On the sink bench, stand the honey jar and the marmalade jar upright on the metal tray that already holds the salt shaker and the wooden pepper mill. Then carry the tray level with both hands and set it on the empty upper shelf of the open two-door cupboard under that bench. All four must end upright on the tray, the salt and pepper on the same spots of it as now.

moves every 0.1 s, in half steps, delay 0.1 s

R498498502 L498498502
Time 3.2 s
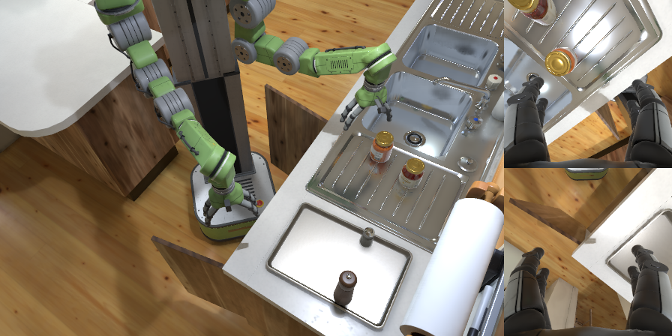C555 R461756391500600500598500518126t518426647i518574647m482574647r482426647e423709456 L573756474500600500402500482126t518574647i518426647m482426647r482574647e513719516

R498504504 L498504502
R498518504e500518498 L498518502e502520498
R498534504e500534498 L496532502e500536498
R496542502e500542498 L496542502e500544498
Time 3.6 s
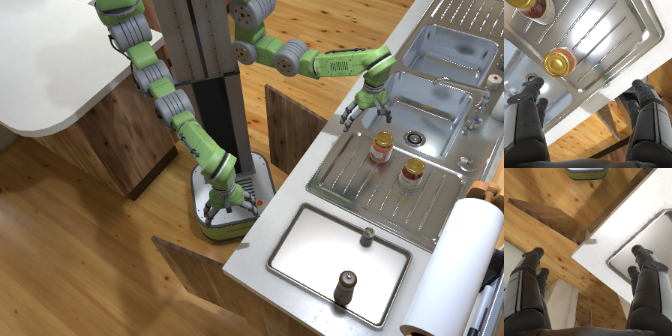C555 R461760391500600500598500518126t518426647i518574647m482574647r482426647e423713456 L573760474500600500402500482126t518574647i518426647m482426647r482574647e513723516

R496540502e500540498 L498540502e502542498
R498532502e500534498 L498530502e502534498
R498514502e502518496 L498512502e502518498
hold
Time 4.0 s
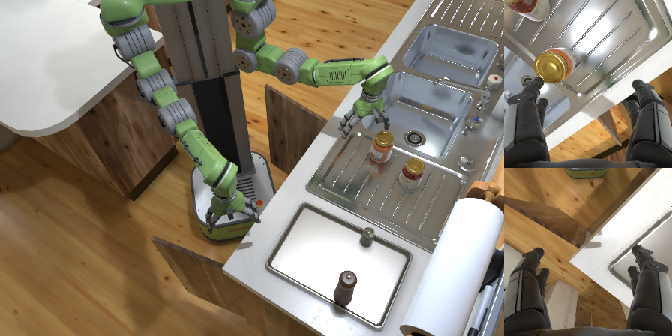C555 R461767391500600500598500519126t518426647i518574647m482574647r482426647e423720456 L573767474500600500402500482126t518574647i518426647m482426647r482574647e513730516

L498498504
hold
hold
R505500507500504498500t500502500i500499500m500499500r500501500 L498500500504522496500t500498500i500502500m500502500r500498500
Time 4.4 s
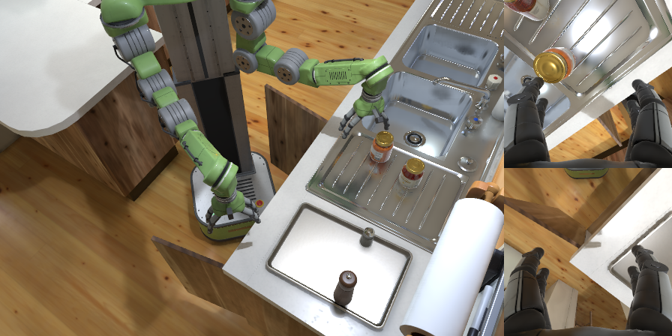C555 R461767391500600500598500518126t518426647i518574647m482574647r482426647e423720456 L573767474500600500402500482126t518574647i518426647m482426647r482574647e513730516

R515502510500508498500t500507500i500493500m500493500r500507500 L498500500509548493500t500493500i500507500m500507500r500493500e495504491
R525504513498510498500t500512500i500488500m500488500r500512500e508502499 L496500500513568491500t500488500i500512500m500512500r500488500e495510489
R530504516498514496500t500511500i500489500m500489500r500511500e513506508 L496500500519580492500t500489500i500511500m500511500r500489500
R534502518499518494500t500508499i500490499m500490499r500510499e515512506 L498500500521584494500t500491500i500511500m500511500r500489500
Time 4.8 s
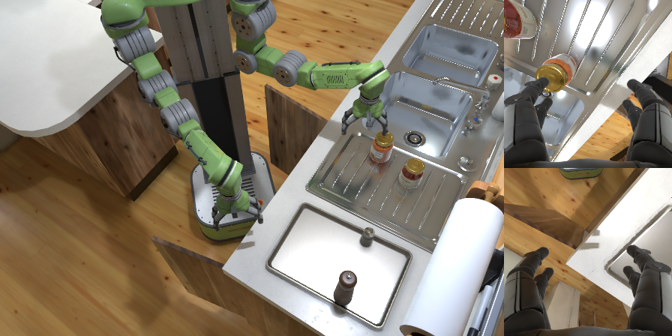C555 R467768393502600500599498510108t518438647i518562647m482562647r482438647e425721457 L573768474507599509404505529109t518562647i518438647m482438647r482562647e511730514

R538506520499518494500t500506500i500489500m500489500r500511500 L496500500523586495500t500494500i500504500m500504500r500496500
R540506521498518496500t500505500i500489500m500489500r500511500 L496500500525586497500t500496500i500504500m500504500r500496500
R540504521498518496500t500506500i500488500m500488500r500512500 L496500498527586497500t500499501i500511501m500511501r500489501
R540504521499518494500t500507500i500489500m500489500r500511500 L496502498530584499500t500504500i500501500m500501500r500499500
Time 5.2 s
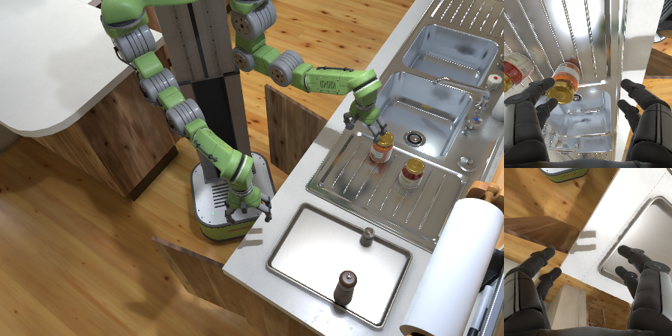C555 R476769397505600498600495496088t518445647i518549647m482549647r482451647e429724459 L573768474519596518443496582095t518556647i518445647m482445647r482555647e508730514

R540506521499518494500t500508500i500489500m500489500r500511500 L496500498532584502500t500500499i500500499m500500499r500500499
R538506518499518494500t500508500i500488500m500488500r500512500 L494500497534584502500t500498499i500496499m500496499r500504499
R540506521499518494500t500509500i500488500m500488500r500512500 L494502497536582502500
R540504521499520494500t500509500i500488500m500488500r500512500 L494504497538580504500t500499500
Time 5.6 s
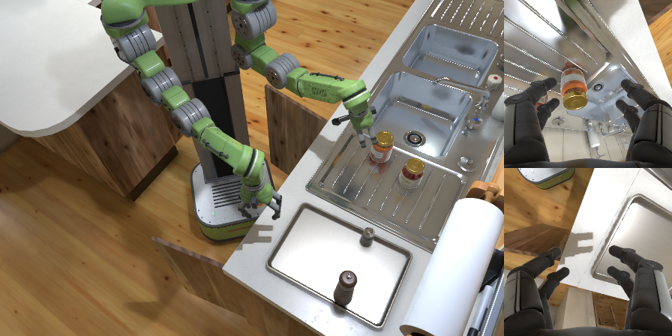C555 R486771400508600497598491482064t518456647i518535647m482535647r482465647e433726461 L573768473532591526502472596095t518556646i518445647m482445647r482555647e504732513

R540504521499520494500t500509500i500495500m500495500r500505500 L494506495540580504500
R540504521499518494500t500512500i500494500m500494500r500506500 L494506495542578505500
R540506519499518494500t500512500 L492508495543578507500
R540506519499518494500t500503499i500493498m500493498r500507498 L492510495547576507500
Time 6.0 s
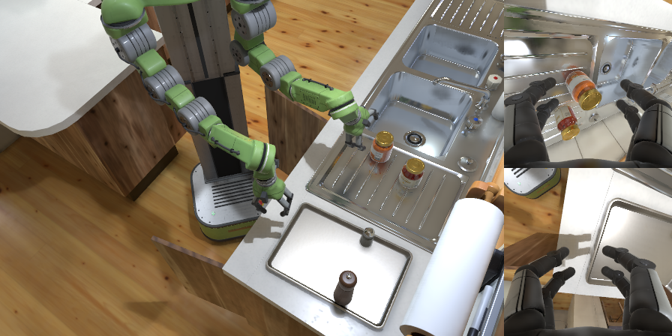C555 R496772404512599494594487468042t518469647i518527647m482527647r482473647e437727463 L573770472546584530555447564095t518556647i518444646m482444646r482556646e500735514

R540506521499518494500t500511497i500481494m500481494r500519494 L492510495548574505500
R540508521499518494500t500502500i500498500m500498500r500502500 L491510493550572506500
R538514520498518496500t500509498i500492498m500492498r500508498 L489512493554572506500
R534518518498516496500t500498502i500510503m500510503r500490503 L489514493556570506500
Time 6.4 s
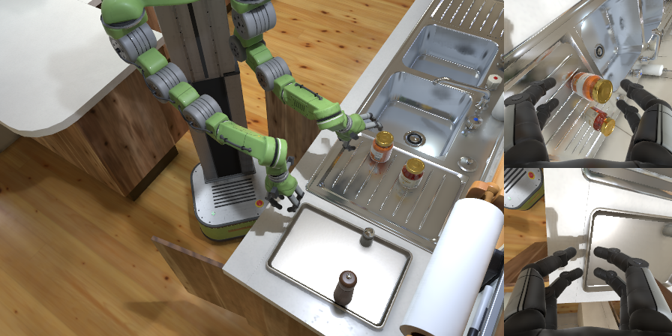C555 R505775408514599492588484455026t518476645i518518645m482518645r482482645e441727466 L572772470560574531577437502095t518556647i518444646m482444646r482556646e496737516

R528526515498514496500t500498501 L489516491558568507500
R521528512498510496500 L489516491560566505500
R513532510498506496500 L487514490560564505500
R507532507498504496500 L485516490562562505500
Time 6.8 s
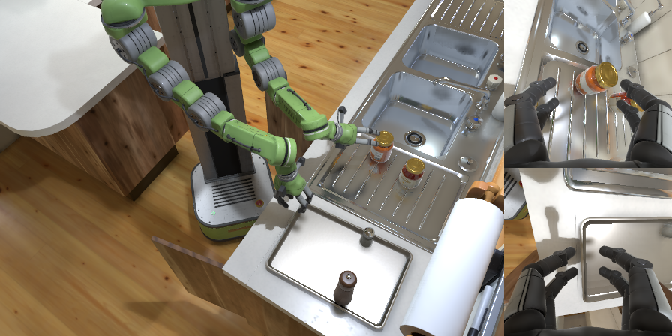C555 R511782410515598490584482449035t518474646i518526647m482526647r482474647e443728468 L570776467572563529565455439096t518556647i518444646m482444646r482556646e492739519

R504534504498504498500 L485516490564562503500
R500536502 L485516490566558501500
R498532502 L491516491561550499500
R498526502 L510520499536530498500
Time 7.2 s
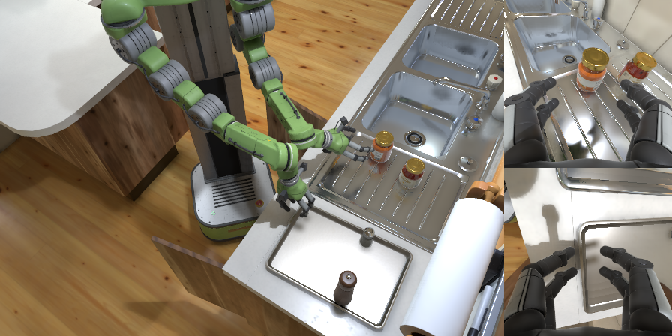C555 R512789411516598489583481447036t518474646i518526647m482526647r482474647e444730468 L568779465582553524534490406096t518556647i518444646m482444646r482556646e490740522

R498520502 L527522509
R498510504 L523512509500502500500
hold
R496498502
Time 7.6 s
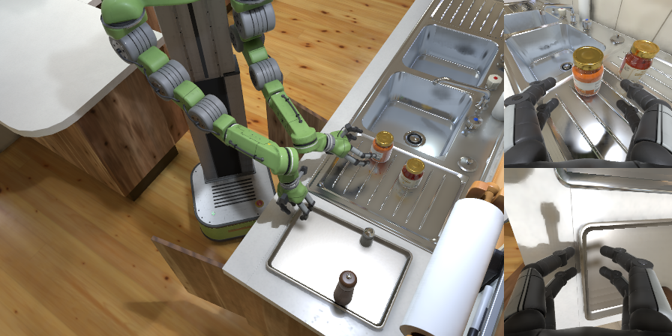C555 R512792411516598489583481447036t518474646i518526647m482526647r482474647e443731469 L573783465584550522525501403096t518556647i518444646m482444646r482556646e490742522

hold
hold
L498498502
R496496504 L498498504
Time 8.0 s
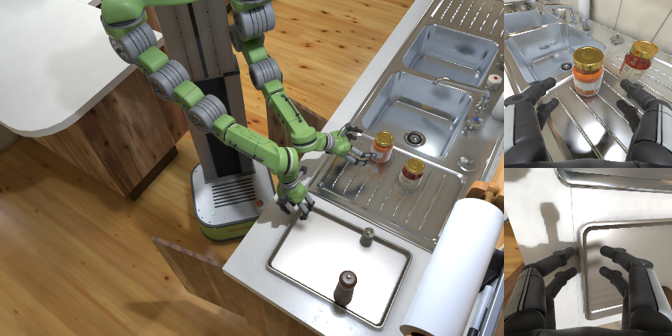C555 R512792411516598489583481447036t518474646i518526647m482526647r482474647e443731468 L573782465584550522525500403096t518556647i518444646m482444646r482556646e490742523

L496496504
R496496504
hold
hold
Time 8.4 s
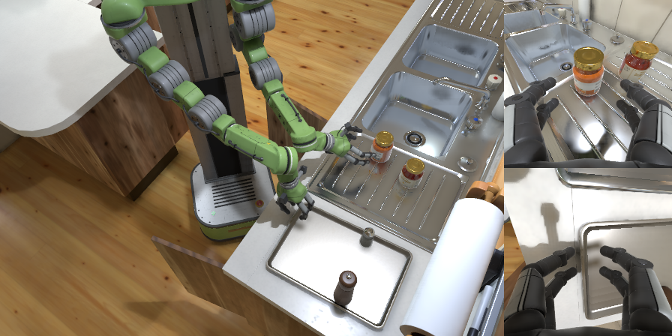C555 R511792411516598489583481447036t518474646i518526647m482526647r482474647e443732469 L572782466584550522525500403096t518556647i518444646m482444646r482556646e490742523

hold
R496516502
R496532502
R496536500
R496532500
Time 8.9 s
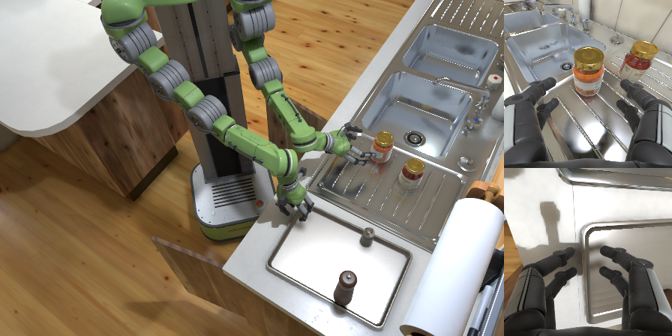C555 R511797411516598489583481447036t518474646i518526647m482526647r482474647e443732468 L572782466584550522525500403096t518556647i518444646m482444646r482556646e490742523

R496518502
R496506504
hold
hold
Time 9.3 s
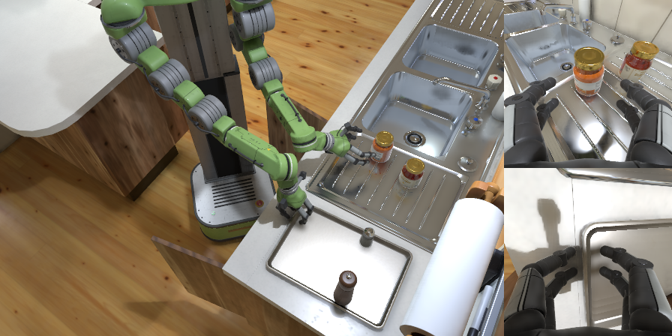C555 R511799410516598489583481447035t518475646i518526647m482526647r482475646e443732468 L572782466584550522525500403096t518556647i518444646m482444646r482556646e490742523

Rt500501501i500497500m500497500r500502500
Rt500503501i500495500m500495500r500504500
R498506502t500504501i500495500m500495500
Rt500504500i500495500m500495500r500504500
Rt500504500i500495500m500495500r500504500
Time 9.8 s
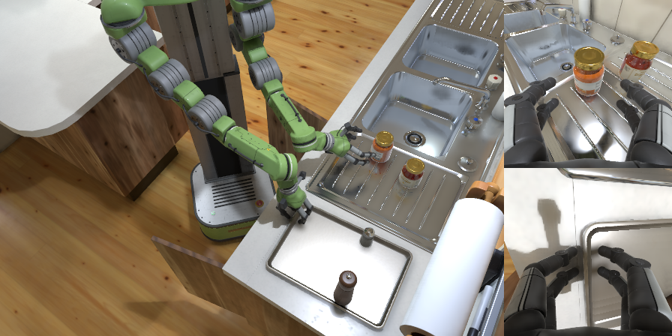C555 R511800410516598490583481447026t518479646i518521647m482521647r482478646e443731468 L572782466584550522525500403096t518556647i518444646m482444646r482556646e490742523

Rt500504500i500495500m500495500r500504500
Rt500504501i500495500m500495500r500504501
Rt500503501i500495500m500495500r500504501
Rt500498501i500495500m500495500r500504501
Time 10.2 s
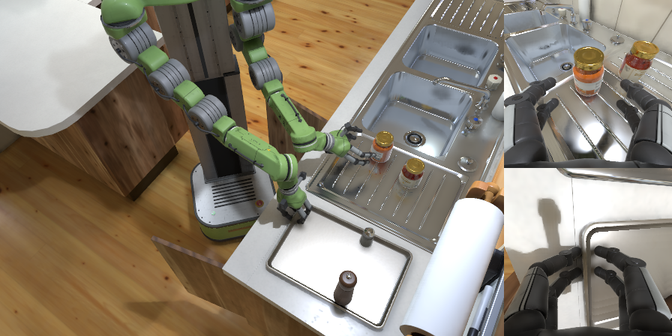C555 R511800410516598490583481447015t518484646i518516647m482516647r482483647e443731468 L572782466584550522525500403096t518556647i518444646m482444646r482556646e490742523

Ri500495500m500495500r500506500
Rt500497500i500495500m500495500r500506500
Ri500495500m500495500r500501500
Ri500494500m500494500
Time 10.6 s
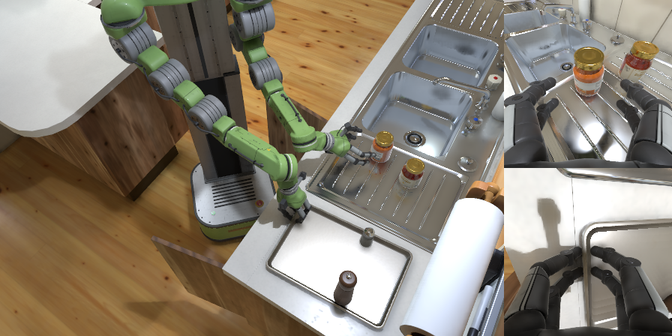C555 R511800410516598489583481447010t518484646i518511647m482511647r482486647e443731468 L572782466584550522525500403096t518556647i518444646m482444646r482556646e490742523

Rt500499500i500499499m500499499r500503499
Rt500511496i500485492m500485492r500519492
Rt500522491i500471482m500471482r500533482
Rt500527486i500463473m500463473r500541473
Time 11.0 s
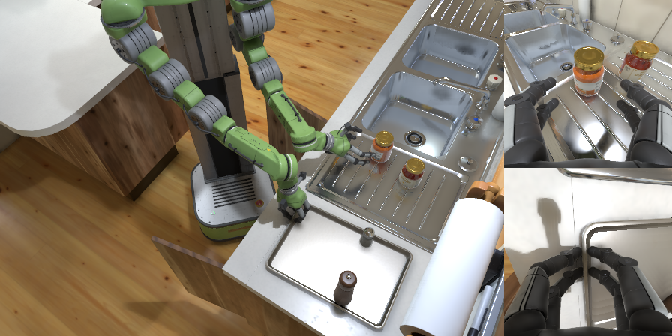C555 R511800410516598489583481447004t518486645i518507646m482507646r482488647e443731468 L572782466584550522525500403096t518556647i518444646m482444646r482556646e490742523

R498500504t500525486i500465475m500464474 L498498502
Ri500468478m500468478
Ri500471481m500471481
R496500504502502502500i500472482m500472482
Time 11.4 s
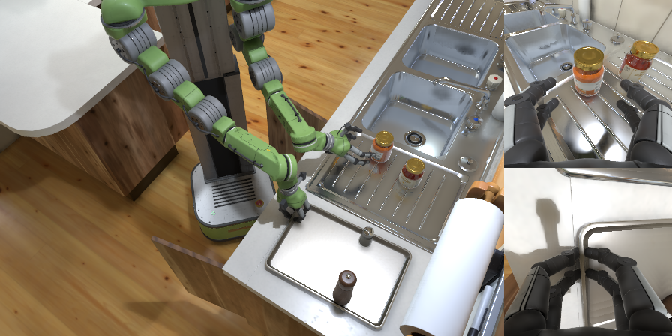C555 R511800410517598489583480448000t518486646i518502642m482502642r482489646e443732468 L572782466584550522525500403096t518556647i518444646m482444646r482556646e490742523

hold
R498500504
hold
hold
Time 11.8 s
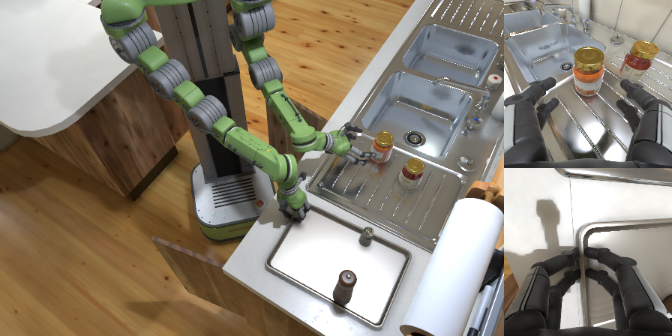C555 R512800410517598489582480447000t518486646i518502642m482502642r482489646e443731468 L572782466584550522525500403096t518556647i518444646m482444646r482556646e490742523

Rt500526485i500472483m500472483r500539473
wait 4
Rt500527484i500473484m500473484r500539472
hold
hold
R490498499500498504500
R482498496502494504500
R471498489502490504500
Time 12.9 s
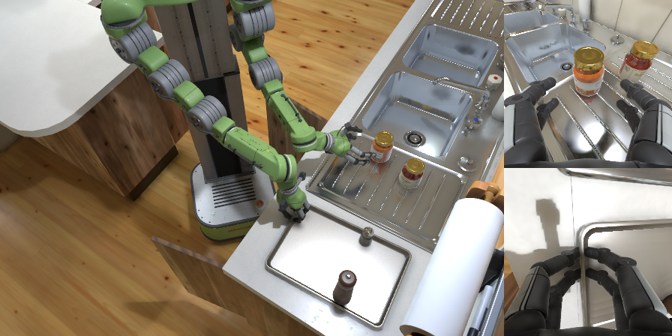C555 R511800410517598489583480448000t518486645i518502643m482503643r482489646e443732468 L573782466584550522525500403096t518556647i518444646m482444646r482556646e490742523

R463498486501488506500
R458498483501484506500i500473484m500474485r500540471
R456496483501482508500
R456496481501482508500
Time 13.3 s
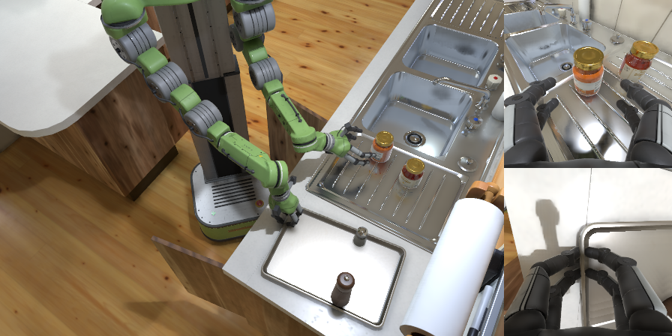C555 R504800406517598492588481457001t518486645i518503643m482502643r482489646e439734466 L572782465584550522525500403096t518556647i518444646m482444646r482556646e490742523

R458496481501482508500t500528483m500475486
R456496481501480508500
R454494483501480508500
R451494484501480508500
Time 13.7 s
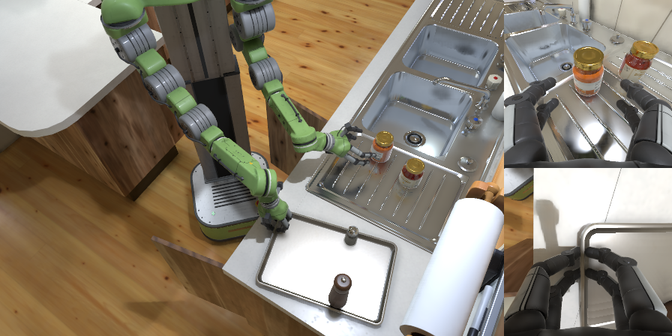C555 R494800400515599496594484471001t519486645i518503643m482502643r482488647e434735462 L573782466584550522525500403096t518556647i518444646m482444646r482556646e490742523

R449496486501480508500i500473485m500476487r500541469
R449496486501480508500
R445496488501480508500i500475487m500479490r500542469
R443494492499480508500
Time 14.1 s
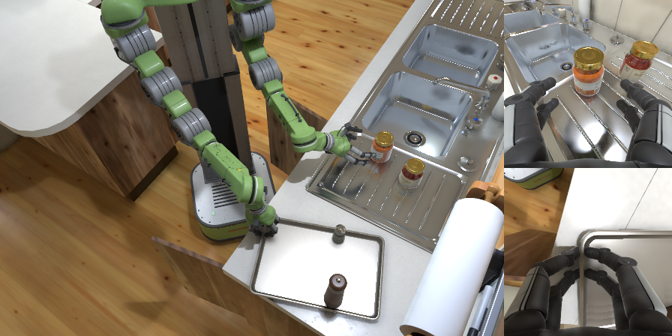C555 R483800397514599499598486485001t518486645i518503642m482501642r482488647e429737460 L573782466584550522525500403096t518556647i518444646m482444646r482556646e490742523

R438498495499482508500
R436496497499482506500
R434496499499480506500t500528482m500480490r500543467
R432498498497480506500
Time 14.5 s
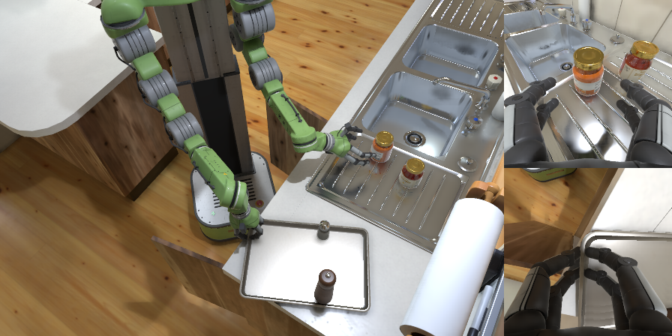C555 R469799395513599500599487498001t519486645i518504643m482500642r482488647e421742461 L573782466584550522525500403096t518556647i518444646m482444646r482556646e490742523

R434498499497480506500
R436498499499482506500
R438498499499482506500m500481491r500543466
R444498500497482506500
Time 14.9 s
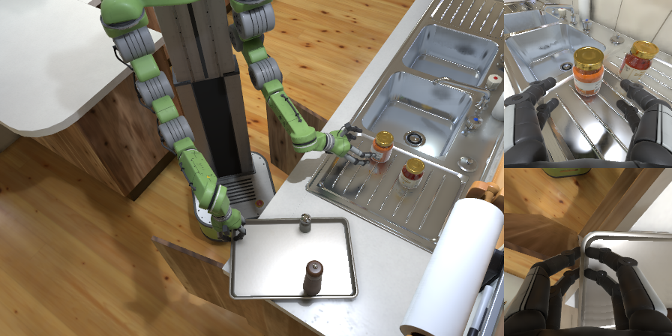C555 R457799395513599502599487509001t519487645i518504643m482500642r482488647e415746463 L572782466584550522525500403096t518556647i518444646m482444646r482556646e490742523

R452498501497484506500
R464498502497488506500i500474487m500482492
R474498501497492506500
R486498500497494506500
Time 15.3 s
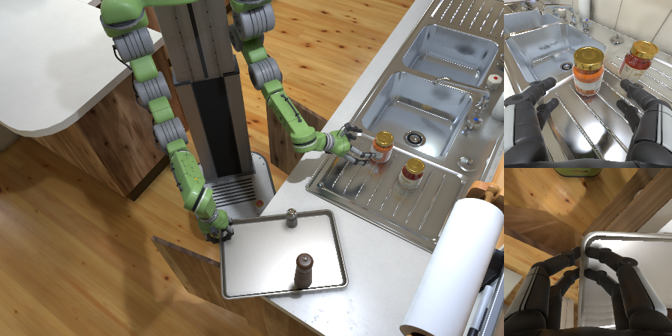C555 R447800395513599503597487518001t519487645i518504643m482501642r482488647e410748464 L572782466584550522525500403096t518556647i518444646m482444646r482556646e490742523

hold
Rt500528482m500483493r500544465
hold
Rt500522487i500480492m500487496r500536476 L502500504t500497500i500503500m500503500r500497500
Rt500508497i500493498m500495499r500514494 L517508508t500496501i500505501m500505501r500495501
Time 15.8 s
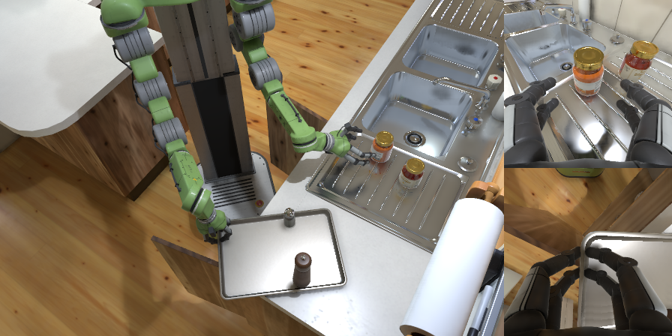C555 R447800395513599503597487519001t519487645i518504643m482501642r482488647e410748463 L572782466584550522525500403095t518556647i518444646m482444646r482556646e490742523

Rt500499500i500500501m500500501r500500501e506496499 L535518512t500487500i500519500m500519500r500481500e509526493
Rt500499500i500501500m500501500r500499500e506494499 L543524513t500498500i500503500m500503500r500498500e511534493
Rt500499499i500502500m500502500r500500499 L543524513t500493500i500512500m500512500r500488500
Rt500499499i500502499m500502499r500500498 L539520512t500504500i500493500m500493500r500507500
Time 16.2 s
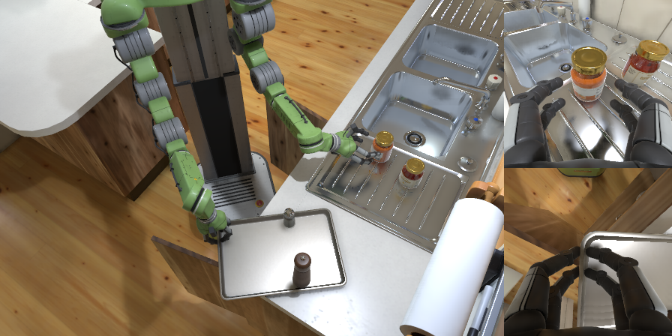C555 R447800394511599503597488520005t519484646i518505644m482501643r482484649e410748464 L579786467584550522525500403075t518547647i518456647m482456647r482544647e491747522

Rt500495500i500508501m500509501r500496498 L535520514
Rt499488500i500517502m500520503r500489497 L531520512
Rt499489501i500517503m500520504r500490497 L527518511
Rt500495501m500515503 L517508506
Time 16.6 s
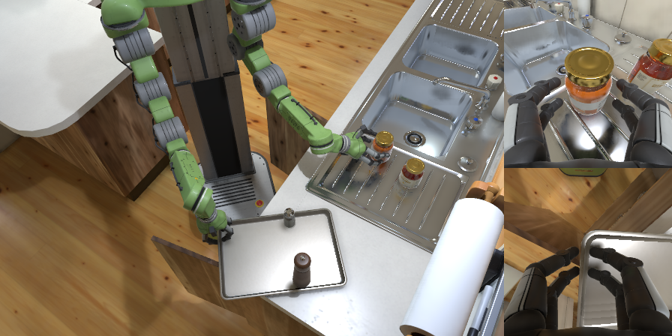C555 R447799394511599502597489520019t519477646i518513644m482510644r482478648e410747464 L588791469584550522525500403084t518550647i518450647m482451647r482550647e494749520

Rt500501500i500506501r500498500
Ri500503501m500504500r500502501
Rt500502500m500502500
hold
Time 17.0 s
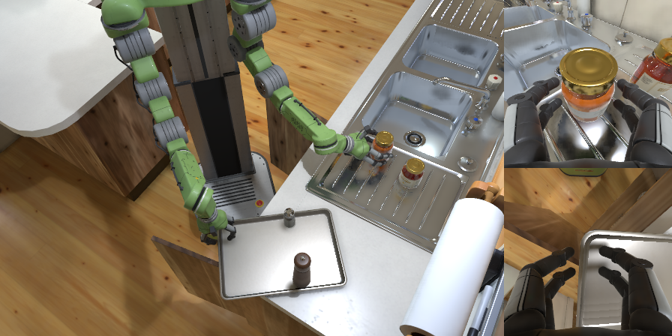C555 R447799394510599502597490520036t518473646i518525646m482525647r482472646e410747464 L590793470584550522525500403085t518551647i518450647m482450647r482551647e495749520

hold
R498476502 Lt500496500i500502500m500502500r500498500
R494452501 Lt500490500i500508500m500508500r500493500
R484444496500502498500 Lt500487500i500511500m500511500r500489500
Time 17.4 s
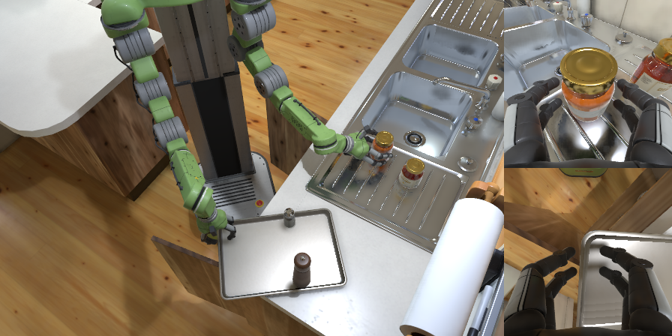C555 R447796394510599502597489520035t518474647i518526647m482526646r482474647e410746463 L590792470584550522525500403082t518548647i518450647m482450647r482550647e495749520

R471450491500506496500 Lt500491500i500511500m500511500r500489500
R452466480501508492500 Li500512500m500512500r500489500
R438482475503510490500 Lt500509500i500499500m500507500r500488500
R440490475503512490500 Lt500489498i500515498m500515498r500485498
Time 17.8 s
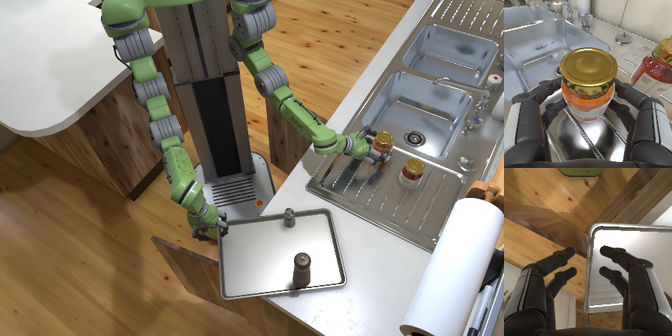C555 R439787391515599502598485515035t518474647i518526647m482526646r482474647e405743461 L590792470584550522525500403066t518541647i518459647m482461647r482539647e495749520

R450492478501510492500 Lt500476494i500533491m500532491r500468491
R471496489 Lt500466490i500545484m500544483r500456483
R490498499500502500500
Lt500470492r500458484
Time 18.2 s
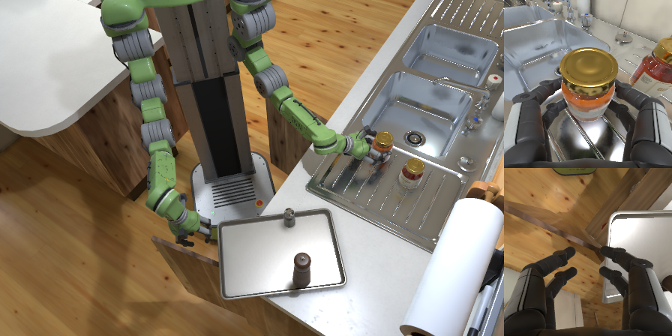C555 R431786387519598502598481510035t518474647i518526647m482526646r482474647e401743459 L590792470584550522525500403062t519539646i518460646m482462647r482537647e495749520

Lm500543484
hold
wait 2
R498498502
L498494502
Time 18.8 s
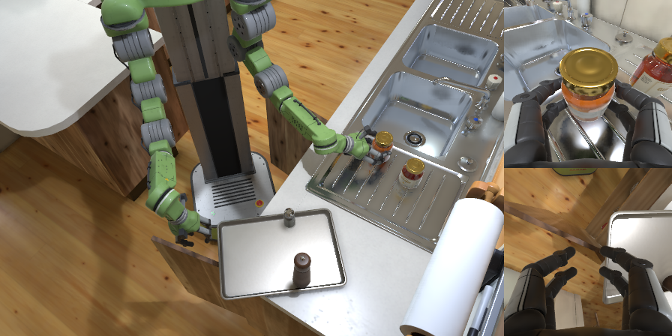C555 R431786387519598502598481509035t518474647i518526647m482526646r482474647e401743459 L590793470584550522525500403062t519538646i518460646m482462646r482537647e495749520

L498476502
L496454500
L489442491500504498500
Re500496498 L476442479500510500500e492494503
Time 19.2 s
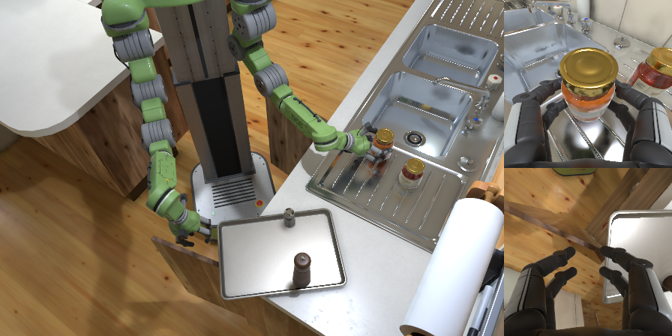C555 R431786387519598502598481509035t518474647i518526647m482526646r482474647e401743459 L589786469584550521524500403062t519538646i518460646m482462646r482537647e494747521

L459450457500518500500
L443464437500524498500
L436474428500528498500
L434476424500530500500
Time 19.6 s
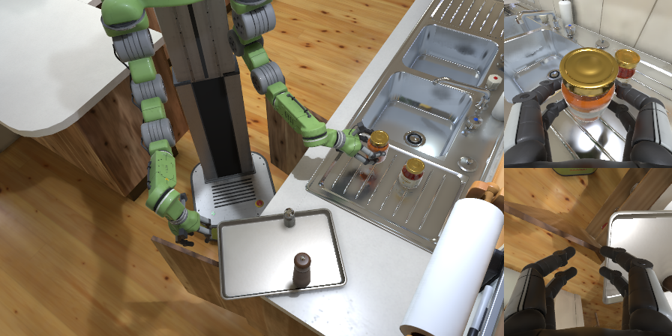C555 R431786387519598502598481509035t518474647i518526647m482526646r482474647e401743459 L578778456586550506507500400062t519538646i518460646m482462646r482537647e491746522

L432478424500530500500
L434476424498530500500
L434476424498530500500
L434476424500530500500
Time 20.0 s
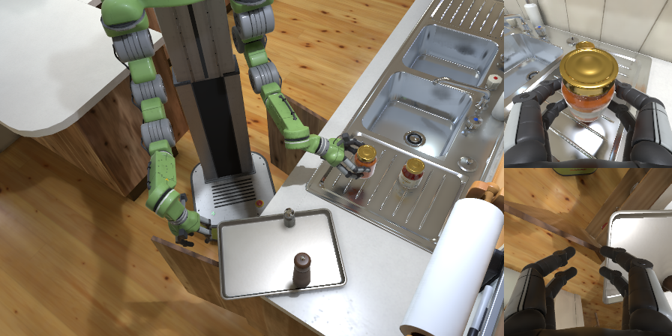C555 R431786387519598502598481509035t518474647i518526647m482526646r482474647e401743459 L564773439586550487485500401062t519538646i518461646m482462646r482537647e488746521

L434476424500530500500
L434476426498530500500
L432478426498530500500
L430480428500532500500
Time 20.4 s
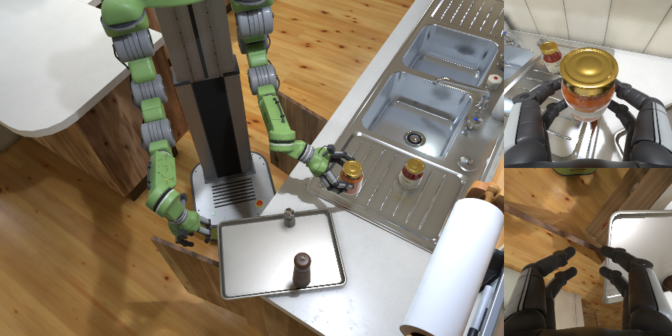C555 R431786387519598502598481509035t518474647i518526647m482526646r482474647e401743459 L552770424582550471466500406062t519538646i518461646m482462646r482537647e487745519

L427480429500532500500
L425482431498532500500
L423486435498534500500
L420488439498534500500
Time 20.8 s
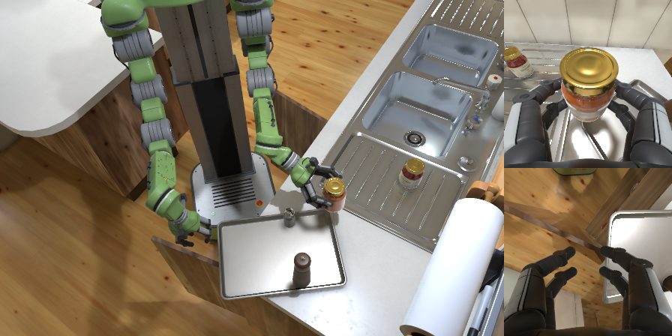C555 R431786387519598502598481509035t518474647i518526647m482526646r482474647e401743459 L533767405571550450443501418062t519538646i518461646m482462646r482537647e485744514

L418490440500534500500
L416492440500534500500
L416494444498534502500
L416496446498534502500
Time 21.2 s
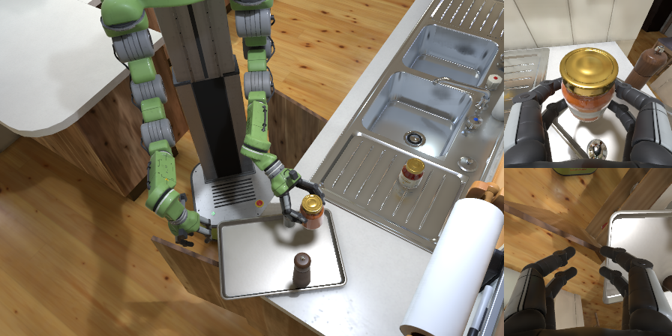C555 R431786387519598502598481509035t518474647i518526647m482526646r482474647e401743459 L515766392557550435424501435062t519538646i518461646m482462646r482537647e483744510

L416496446498534500500
L416496444498534500500
L416500446498534500500
L419508449500530502500
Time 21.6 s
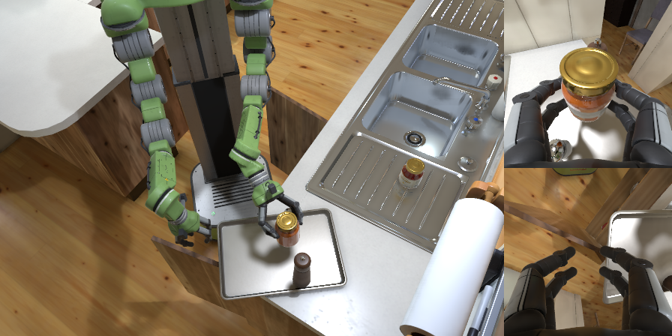C555 R431786387519598502598481509035t518474647i518526647m482526646r482474647e401743459 L496766379539550423411501455062t519538646i518461646m482462646r482537647e480743504

L436532457500522502500
L453552467498512500500
L472560479
L483552488
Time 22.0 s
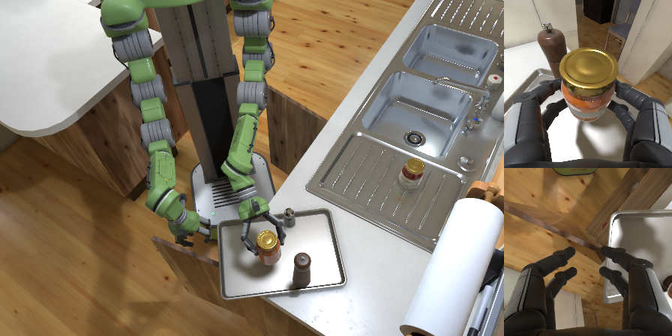C555 R431786387519598502598481509035t518474647i518526647m482526646r482474647e401743460 L485777370531550419407501464062t519538646i518461646m482462646r482537647e478745498

R500498504 L492546497498502502500
L496536502
L500516504
L500500504
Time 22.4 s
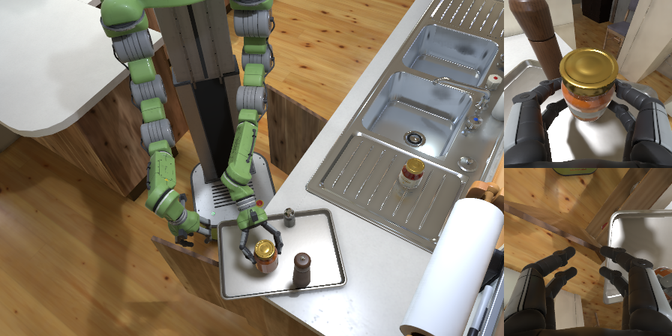C555 R431786387519598502598481509035t518474647i518526647m482526646r482474647e401743460 L484785370530550419406500465062t519538646i518461646m482462646r482537647e477748497

L500496504500500500500
hold
L500498502
L500508502
L500516504
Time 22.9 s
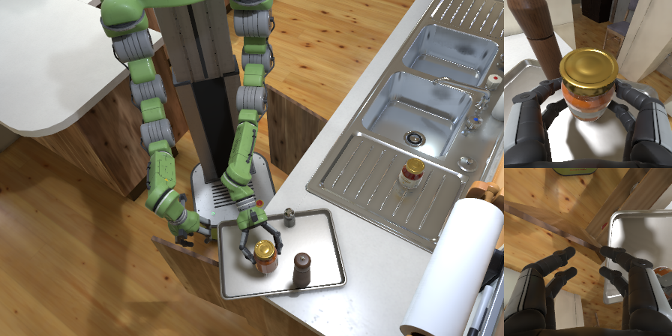C555 R431786387519598502598481509035t518474647i518526647m482526646r482474647e401743459 L484786369530550419406500465062t519538646i518461646m482462646r482537647e477748497

L500518504
L500514502
L500512504
L500506504
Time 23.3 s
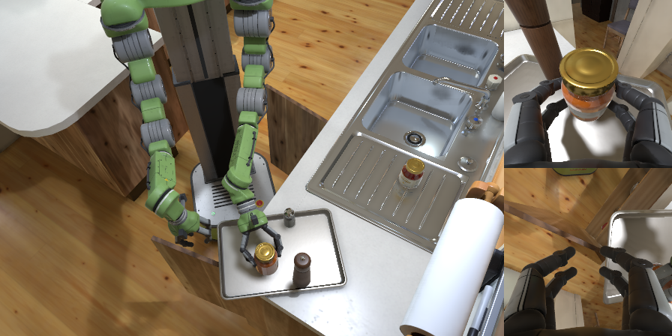C555 R431786387519598502598481509035t518474647i518526647m482526646r482474647e401743460 L484791369530550419406500465062t519538646i518461646m482462646r482537647e477750496

hold
L500500504
hold
hold
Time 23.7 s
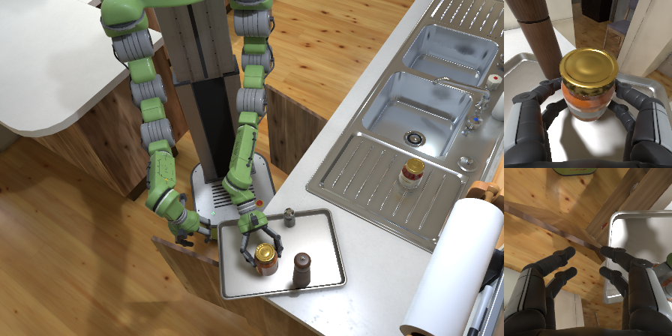C555 R431786387519598502598481509035t518474647i518526647m482526646r482474647e401743459 L484791369530550419406500465062t519538646i518461646m482462646r482537647e477750496

L500502502t500484497i500523495m500523495r500477495
Lt499500500i500501500m500500501r500499500
Lt500501500i500499500m500499500r500501500
Lt500501500i500499500m500499500r500501500
Lt500501500i500499500m500499500r500501500
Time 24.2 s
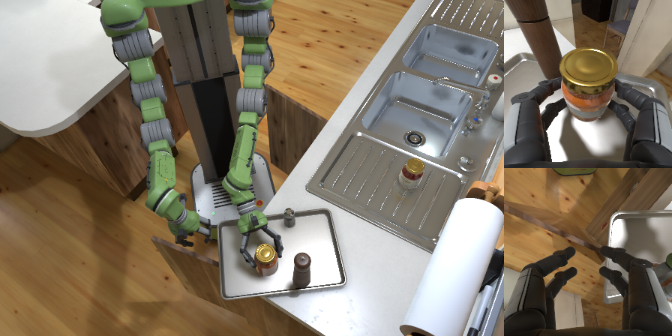C555 R431786387519598502598481509035t518474647i518526647m482526646r482474647e401743459 L484791369530550419406500465066t518540646i518458647m482460647r482539647e477750496

Lt500502500i500499500m500499500r500502500
Lt500509500i500493500m500492500r500510500
Li500491500m500491500
Lt500505500i500495500m500493500r500507500
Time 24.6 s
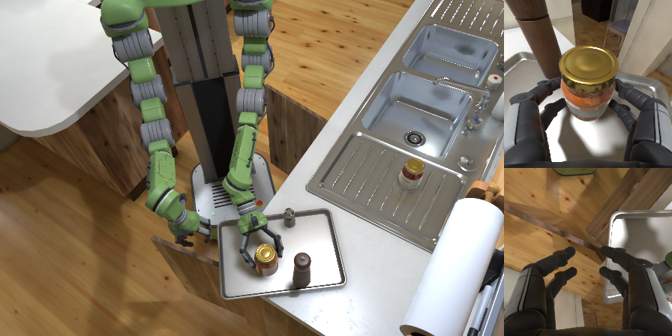C555 R431786387519598502598481509035t518474647i518526647m482526646r482474647e401743459 L484792369530550419406500465077t519546646i518454647m482455647r482545647e477750496

Li500499500m500498500
hold
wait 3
L504498502
hold
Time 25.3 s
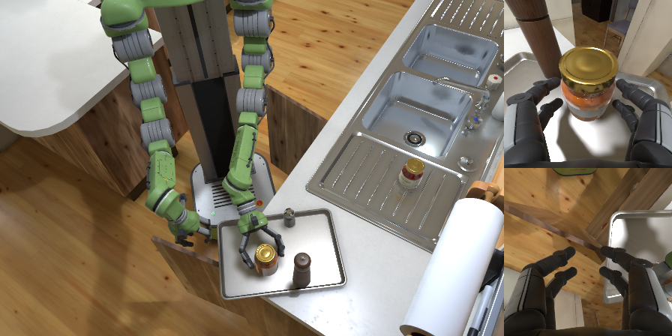C555 R431786387519598502598481509035t518474647i518526647m482526646r482474647e401743459 L484792369530550419406500465083t519549646i518451647m482451647r482549647e477750496

hold
hold
Re500496496 L494476515t500505500i500495500m500495500r500505500e501504512
L488450531t500507500i500494500m500493500r500507500
L487434541
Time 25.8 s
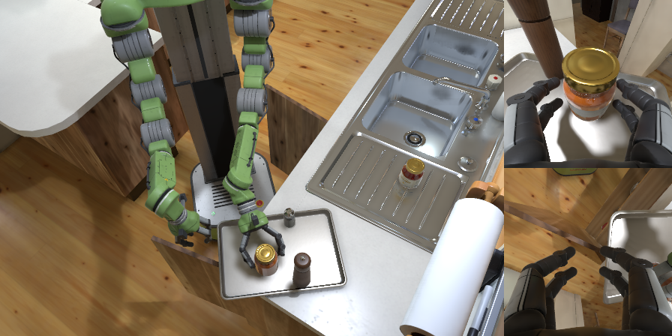C555 R431786387519598502598481509035t518474647i518526647m482526646r482474647e401742459 L483788371530550419406500465087t519552646i518448647m482449647r482551647e477750500

L487428543i500497500
L485424545
L489426545
L508436551500492498500
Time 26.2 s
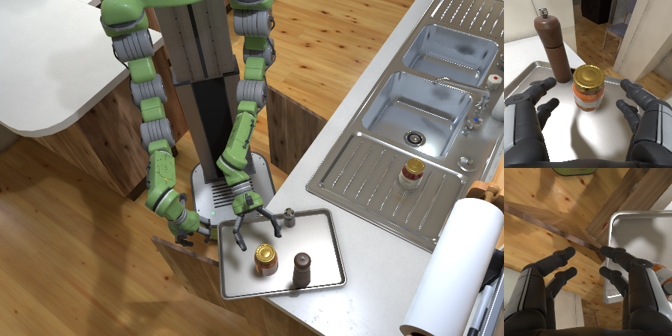C555 R431786387519598502598481509035t518474647i518526647m482526646r482474647e401742459 L480772381530550419406500465095t519556646i518444647m482445647r482556647e478747508

L534452556500484498500
L562476557498476498500
L583498554498470498500
L589510552498468496500
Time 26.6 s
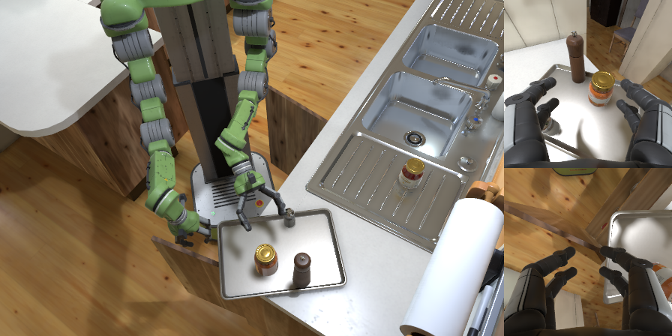C555 R431786387519598502598481509035t518474647i518526647m482526646r482474647e401742459 L490764392541549423411500453096t519556646i518444647m482444647r482556647e480747516

L591514551498468496500
L591516551498468496500
L591516551498468496500
L593514553498468496500
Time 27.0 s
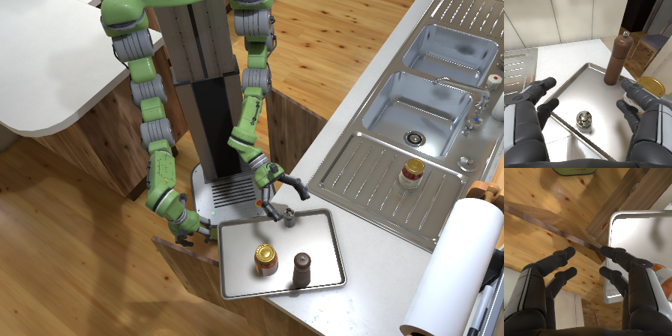C555 R431786387519598502598481509035t518474647i518526647m482526646r482474647e401742459 L510767403558547433424501435096t519556646i518444647m482444647r482556647e482749521

L593512553498468496500
L591514551498468496500
L591514551498468496500
L593514551498468496500
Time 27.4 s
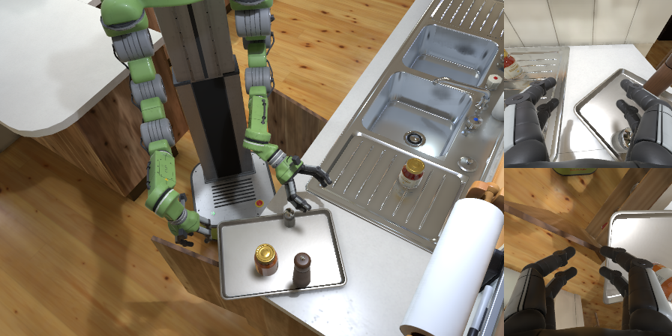C555 R431786387519598502598481509035t518474647i518526647m482526646r482474647e401742459 L531770414573544448441502419096t519556646i518444647m482444647r482556647e484751524

L593512551498468496500
L591512551498468496500
L591514551498468496500
L591514551498468496500
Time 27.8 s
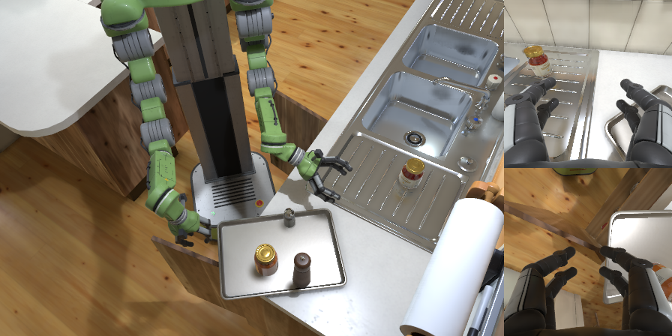C555 R431786387519598502598481509035t518474647i518526647m482526646r482474647e401742459 L549773423583542463458502409096t519556646i518444647m482444647r482556647e486752523

L591514553498468496500
L591512551498468496500
L593514549498470496500
L592522545498474496500
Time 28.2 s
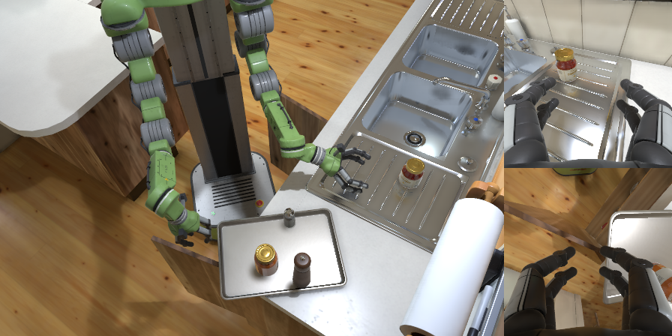C555 R431786387519598502598481509035t518474647i518526647m482526646r482474647e401742459 L571776435591539485483501401096t519556646i518444647m482444647r482556647e491753517

L586530538498478496500
L570534524498486498500
L549532512
L526518505500498500500
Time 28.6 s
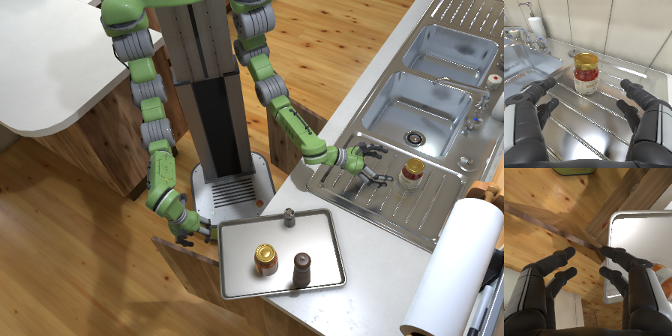C555 R431786387519598502598481509035t518474647i518526647m482526646r482474647e401742459 L589783442593538497497500400096t519556646i518444647m482444647r482556647e496755513

hold
hold
L498500504
L498500502
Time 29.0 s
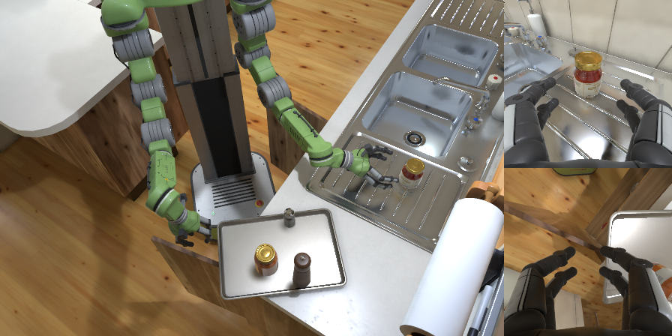C555 R431786387519598502598481509035t518474647i518526647m482526646r482474647e401742459 L591784442593538497497500400096t519556646i518444647m482444647r482556647e497755512

hold
hold
L498500502
hold
hold
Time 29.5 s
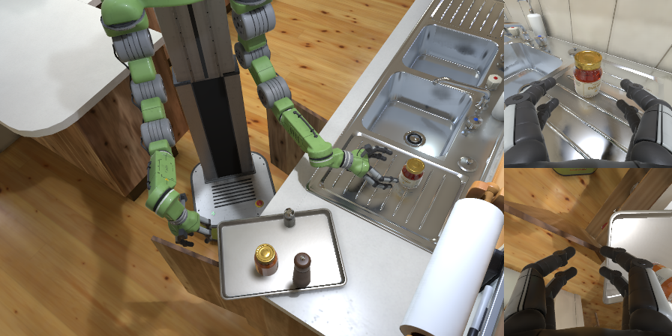C555 R431786387519598502598481509035t518474647i518526647m482526646r482474647e401742459 L591785442593538497497500400096t519556646i518444647m482444647r482556647e497755512

L498498502
hold
L510502501t500495500i500504500m500504500r500495500
L530510501
L544516501t500498500i500500499m500499500r500499500e524490481
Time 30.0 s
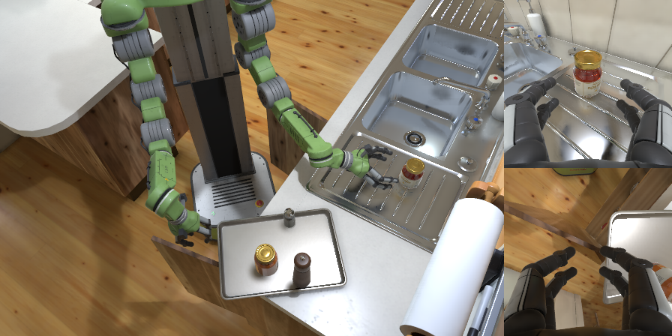C555 R431786387519598502598481509035t518474647i518526647m482526646r482474647e401742459 L592786442593538497497500400091t519553646i518446647m482446647r482554647e498755511

L548520499t500494500i500508500m500507500r500493500e527492479
L548518501t500501500i500502500m500502500r500499500
L542518503t500498500i500507500m500506500r500494500
L538512500t500502500i500498500m500499500r500502500
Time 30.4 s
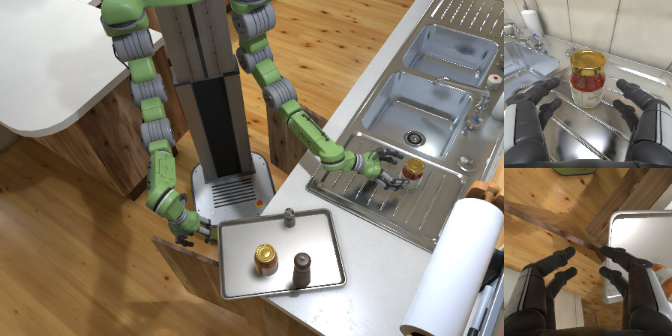C555 R431786387519598502598481509035t518474647i518526647m482526646r482474647e401742459 L603790441593538498497500400084t519550646i518451647m482450647r482549647e504754507

L536512502
L526508501
hold
hold
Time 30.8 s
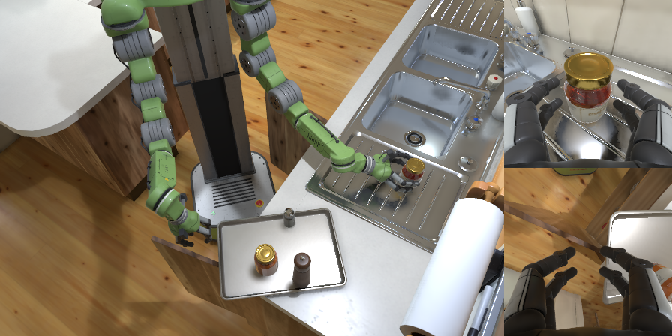C555 R431786387519598502598481509035t518474647i518526647m482526646r482474647e401742459 L610793441593538498497500400086t519551646i518449647m482450647r482550647e507754504

hold
L498498502
hold
L498498502t500493500i500506500m500505500r500495500
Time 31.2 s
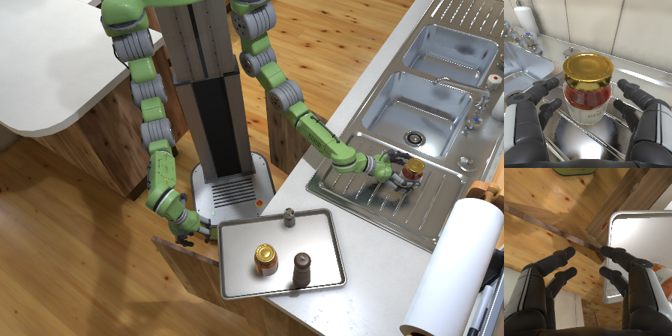C555 R431786387519598502598481509035t518474647i518526647m482526646r482474647e401742459 L610793441593538497497500400086t519551646i518449647m482450647r482551647e507754504

Lt500487500i500511500m500510500r500489500
Lt500488500i500512500m500511500r500488500
Li500512500m500511500r500488500
Lt500502500i500507500m500512500r500488500
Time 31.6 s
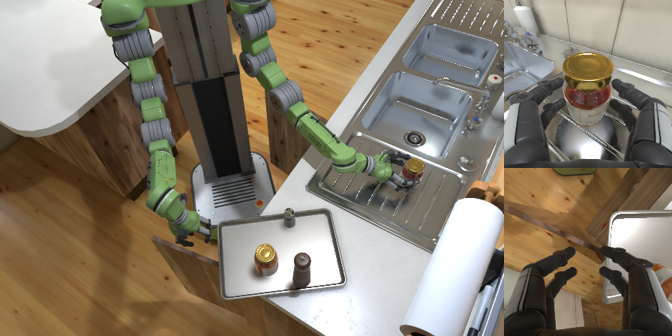C555 R431786387519598502598481509035t518474647i518526647m482526646r482474647e401742459 L610793441593538497497500400066t519540647i518459647m482459647r482540647e507754504

Lt500495499i500508499m500508499r500493499
Lt500482497i500525495m500524495r500477495
Lt500470493i500540488m500539488r500461487
Lt500468491i500543485m500543485r500457484
Li500543485r500458485
Lr500459485
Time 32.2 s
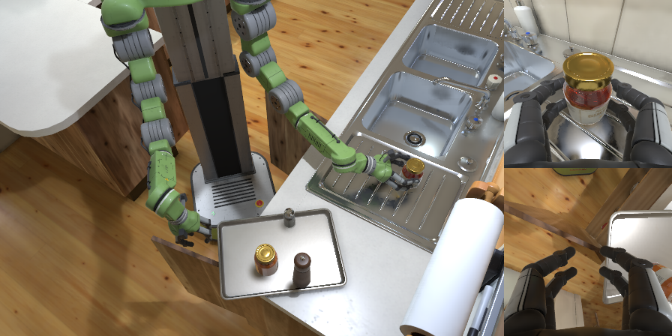C555 R431786387519598502598481509035t518474647i518526647m482526646r482474647e401742459 L610793441592538497497500400061t519538646i518461646m482461647r482537646e507754504

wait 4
L498494504
hold
hold
hold
L496472502
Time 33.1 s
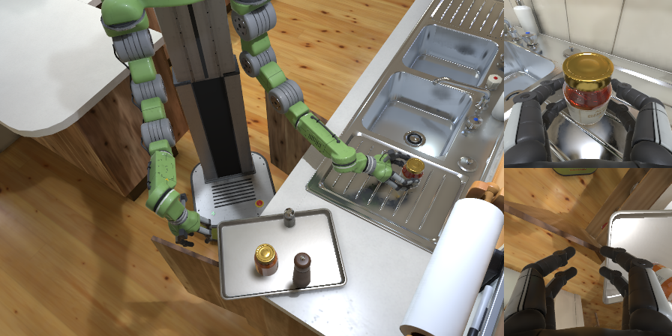C555 R431786387519598502598481509035t518474647i518526647m482526646r482474647e401742459 L610793441592538497497500400061t519538646i518461646m482461647r482537646e507754504

L494450501
L482436496500504498500
L463438490500508498500
L436448481498512498500
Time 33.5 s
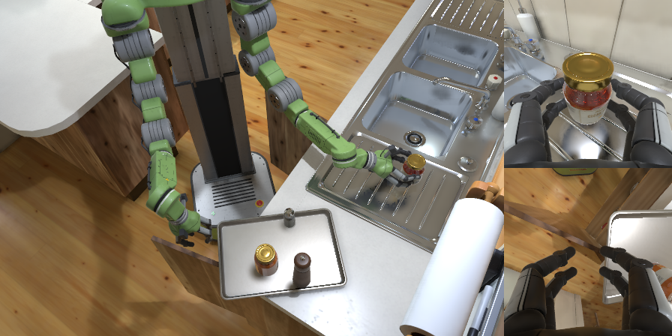C555 R431786387519598502598481509035t518474647i518526647m482526646r482474647e401742460 L608784440592538495495500400061t519538646i518461646m482461647r482536646e504752507

L415462472498518498500
L403470467500520500500
L399470466500520500500
L399470466500522498500
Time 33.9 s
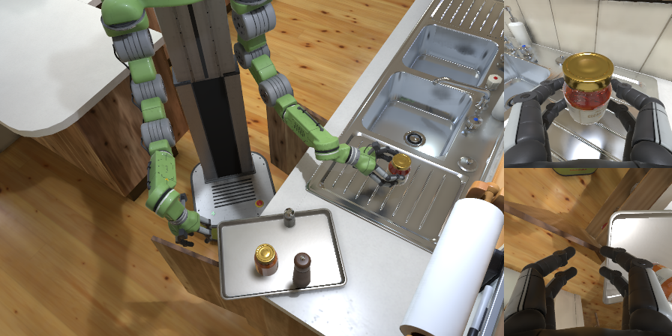C555 R431786387519598502598481509035t518474647i518526647m482526646r482474647e401742459 L592777435591538485483500401061t519538646i518461646m482461647r482536646e497752512

L401472467500522498500
L401472465500522500500
L399472464500522500500
L399474464500522500500
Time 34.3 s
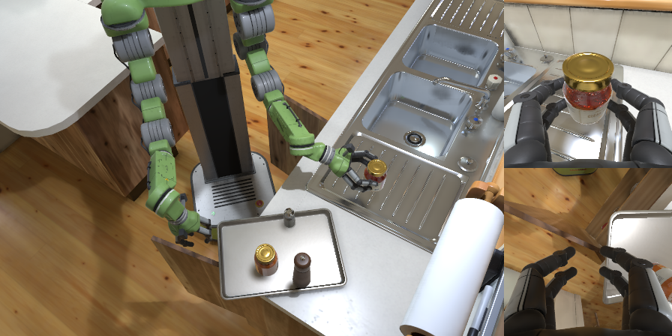C555 R431786387519598502598481509035t518474647i518526647m482526646r482474647e401742459 L567771426587538468465500406061t519538646i518461646m482461647r482536646e489752520

L399474466498522500500
L399476466498522500500
L399478464500522500500
L399482464500522500500
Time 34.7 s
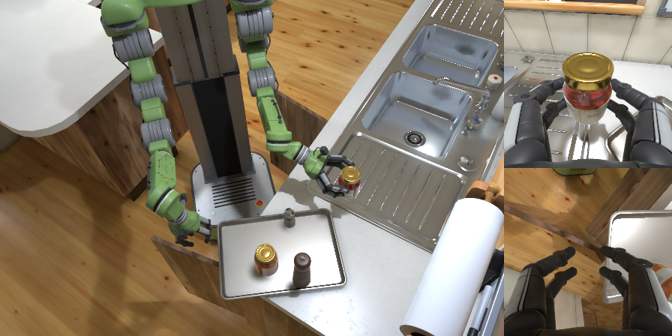C555 R431786387519598502598481509035t518474647i518526647m482526646r482474647e401742459 L545766418581538454451500413061t519538646i518461646m482461647r482536646e485751523

L397486464500524500500
L397488466500524500500
L397490466498524500500
L397492464498526500500e489494493
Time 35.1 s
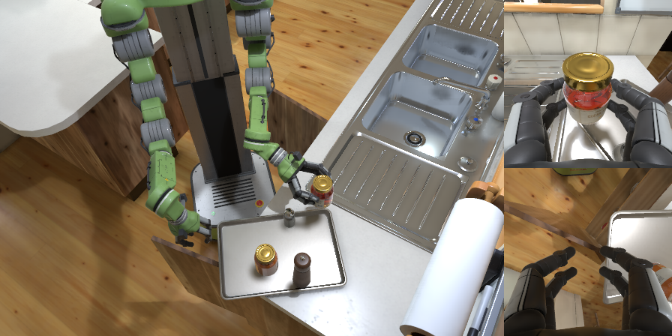C555 R431786387519598502598481509035t518474647i518526647m482526646r482474647e401742459 L523764409572538441437500423061t519538646i518461646m482461647r482536646e483750523

L399496464500526500500e489492489
L399496464500526500500
L397500464500526500500
L399504464498524500500
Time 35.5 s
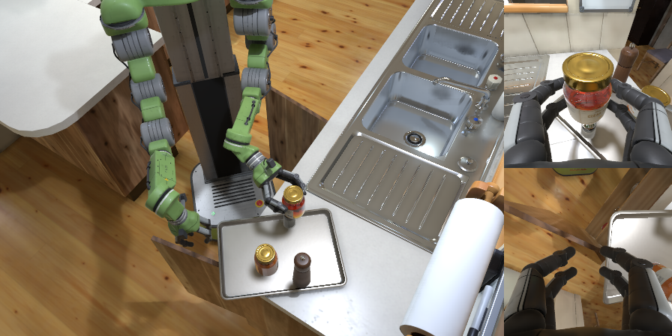C555 R431786387519598502598481509035t518474647i518526647m482526646r482474647e401742460 L504764402561538431425501434061t519538646i518461646m482461647r482536646e481749521

Re501508494 L405516469498522500500e489500487
L426538476500516500500
L449560484500508500500
L469568490
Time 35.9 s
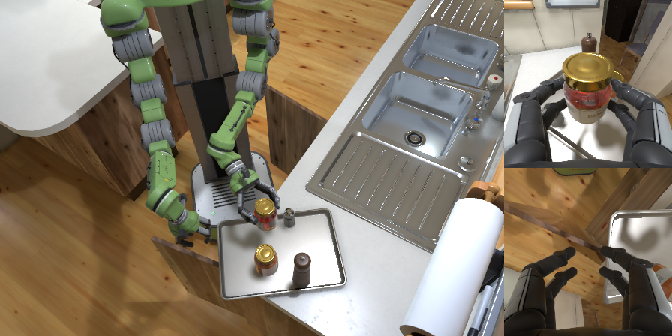C555 R431786387519598502598481509035t518474647i518526647m482526646r482474647e401743459 L484769395550538422416501446061t519538646i518461646m482461647r482536646e477750517

L482566496
L492552499
L496538504
L498518504
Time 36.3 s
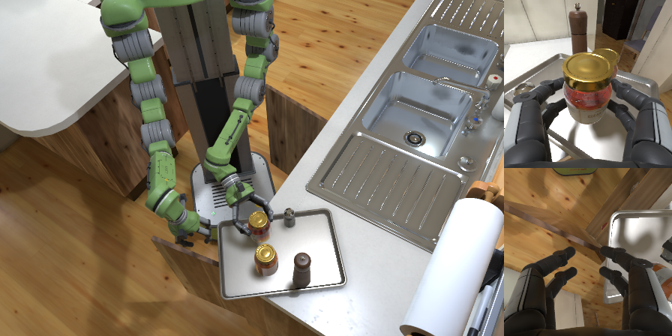C555 R431786387519598502598481509035t518474647i518526647m482526646r482474647e401743459 L479784393550537422415501447061t519538646i518461646m482461647r482536646e475754514

hold
hold
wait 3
L502498504
hold
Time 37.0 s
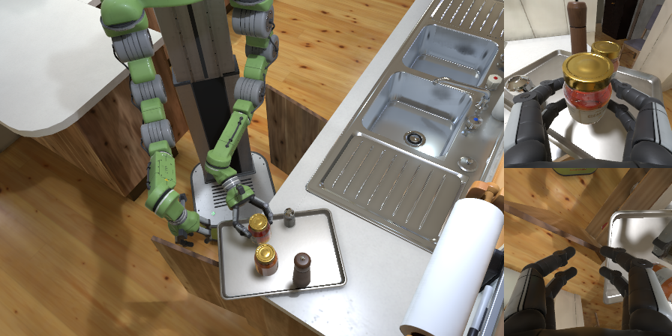C555 R431786387519598502598481509035t518474647i518526647m482526646r482474647e401743459 L479786393549538421415501447061t519538646i518461646m482461647r482536646e475755514

hold
hold
L500506502
L500516502
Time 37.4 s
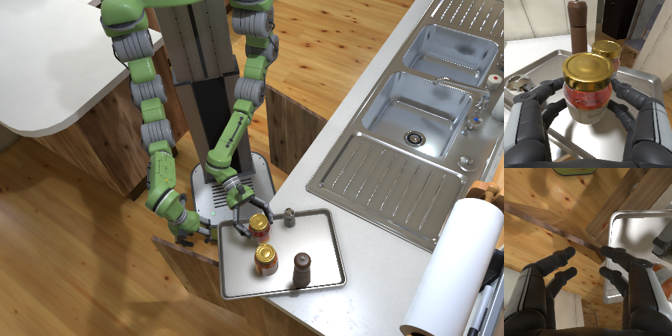C555 R431786387519598502598481509035t518474647i518526647m482526646r482474647e401743459 L479787393549538421415501447061t519538646i518461646m482461647r482536646e475755514

L500518504
L500512502
L500510502
L500506504
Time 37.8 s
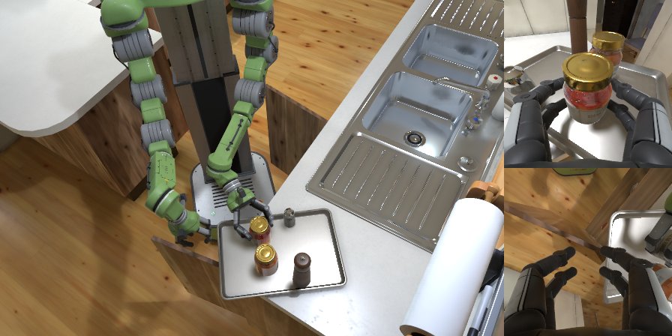C555 R431786387519598502598481509035t518474647i518526647m482526646r482474647e401743459 L479791393549538421415501447061t519538646i518461646m482461647r482536646e475756514

L500502504
hold
hold
L500502504t500485497i500524495m500523495r500478495
Lt499500500i500501500m500500501r500499500
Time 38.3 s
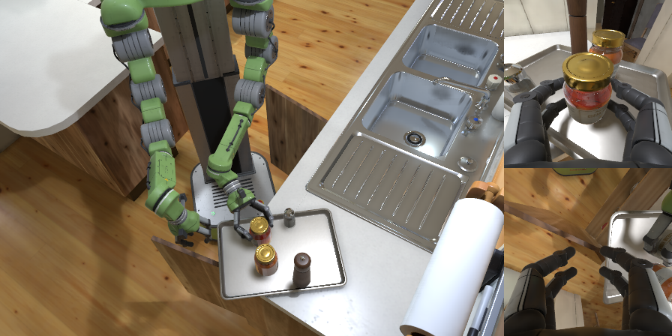C555 R431786387519598502598481509035t518474647i518526647m482526646r482474647e401743459 L479792393549537421415500447062t519538646i518461647m482461647r482537646e475756514

Lt500501500i500499500m500499500r500501500
Lt500501500i500499500m500499500r500501500
L502500502t500501500i500499500m500499500r500501500
L502500502t500502500i500498500m500498500r500502500
Lt500508500i500492500m500492500r500510500
Lt500508500m500492500r500511500
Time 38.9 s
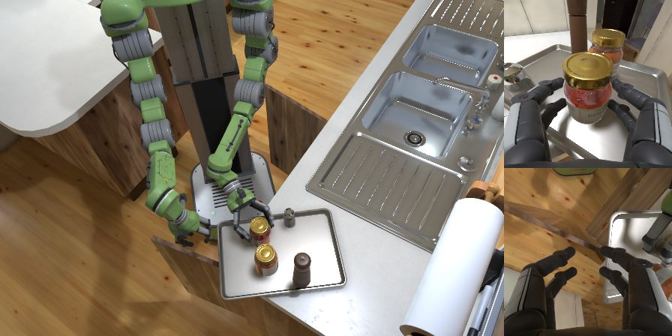C555 R431786387519598502598481509035t518474647i518526647m482526646r482474647e401743459 L479792393549537421415501447069t518542646i518457647m482458647r482540646e475756514

Li500495500r500508500
Lt500502500m500498499r500503500
hold
hold
L492476515t500493500i500505500m500505500r500494500
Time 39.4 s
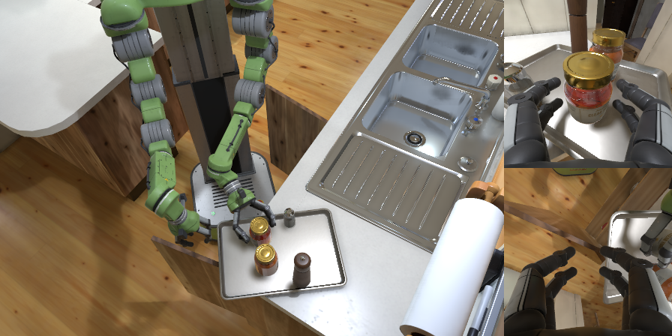C555 R431786387519598502598481509035t518474647i518526647m482526646r482474647e401743459 L479792393549537421415501447082t518549646i518451647m482451646r482549646e475756514

L485452528t500487500i500511500m500511500r500488500
L478436534i500511500m500513500r500488500
L478430538t500490500i500512500m500512500r500488500
L477428540t500489500i500512500m500512500r500488500
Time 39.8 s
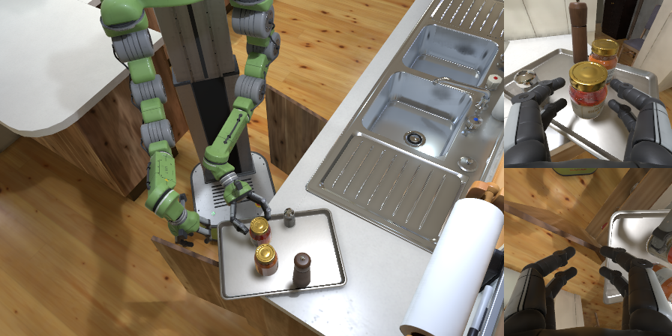C555 R431786387519598502598481509035t518474647i518526647m482526646r482474647e401743459 L476782399549537421415500447060t518537646i518461647m482462646r482538647e476754520

L482430538500500502500t500496500i500504500m500503500r500496500
L500438532508504505500t500492499i500512498m500512498r500488498
L525448525517508508500t500498500i500503500m500502500r500498500
L553470514525510511500t500497500i500504500m500504500r500496500
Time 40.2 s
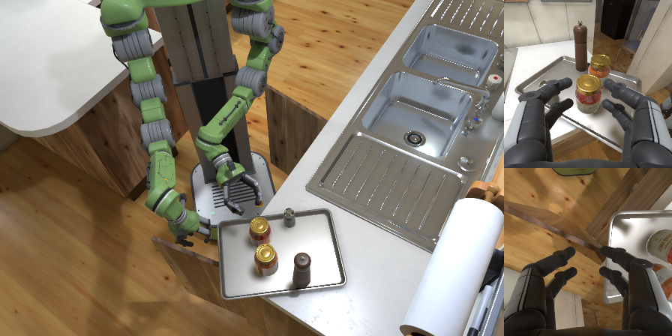C555 R431786387519598502598481509035t518474647i518526647m482526646r482474647e401743459 L473769405547540421414500449044t518530646i518470647m482470646r482530646e478750524

L572492502529512513500t500492498i500512497m500511498r500488497
L583502497528514515500t500499500i500501500m500501500r500499500
L583504495530514516500t500495499i500508498m500507498r500493498
L581504495530514516500t500503502i500495502m500495502r500506502
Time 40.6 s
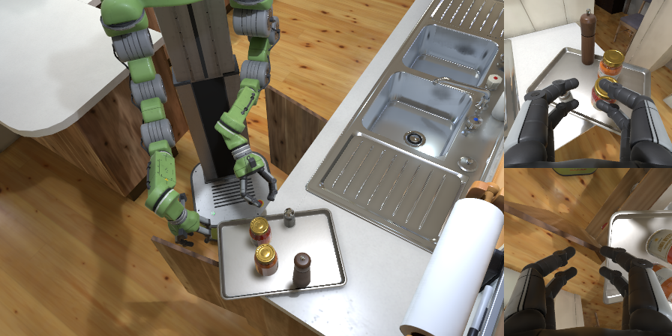C555 R431786387519598502598481509035t518474647i518526647m482526646r482474647e401743459 L490767406533562429409501459029t518524645i518478645m482478645r482522645e482743525

L581502495530514516500
L581502495530514516500
R502498502 L581502495530516516500
R510500503 L581504495530516516500
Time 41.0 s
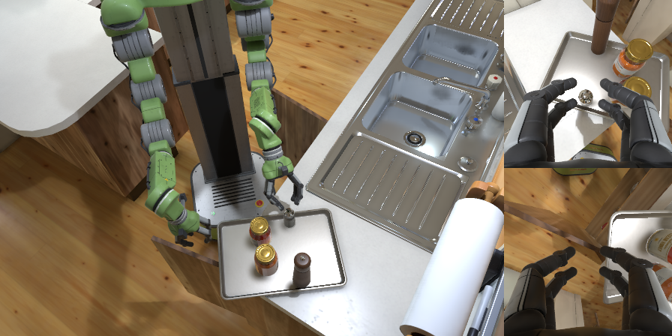C555 R431786387519598502598481509035t518474647i518526647m482526646r482474647e401743459 L507769405517580443405498469035t518525647i518475647m482474647r482526647e488738513

R520502504 L581506495530514516500i500499500
R526502505 L583504495531514514500
R528502505 L583506495531516514500
R528502505 L577510493530516516500
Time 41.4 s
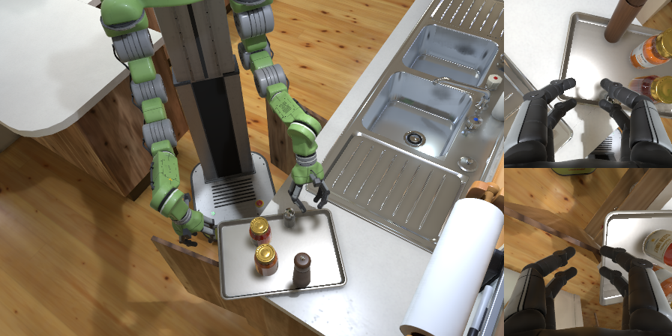C555 R435787388519598502598481509035t518474647i518526647m482526646r482474647e404743459 L525771404502593462402493479036t518526647i518474647m482474647r482526647e500728496

R527502507 L570516490530514516500
R525502507500502500500 L556524486527512511500
R526504505 L540534484521510508500
R524506505 L520546484519510508500
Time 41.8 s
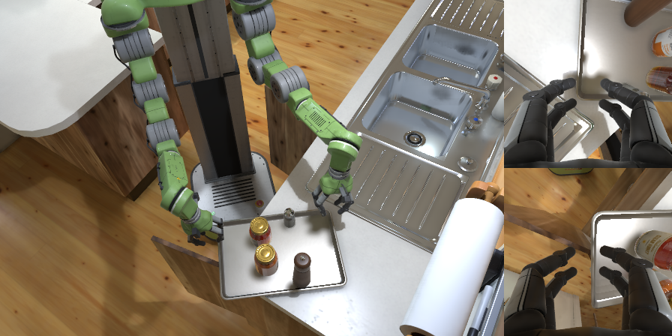C555 R442788388519598502598481509035t518474647i518526647m482526646r482474647e407743459 L539777401488598485402486487036t518526647i518474647m482474647r482526647e513717479

R519508506 L504556480515508508500
R511514505 L494556481511506505500
R504514504 L488546485506504501500
R500508504 L489524491502502498500
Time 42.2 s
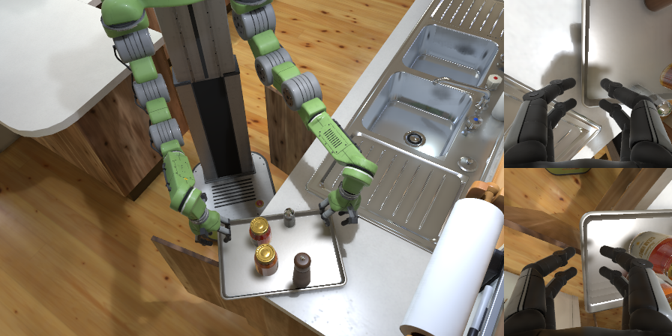C555 R446791389519598502598481508035t518474647i518526647m482526646r482474647e408744460 L540789398480598498402480491036t518526647i518474647m482474647r482526647e518714467

R498502504 L492506497
hold
hold
L498498504498500500500
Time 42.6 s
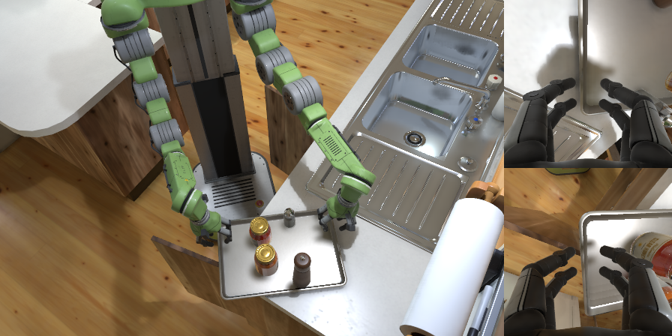C555 R446792389519598502598481508035t518474647i518526647m482526646r482474647e408744460 L539791397481598499402481491036t518526647i518474647m482474647r482526647e518714466

hold
R498504502 L498504504
R498516502 L498514504
R498524502e500502500 L496522504e500522496
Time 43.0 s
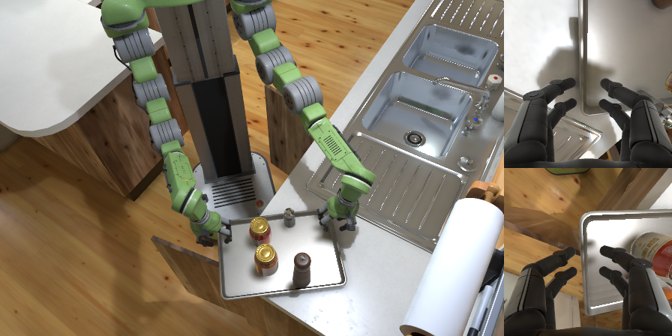C555 R446792389519598502598481508035t518474647i518526647m482526646r482474647e408745460 L539792397481598498402481491036t518526647i518474647m482474647r482526647e518715467

R498526504e498506502 L496524504e498526498
R498524504e500502500 L496524504e500524496
R496522504e500496498 L498522504e500518496
R498516502e500492498 L498516504e500512496
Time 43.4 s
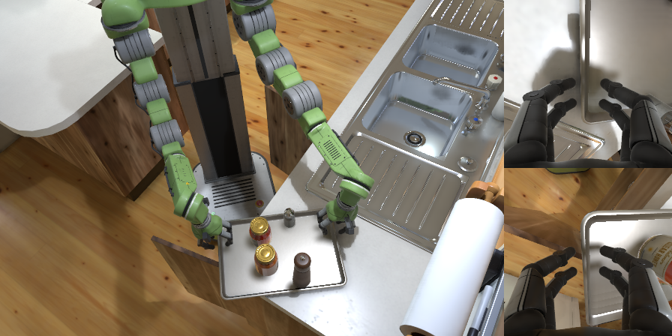C555 R446798389519598502598481509035t518474647i518526647m482526646r482474647e408745460 L539799397481598499402481491036t518526647i518474647m482474647r482526647e518721466

R498508502
Re500516498
hold
hold
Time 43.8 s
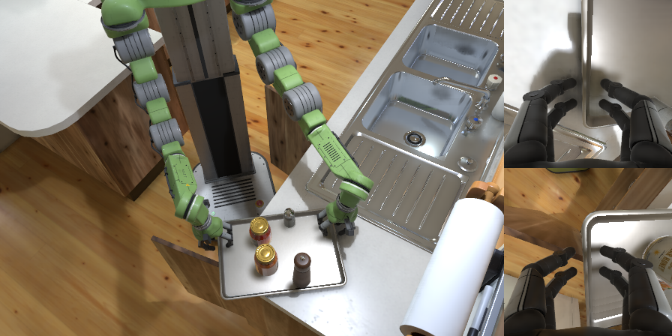C555 R446800389519598502598481509035t518474647i518526647m482526646r482474647e408746461 L539800396481598498402481491035t518526647i518475646m482475646r482526647e518721466

Li500498500m500498500
R500498502t500505500i500495500m500495500r500505500 L493502505t500494499i500504500m500504500r500495500
R502498502 L491502505
R504498502t500505500i500494500m500495500r500505500e502494496 L489502505t500494500r500495500e496514500
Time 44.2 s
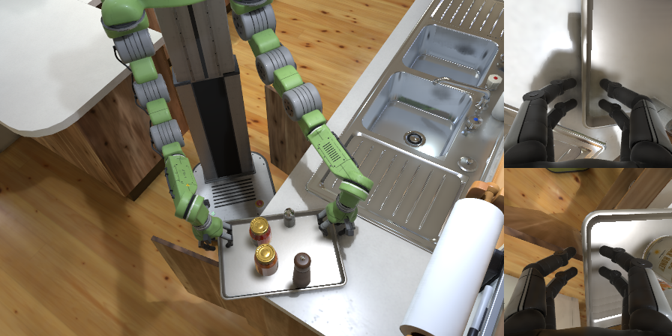C555 R446800389519598502598481508028t518478647i518523647m482523647r482477647e408746460 L539800396481598498402481491028t518521646i518477646m482477646r482523647e518722466

R504498502t500505500i500494500m500495500r500505500e502492496 L489502505t500496500i500504500m500504500r500495500e496518502
R504498504t500505500i500495500m500495500r500505500 L489500507t500496500i500504500m500504500r500495500e496512500
R504498504t500505500i500494500m500495500r500505500 L489500507t500495500m500504501r500495500e496506500
R504498502t500499500i500494500m500495500r500505500 L487500505t500495500i500499500m500499500r500495500
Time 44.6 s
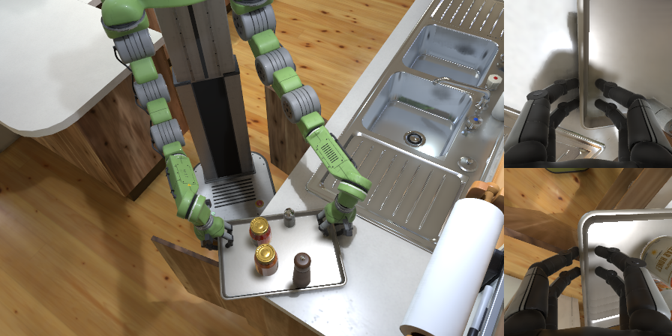C555 R448800389519598502598481508018t518482647i518516647m482517647r482482647e408746461 L538800396481598498402481491020t518516646i518480646m482480646r482518647e517725467

R504498502t500500499i500494500m500495500r500501500 L487502505t500495500i500499500m500499500r500495500
R504500502t500501499i500494499m500495500 L487502505t500495500r500495500
R502500502i500494499m500495500 Lt500495500r500495500
Rt500502500i500494500m500495500 Lt500495500i500501500m500501500r500495500
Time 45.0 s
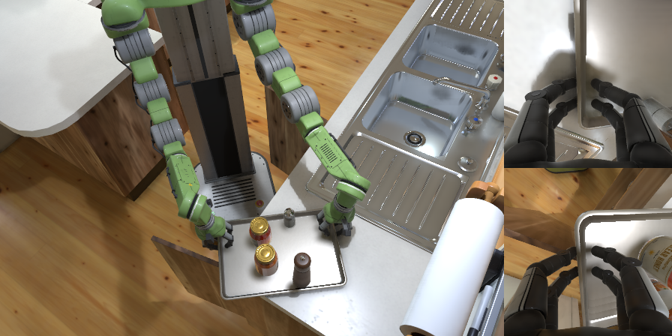C555 R448800389519598502598481508016t518479647i518511647m482511647r482480648e409745460 L537800396482598498402482491017t518509646i518477647m482477647r482512647e516725467

Ri500495500m500495500 Lt500495500i500501500m500501500r500495500
Rt500502499i500495500m500495500 Lt500496500r500495500
Rt500504498i500498499m500499499r500505498 Lt500500499r500499500
Rt500515494i500483491m500486492r500521491 Lt500494497i500512497m500512497r500490495
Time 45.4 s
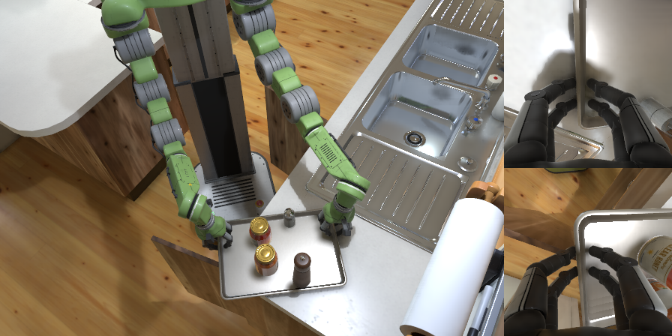C555 R448800389519598502598481508014t518478647i518508647m482507647r482479648e409745460 L537800396482598498402481491012t518505646i518476647m482477647r482507647e516725467

Rt500526489i500470481m500473482r500535482 Lt500485492i500526490m500526490r500478487
Rt500531484i500465475m500466475r500542474 Lt500477485i500539480m500538480r500467476
Ri500474482m500472480r500538476 Lt500480486i500538479m500538479r500472479
Ri500477486m500475483r500537477 Lt500483488r500475482
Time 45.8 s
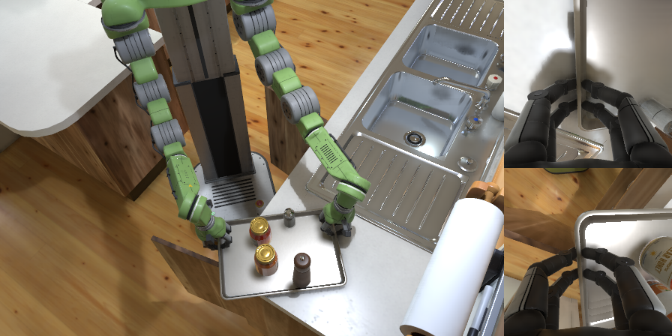C555 R449801389519598502598480508000t518483646i518498641m482499641r482486646e409746460 L537800396481598498402481491000t518496640i518483645m482483645r482496639e516725467

Lt500486491r500479485
hold
R498488502e504484498 L495490506r500479486e498486498
R498478502496502504500e504486496 L493480507498500496500e494492501
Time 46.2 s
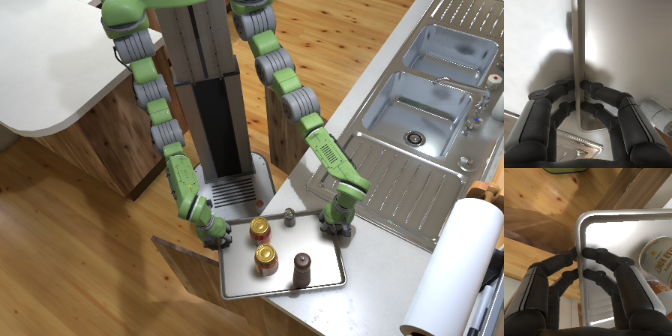C555 R448801389520598503598480508000t518483646i518499641m482499641r482486646e408745460 L537800396480598498402480491000t518496640i518483645m482483645r482496640e516725467

R500466504493502505500t500528485i500478487m500474483e506490503 L495468506497500494500e494498503
R500460504491500505500 L495458506495500493500
R500456504491500505500i500479489m500474481r500538476 L496454504493500493500
R500458504491502505500 L495458506493500493500
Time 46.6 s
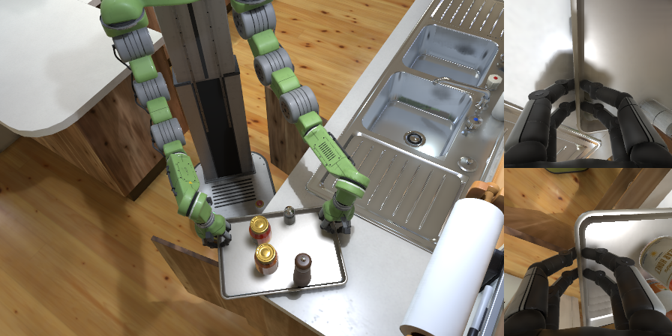C555 R448795389518598501598482508000t518483646i518498641m482499642r482485646e409744461 L537796397482598497402482491000t519495641i518482646m482483645r482496639e515726470

R500460504492502503500 L496464504t500487491i500536478r500480487
R498472502492500503500i500480490r500538474
hold
Lt500488492i500537478m500535479r500480488
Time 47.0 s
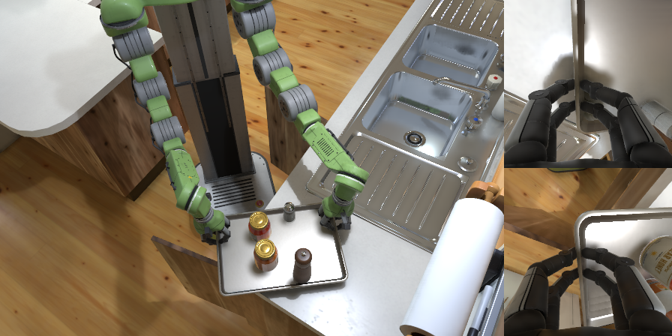C555 R448792390518598500598483508000t518483646i518499641m482499642r482485647e409743462 L537793397483598496402483491000t519495641i518482646m482483645r482496639e514726471

R500486500i500481491m500473480
R496486504494500503500 L493484507494500495500
R489484511494498503500i500482492r500539474 L486484521495498493500i500537477r500481489
R480484518494494503500 L474486537497494494500
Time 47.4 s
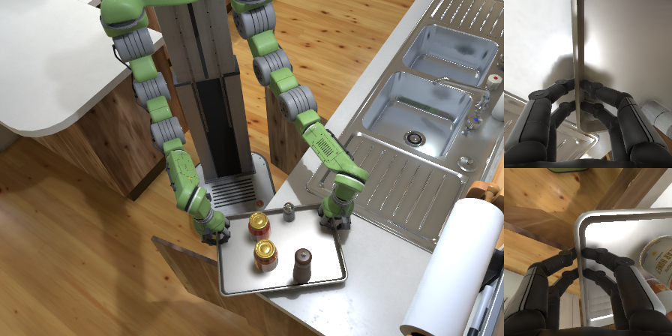C555 R448792390517598500598483509000t518483646i518499641m482499642r482485647e409743462 L536793398483598496402483490000t519495641i518482646m482483645r482496639e514727472

R471486523493492505500 L464486552497490494500
R465486528491490505500 L454486565497488494500
R460486532491486505500i500483493m500473479r500539473 L450486573497488494500
R458488533493486505500 L445488576499488494500t500488493r500482491
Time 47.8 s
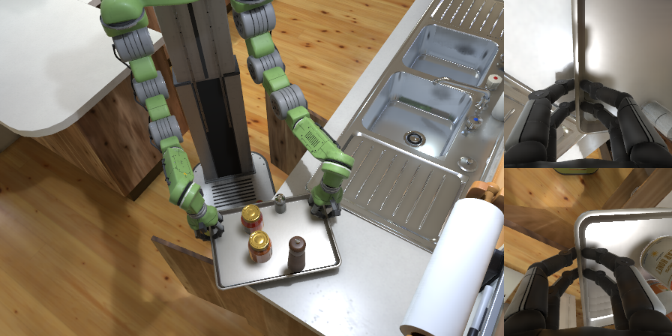C555 R442792395516599500597484517000t518483646i518499641m482499642r482485647e406746466 L529793410485599494403485482000t519495641i518482646m482483645r482496639e508737483

R460488532493486505500 L445488576499486494500
R462488532493486505500i500484494 L445488574499486494500
R462488532493486505500 L445488574501486494500
R464488532493486505500 L445490576501486492500i500538476m500536478r500483491
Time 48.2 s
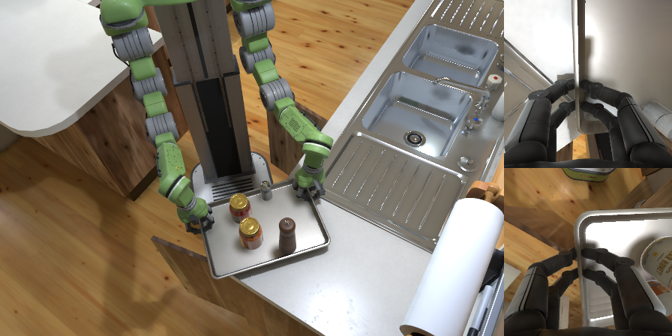C555 R432792403515599502595485529000t518483646i518499641m482499642r482485647e400749474 L516792428488599493405486470000t519495641i518482646m482483645r482496639e496747504

R464486534493486505500i500485495 L443490576501486492500
R464488534491486505500 L443490574501486492500
R464488532491486505500 L443490574501486492500
R466488532491486505500t500529484i500486496r500540472 L443490574501486492500t500489493i500539475r500484492
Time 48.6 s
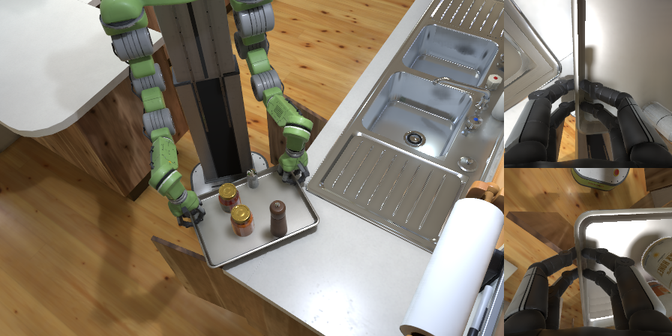C555 R424792410513599503591487539000t518483646i518499641m482499642r482485647e397750480 L505792445491599492409489460000t519495641i518481646m482483645r482496639e488751521

R466488534491486505500 L442490572501488492500
R468488535491486505500 L442492572503488492500
R470488533491486505500 L442492572503486494500
R470488533491486505500 L442492572503486492500t500490494i500539474r500485493
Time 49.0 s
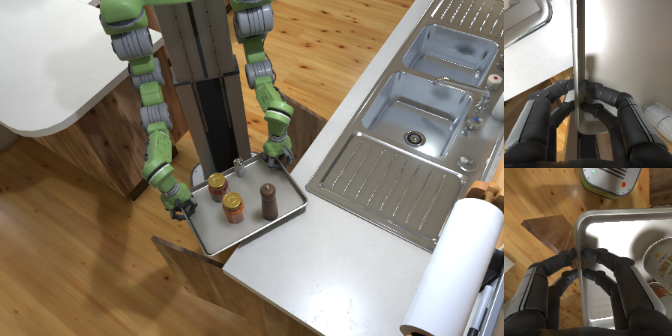C555 R417792416511599504587489548001t518482646i518499641m482499642r482485647e394751486 L494792459493599492413490451000t519495640i518481646m482483645r482496639e484752534

R470488535492486503500 L442492572503486492500
R470488537492486503500 L440492572503486492500
R472488535492486503500r500541471 L440492570503486492500
R474488535492484503500 L440494570503486492500t500490495m500537476r500486494
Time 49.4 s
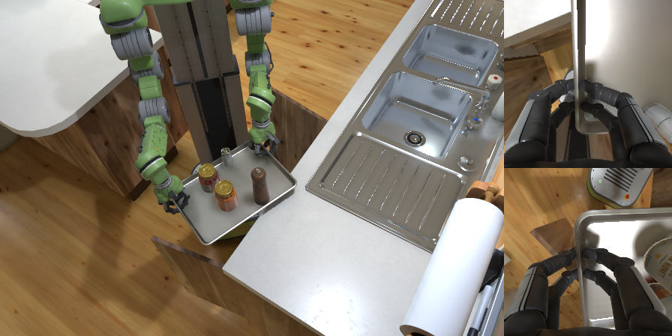C555 R410792423509599504581490557001t518482646i518499641m482499642r482485647e391751493 L482792474496600493419492442000t519495640i518481646m482482645r482496639e483753551

R474488535489484505500 L440494570503486492500
R478500532490488503500e491508545 L447506560503488494500
R485522524492492501500t500530483m500472478r500541470e494520540 L461528546505492494500e523504507
R492542515492494501500 L475546527505496494500t500491496i500540473r500487495
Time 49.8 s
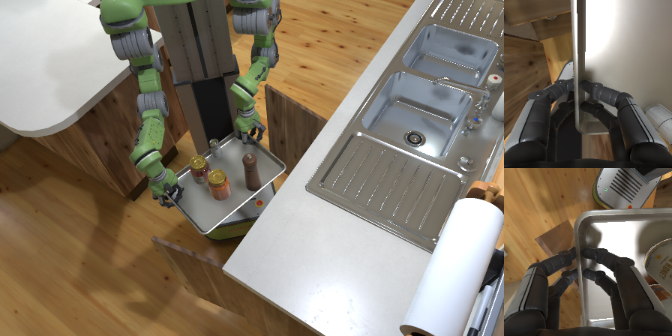C555 R404795430508600504574492566001t518482646i518499641m482499642r482484647e389752502 L470795489498600493426494433000t519495640i518481646m482482645r482496639e492755564

R497550506 L487556511
R502544502492500501500 L496550502
R504530502 L498538500
R504514504 L498520502
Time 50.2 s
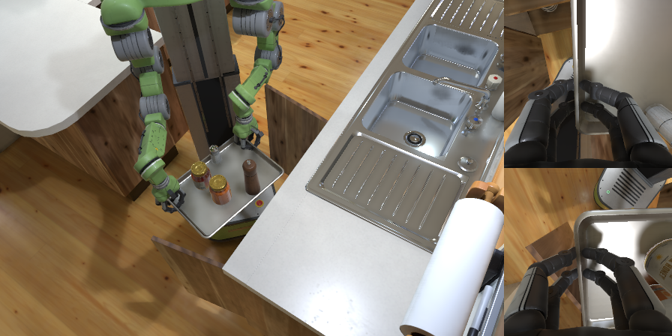C555 R403806431507600505574492567001t518482646i518499641m482499642r482484647e389757503 L469806490498600494426494432000t519495641i518481646m482482645r482496639e494759566

Rr500542469 Lt500492496i500541472m500538475r500487496
hold
R502488502 L498494500
hold
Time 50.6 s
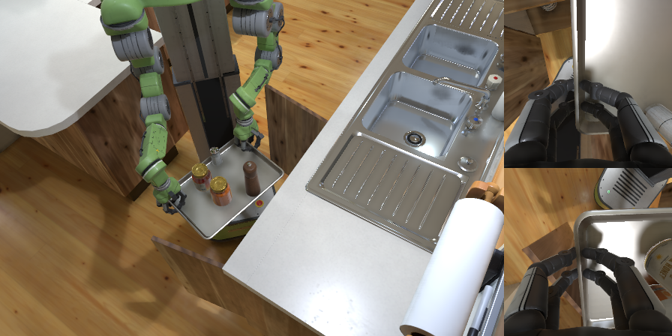C555 R403808431507600504574492567001t518482646i518499641m482499642r482485647e389758504 L469808491498600494427494432000t519495641i518481646m482482645r482496640e494759567

R502492500 L498496498i500541471r500488497
R504500502e499504512 L498504498e502518482
R504508502 L498514500e502528482
R502518502e498534516 L498522500e504532484
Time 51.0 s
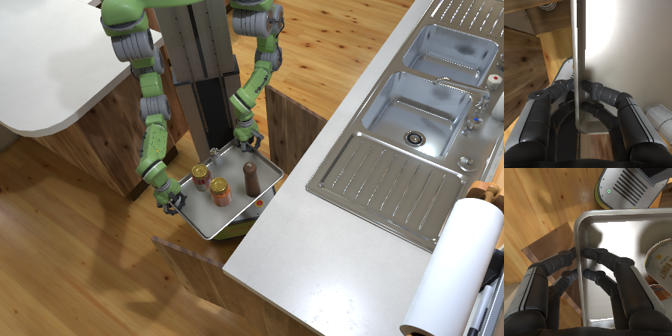C555 R403810431507600504573492567001t518482646i518499641m482499642r482485647e389759504 L469811490498600494427494432000t519495641i518481646m482482646r482496640e494763566

R502526502e498548514 L498532500t500493497i500541470m500538474r500489497e504538484
R504536502r500542468e498554514 L498542500e504548484
R504544502e498556514 L498548500e504552484
R502550502e498556514 L498554498e504552486
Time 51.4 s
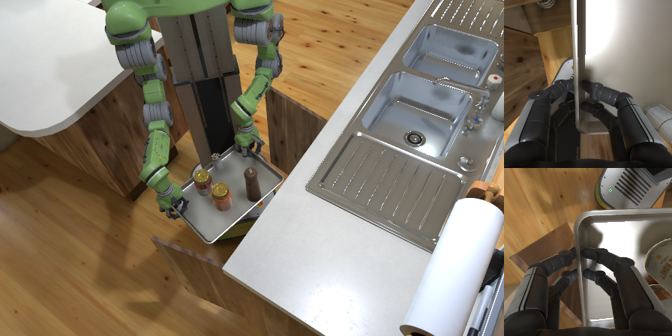C555 R403821431507600504574492567001t518482646i518499641m482499642r482485647e389770504 L469821491498600494427494432000t519495641i518481646m482482646r482496640e494773567

R502542502e498552514 L498546498e504548484
R504536502e498550514 L498540500e504544484
R504532502e498548514 L498538500e504544484
R504532502e498548514 L498538500e504544484
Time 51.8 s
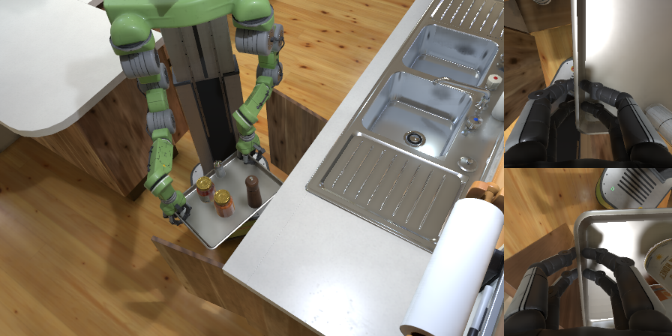C555 R403831431507600504574492567001t518482646i518499641m482499642r482485647e389778504 L469831490498600494427494432000t519495641i518481646m482482645r482496640e494781567

R504530502e498548514 L498536500e504544484
R504532502e498548514 L498536500t500494498m500539473e504544484
R502532502e498548514 L498536500e504544484
R502534500e498548514 L496538498e504544484
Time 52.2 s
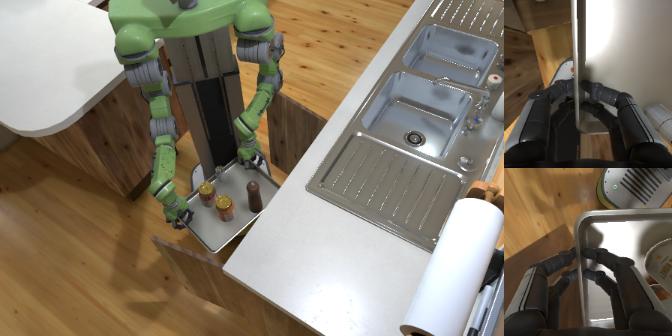C555 R403842431507600504574492567001t518482646i518499641m482499642r482484647e389790504 L469842491498600494427494432000t519495641i518481646m482482645r482496640e494793567

R502532500e498548514 L498538498e504544482
R504532502e498548514 L498538500e504544484
R504530502e498546514 L498536500e504542484
R504528502e498546514 L498534500e504542484
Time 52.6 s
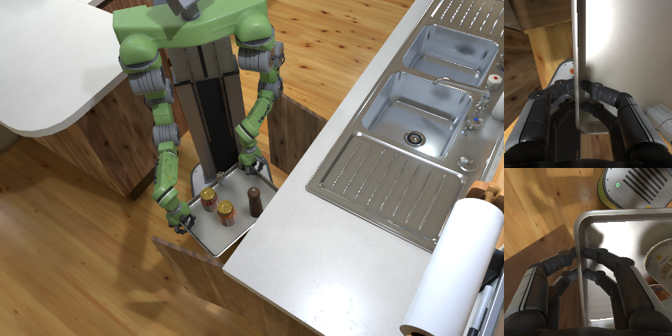C555 R403851431507600504574492567001t518482646i518499641m482499642r482485647e389800504 L469851490498600494427494432000t519495641i518481646m482482645r482496640e494803567

R504530502e498546514 L498536498e502542484
R502532502e498546514 L498536498e504542484
R502526502t500531482i500485495r500542467e498544514 L498532498t500495499m500539472e504540482
R504516500e499540512 L498522500e502536482
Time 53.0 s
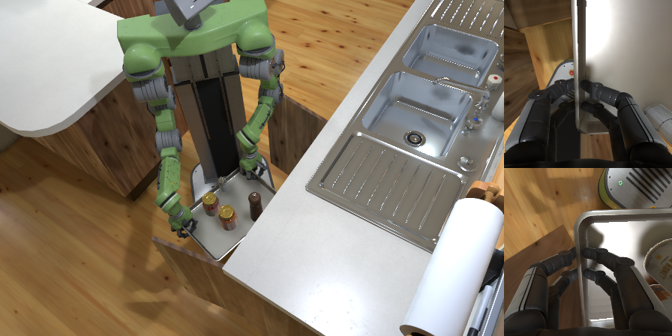C555 R403860431507600504574492567001t518482646i518499641m482499642r482484647e389809504 L469860490498600494427494432000t518495641i518481646m482482645r482496640e494812567

R504506500e499528512 L498512500e504526482
hold
R502490502
hold
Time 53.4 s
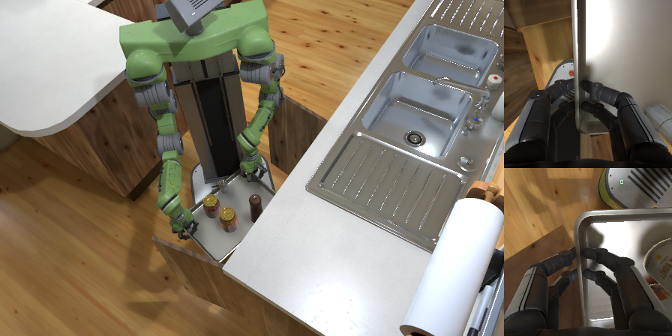C555 R403862431507600504574492567001t518482646i518499641m482499642r482485647e389812504 L469862490497600494427494432000t518495641i518481646m482482645r482496640e494815567

hold
hold
R513490495 L507494493
R525490491 L519494488
R536488484 L530494481
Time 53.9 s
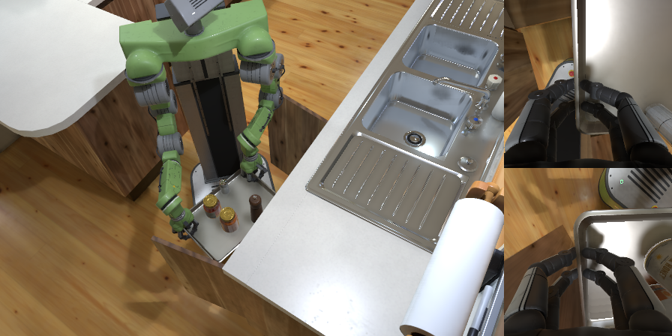C555 R405863430507600504574492567001t518482646i518499641m482499642r482484647e389812502 L470862490497600494427494432000t518495641i518481646m482482645r482496640e492815567

R545488479 L539496476
R549490477 L543494473
R547488479 L541492474m500540471
R536488484 L532492482
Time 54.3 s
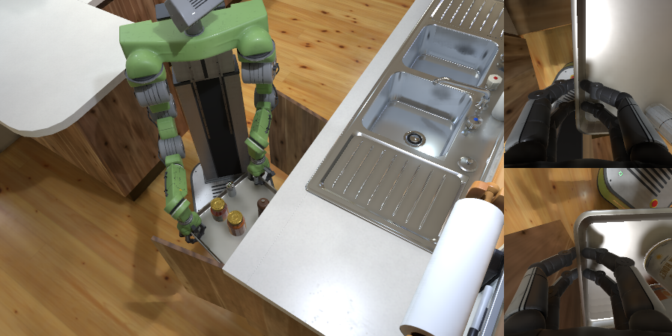C555 R413863426507600505574492567001t518482646i518499641m482498642r482484647e392812496 L479863485497600494427494432000t518495641i518481646m482482645r482496640e485815564

R527488491 L522494486
R517488496 L511494493
hold
hold
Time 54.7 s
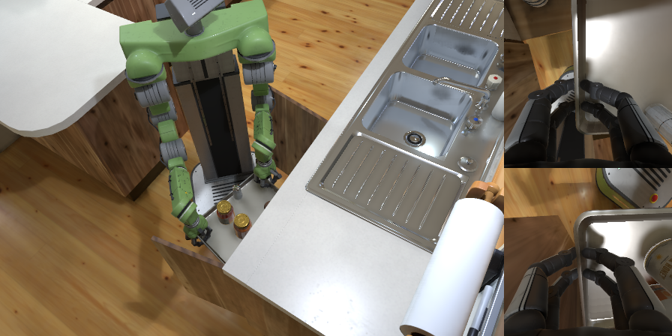C555 R418863423507600505574492567001t518482646i518499641m482499642r482485647e393812494 L483863483497600494427494432000t518495641i518481646m482482645r482496640e483815562

hold
R502492502e498508514 L498496498e509502489
R504502502e498518514 L498508498e507512489
R504518500e498530514 L498522498e507526489
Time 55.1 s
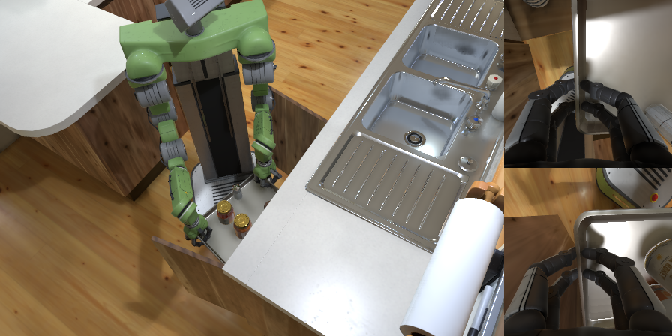C555 R417864423507600504574492567001t518482646i518499641m482498642r482484647e393813494 L483864483497600494427494432000t518495641i518481646m482482645r482496640e483817563

R504530500e498540514 L498536498e507534491
R504532502e498544514 L498538498e507536491
R504528502t500532481m500472477r500542468e498544514 L498532500e507536491
R504524502e498542514 L498528500e509538489
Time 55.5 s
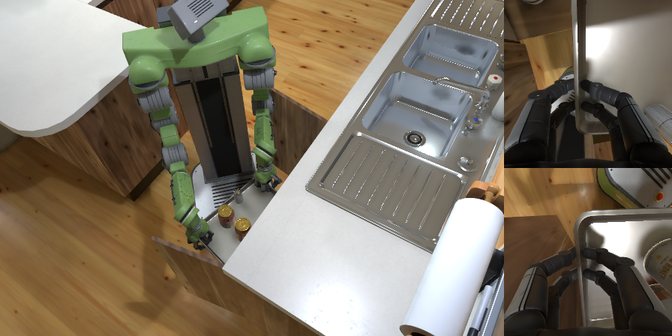C555 R418873423507600505574492567001t518482646i518499641m482498642r482485647e393821494 L483873483497600494427494432000t518495641i518481646m482482645r482496640e483825563

R504526502e498542514 L498530498e509538489
R504526500e499542512 L498530498e507536489
R504526500e499542512 L498530498e507536489
R504526502e498542514 L498532498e507538489
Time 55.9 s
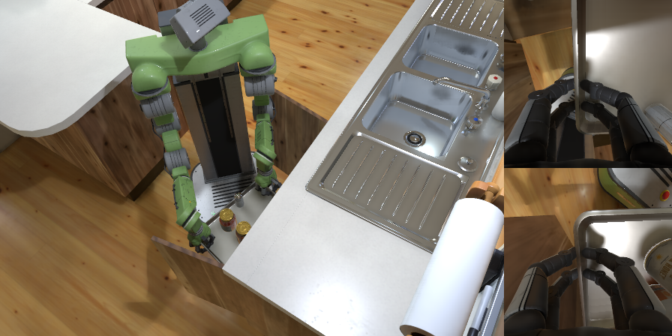C555 R418882423507600504574492567001t518482646i518499641m482499642r482485647e393829494 L483882483497600494427494432000t518495641i518481646m482482645r482496640e483833563

R504526502e498542514 L498530498e507538489
R504524500e499542512 L498528498e507536489
R504520500e499540512 L498524498e507534489
R504510502e499534512 L498516498e508530487
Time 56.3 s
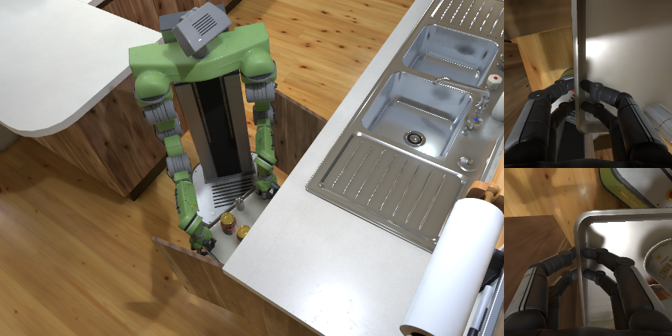C555 R418890423507600505574492567001t518482646i518499641m482499642r482485647e393838494 L483890483497600494427494432000t518495641i518481646m482482645r482496640e483841563

hold
hold
hold
hold
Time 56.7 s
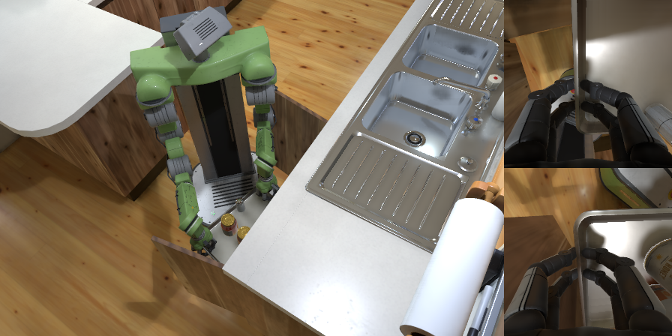C555 R417890423507600504574492567001t518482646i518499641m482498642r482485647e393839494 L483891483497600494427494432000t518495641i518481646m482482645r482496640e483843562

hold
Le508508487
Re499508512 Le508520485
hold
hold
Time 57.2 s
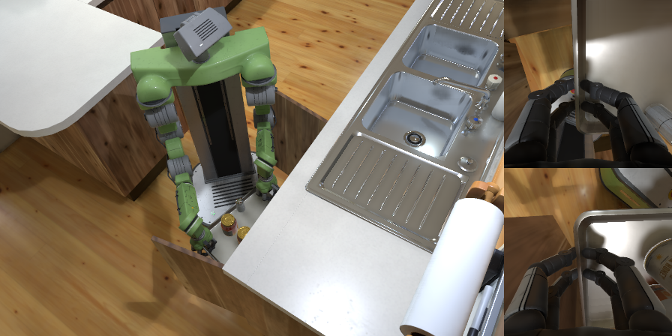C555 R417891423507600504574492567001t518482646i518499641m482498642r482485647e393840494 L483891483497600493427494432000t518495641i518481646m482482645r482496640e483846562

hold
R515496496 L509500495
R529502489 L521506488503500492500
R544506481490498499500 L536512482
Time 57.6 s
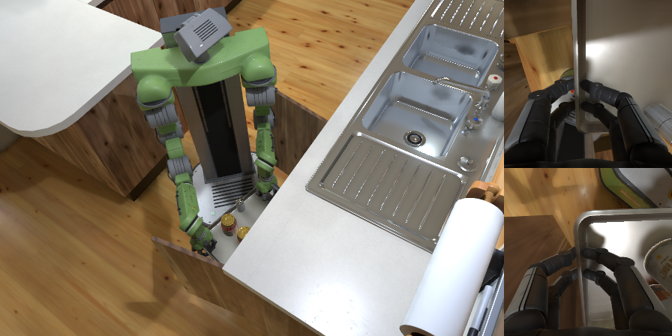C555 R419892423507600505574492567001t518482646i518499641m482499642r482485647e394840493 L485891482497600494427494432000t518495641i518481646m482482645r482496640e482846561

R553508476 L545514477501498494500
R553506478 L543512477
R547500479 L539506478503500492500
R545496479490500499500 L539500478
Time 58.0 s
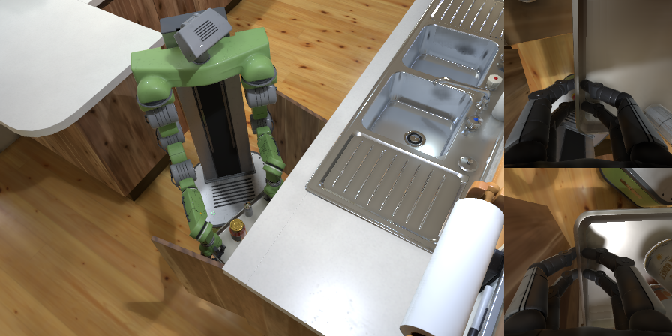C555 R429896417507600505573492568001t518482646i518499641m482499642r482485647e399840486 L494896478497600493428493431000t518495641i518481646m482482645r482496640e479848555

R498490502500500500500 L500498502500500500500
hold
R489490505m500471476r500541469 L483494508500500498500
hold
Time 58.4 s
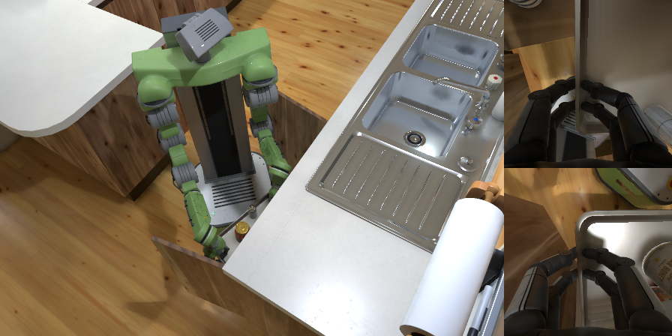C555 R430896417506599509573490568001t519483646i518499641m482498642r482485647e399839484 L496896476496600493428492431000t518496641i518481646m482483645r482496640e479848555

hold
hold
Le506504497
Le506516497
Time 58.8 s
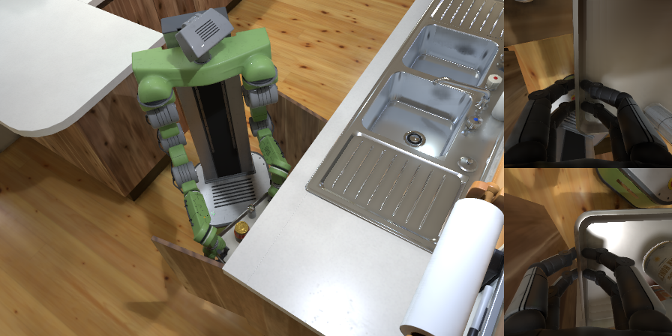C555 R430896417506599509573490568000t518483646i518499641m482499642r482485647e399839484 L495897478494600493428491431000t518495641i518481646m482483645r482496640e479849555

L498490498
hold
hold
hold
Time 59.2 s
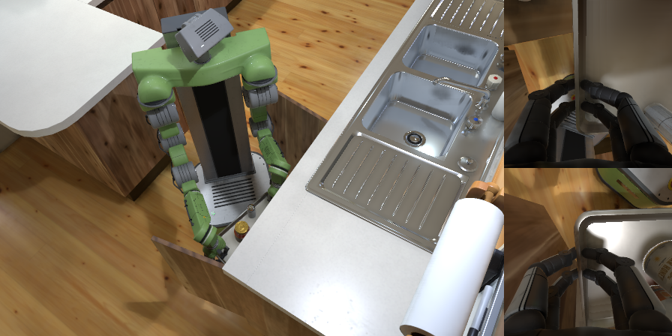C555 R430896417506599509573490568000t518483646i518499641m482499642r482485647e399840484 L495897478494600493428491431000t518496641i518481646m482483645r482496640e479850555

hold
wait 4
Re499502510 Le507512493
hold
hold
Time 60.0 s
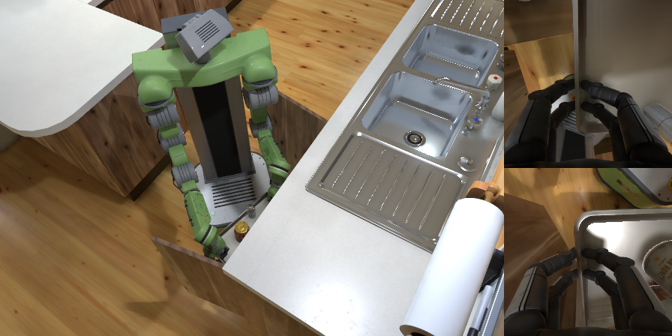C555 R430896417506599509573490568000t518483646i518499641m482499642r482485647e399840484 L495897478494600493428491431000t518496641i518481646m482483645r482496640e479852555

hold
hold
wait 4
R492488501m500470475e494496519 L490488499501500490500e508484503
R485486506488502497500 L482488502501502490500e511484509
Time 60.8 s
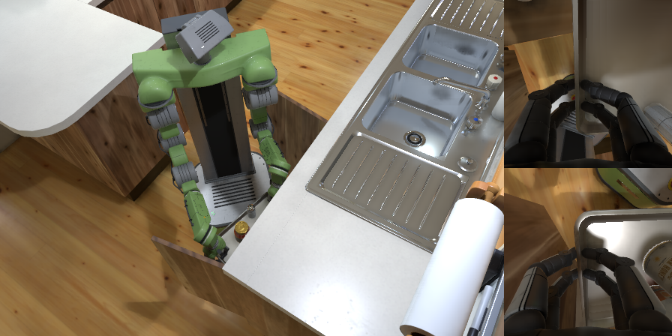C555 R430896417506599509573490568000t518483646i518499641m482499642r482485647e399839485 L495897478494600493428491431000t518496641i518481646m482483645r482496640e479850555

R479486510486502496500 L475488505501502490500e513490512
R479486512486502498500 L475490509501502488500e517498510
R483486510 L477488505e517498506
R487488509488500499500 L481490504e514498500
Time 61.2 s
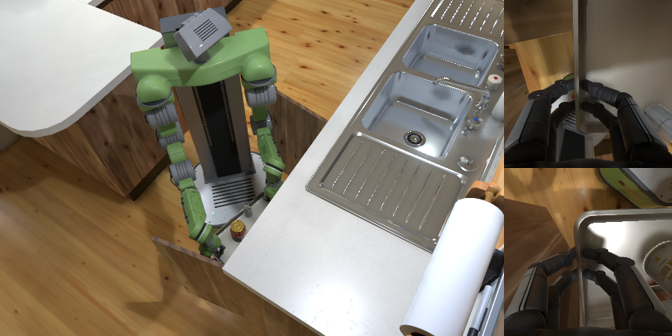C555 R425896419507600505573491568000t518482646i518499641m482499642r482485647e396840489 L490896479498600493427493431000t518495641i518481646m482482645r482496640e481849559

L490492501501502492500e513498495
Le509500493
L496492498
hold
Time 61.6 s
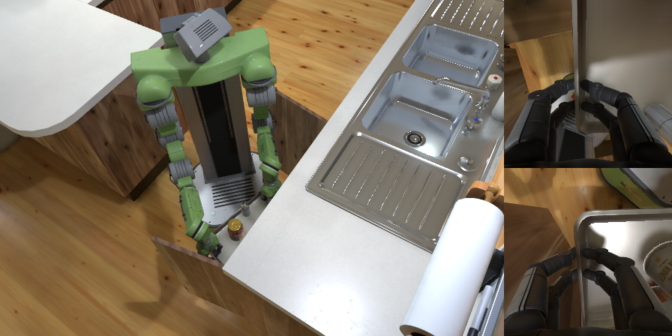C555 R423896420508600504573491568001t518482646i518499641m482498641r482485647e395840491 L488896480498600493427493432000t518495641i518481646m482482645r482496640e481849560

L498492498
hold
L498494500
L498496500503502492500
L500496500505502492500
hold
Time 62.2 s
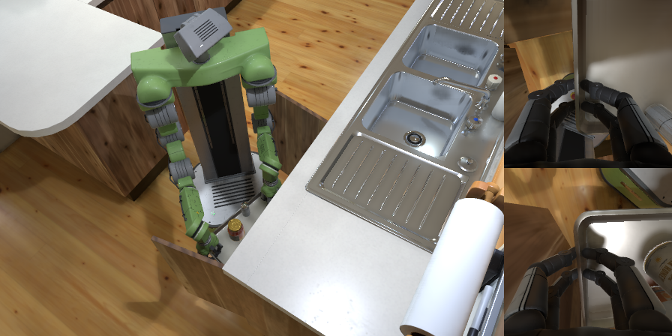C555 R423896420508600505573491568001t518482646i518499641m482498642r482485647e395840491 L488896480498600493427494432000t518495641i518481646m482482645r482496640e481849559

hold
L498492498
L498490498503500494500
L498488498
hold
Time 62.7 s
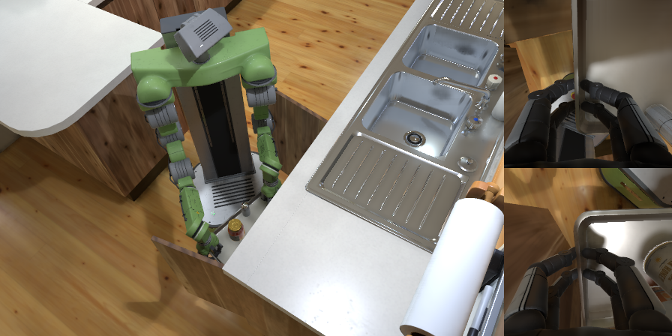C555 R423896420507600505573491568001t518482646i518499640m482498642r482485647e395840490 L489896480497600493427494432000t518495641i518481646m482482645r482496640e481849559

L496492498
hold
hold
hold
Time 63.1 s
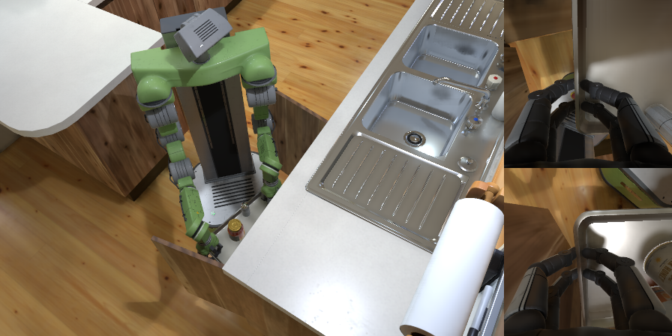C555 R423896420507600505573491568001t518482646i518499640m482498641r482485647e395840490 L488896480498600493427494432000t518495641i518481646m482482645r482496640e481849559

hold
hold
hold
Rt500531482i500485496m500470474
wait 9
Re498498514 L498494498e507490493
R504490500e498492516 Le507484495
Re496488516 Le506480497
R504490502e496488518 L498494500e508480497
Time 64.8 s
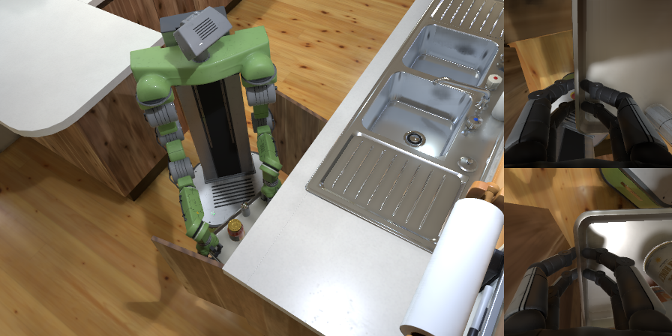C555 R423896420507600505573491568001t518482646i518499641m482498641r482485647e395838490 L488896480498600493427494432000t518495641i518481646m482482645r482496640e481846559

Re496488518 Le509480495
Re496492516 Le509484495
Re496494516 Le509488493
Re496496516 Le509490493
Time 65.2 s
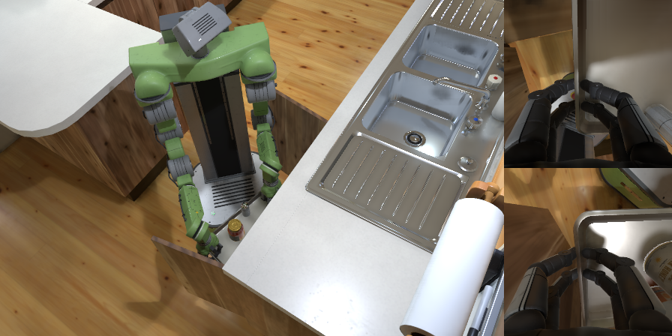C555 R423896420507600505573491568001t518482646i518499641m482498641r482485647e395835491 L488896480498600494427494432000t518495641i518481646m482482645r482496640e481843560

Re496498516 Le509490493
Re496498516 Le509492493
Re496498516 Le509494493
Re496500516 Le509494491
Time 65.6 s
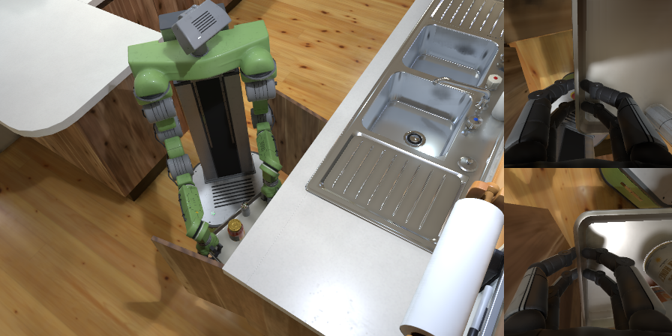C555 R423896420507600505573491568001t518482646i518499641m482498641r482485647e395834491 L488896480498600493427494432000t518495641i518481646m482482645r482496640e481841560

Rm500469473e496500516 Le509496491
Re496502516 Le509496491
Re496502516 Le509496491
Re498494514 Le507486491
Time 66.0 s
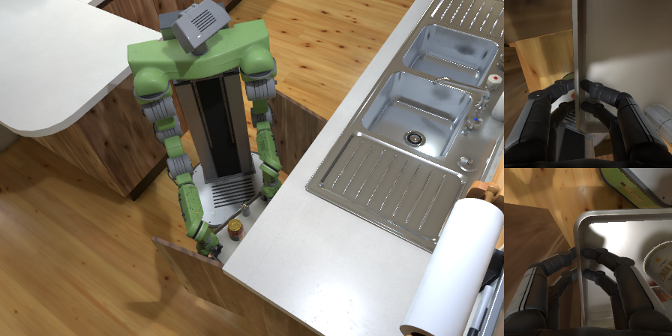C555 R423896420507600505573491568001t518482646i518499641m482498641r482485647e395832491 L488896480498600494427494432000t518495641i518481646m482482645r482496640e481840560

Re498488514 Le507480493
Re498488514
hold
hold
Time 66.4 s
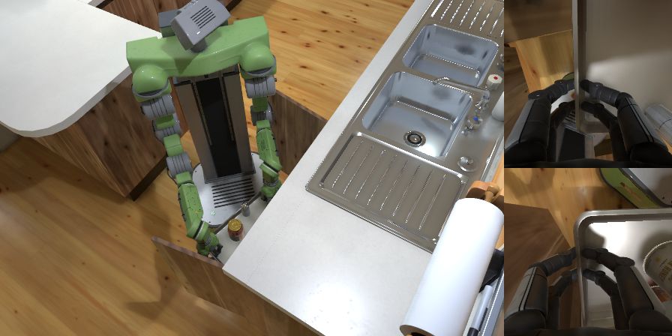C555 R423896420507600505573491568001t518482646i518499641m482498641r482485647e395830491 L488896480498600494427494432000t518495641i518481646m482482645r482496640e481837561

hold
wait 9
R504490500 L498492498
hold
R504488500
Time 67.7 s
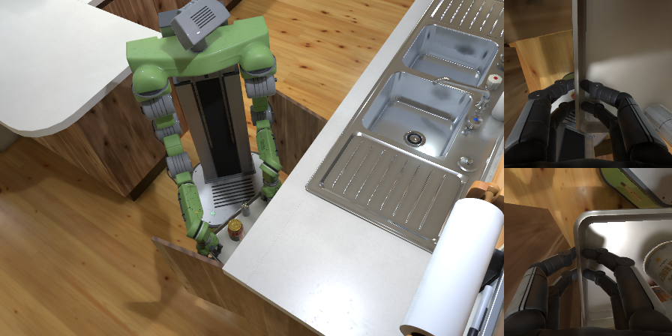C555 R423896420507600505573491568001t518482646i518499641m482498641r482485647e395830491 L488896480498600494427494432000t518495641i518481646m482482645r482496640e481837561

hold
hold
R508488497 L501492494503502490500
R513488493 L505492491505500489500
R517490490 L510492487508500487500
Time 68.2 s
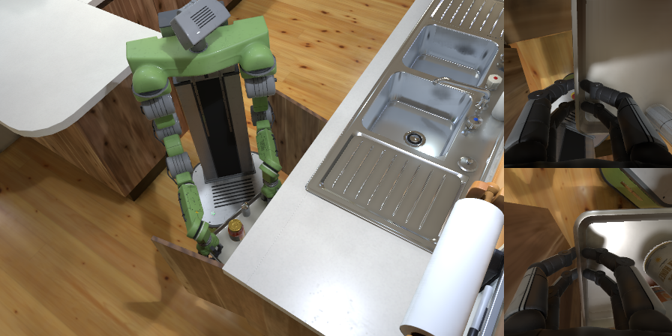C555 R424896419507600505573491568001t518482646i518499641m482498641r482485647e396830490 L489896479499600494427496431000t518495641i518480646m482482645r482496640e481837560

R522490486490500501500 L512492485508500487500
R526490483 L518494482508500487500
R530492481 L522498480508500487500
R530496481490500501500 L525502479508502487500
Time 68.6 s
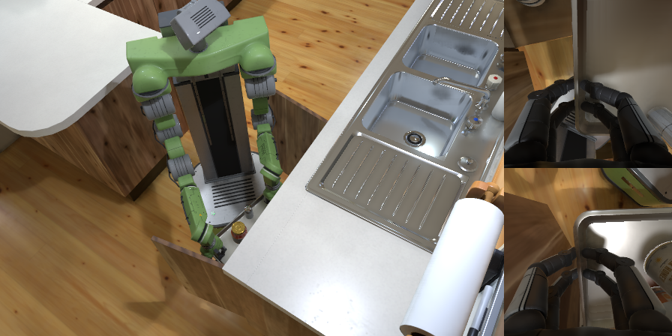C555 R429897416506600505573492568001t518482646i518499641m482498641r482484647e398829485 L493897476503600498428501431000t518495641i518480647m482482646r482496639e482838554

R530498483492500503500 L523502478506502487500
R526498485 L518500482
R521496488 L513500487
hold
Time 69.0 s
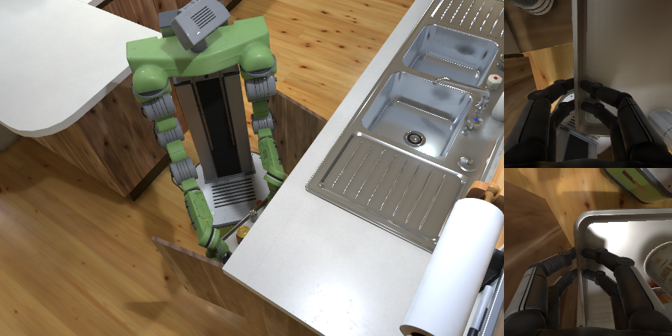C555 R433899412505600505573493568001t518482646i518499641m482498641r482484647e402827481 L498899473505600499428503431000t518495641i518480647m482481646r482497639e482839550

L500492496
hold
R504488498492500501500
hold
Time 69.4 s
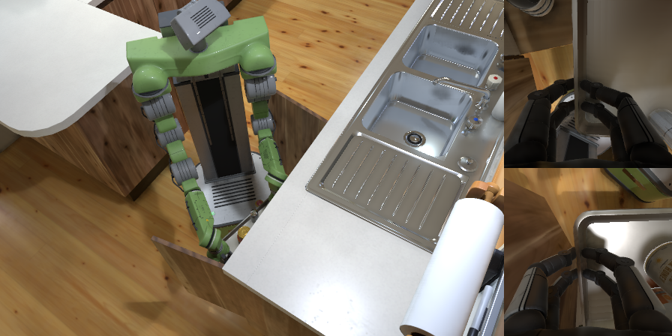C555 R433899412505600506573493568001t518482646i518499641m482498641r482484647e402827480 L498899473505600499428503431000t518495641i518480647m482481646r482497639e482839549

hold
Lt500510504i500523488
R504486500 Lt500517504i500490500
Lt500515503
Lt500516502i500491499
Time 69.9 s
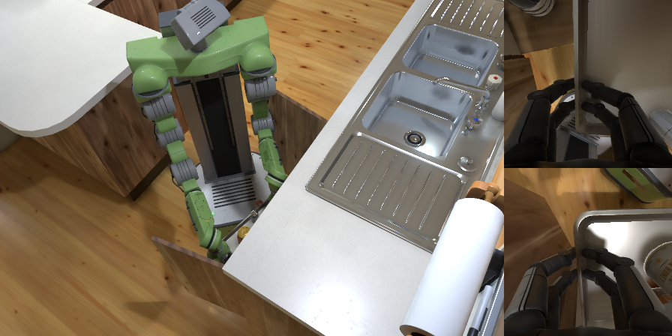C555 R434899412505600506573493568001t518482646i518499641m482498641r482484647e402827480 L498899473506600500428504431010t518502641i518476647m482481646r482497640e482839549

L496492498t500518503i500490499
Lt500521504i500495500r500488497
Lt500526506i500498501
Lt500531506i500502501r500487496
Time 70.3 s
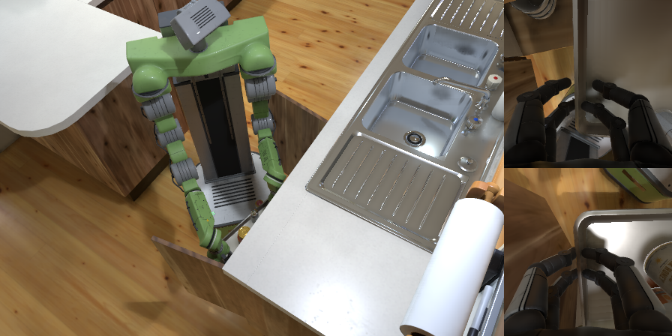C555 R434899412504600506573493568001t518482646i518499641m482498641r482484647e402827480 L498899473508600499428505431034t518516642i518466647m482481647r482497641e482839550

hold
Lt500504504
Lt500499504r500485493
Lt500495505
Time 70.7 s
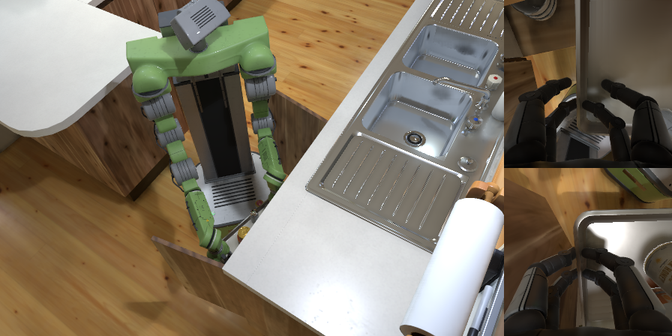C555 R433899412504600505573493569001t518482646i518498641m482498641r482484647e402827480 L498899473508600498428504431042t518526645i518468647m482480647r482498643e482839551

Lt500494504
R508488497 L500500496509498495500t501495503
R513488495 L507500495507496493500t501497502m500545468r500489494
R519488492 L511500493507492493500
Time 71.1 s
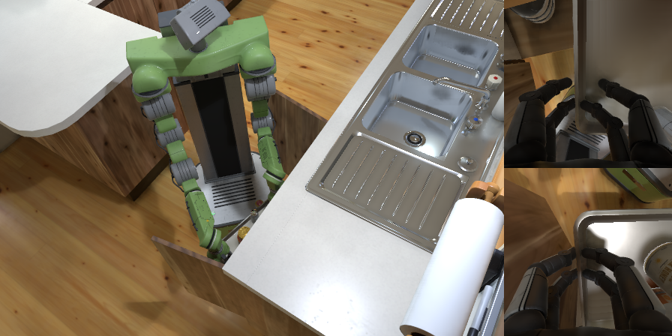C555 R434899412504600506573493568001t518482646i518498641m482498641r482484647e403827479 L499898472509599494427503432038t518522648i518468647m482477648r482495643e481839552

R523488491 L515500492505490491500
R525486489 L517498490503490490500
R523486491 L517496490503490490500t501504496
R523488491 L517496490503488488500t500509496
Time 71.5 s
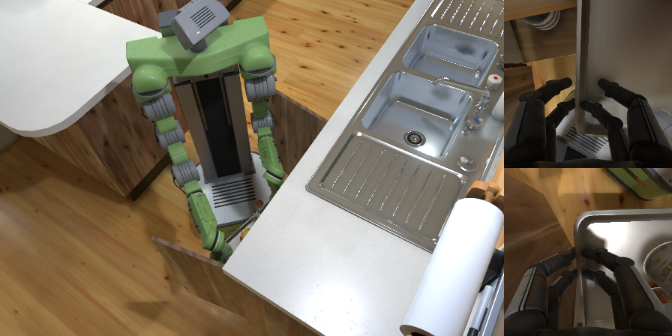C555 R438899409504600506572493569001t518482646i518498641m482498641r482484647e405825476 L502898470514599491431503428037t518521649i518468647m482478648r482495643e481839552

R523488489 L515494490501490488500t500509496
R524488487 L515490488497490490500t500502499m500544469
R523488489 L515488488495490489500t500497501
R523488489 L515488488495490489500t500495502
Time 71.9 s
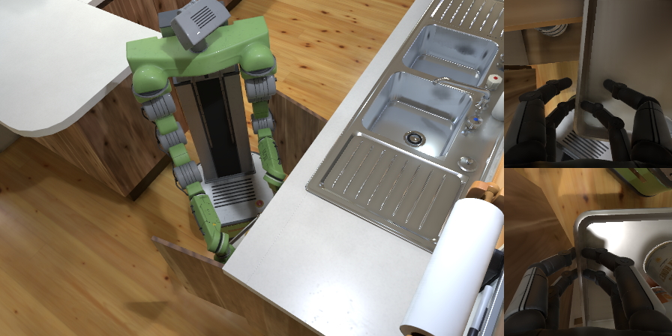C555 R442899407505600505572493569001t518482646i518498641m482498641r482485647e408823473 L506898468520597490436505423044t519528645i518468647m482478648r482496642e482840551

R523490489 L515488488495490489500
R523488489492500499500 L517488488495490489500
R523488489 L517490488495490489500
R523490489490500501500 L515490488495488489500
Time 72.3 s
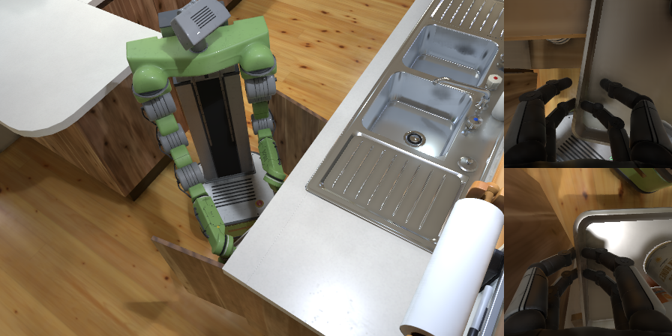C555 R446898404505600506572493569001t518482646i518498641m482498641r482485647e411821469 L510898466527596487441506419040t519524647i518468647m482478648r482496642e482840551

R523488489 L515488488495488489500
R523488489492500501500 L515488488495488489500
R524490487 L515488490495488489500
R523490489492500501500 L515490490497488490500
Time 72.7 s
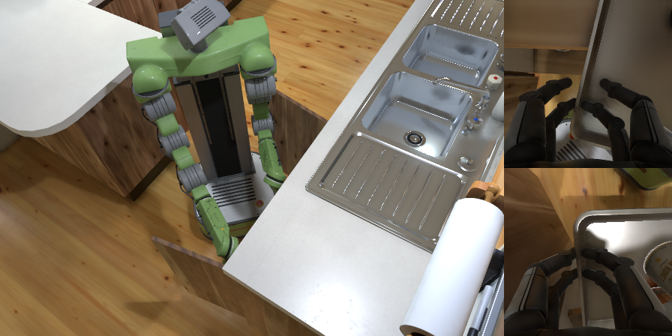C555 R451898402504600505571494570001t518482646i518498641m482498641r482484647e414818465 L514898464533593486447506415040t519524647i518468647m482478648r482496642e482841550

R523490489 L513490489497488490500
R519488490492500501500 L509490491497490492500
R515490496 L507490493499492494500
R510490497
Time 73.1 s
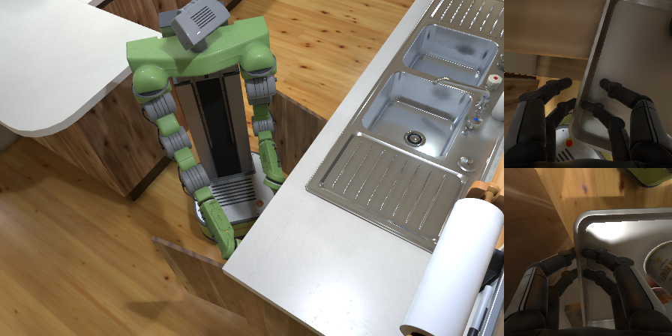C555 R454898400503600505570494571001t518481646i518498641m482498641r482484647e417815462 L517897463539591485452506412040t519524647i518468647m482478648r482497642e482841549

L500490496500496496500
hold
hold
Rm500488494r500522488
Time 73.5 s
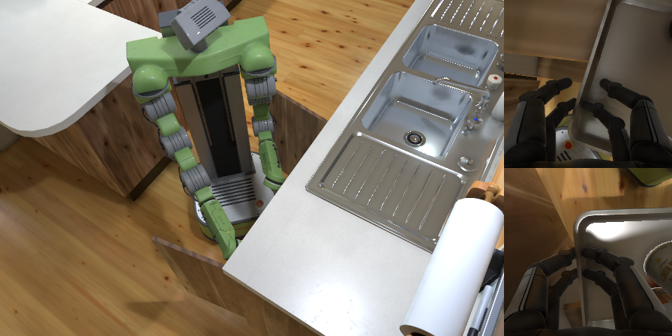C555 R455898399503600505570494571001t518481646i518498641m482498641r482484647e417814462 L518897463540591485453506412040t519524647i518468647m482478648r482497642e482841549

Rm500513505r500492499
Rm500515507r500493499
Ri500484494m500515506r500493498
Ri500483492m500516505r500492499
Ri500482490m500515504r500488500
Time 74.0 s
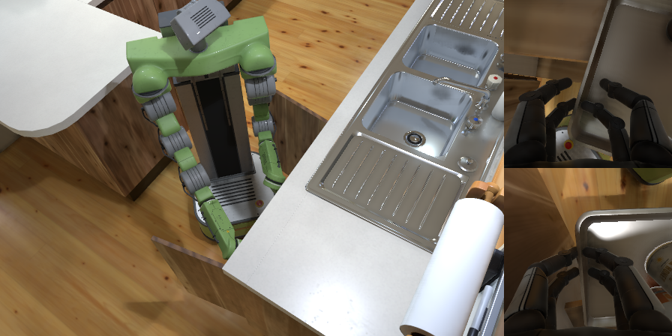C555 R455898399503600503571495571002t518482646i518500644m482507646r482477646e417815462 L518897463540591485453506412040t519524647i518468647m482478648r482496641e482841548

Ri500481490m500514504r500492502
hold
hold
R508492503498502502500 L501494494498496496500
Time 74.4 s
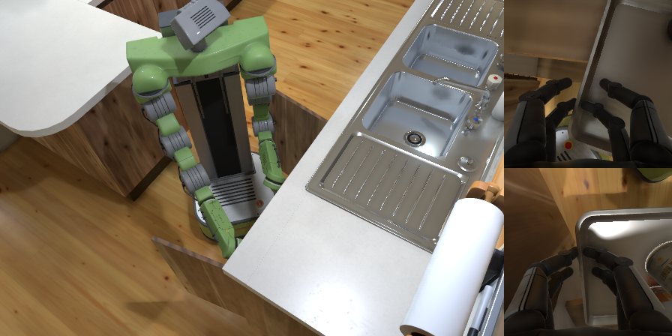C555 R455898398504600502571496571003t518482646i518500644m482513647r482467647e417816463 L518897463540591485453506412040t519524647i518468647m482478648r482496641e482841548

R514492500496504500500 L505494491499494494500
R519492496494506497500 L512492487497494492500
R523492493492506495500 L514492485495494489500
R525490491491506495500 L516492484493494489500
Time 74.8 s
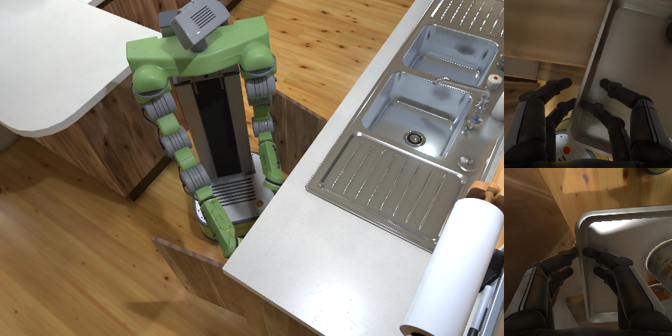C555 R457898397506600499572496569003t518482646i518500644m482517648r482467647e417816463 L520897461544589484455506411040t519524647i518468647m482478648r482496641e482842548

R523490491491508495500m500508499r500501500 L516492482493494489500
R523490491491508495500m500507498 L516492482495494489500
R523490491491508495500m500507498 L516492484497494490500
R523488491489508493500m500501500 L516490484497494492500
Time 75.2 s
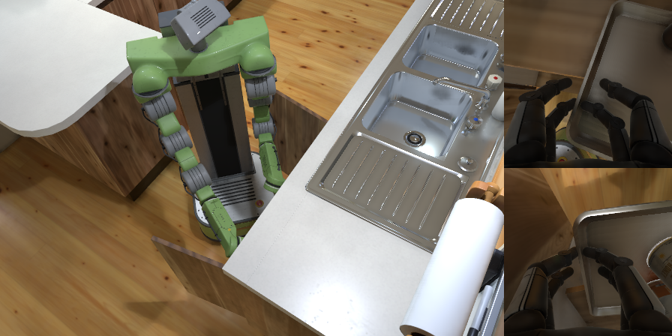C555 R462898393511599491576497565003t518481646i518500644m482526647r482468648e418817464 L525897458550584482458506410040t519524647i518468647m482478648r482496641e482842546

R523488493489508493500 L516490484497494492500
R523490495489510495500m500497501 L516492484497494492500
R521492494491510495500 L516492486497494492500
R521490496491508495500 L514492485497494492500
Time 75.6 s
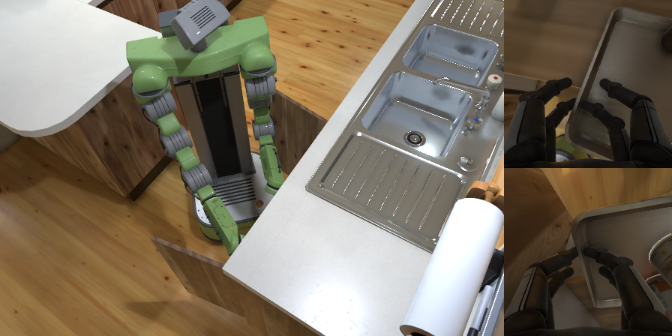C555 R466897391515598484579498562003t518481646i518501645m482525648r482468648e418819466 L528897456554582481460506409040t519524647i518468647m482477648r482496641e483843544

R523490497489508495500 L514490483497494494500
R522494498491510495500i500479488 L514490483497496494500
R523492497491510493500 L516488482497496494500
R525492497491508493500 L516488482497496494500
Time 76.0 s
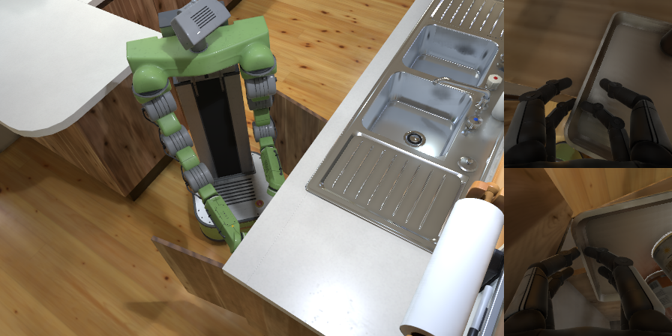C555 R470897388518595475582500557003t518483646i518502646m482524648r482468648e418821468 L533897453558579480462505408040t519524647i518468647m482477648r482496641e483844542

R527492497489506493500 L518488484
R528492497489506493500 L518490484498496496500
R528494499491506493500 L520490484498496496500
R530494499491506491500 L524490485498498496500
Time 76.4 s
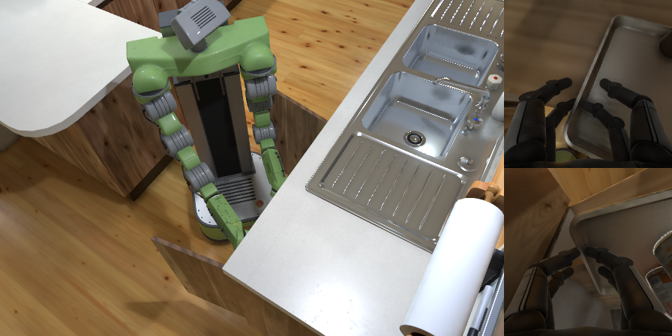C555 R475897386521592467584501554004t518482646i518502646m482524648r482468648e419822469 L538897451560577480462505408040t519524647i518468647m482477648r482496641e483844539

R534494502489506491500 L526490487498498496500
R536494504489506493500 L525488489496496496500
R536494504489504493500 L527488491
R540494506489502491500 L531488491498498496500
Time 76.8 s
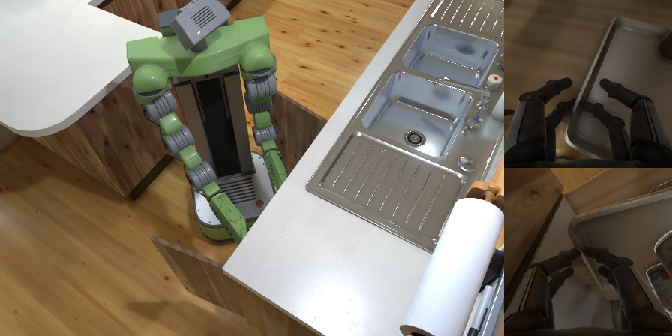C555 R481896384525588459585501552004t518482646i518502646m482524648r482468648e421823471 L545897450562576478462504408040t519524647i518468647m482477648r482496641e484844537

R541494511489502491500 L533490496498498496500
R545494515489502493500 L534490500498500498500
R546494519489502493500 L538490506498502498500
R546494523491500493500 L537490508498502498500
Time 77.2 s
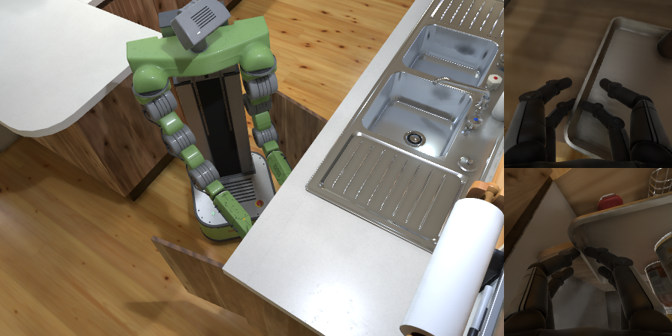C555 R489897385529583452585501552003t518482646i518502646m482524648r482468648e424824473 L553898450562575476460503408040t519524647i518468647m482477648r482496642e484844536

R547494525491500493500 L537490510498502498500
R547496525493500493500 L537492512498502498500
R547496525495500493500 L537492514498502498500
R547496527495500493500 L537494514498504498500
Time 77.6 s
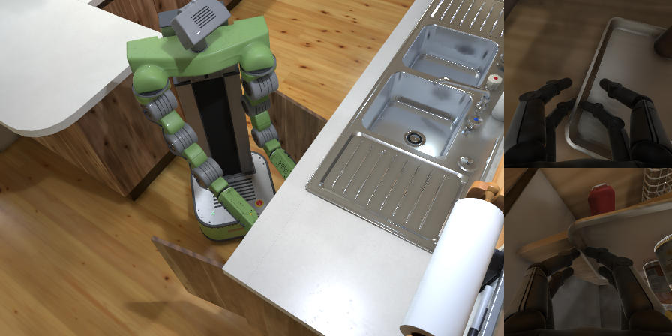C555 R498897389532579447585501553003t518482646i518502646m482524648r482468648e427824475 L562898454562574472457502410040t519524647i518468647m482477648r482496642e484844537

R547498527495500493500 L537494514500504498500
R547498529496498496500 L536496516500504498500
R545500529496498496500 L536496518500504500500
R545502531 L534498518500504500500
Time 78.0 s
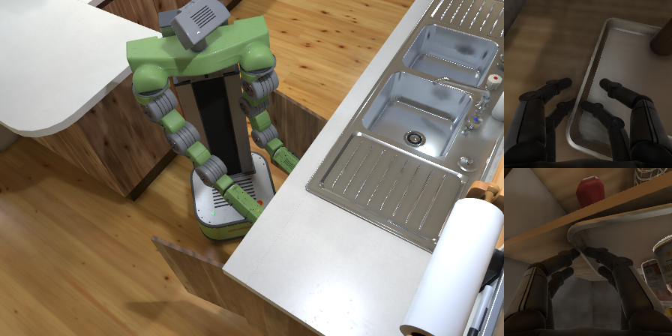C555 R507897393535575445584501554003t518482646i518501645m482524648r482468648e432822477 L571898457560573469453501412040t519524647i518468647m482478647r482496642e484844536

R541502531498498496500 L532498518500504498500
R533502526 L524498515
R526504521 L515500510502502498500
R516504516 L506500505
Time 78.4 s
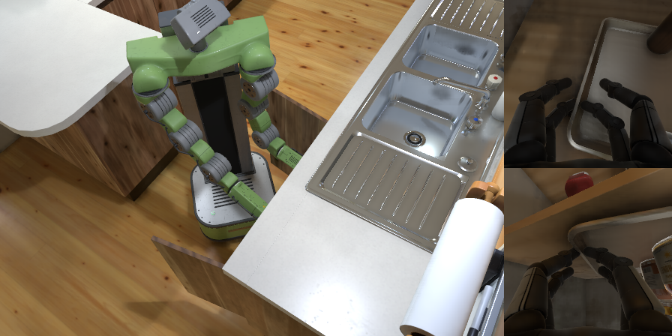C555 R514897396537574444583500556003t518482646i518501645m482524648r482468648e437818476 L577898461560573467450501413040t519524647i518468647m482478647r482496642e485844535

L500500500
R505504513500500498500
hold
hold
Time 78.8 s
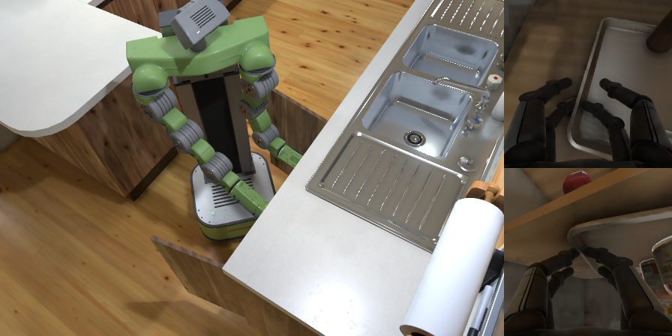C555 R514897397537574444583500556003t518482646i518501645m482524648r482468648e437818477 L578898461560573467450501413040t519524647i518468647m482478647r482496642e485844535

R505508509t500524488i500484492 L498498500m500536479r500491496
R503506506t500509497i500494498 L498498502m500514495r500497499
R499504506t500499500i500501500m500501500r500499500 L500498502i500499500m500499500r500500501
Ri500502500m500502500r500498500 L500498502t500502500i500498500r500501500
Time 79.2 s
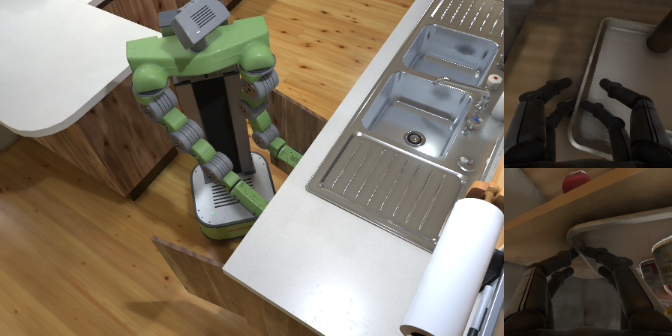C555 R515897397537574444583500556005t518480646i518501645m482524648r482468648e437818476 L578898461560573467450501413040t519524647i518468647m482477648r482497642e485844535

R496502504t500500499i500503500m500503500r500497500 L502498504t500503500i500497500m500498500r500502500
R494500501t500500499i500503500m500503500r500497500 Lt500504500i500497500m500498500r500502500
R494498499t500496500i500509501m500505500r500495500 L504498504i500497500m500497500r500502500
R494498499t501494500i500516501m500502499r500498499 L504496504t500499500i500499500r500502500
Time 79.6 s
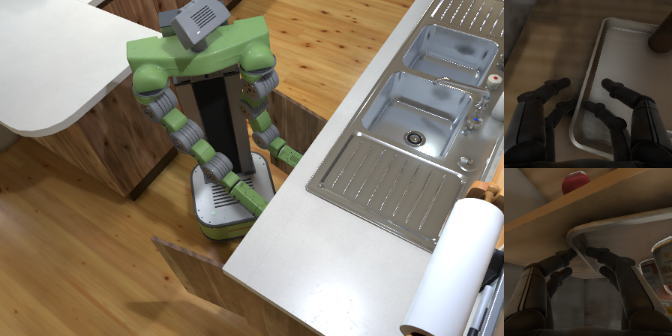C555 R514897397538574444583500556011t518477646i518505645m482528648r482465647e437818476 L578897462560573467450502413047t519528647i518465647m482475648r482500642e485844535

R494496499t501496501i500524501m500500499r500501499 L504496504500500500500i500502500
R494496499i500526500m500498498r500503499 L504496504i500504500
R492490501498500498500i500522500m500498499r500504500 L499490506496496496500i500505500r500499499
R489486507t500501500i500505500r500505500 L495484509495492493500i500505500r500498499
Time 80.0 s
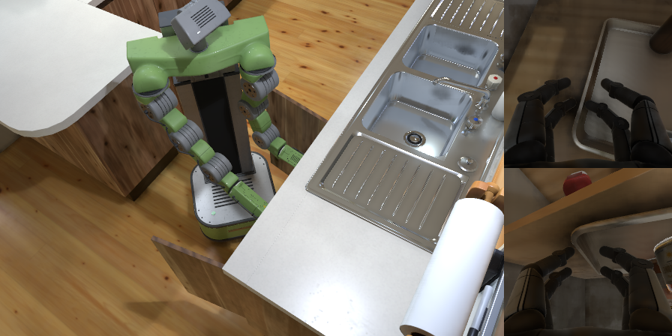C555 R513896396538574444583499556042t519473647i518532646m482527647r482466646e435821478 L579897462561572468452502413042t519526647i518468647m482473648r482503643e485844536

R487482509498500498500i500495501r500505500 L493480511495490491500i500505500r500497498
R487480509496500498500i500492501r500505500 L493480511495490491500r500496499
R485482508496500498500r500505500 L493484511495490493500m500499500r500502501
R485484508496500498500 L493484511495490493500m500500499r500510503
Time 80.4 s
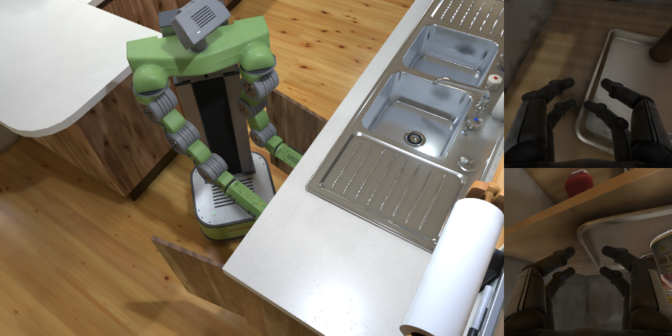C555 R511893398539572443583499556038t519474647i518528647m482526647r482471647e431825481 L578893465567568469457501410038t519526647i518472647m482473648r482501642e482844538

R485486508 L490486513497488494500i500501500r500518504
R483486510498502498500 L488486513497484494500i500501499r500521503
R476488515 L484490514498478496500r500516502
R471488521498500500500 L482494518500472496500
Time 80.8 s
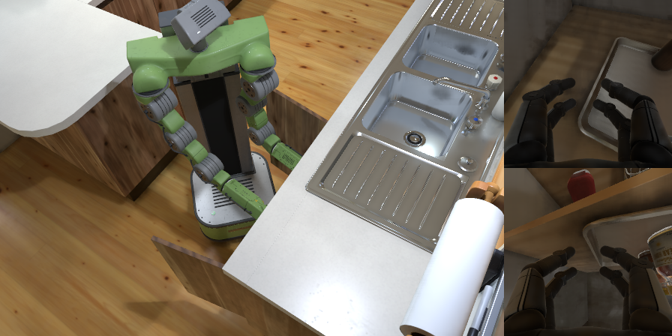C555 R507890400539571442584499555036t519474647i518526647m482526647r482474647e426830485 L576890467572564475468500405037t519526647i518473647m482473647r482519646e480844541

R465490524 L478494520500470496500m500501500
R463492526498502500500 L476494517498470496500r500502500
R461494526 L472496517500470498500
R461494528500502500500 L468498515500470498500
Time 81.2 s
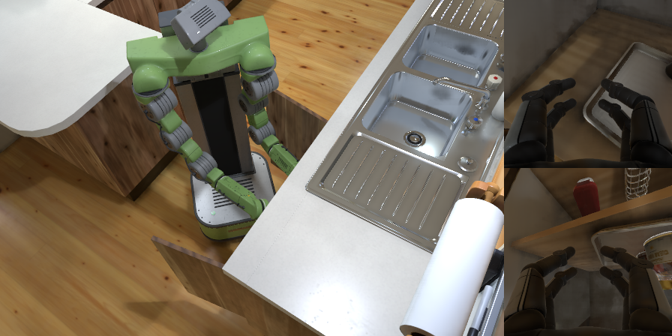C555 R499888406539570441584499554036t519474647i518526647m482526647r482474647e416836493 L571889472578562494492500400037t519526647i518474646m482474647r482526646e481844541

R461494528 L460498512500470498500
R463494528500502500500 L453498509500470500500
R463492526 L445498508500470500500
R463492526 L439498505502470500500
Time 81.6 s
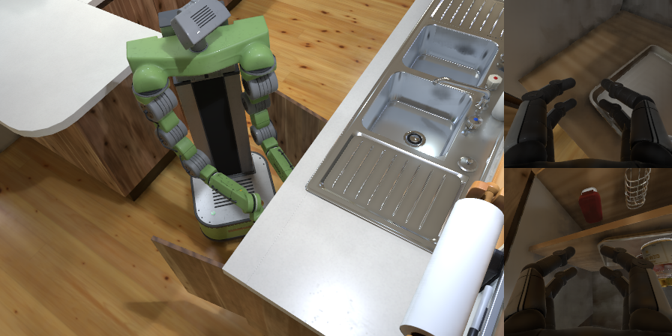C555 R492887411538571440584499554036t519474647i518526647m482526647r482474647e410839498 L562889475578561509512499401037t519526647i518474646m482474647r482526646e482844540

R463494526500502500500 L435498503502470502500
R465494524 L435500503500470502500
R472496519 L445500504500474502500
R481496512 L458500501502480502500
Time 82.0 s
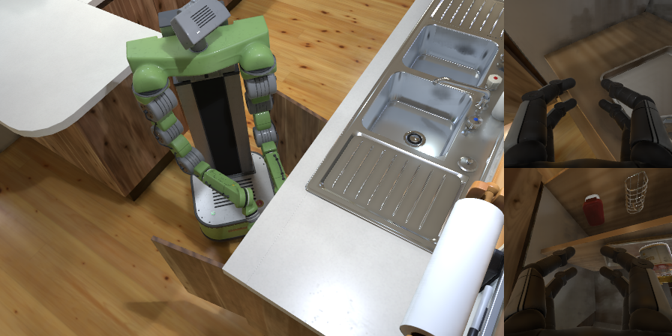C555 R483886417538571440585499553036t519474647i518526647m482526647r482474647e401842505 L547889476574561527535499406037t519526647i518474646m482474647r482526646e484844535

R491496507 L476500501502488502500
hold
hold
hold
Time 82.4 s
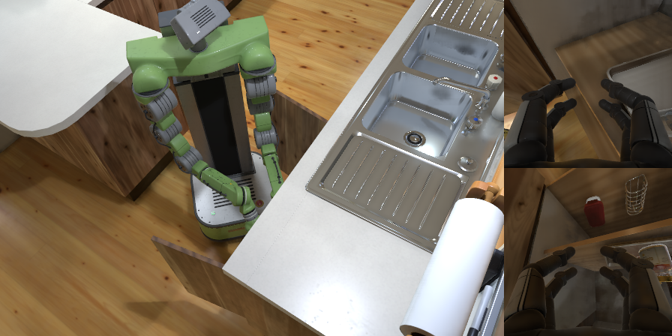C555 R482885418538571440585499553036t519474647i518526647m482526647r482474647e400842506 L544889477572562531540500408037t519526647i518474646m482474647r482526646e485844533

hold
hold
R500500500
hold
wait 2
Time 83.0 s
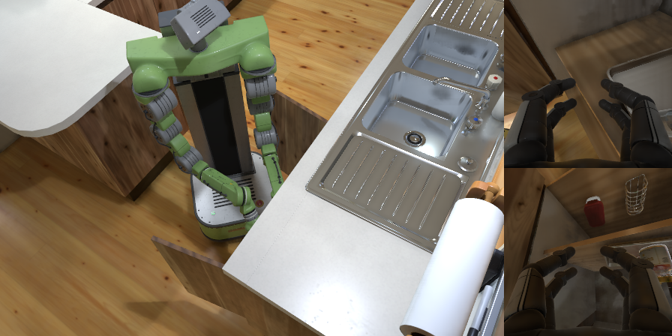C555 R482886418538571440585499553036t519474647i518526647m482526647r482474647e401842506 L544889477572562531540500408037t519526647i518474646m482474647r482526646e485844532

hold
hold
hold
hold
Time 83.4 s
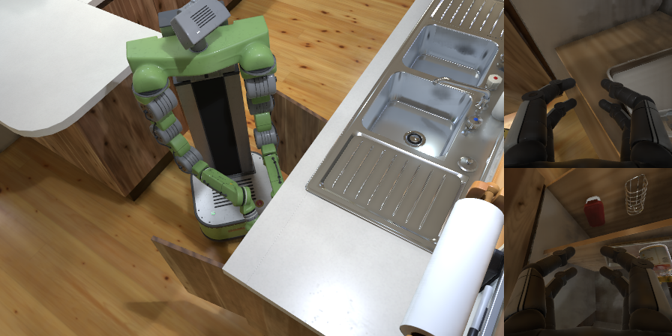C555 R482886418538571440585499553036t519474647i518526647m482526647r482474647e401842506 L544889477572562531540500408037t519526647i518474646m482474647r482526646e485844532

hold
hold
hold
hold
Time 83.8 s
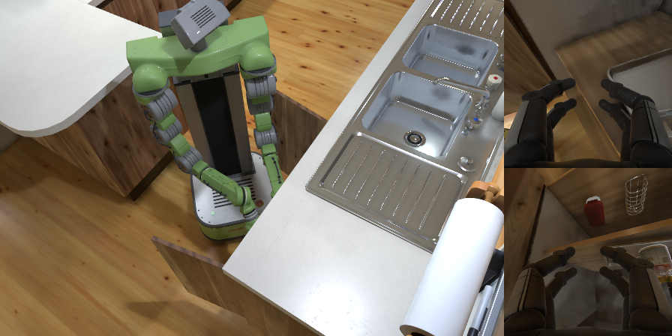C555 R482886418538571440585499553036t519474647i518526647m482526647r482474647e401842506 L544889477572562531540500408037t519526647i518474646m482474647r482526646e485844532

done
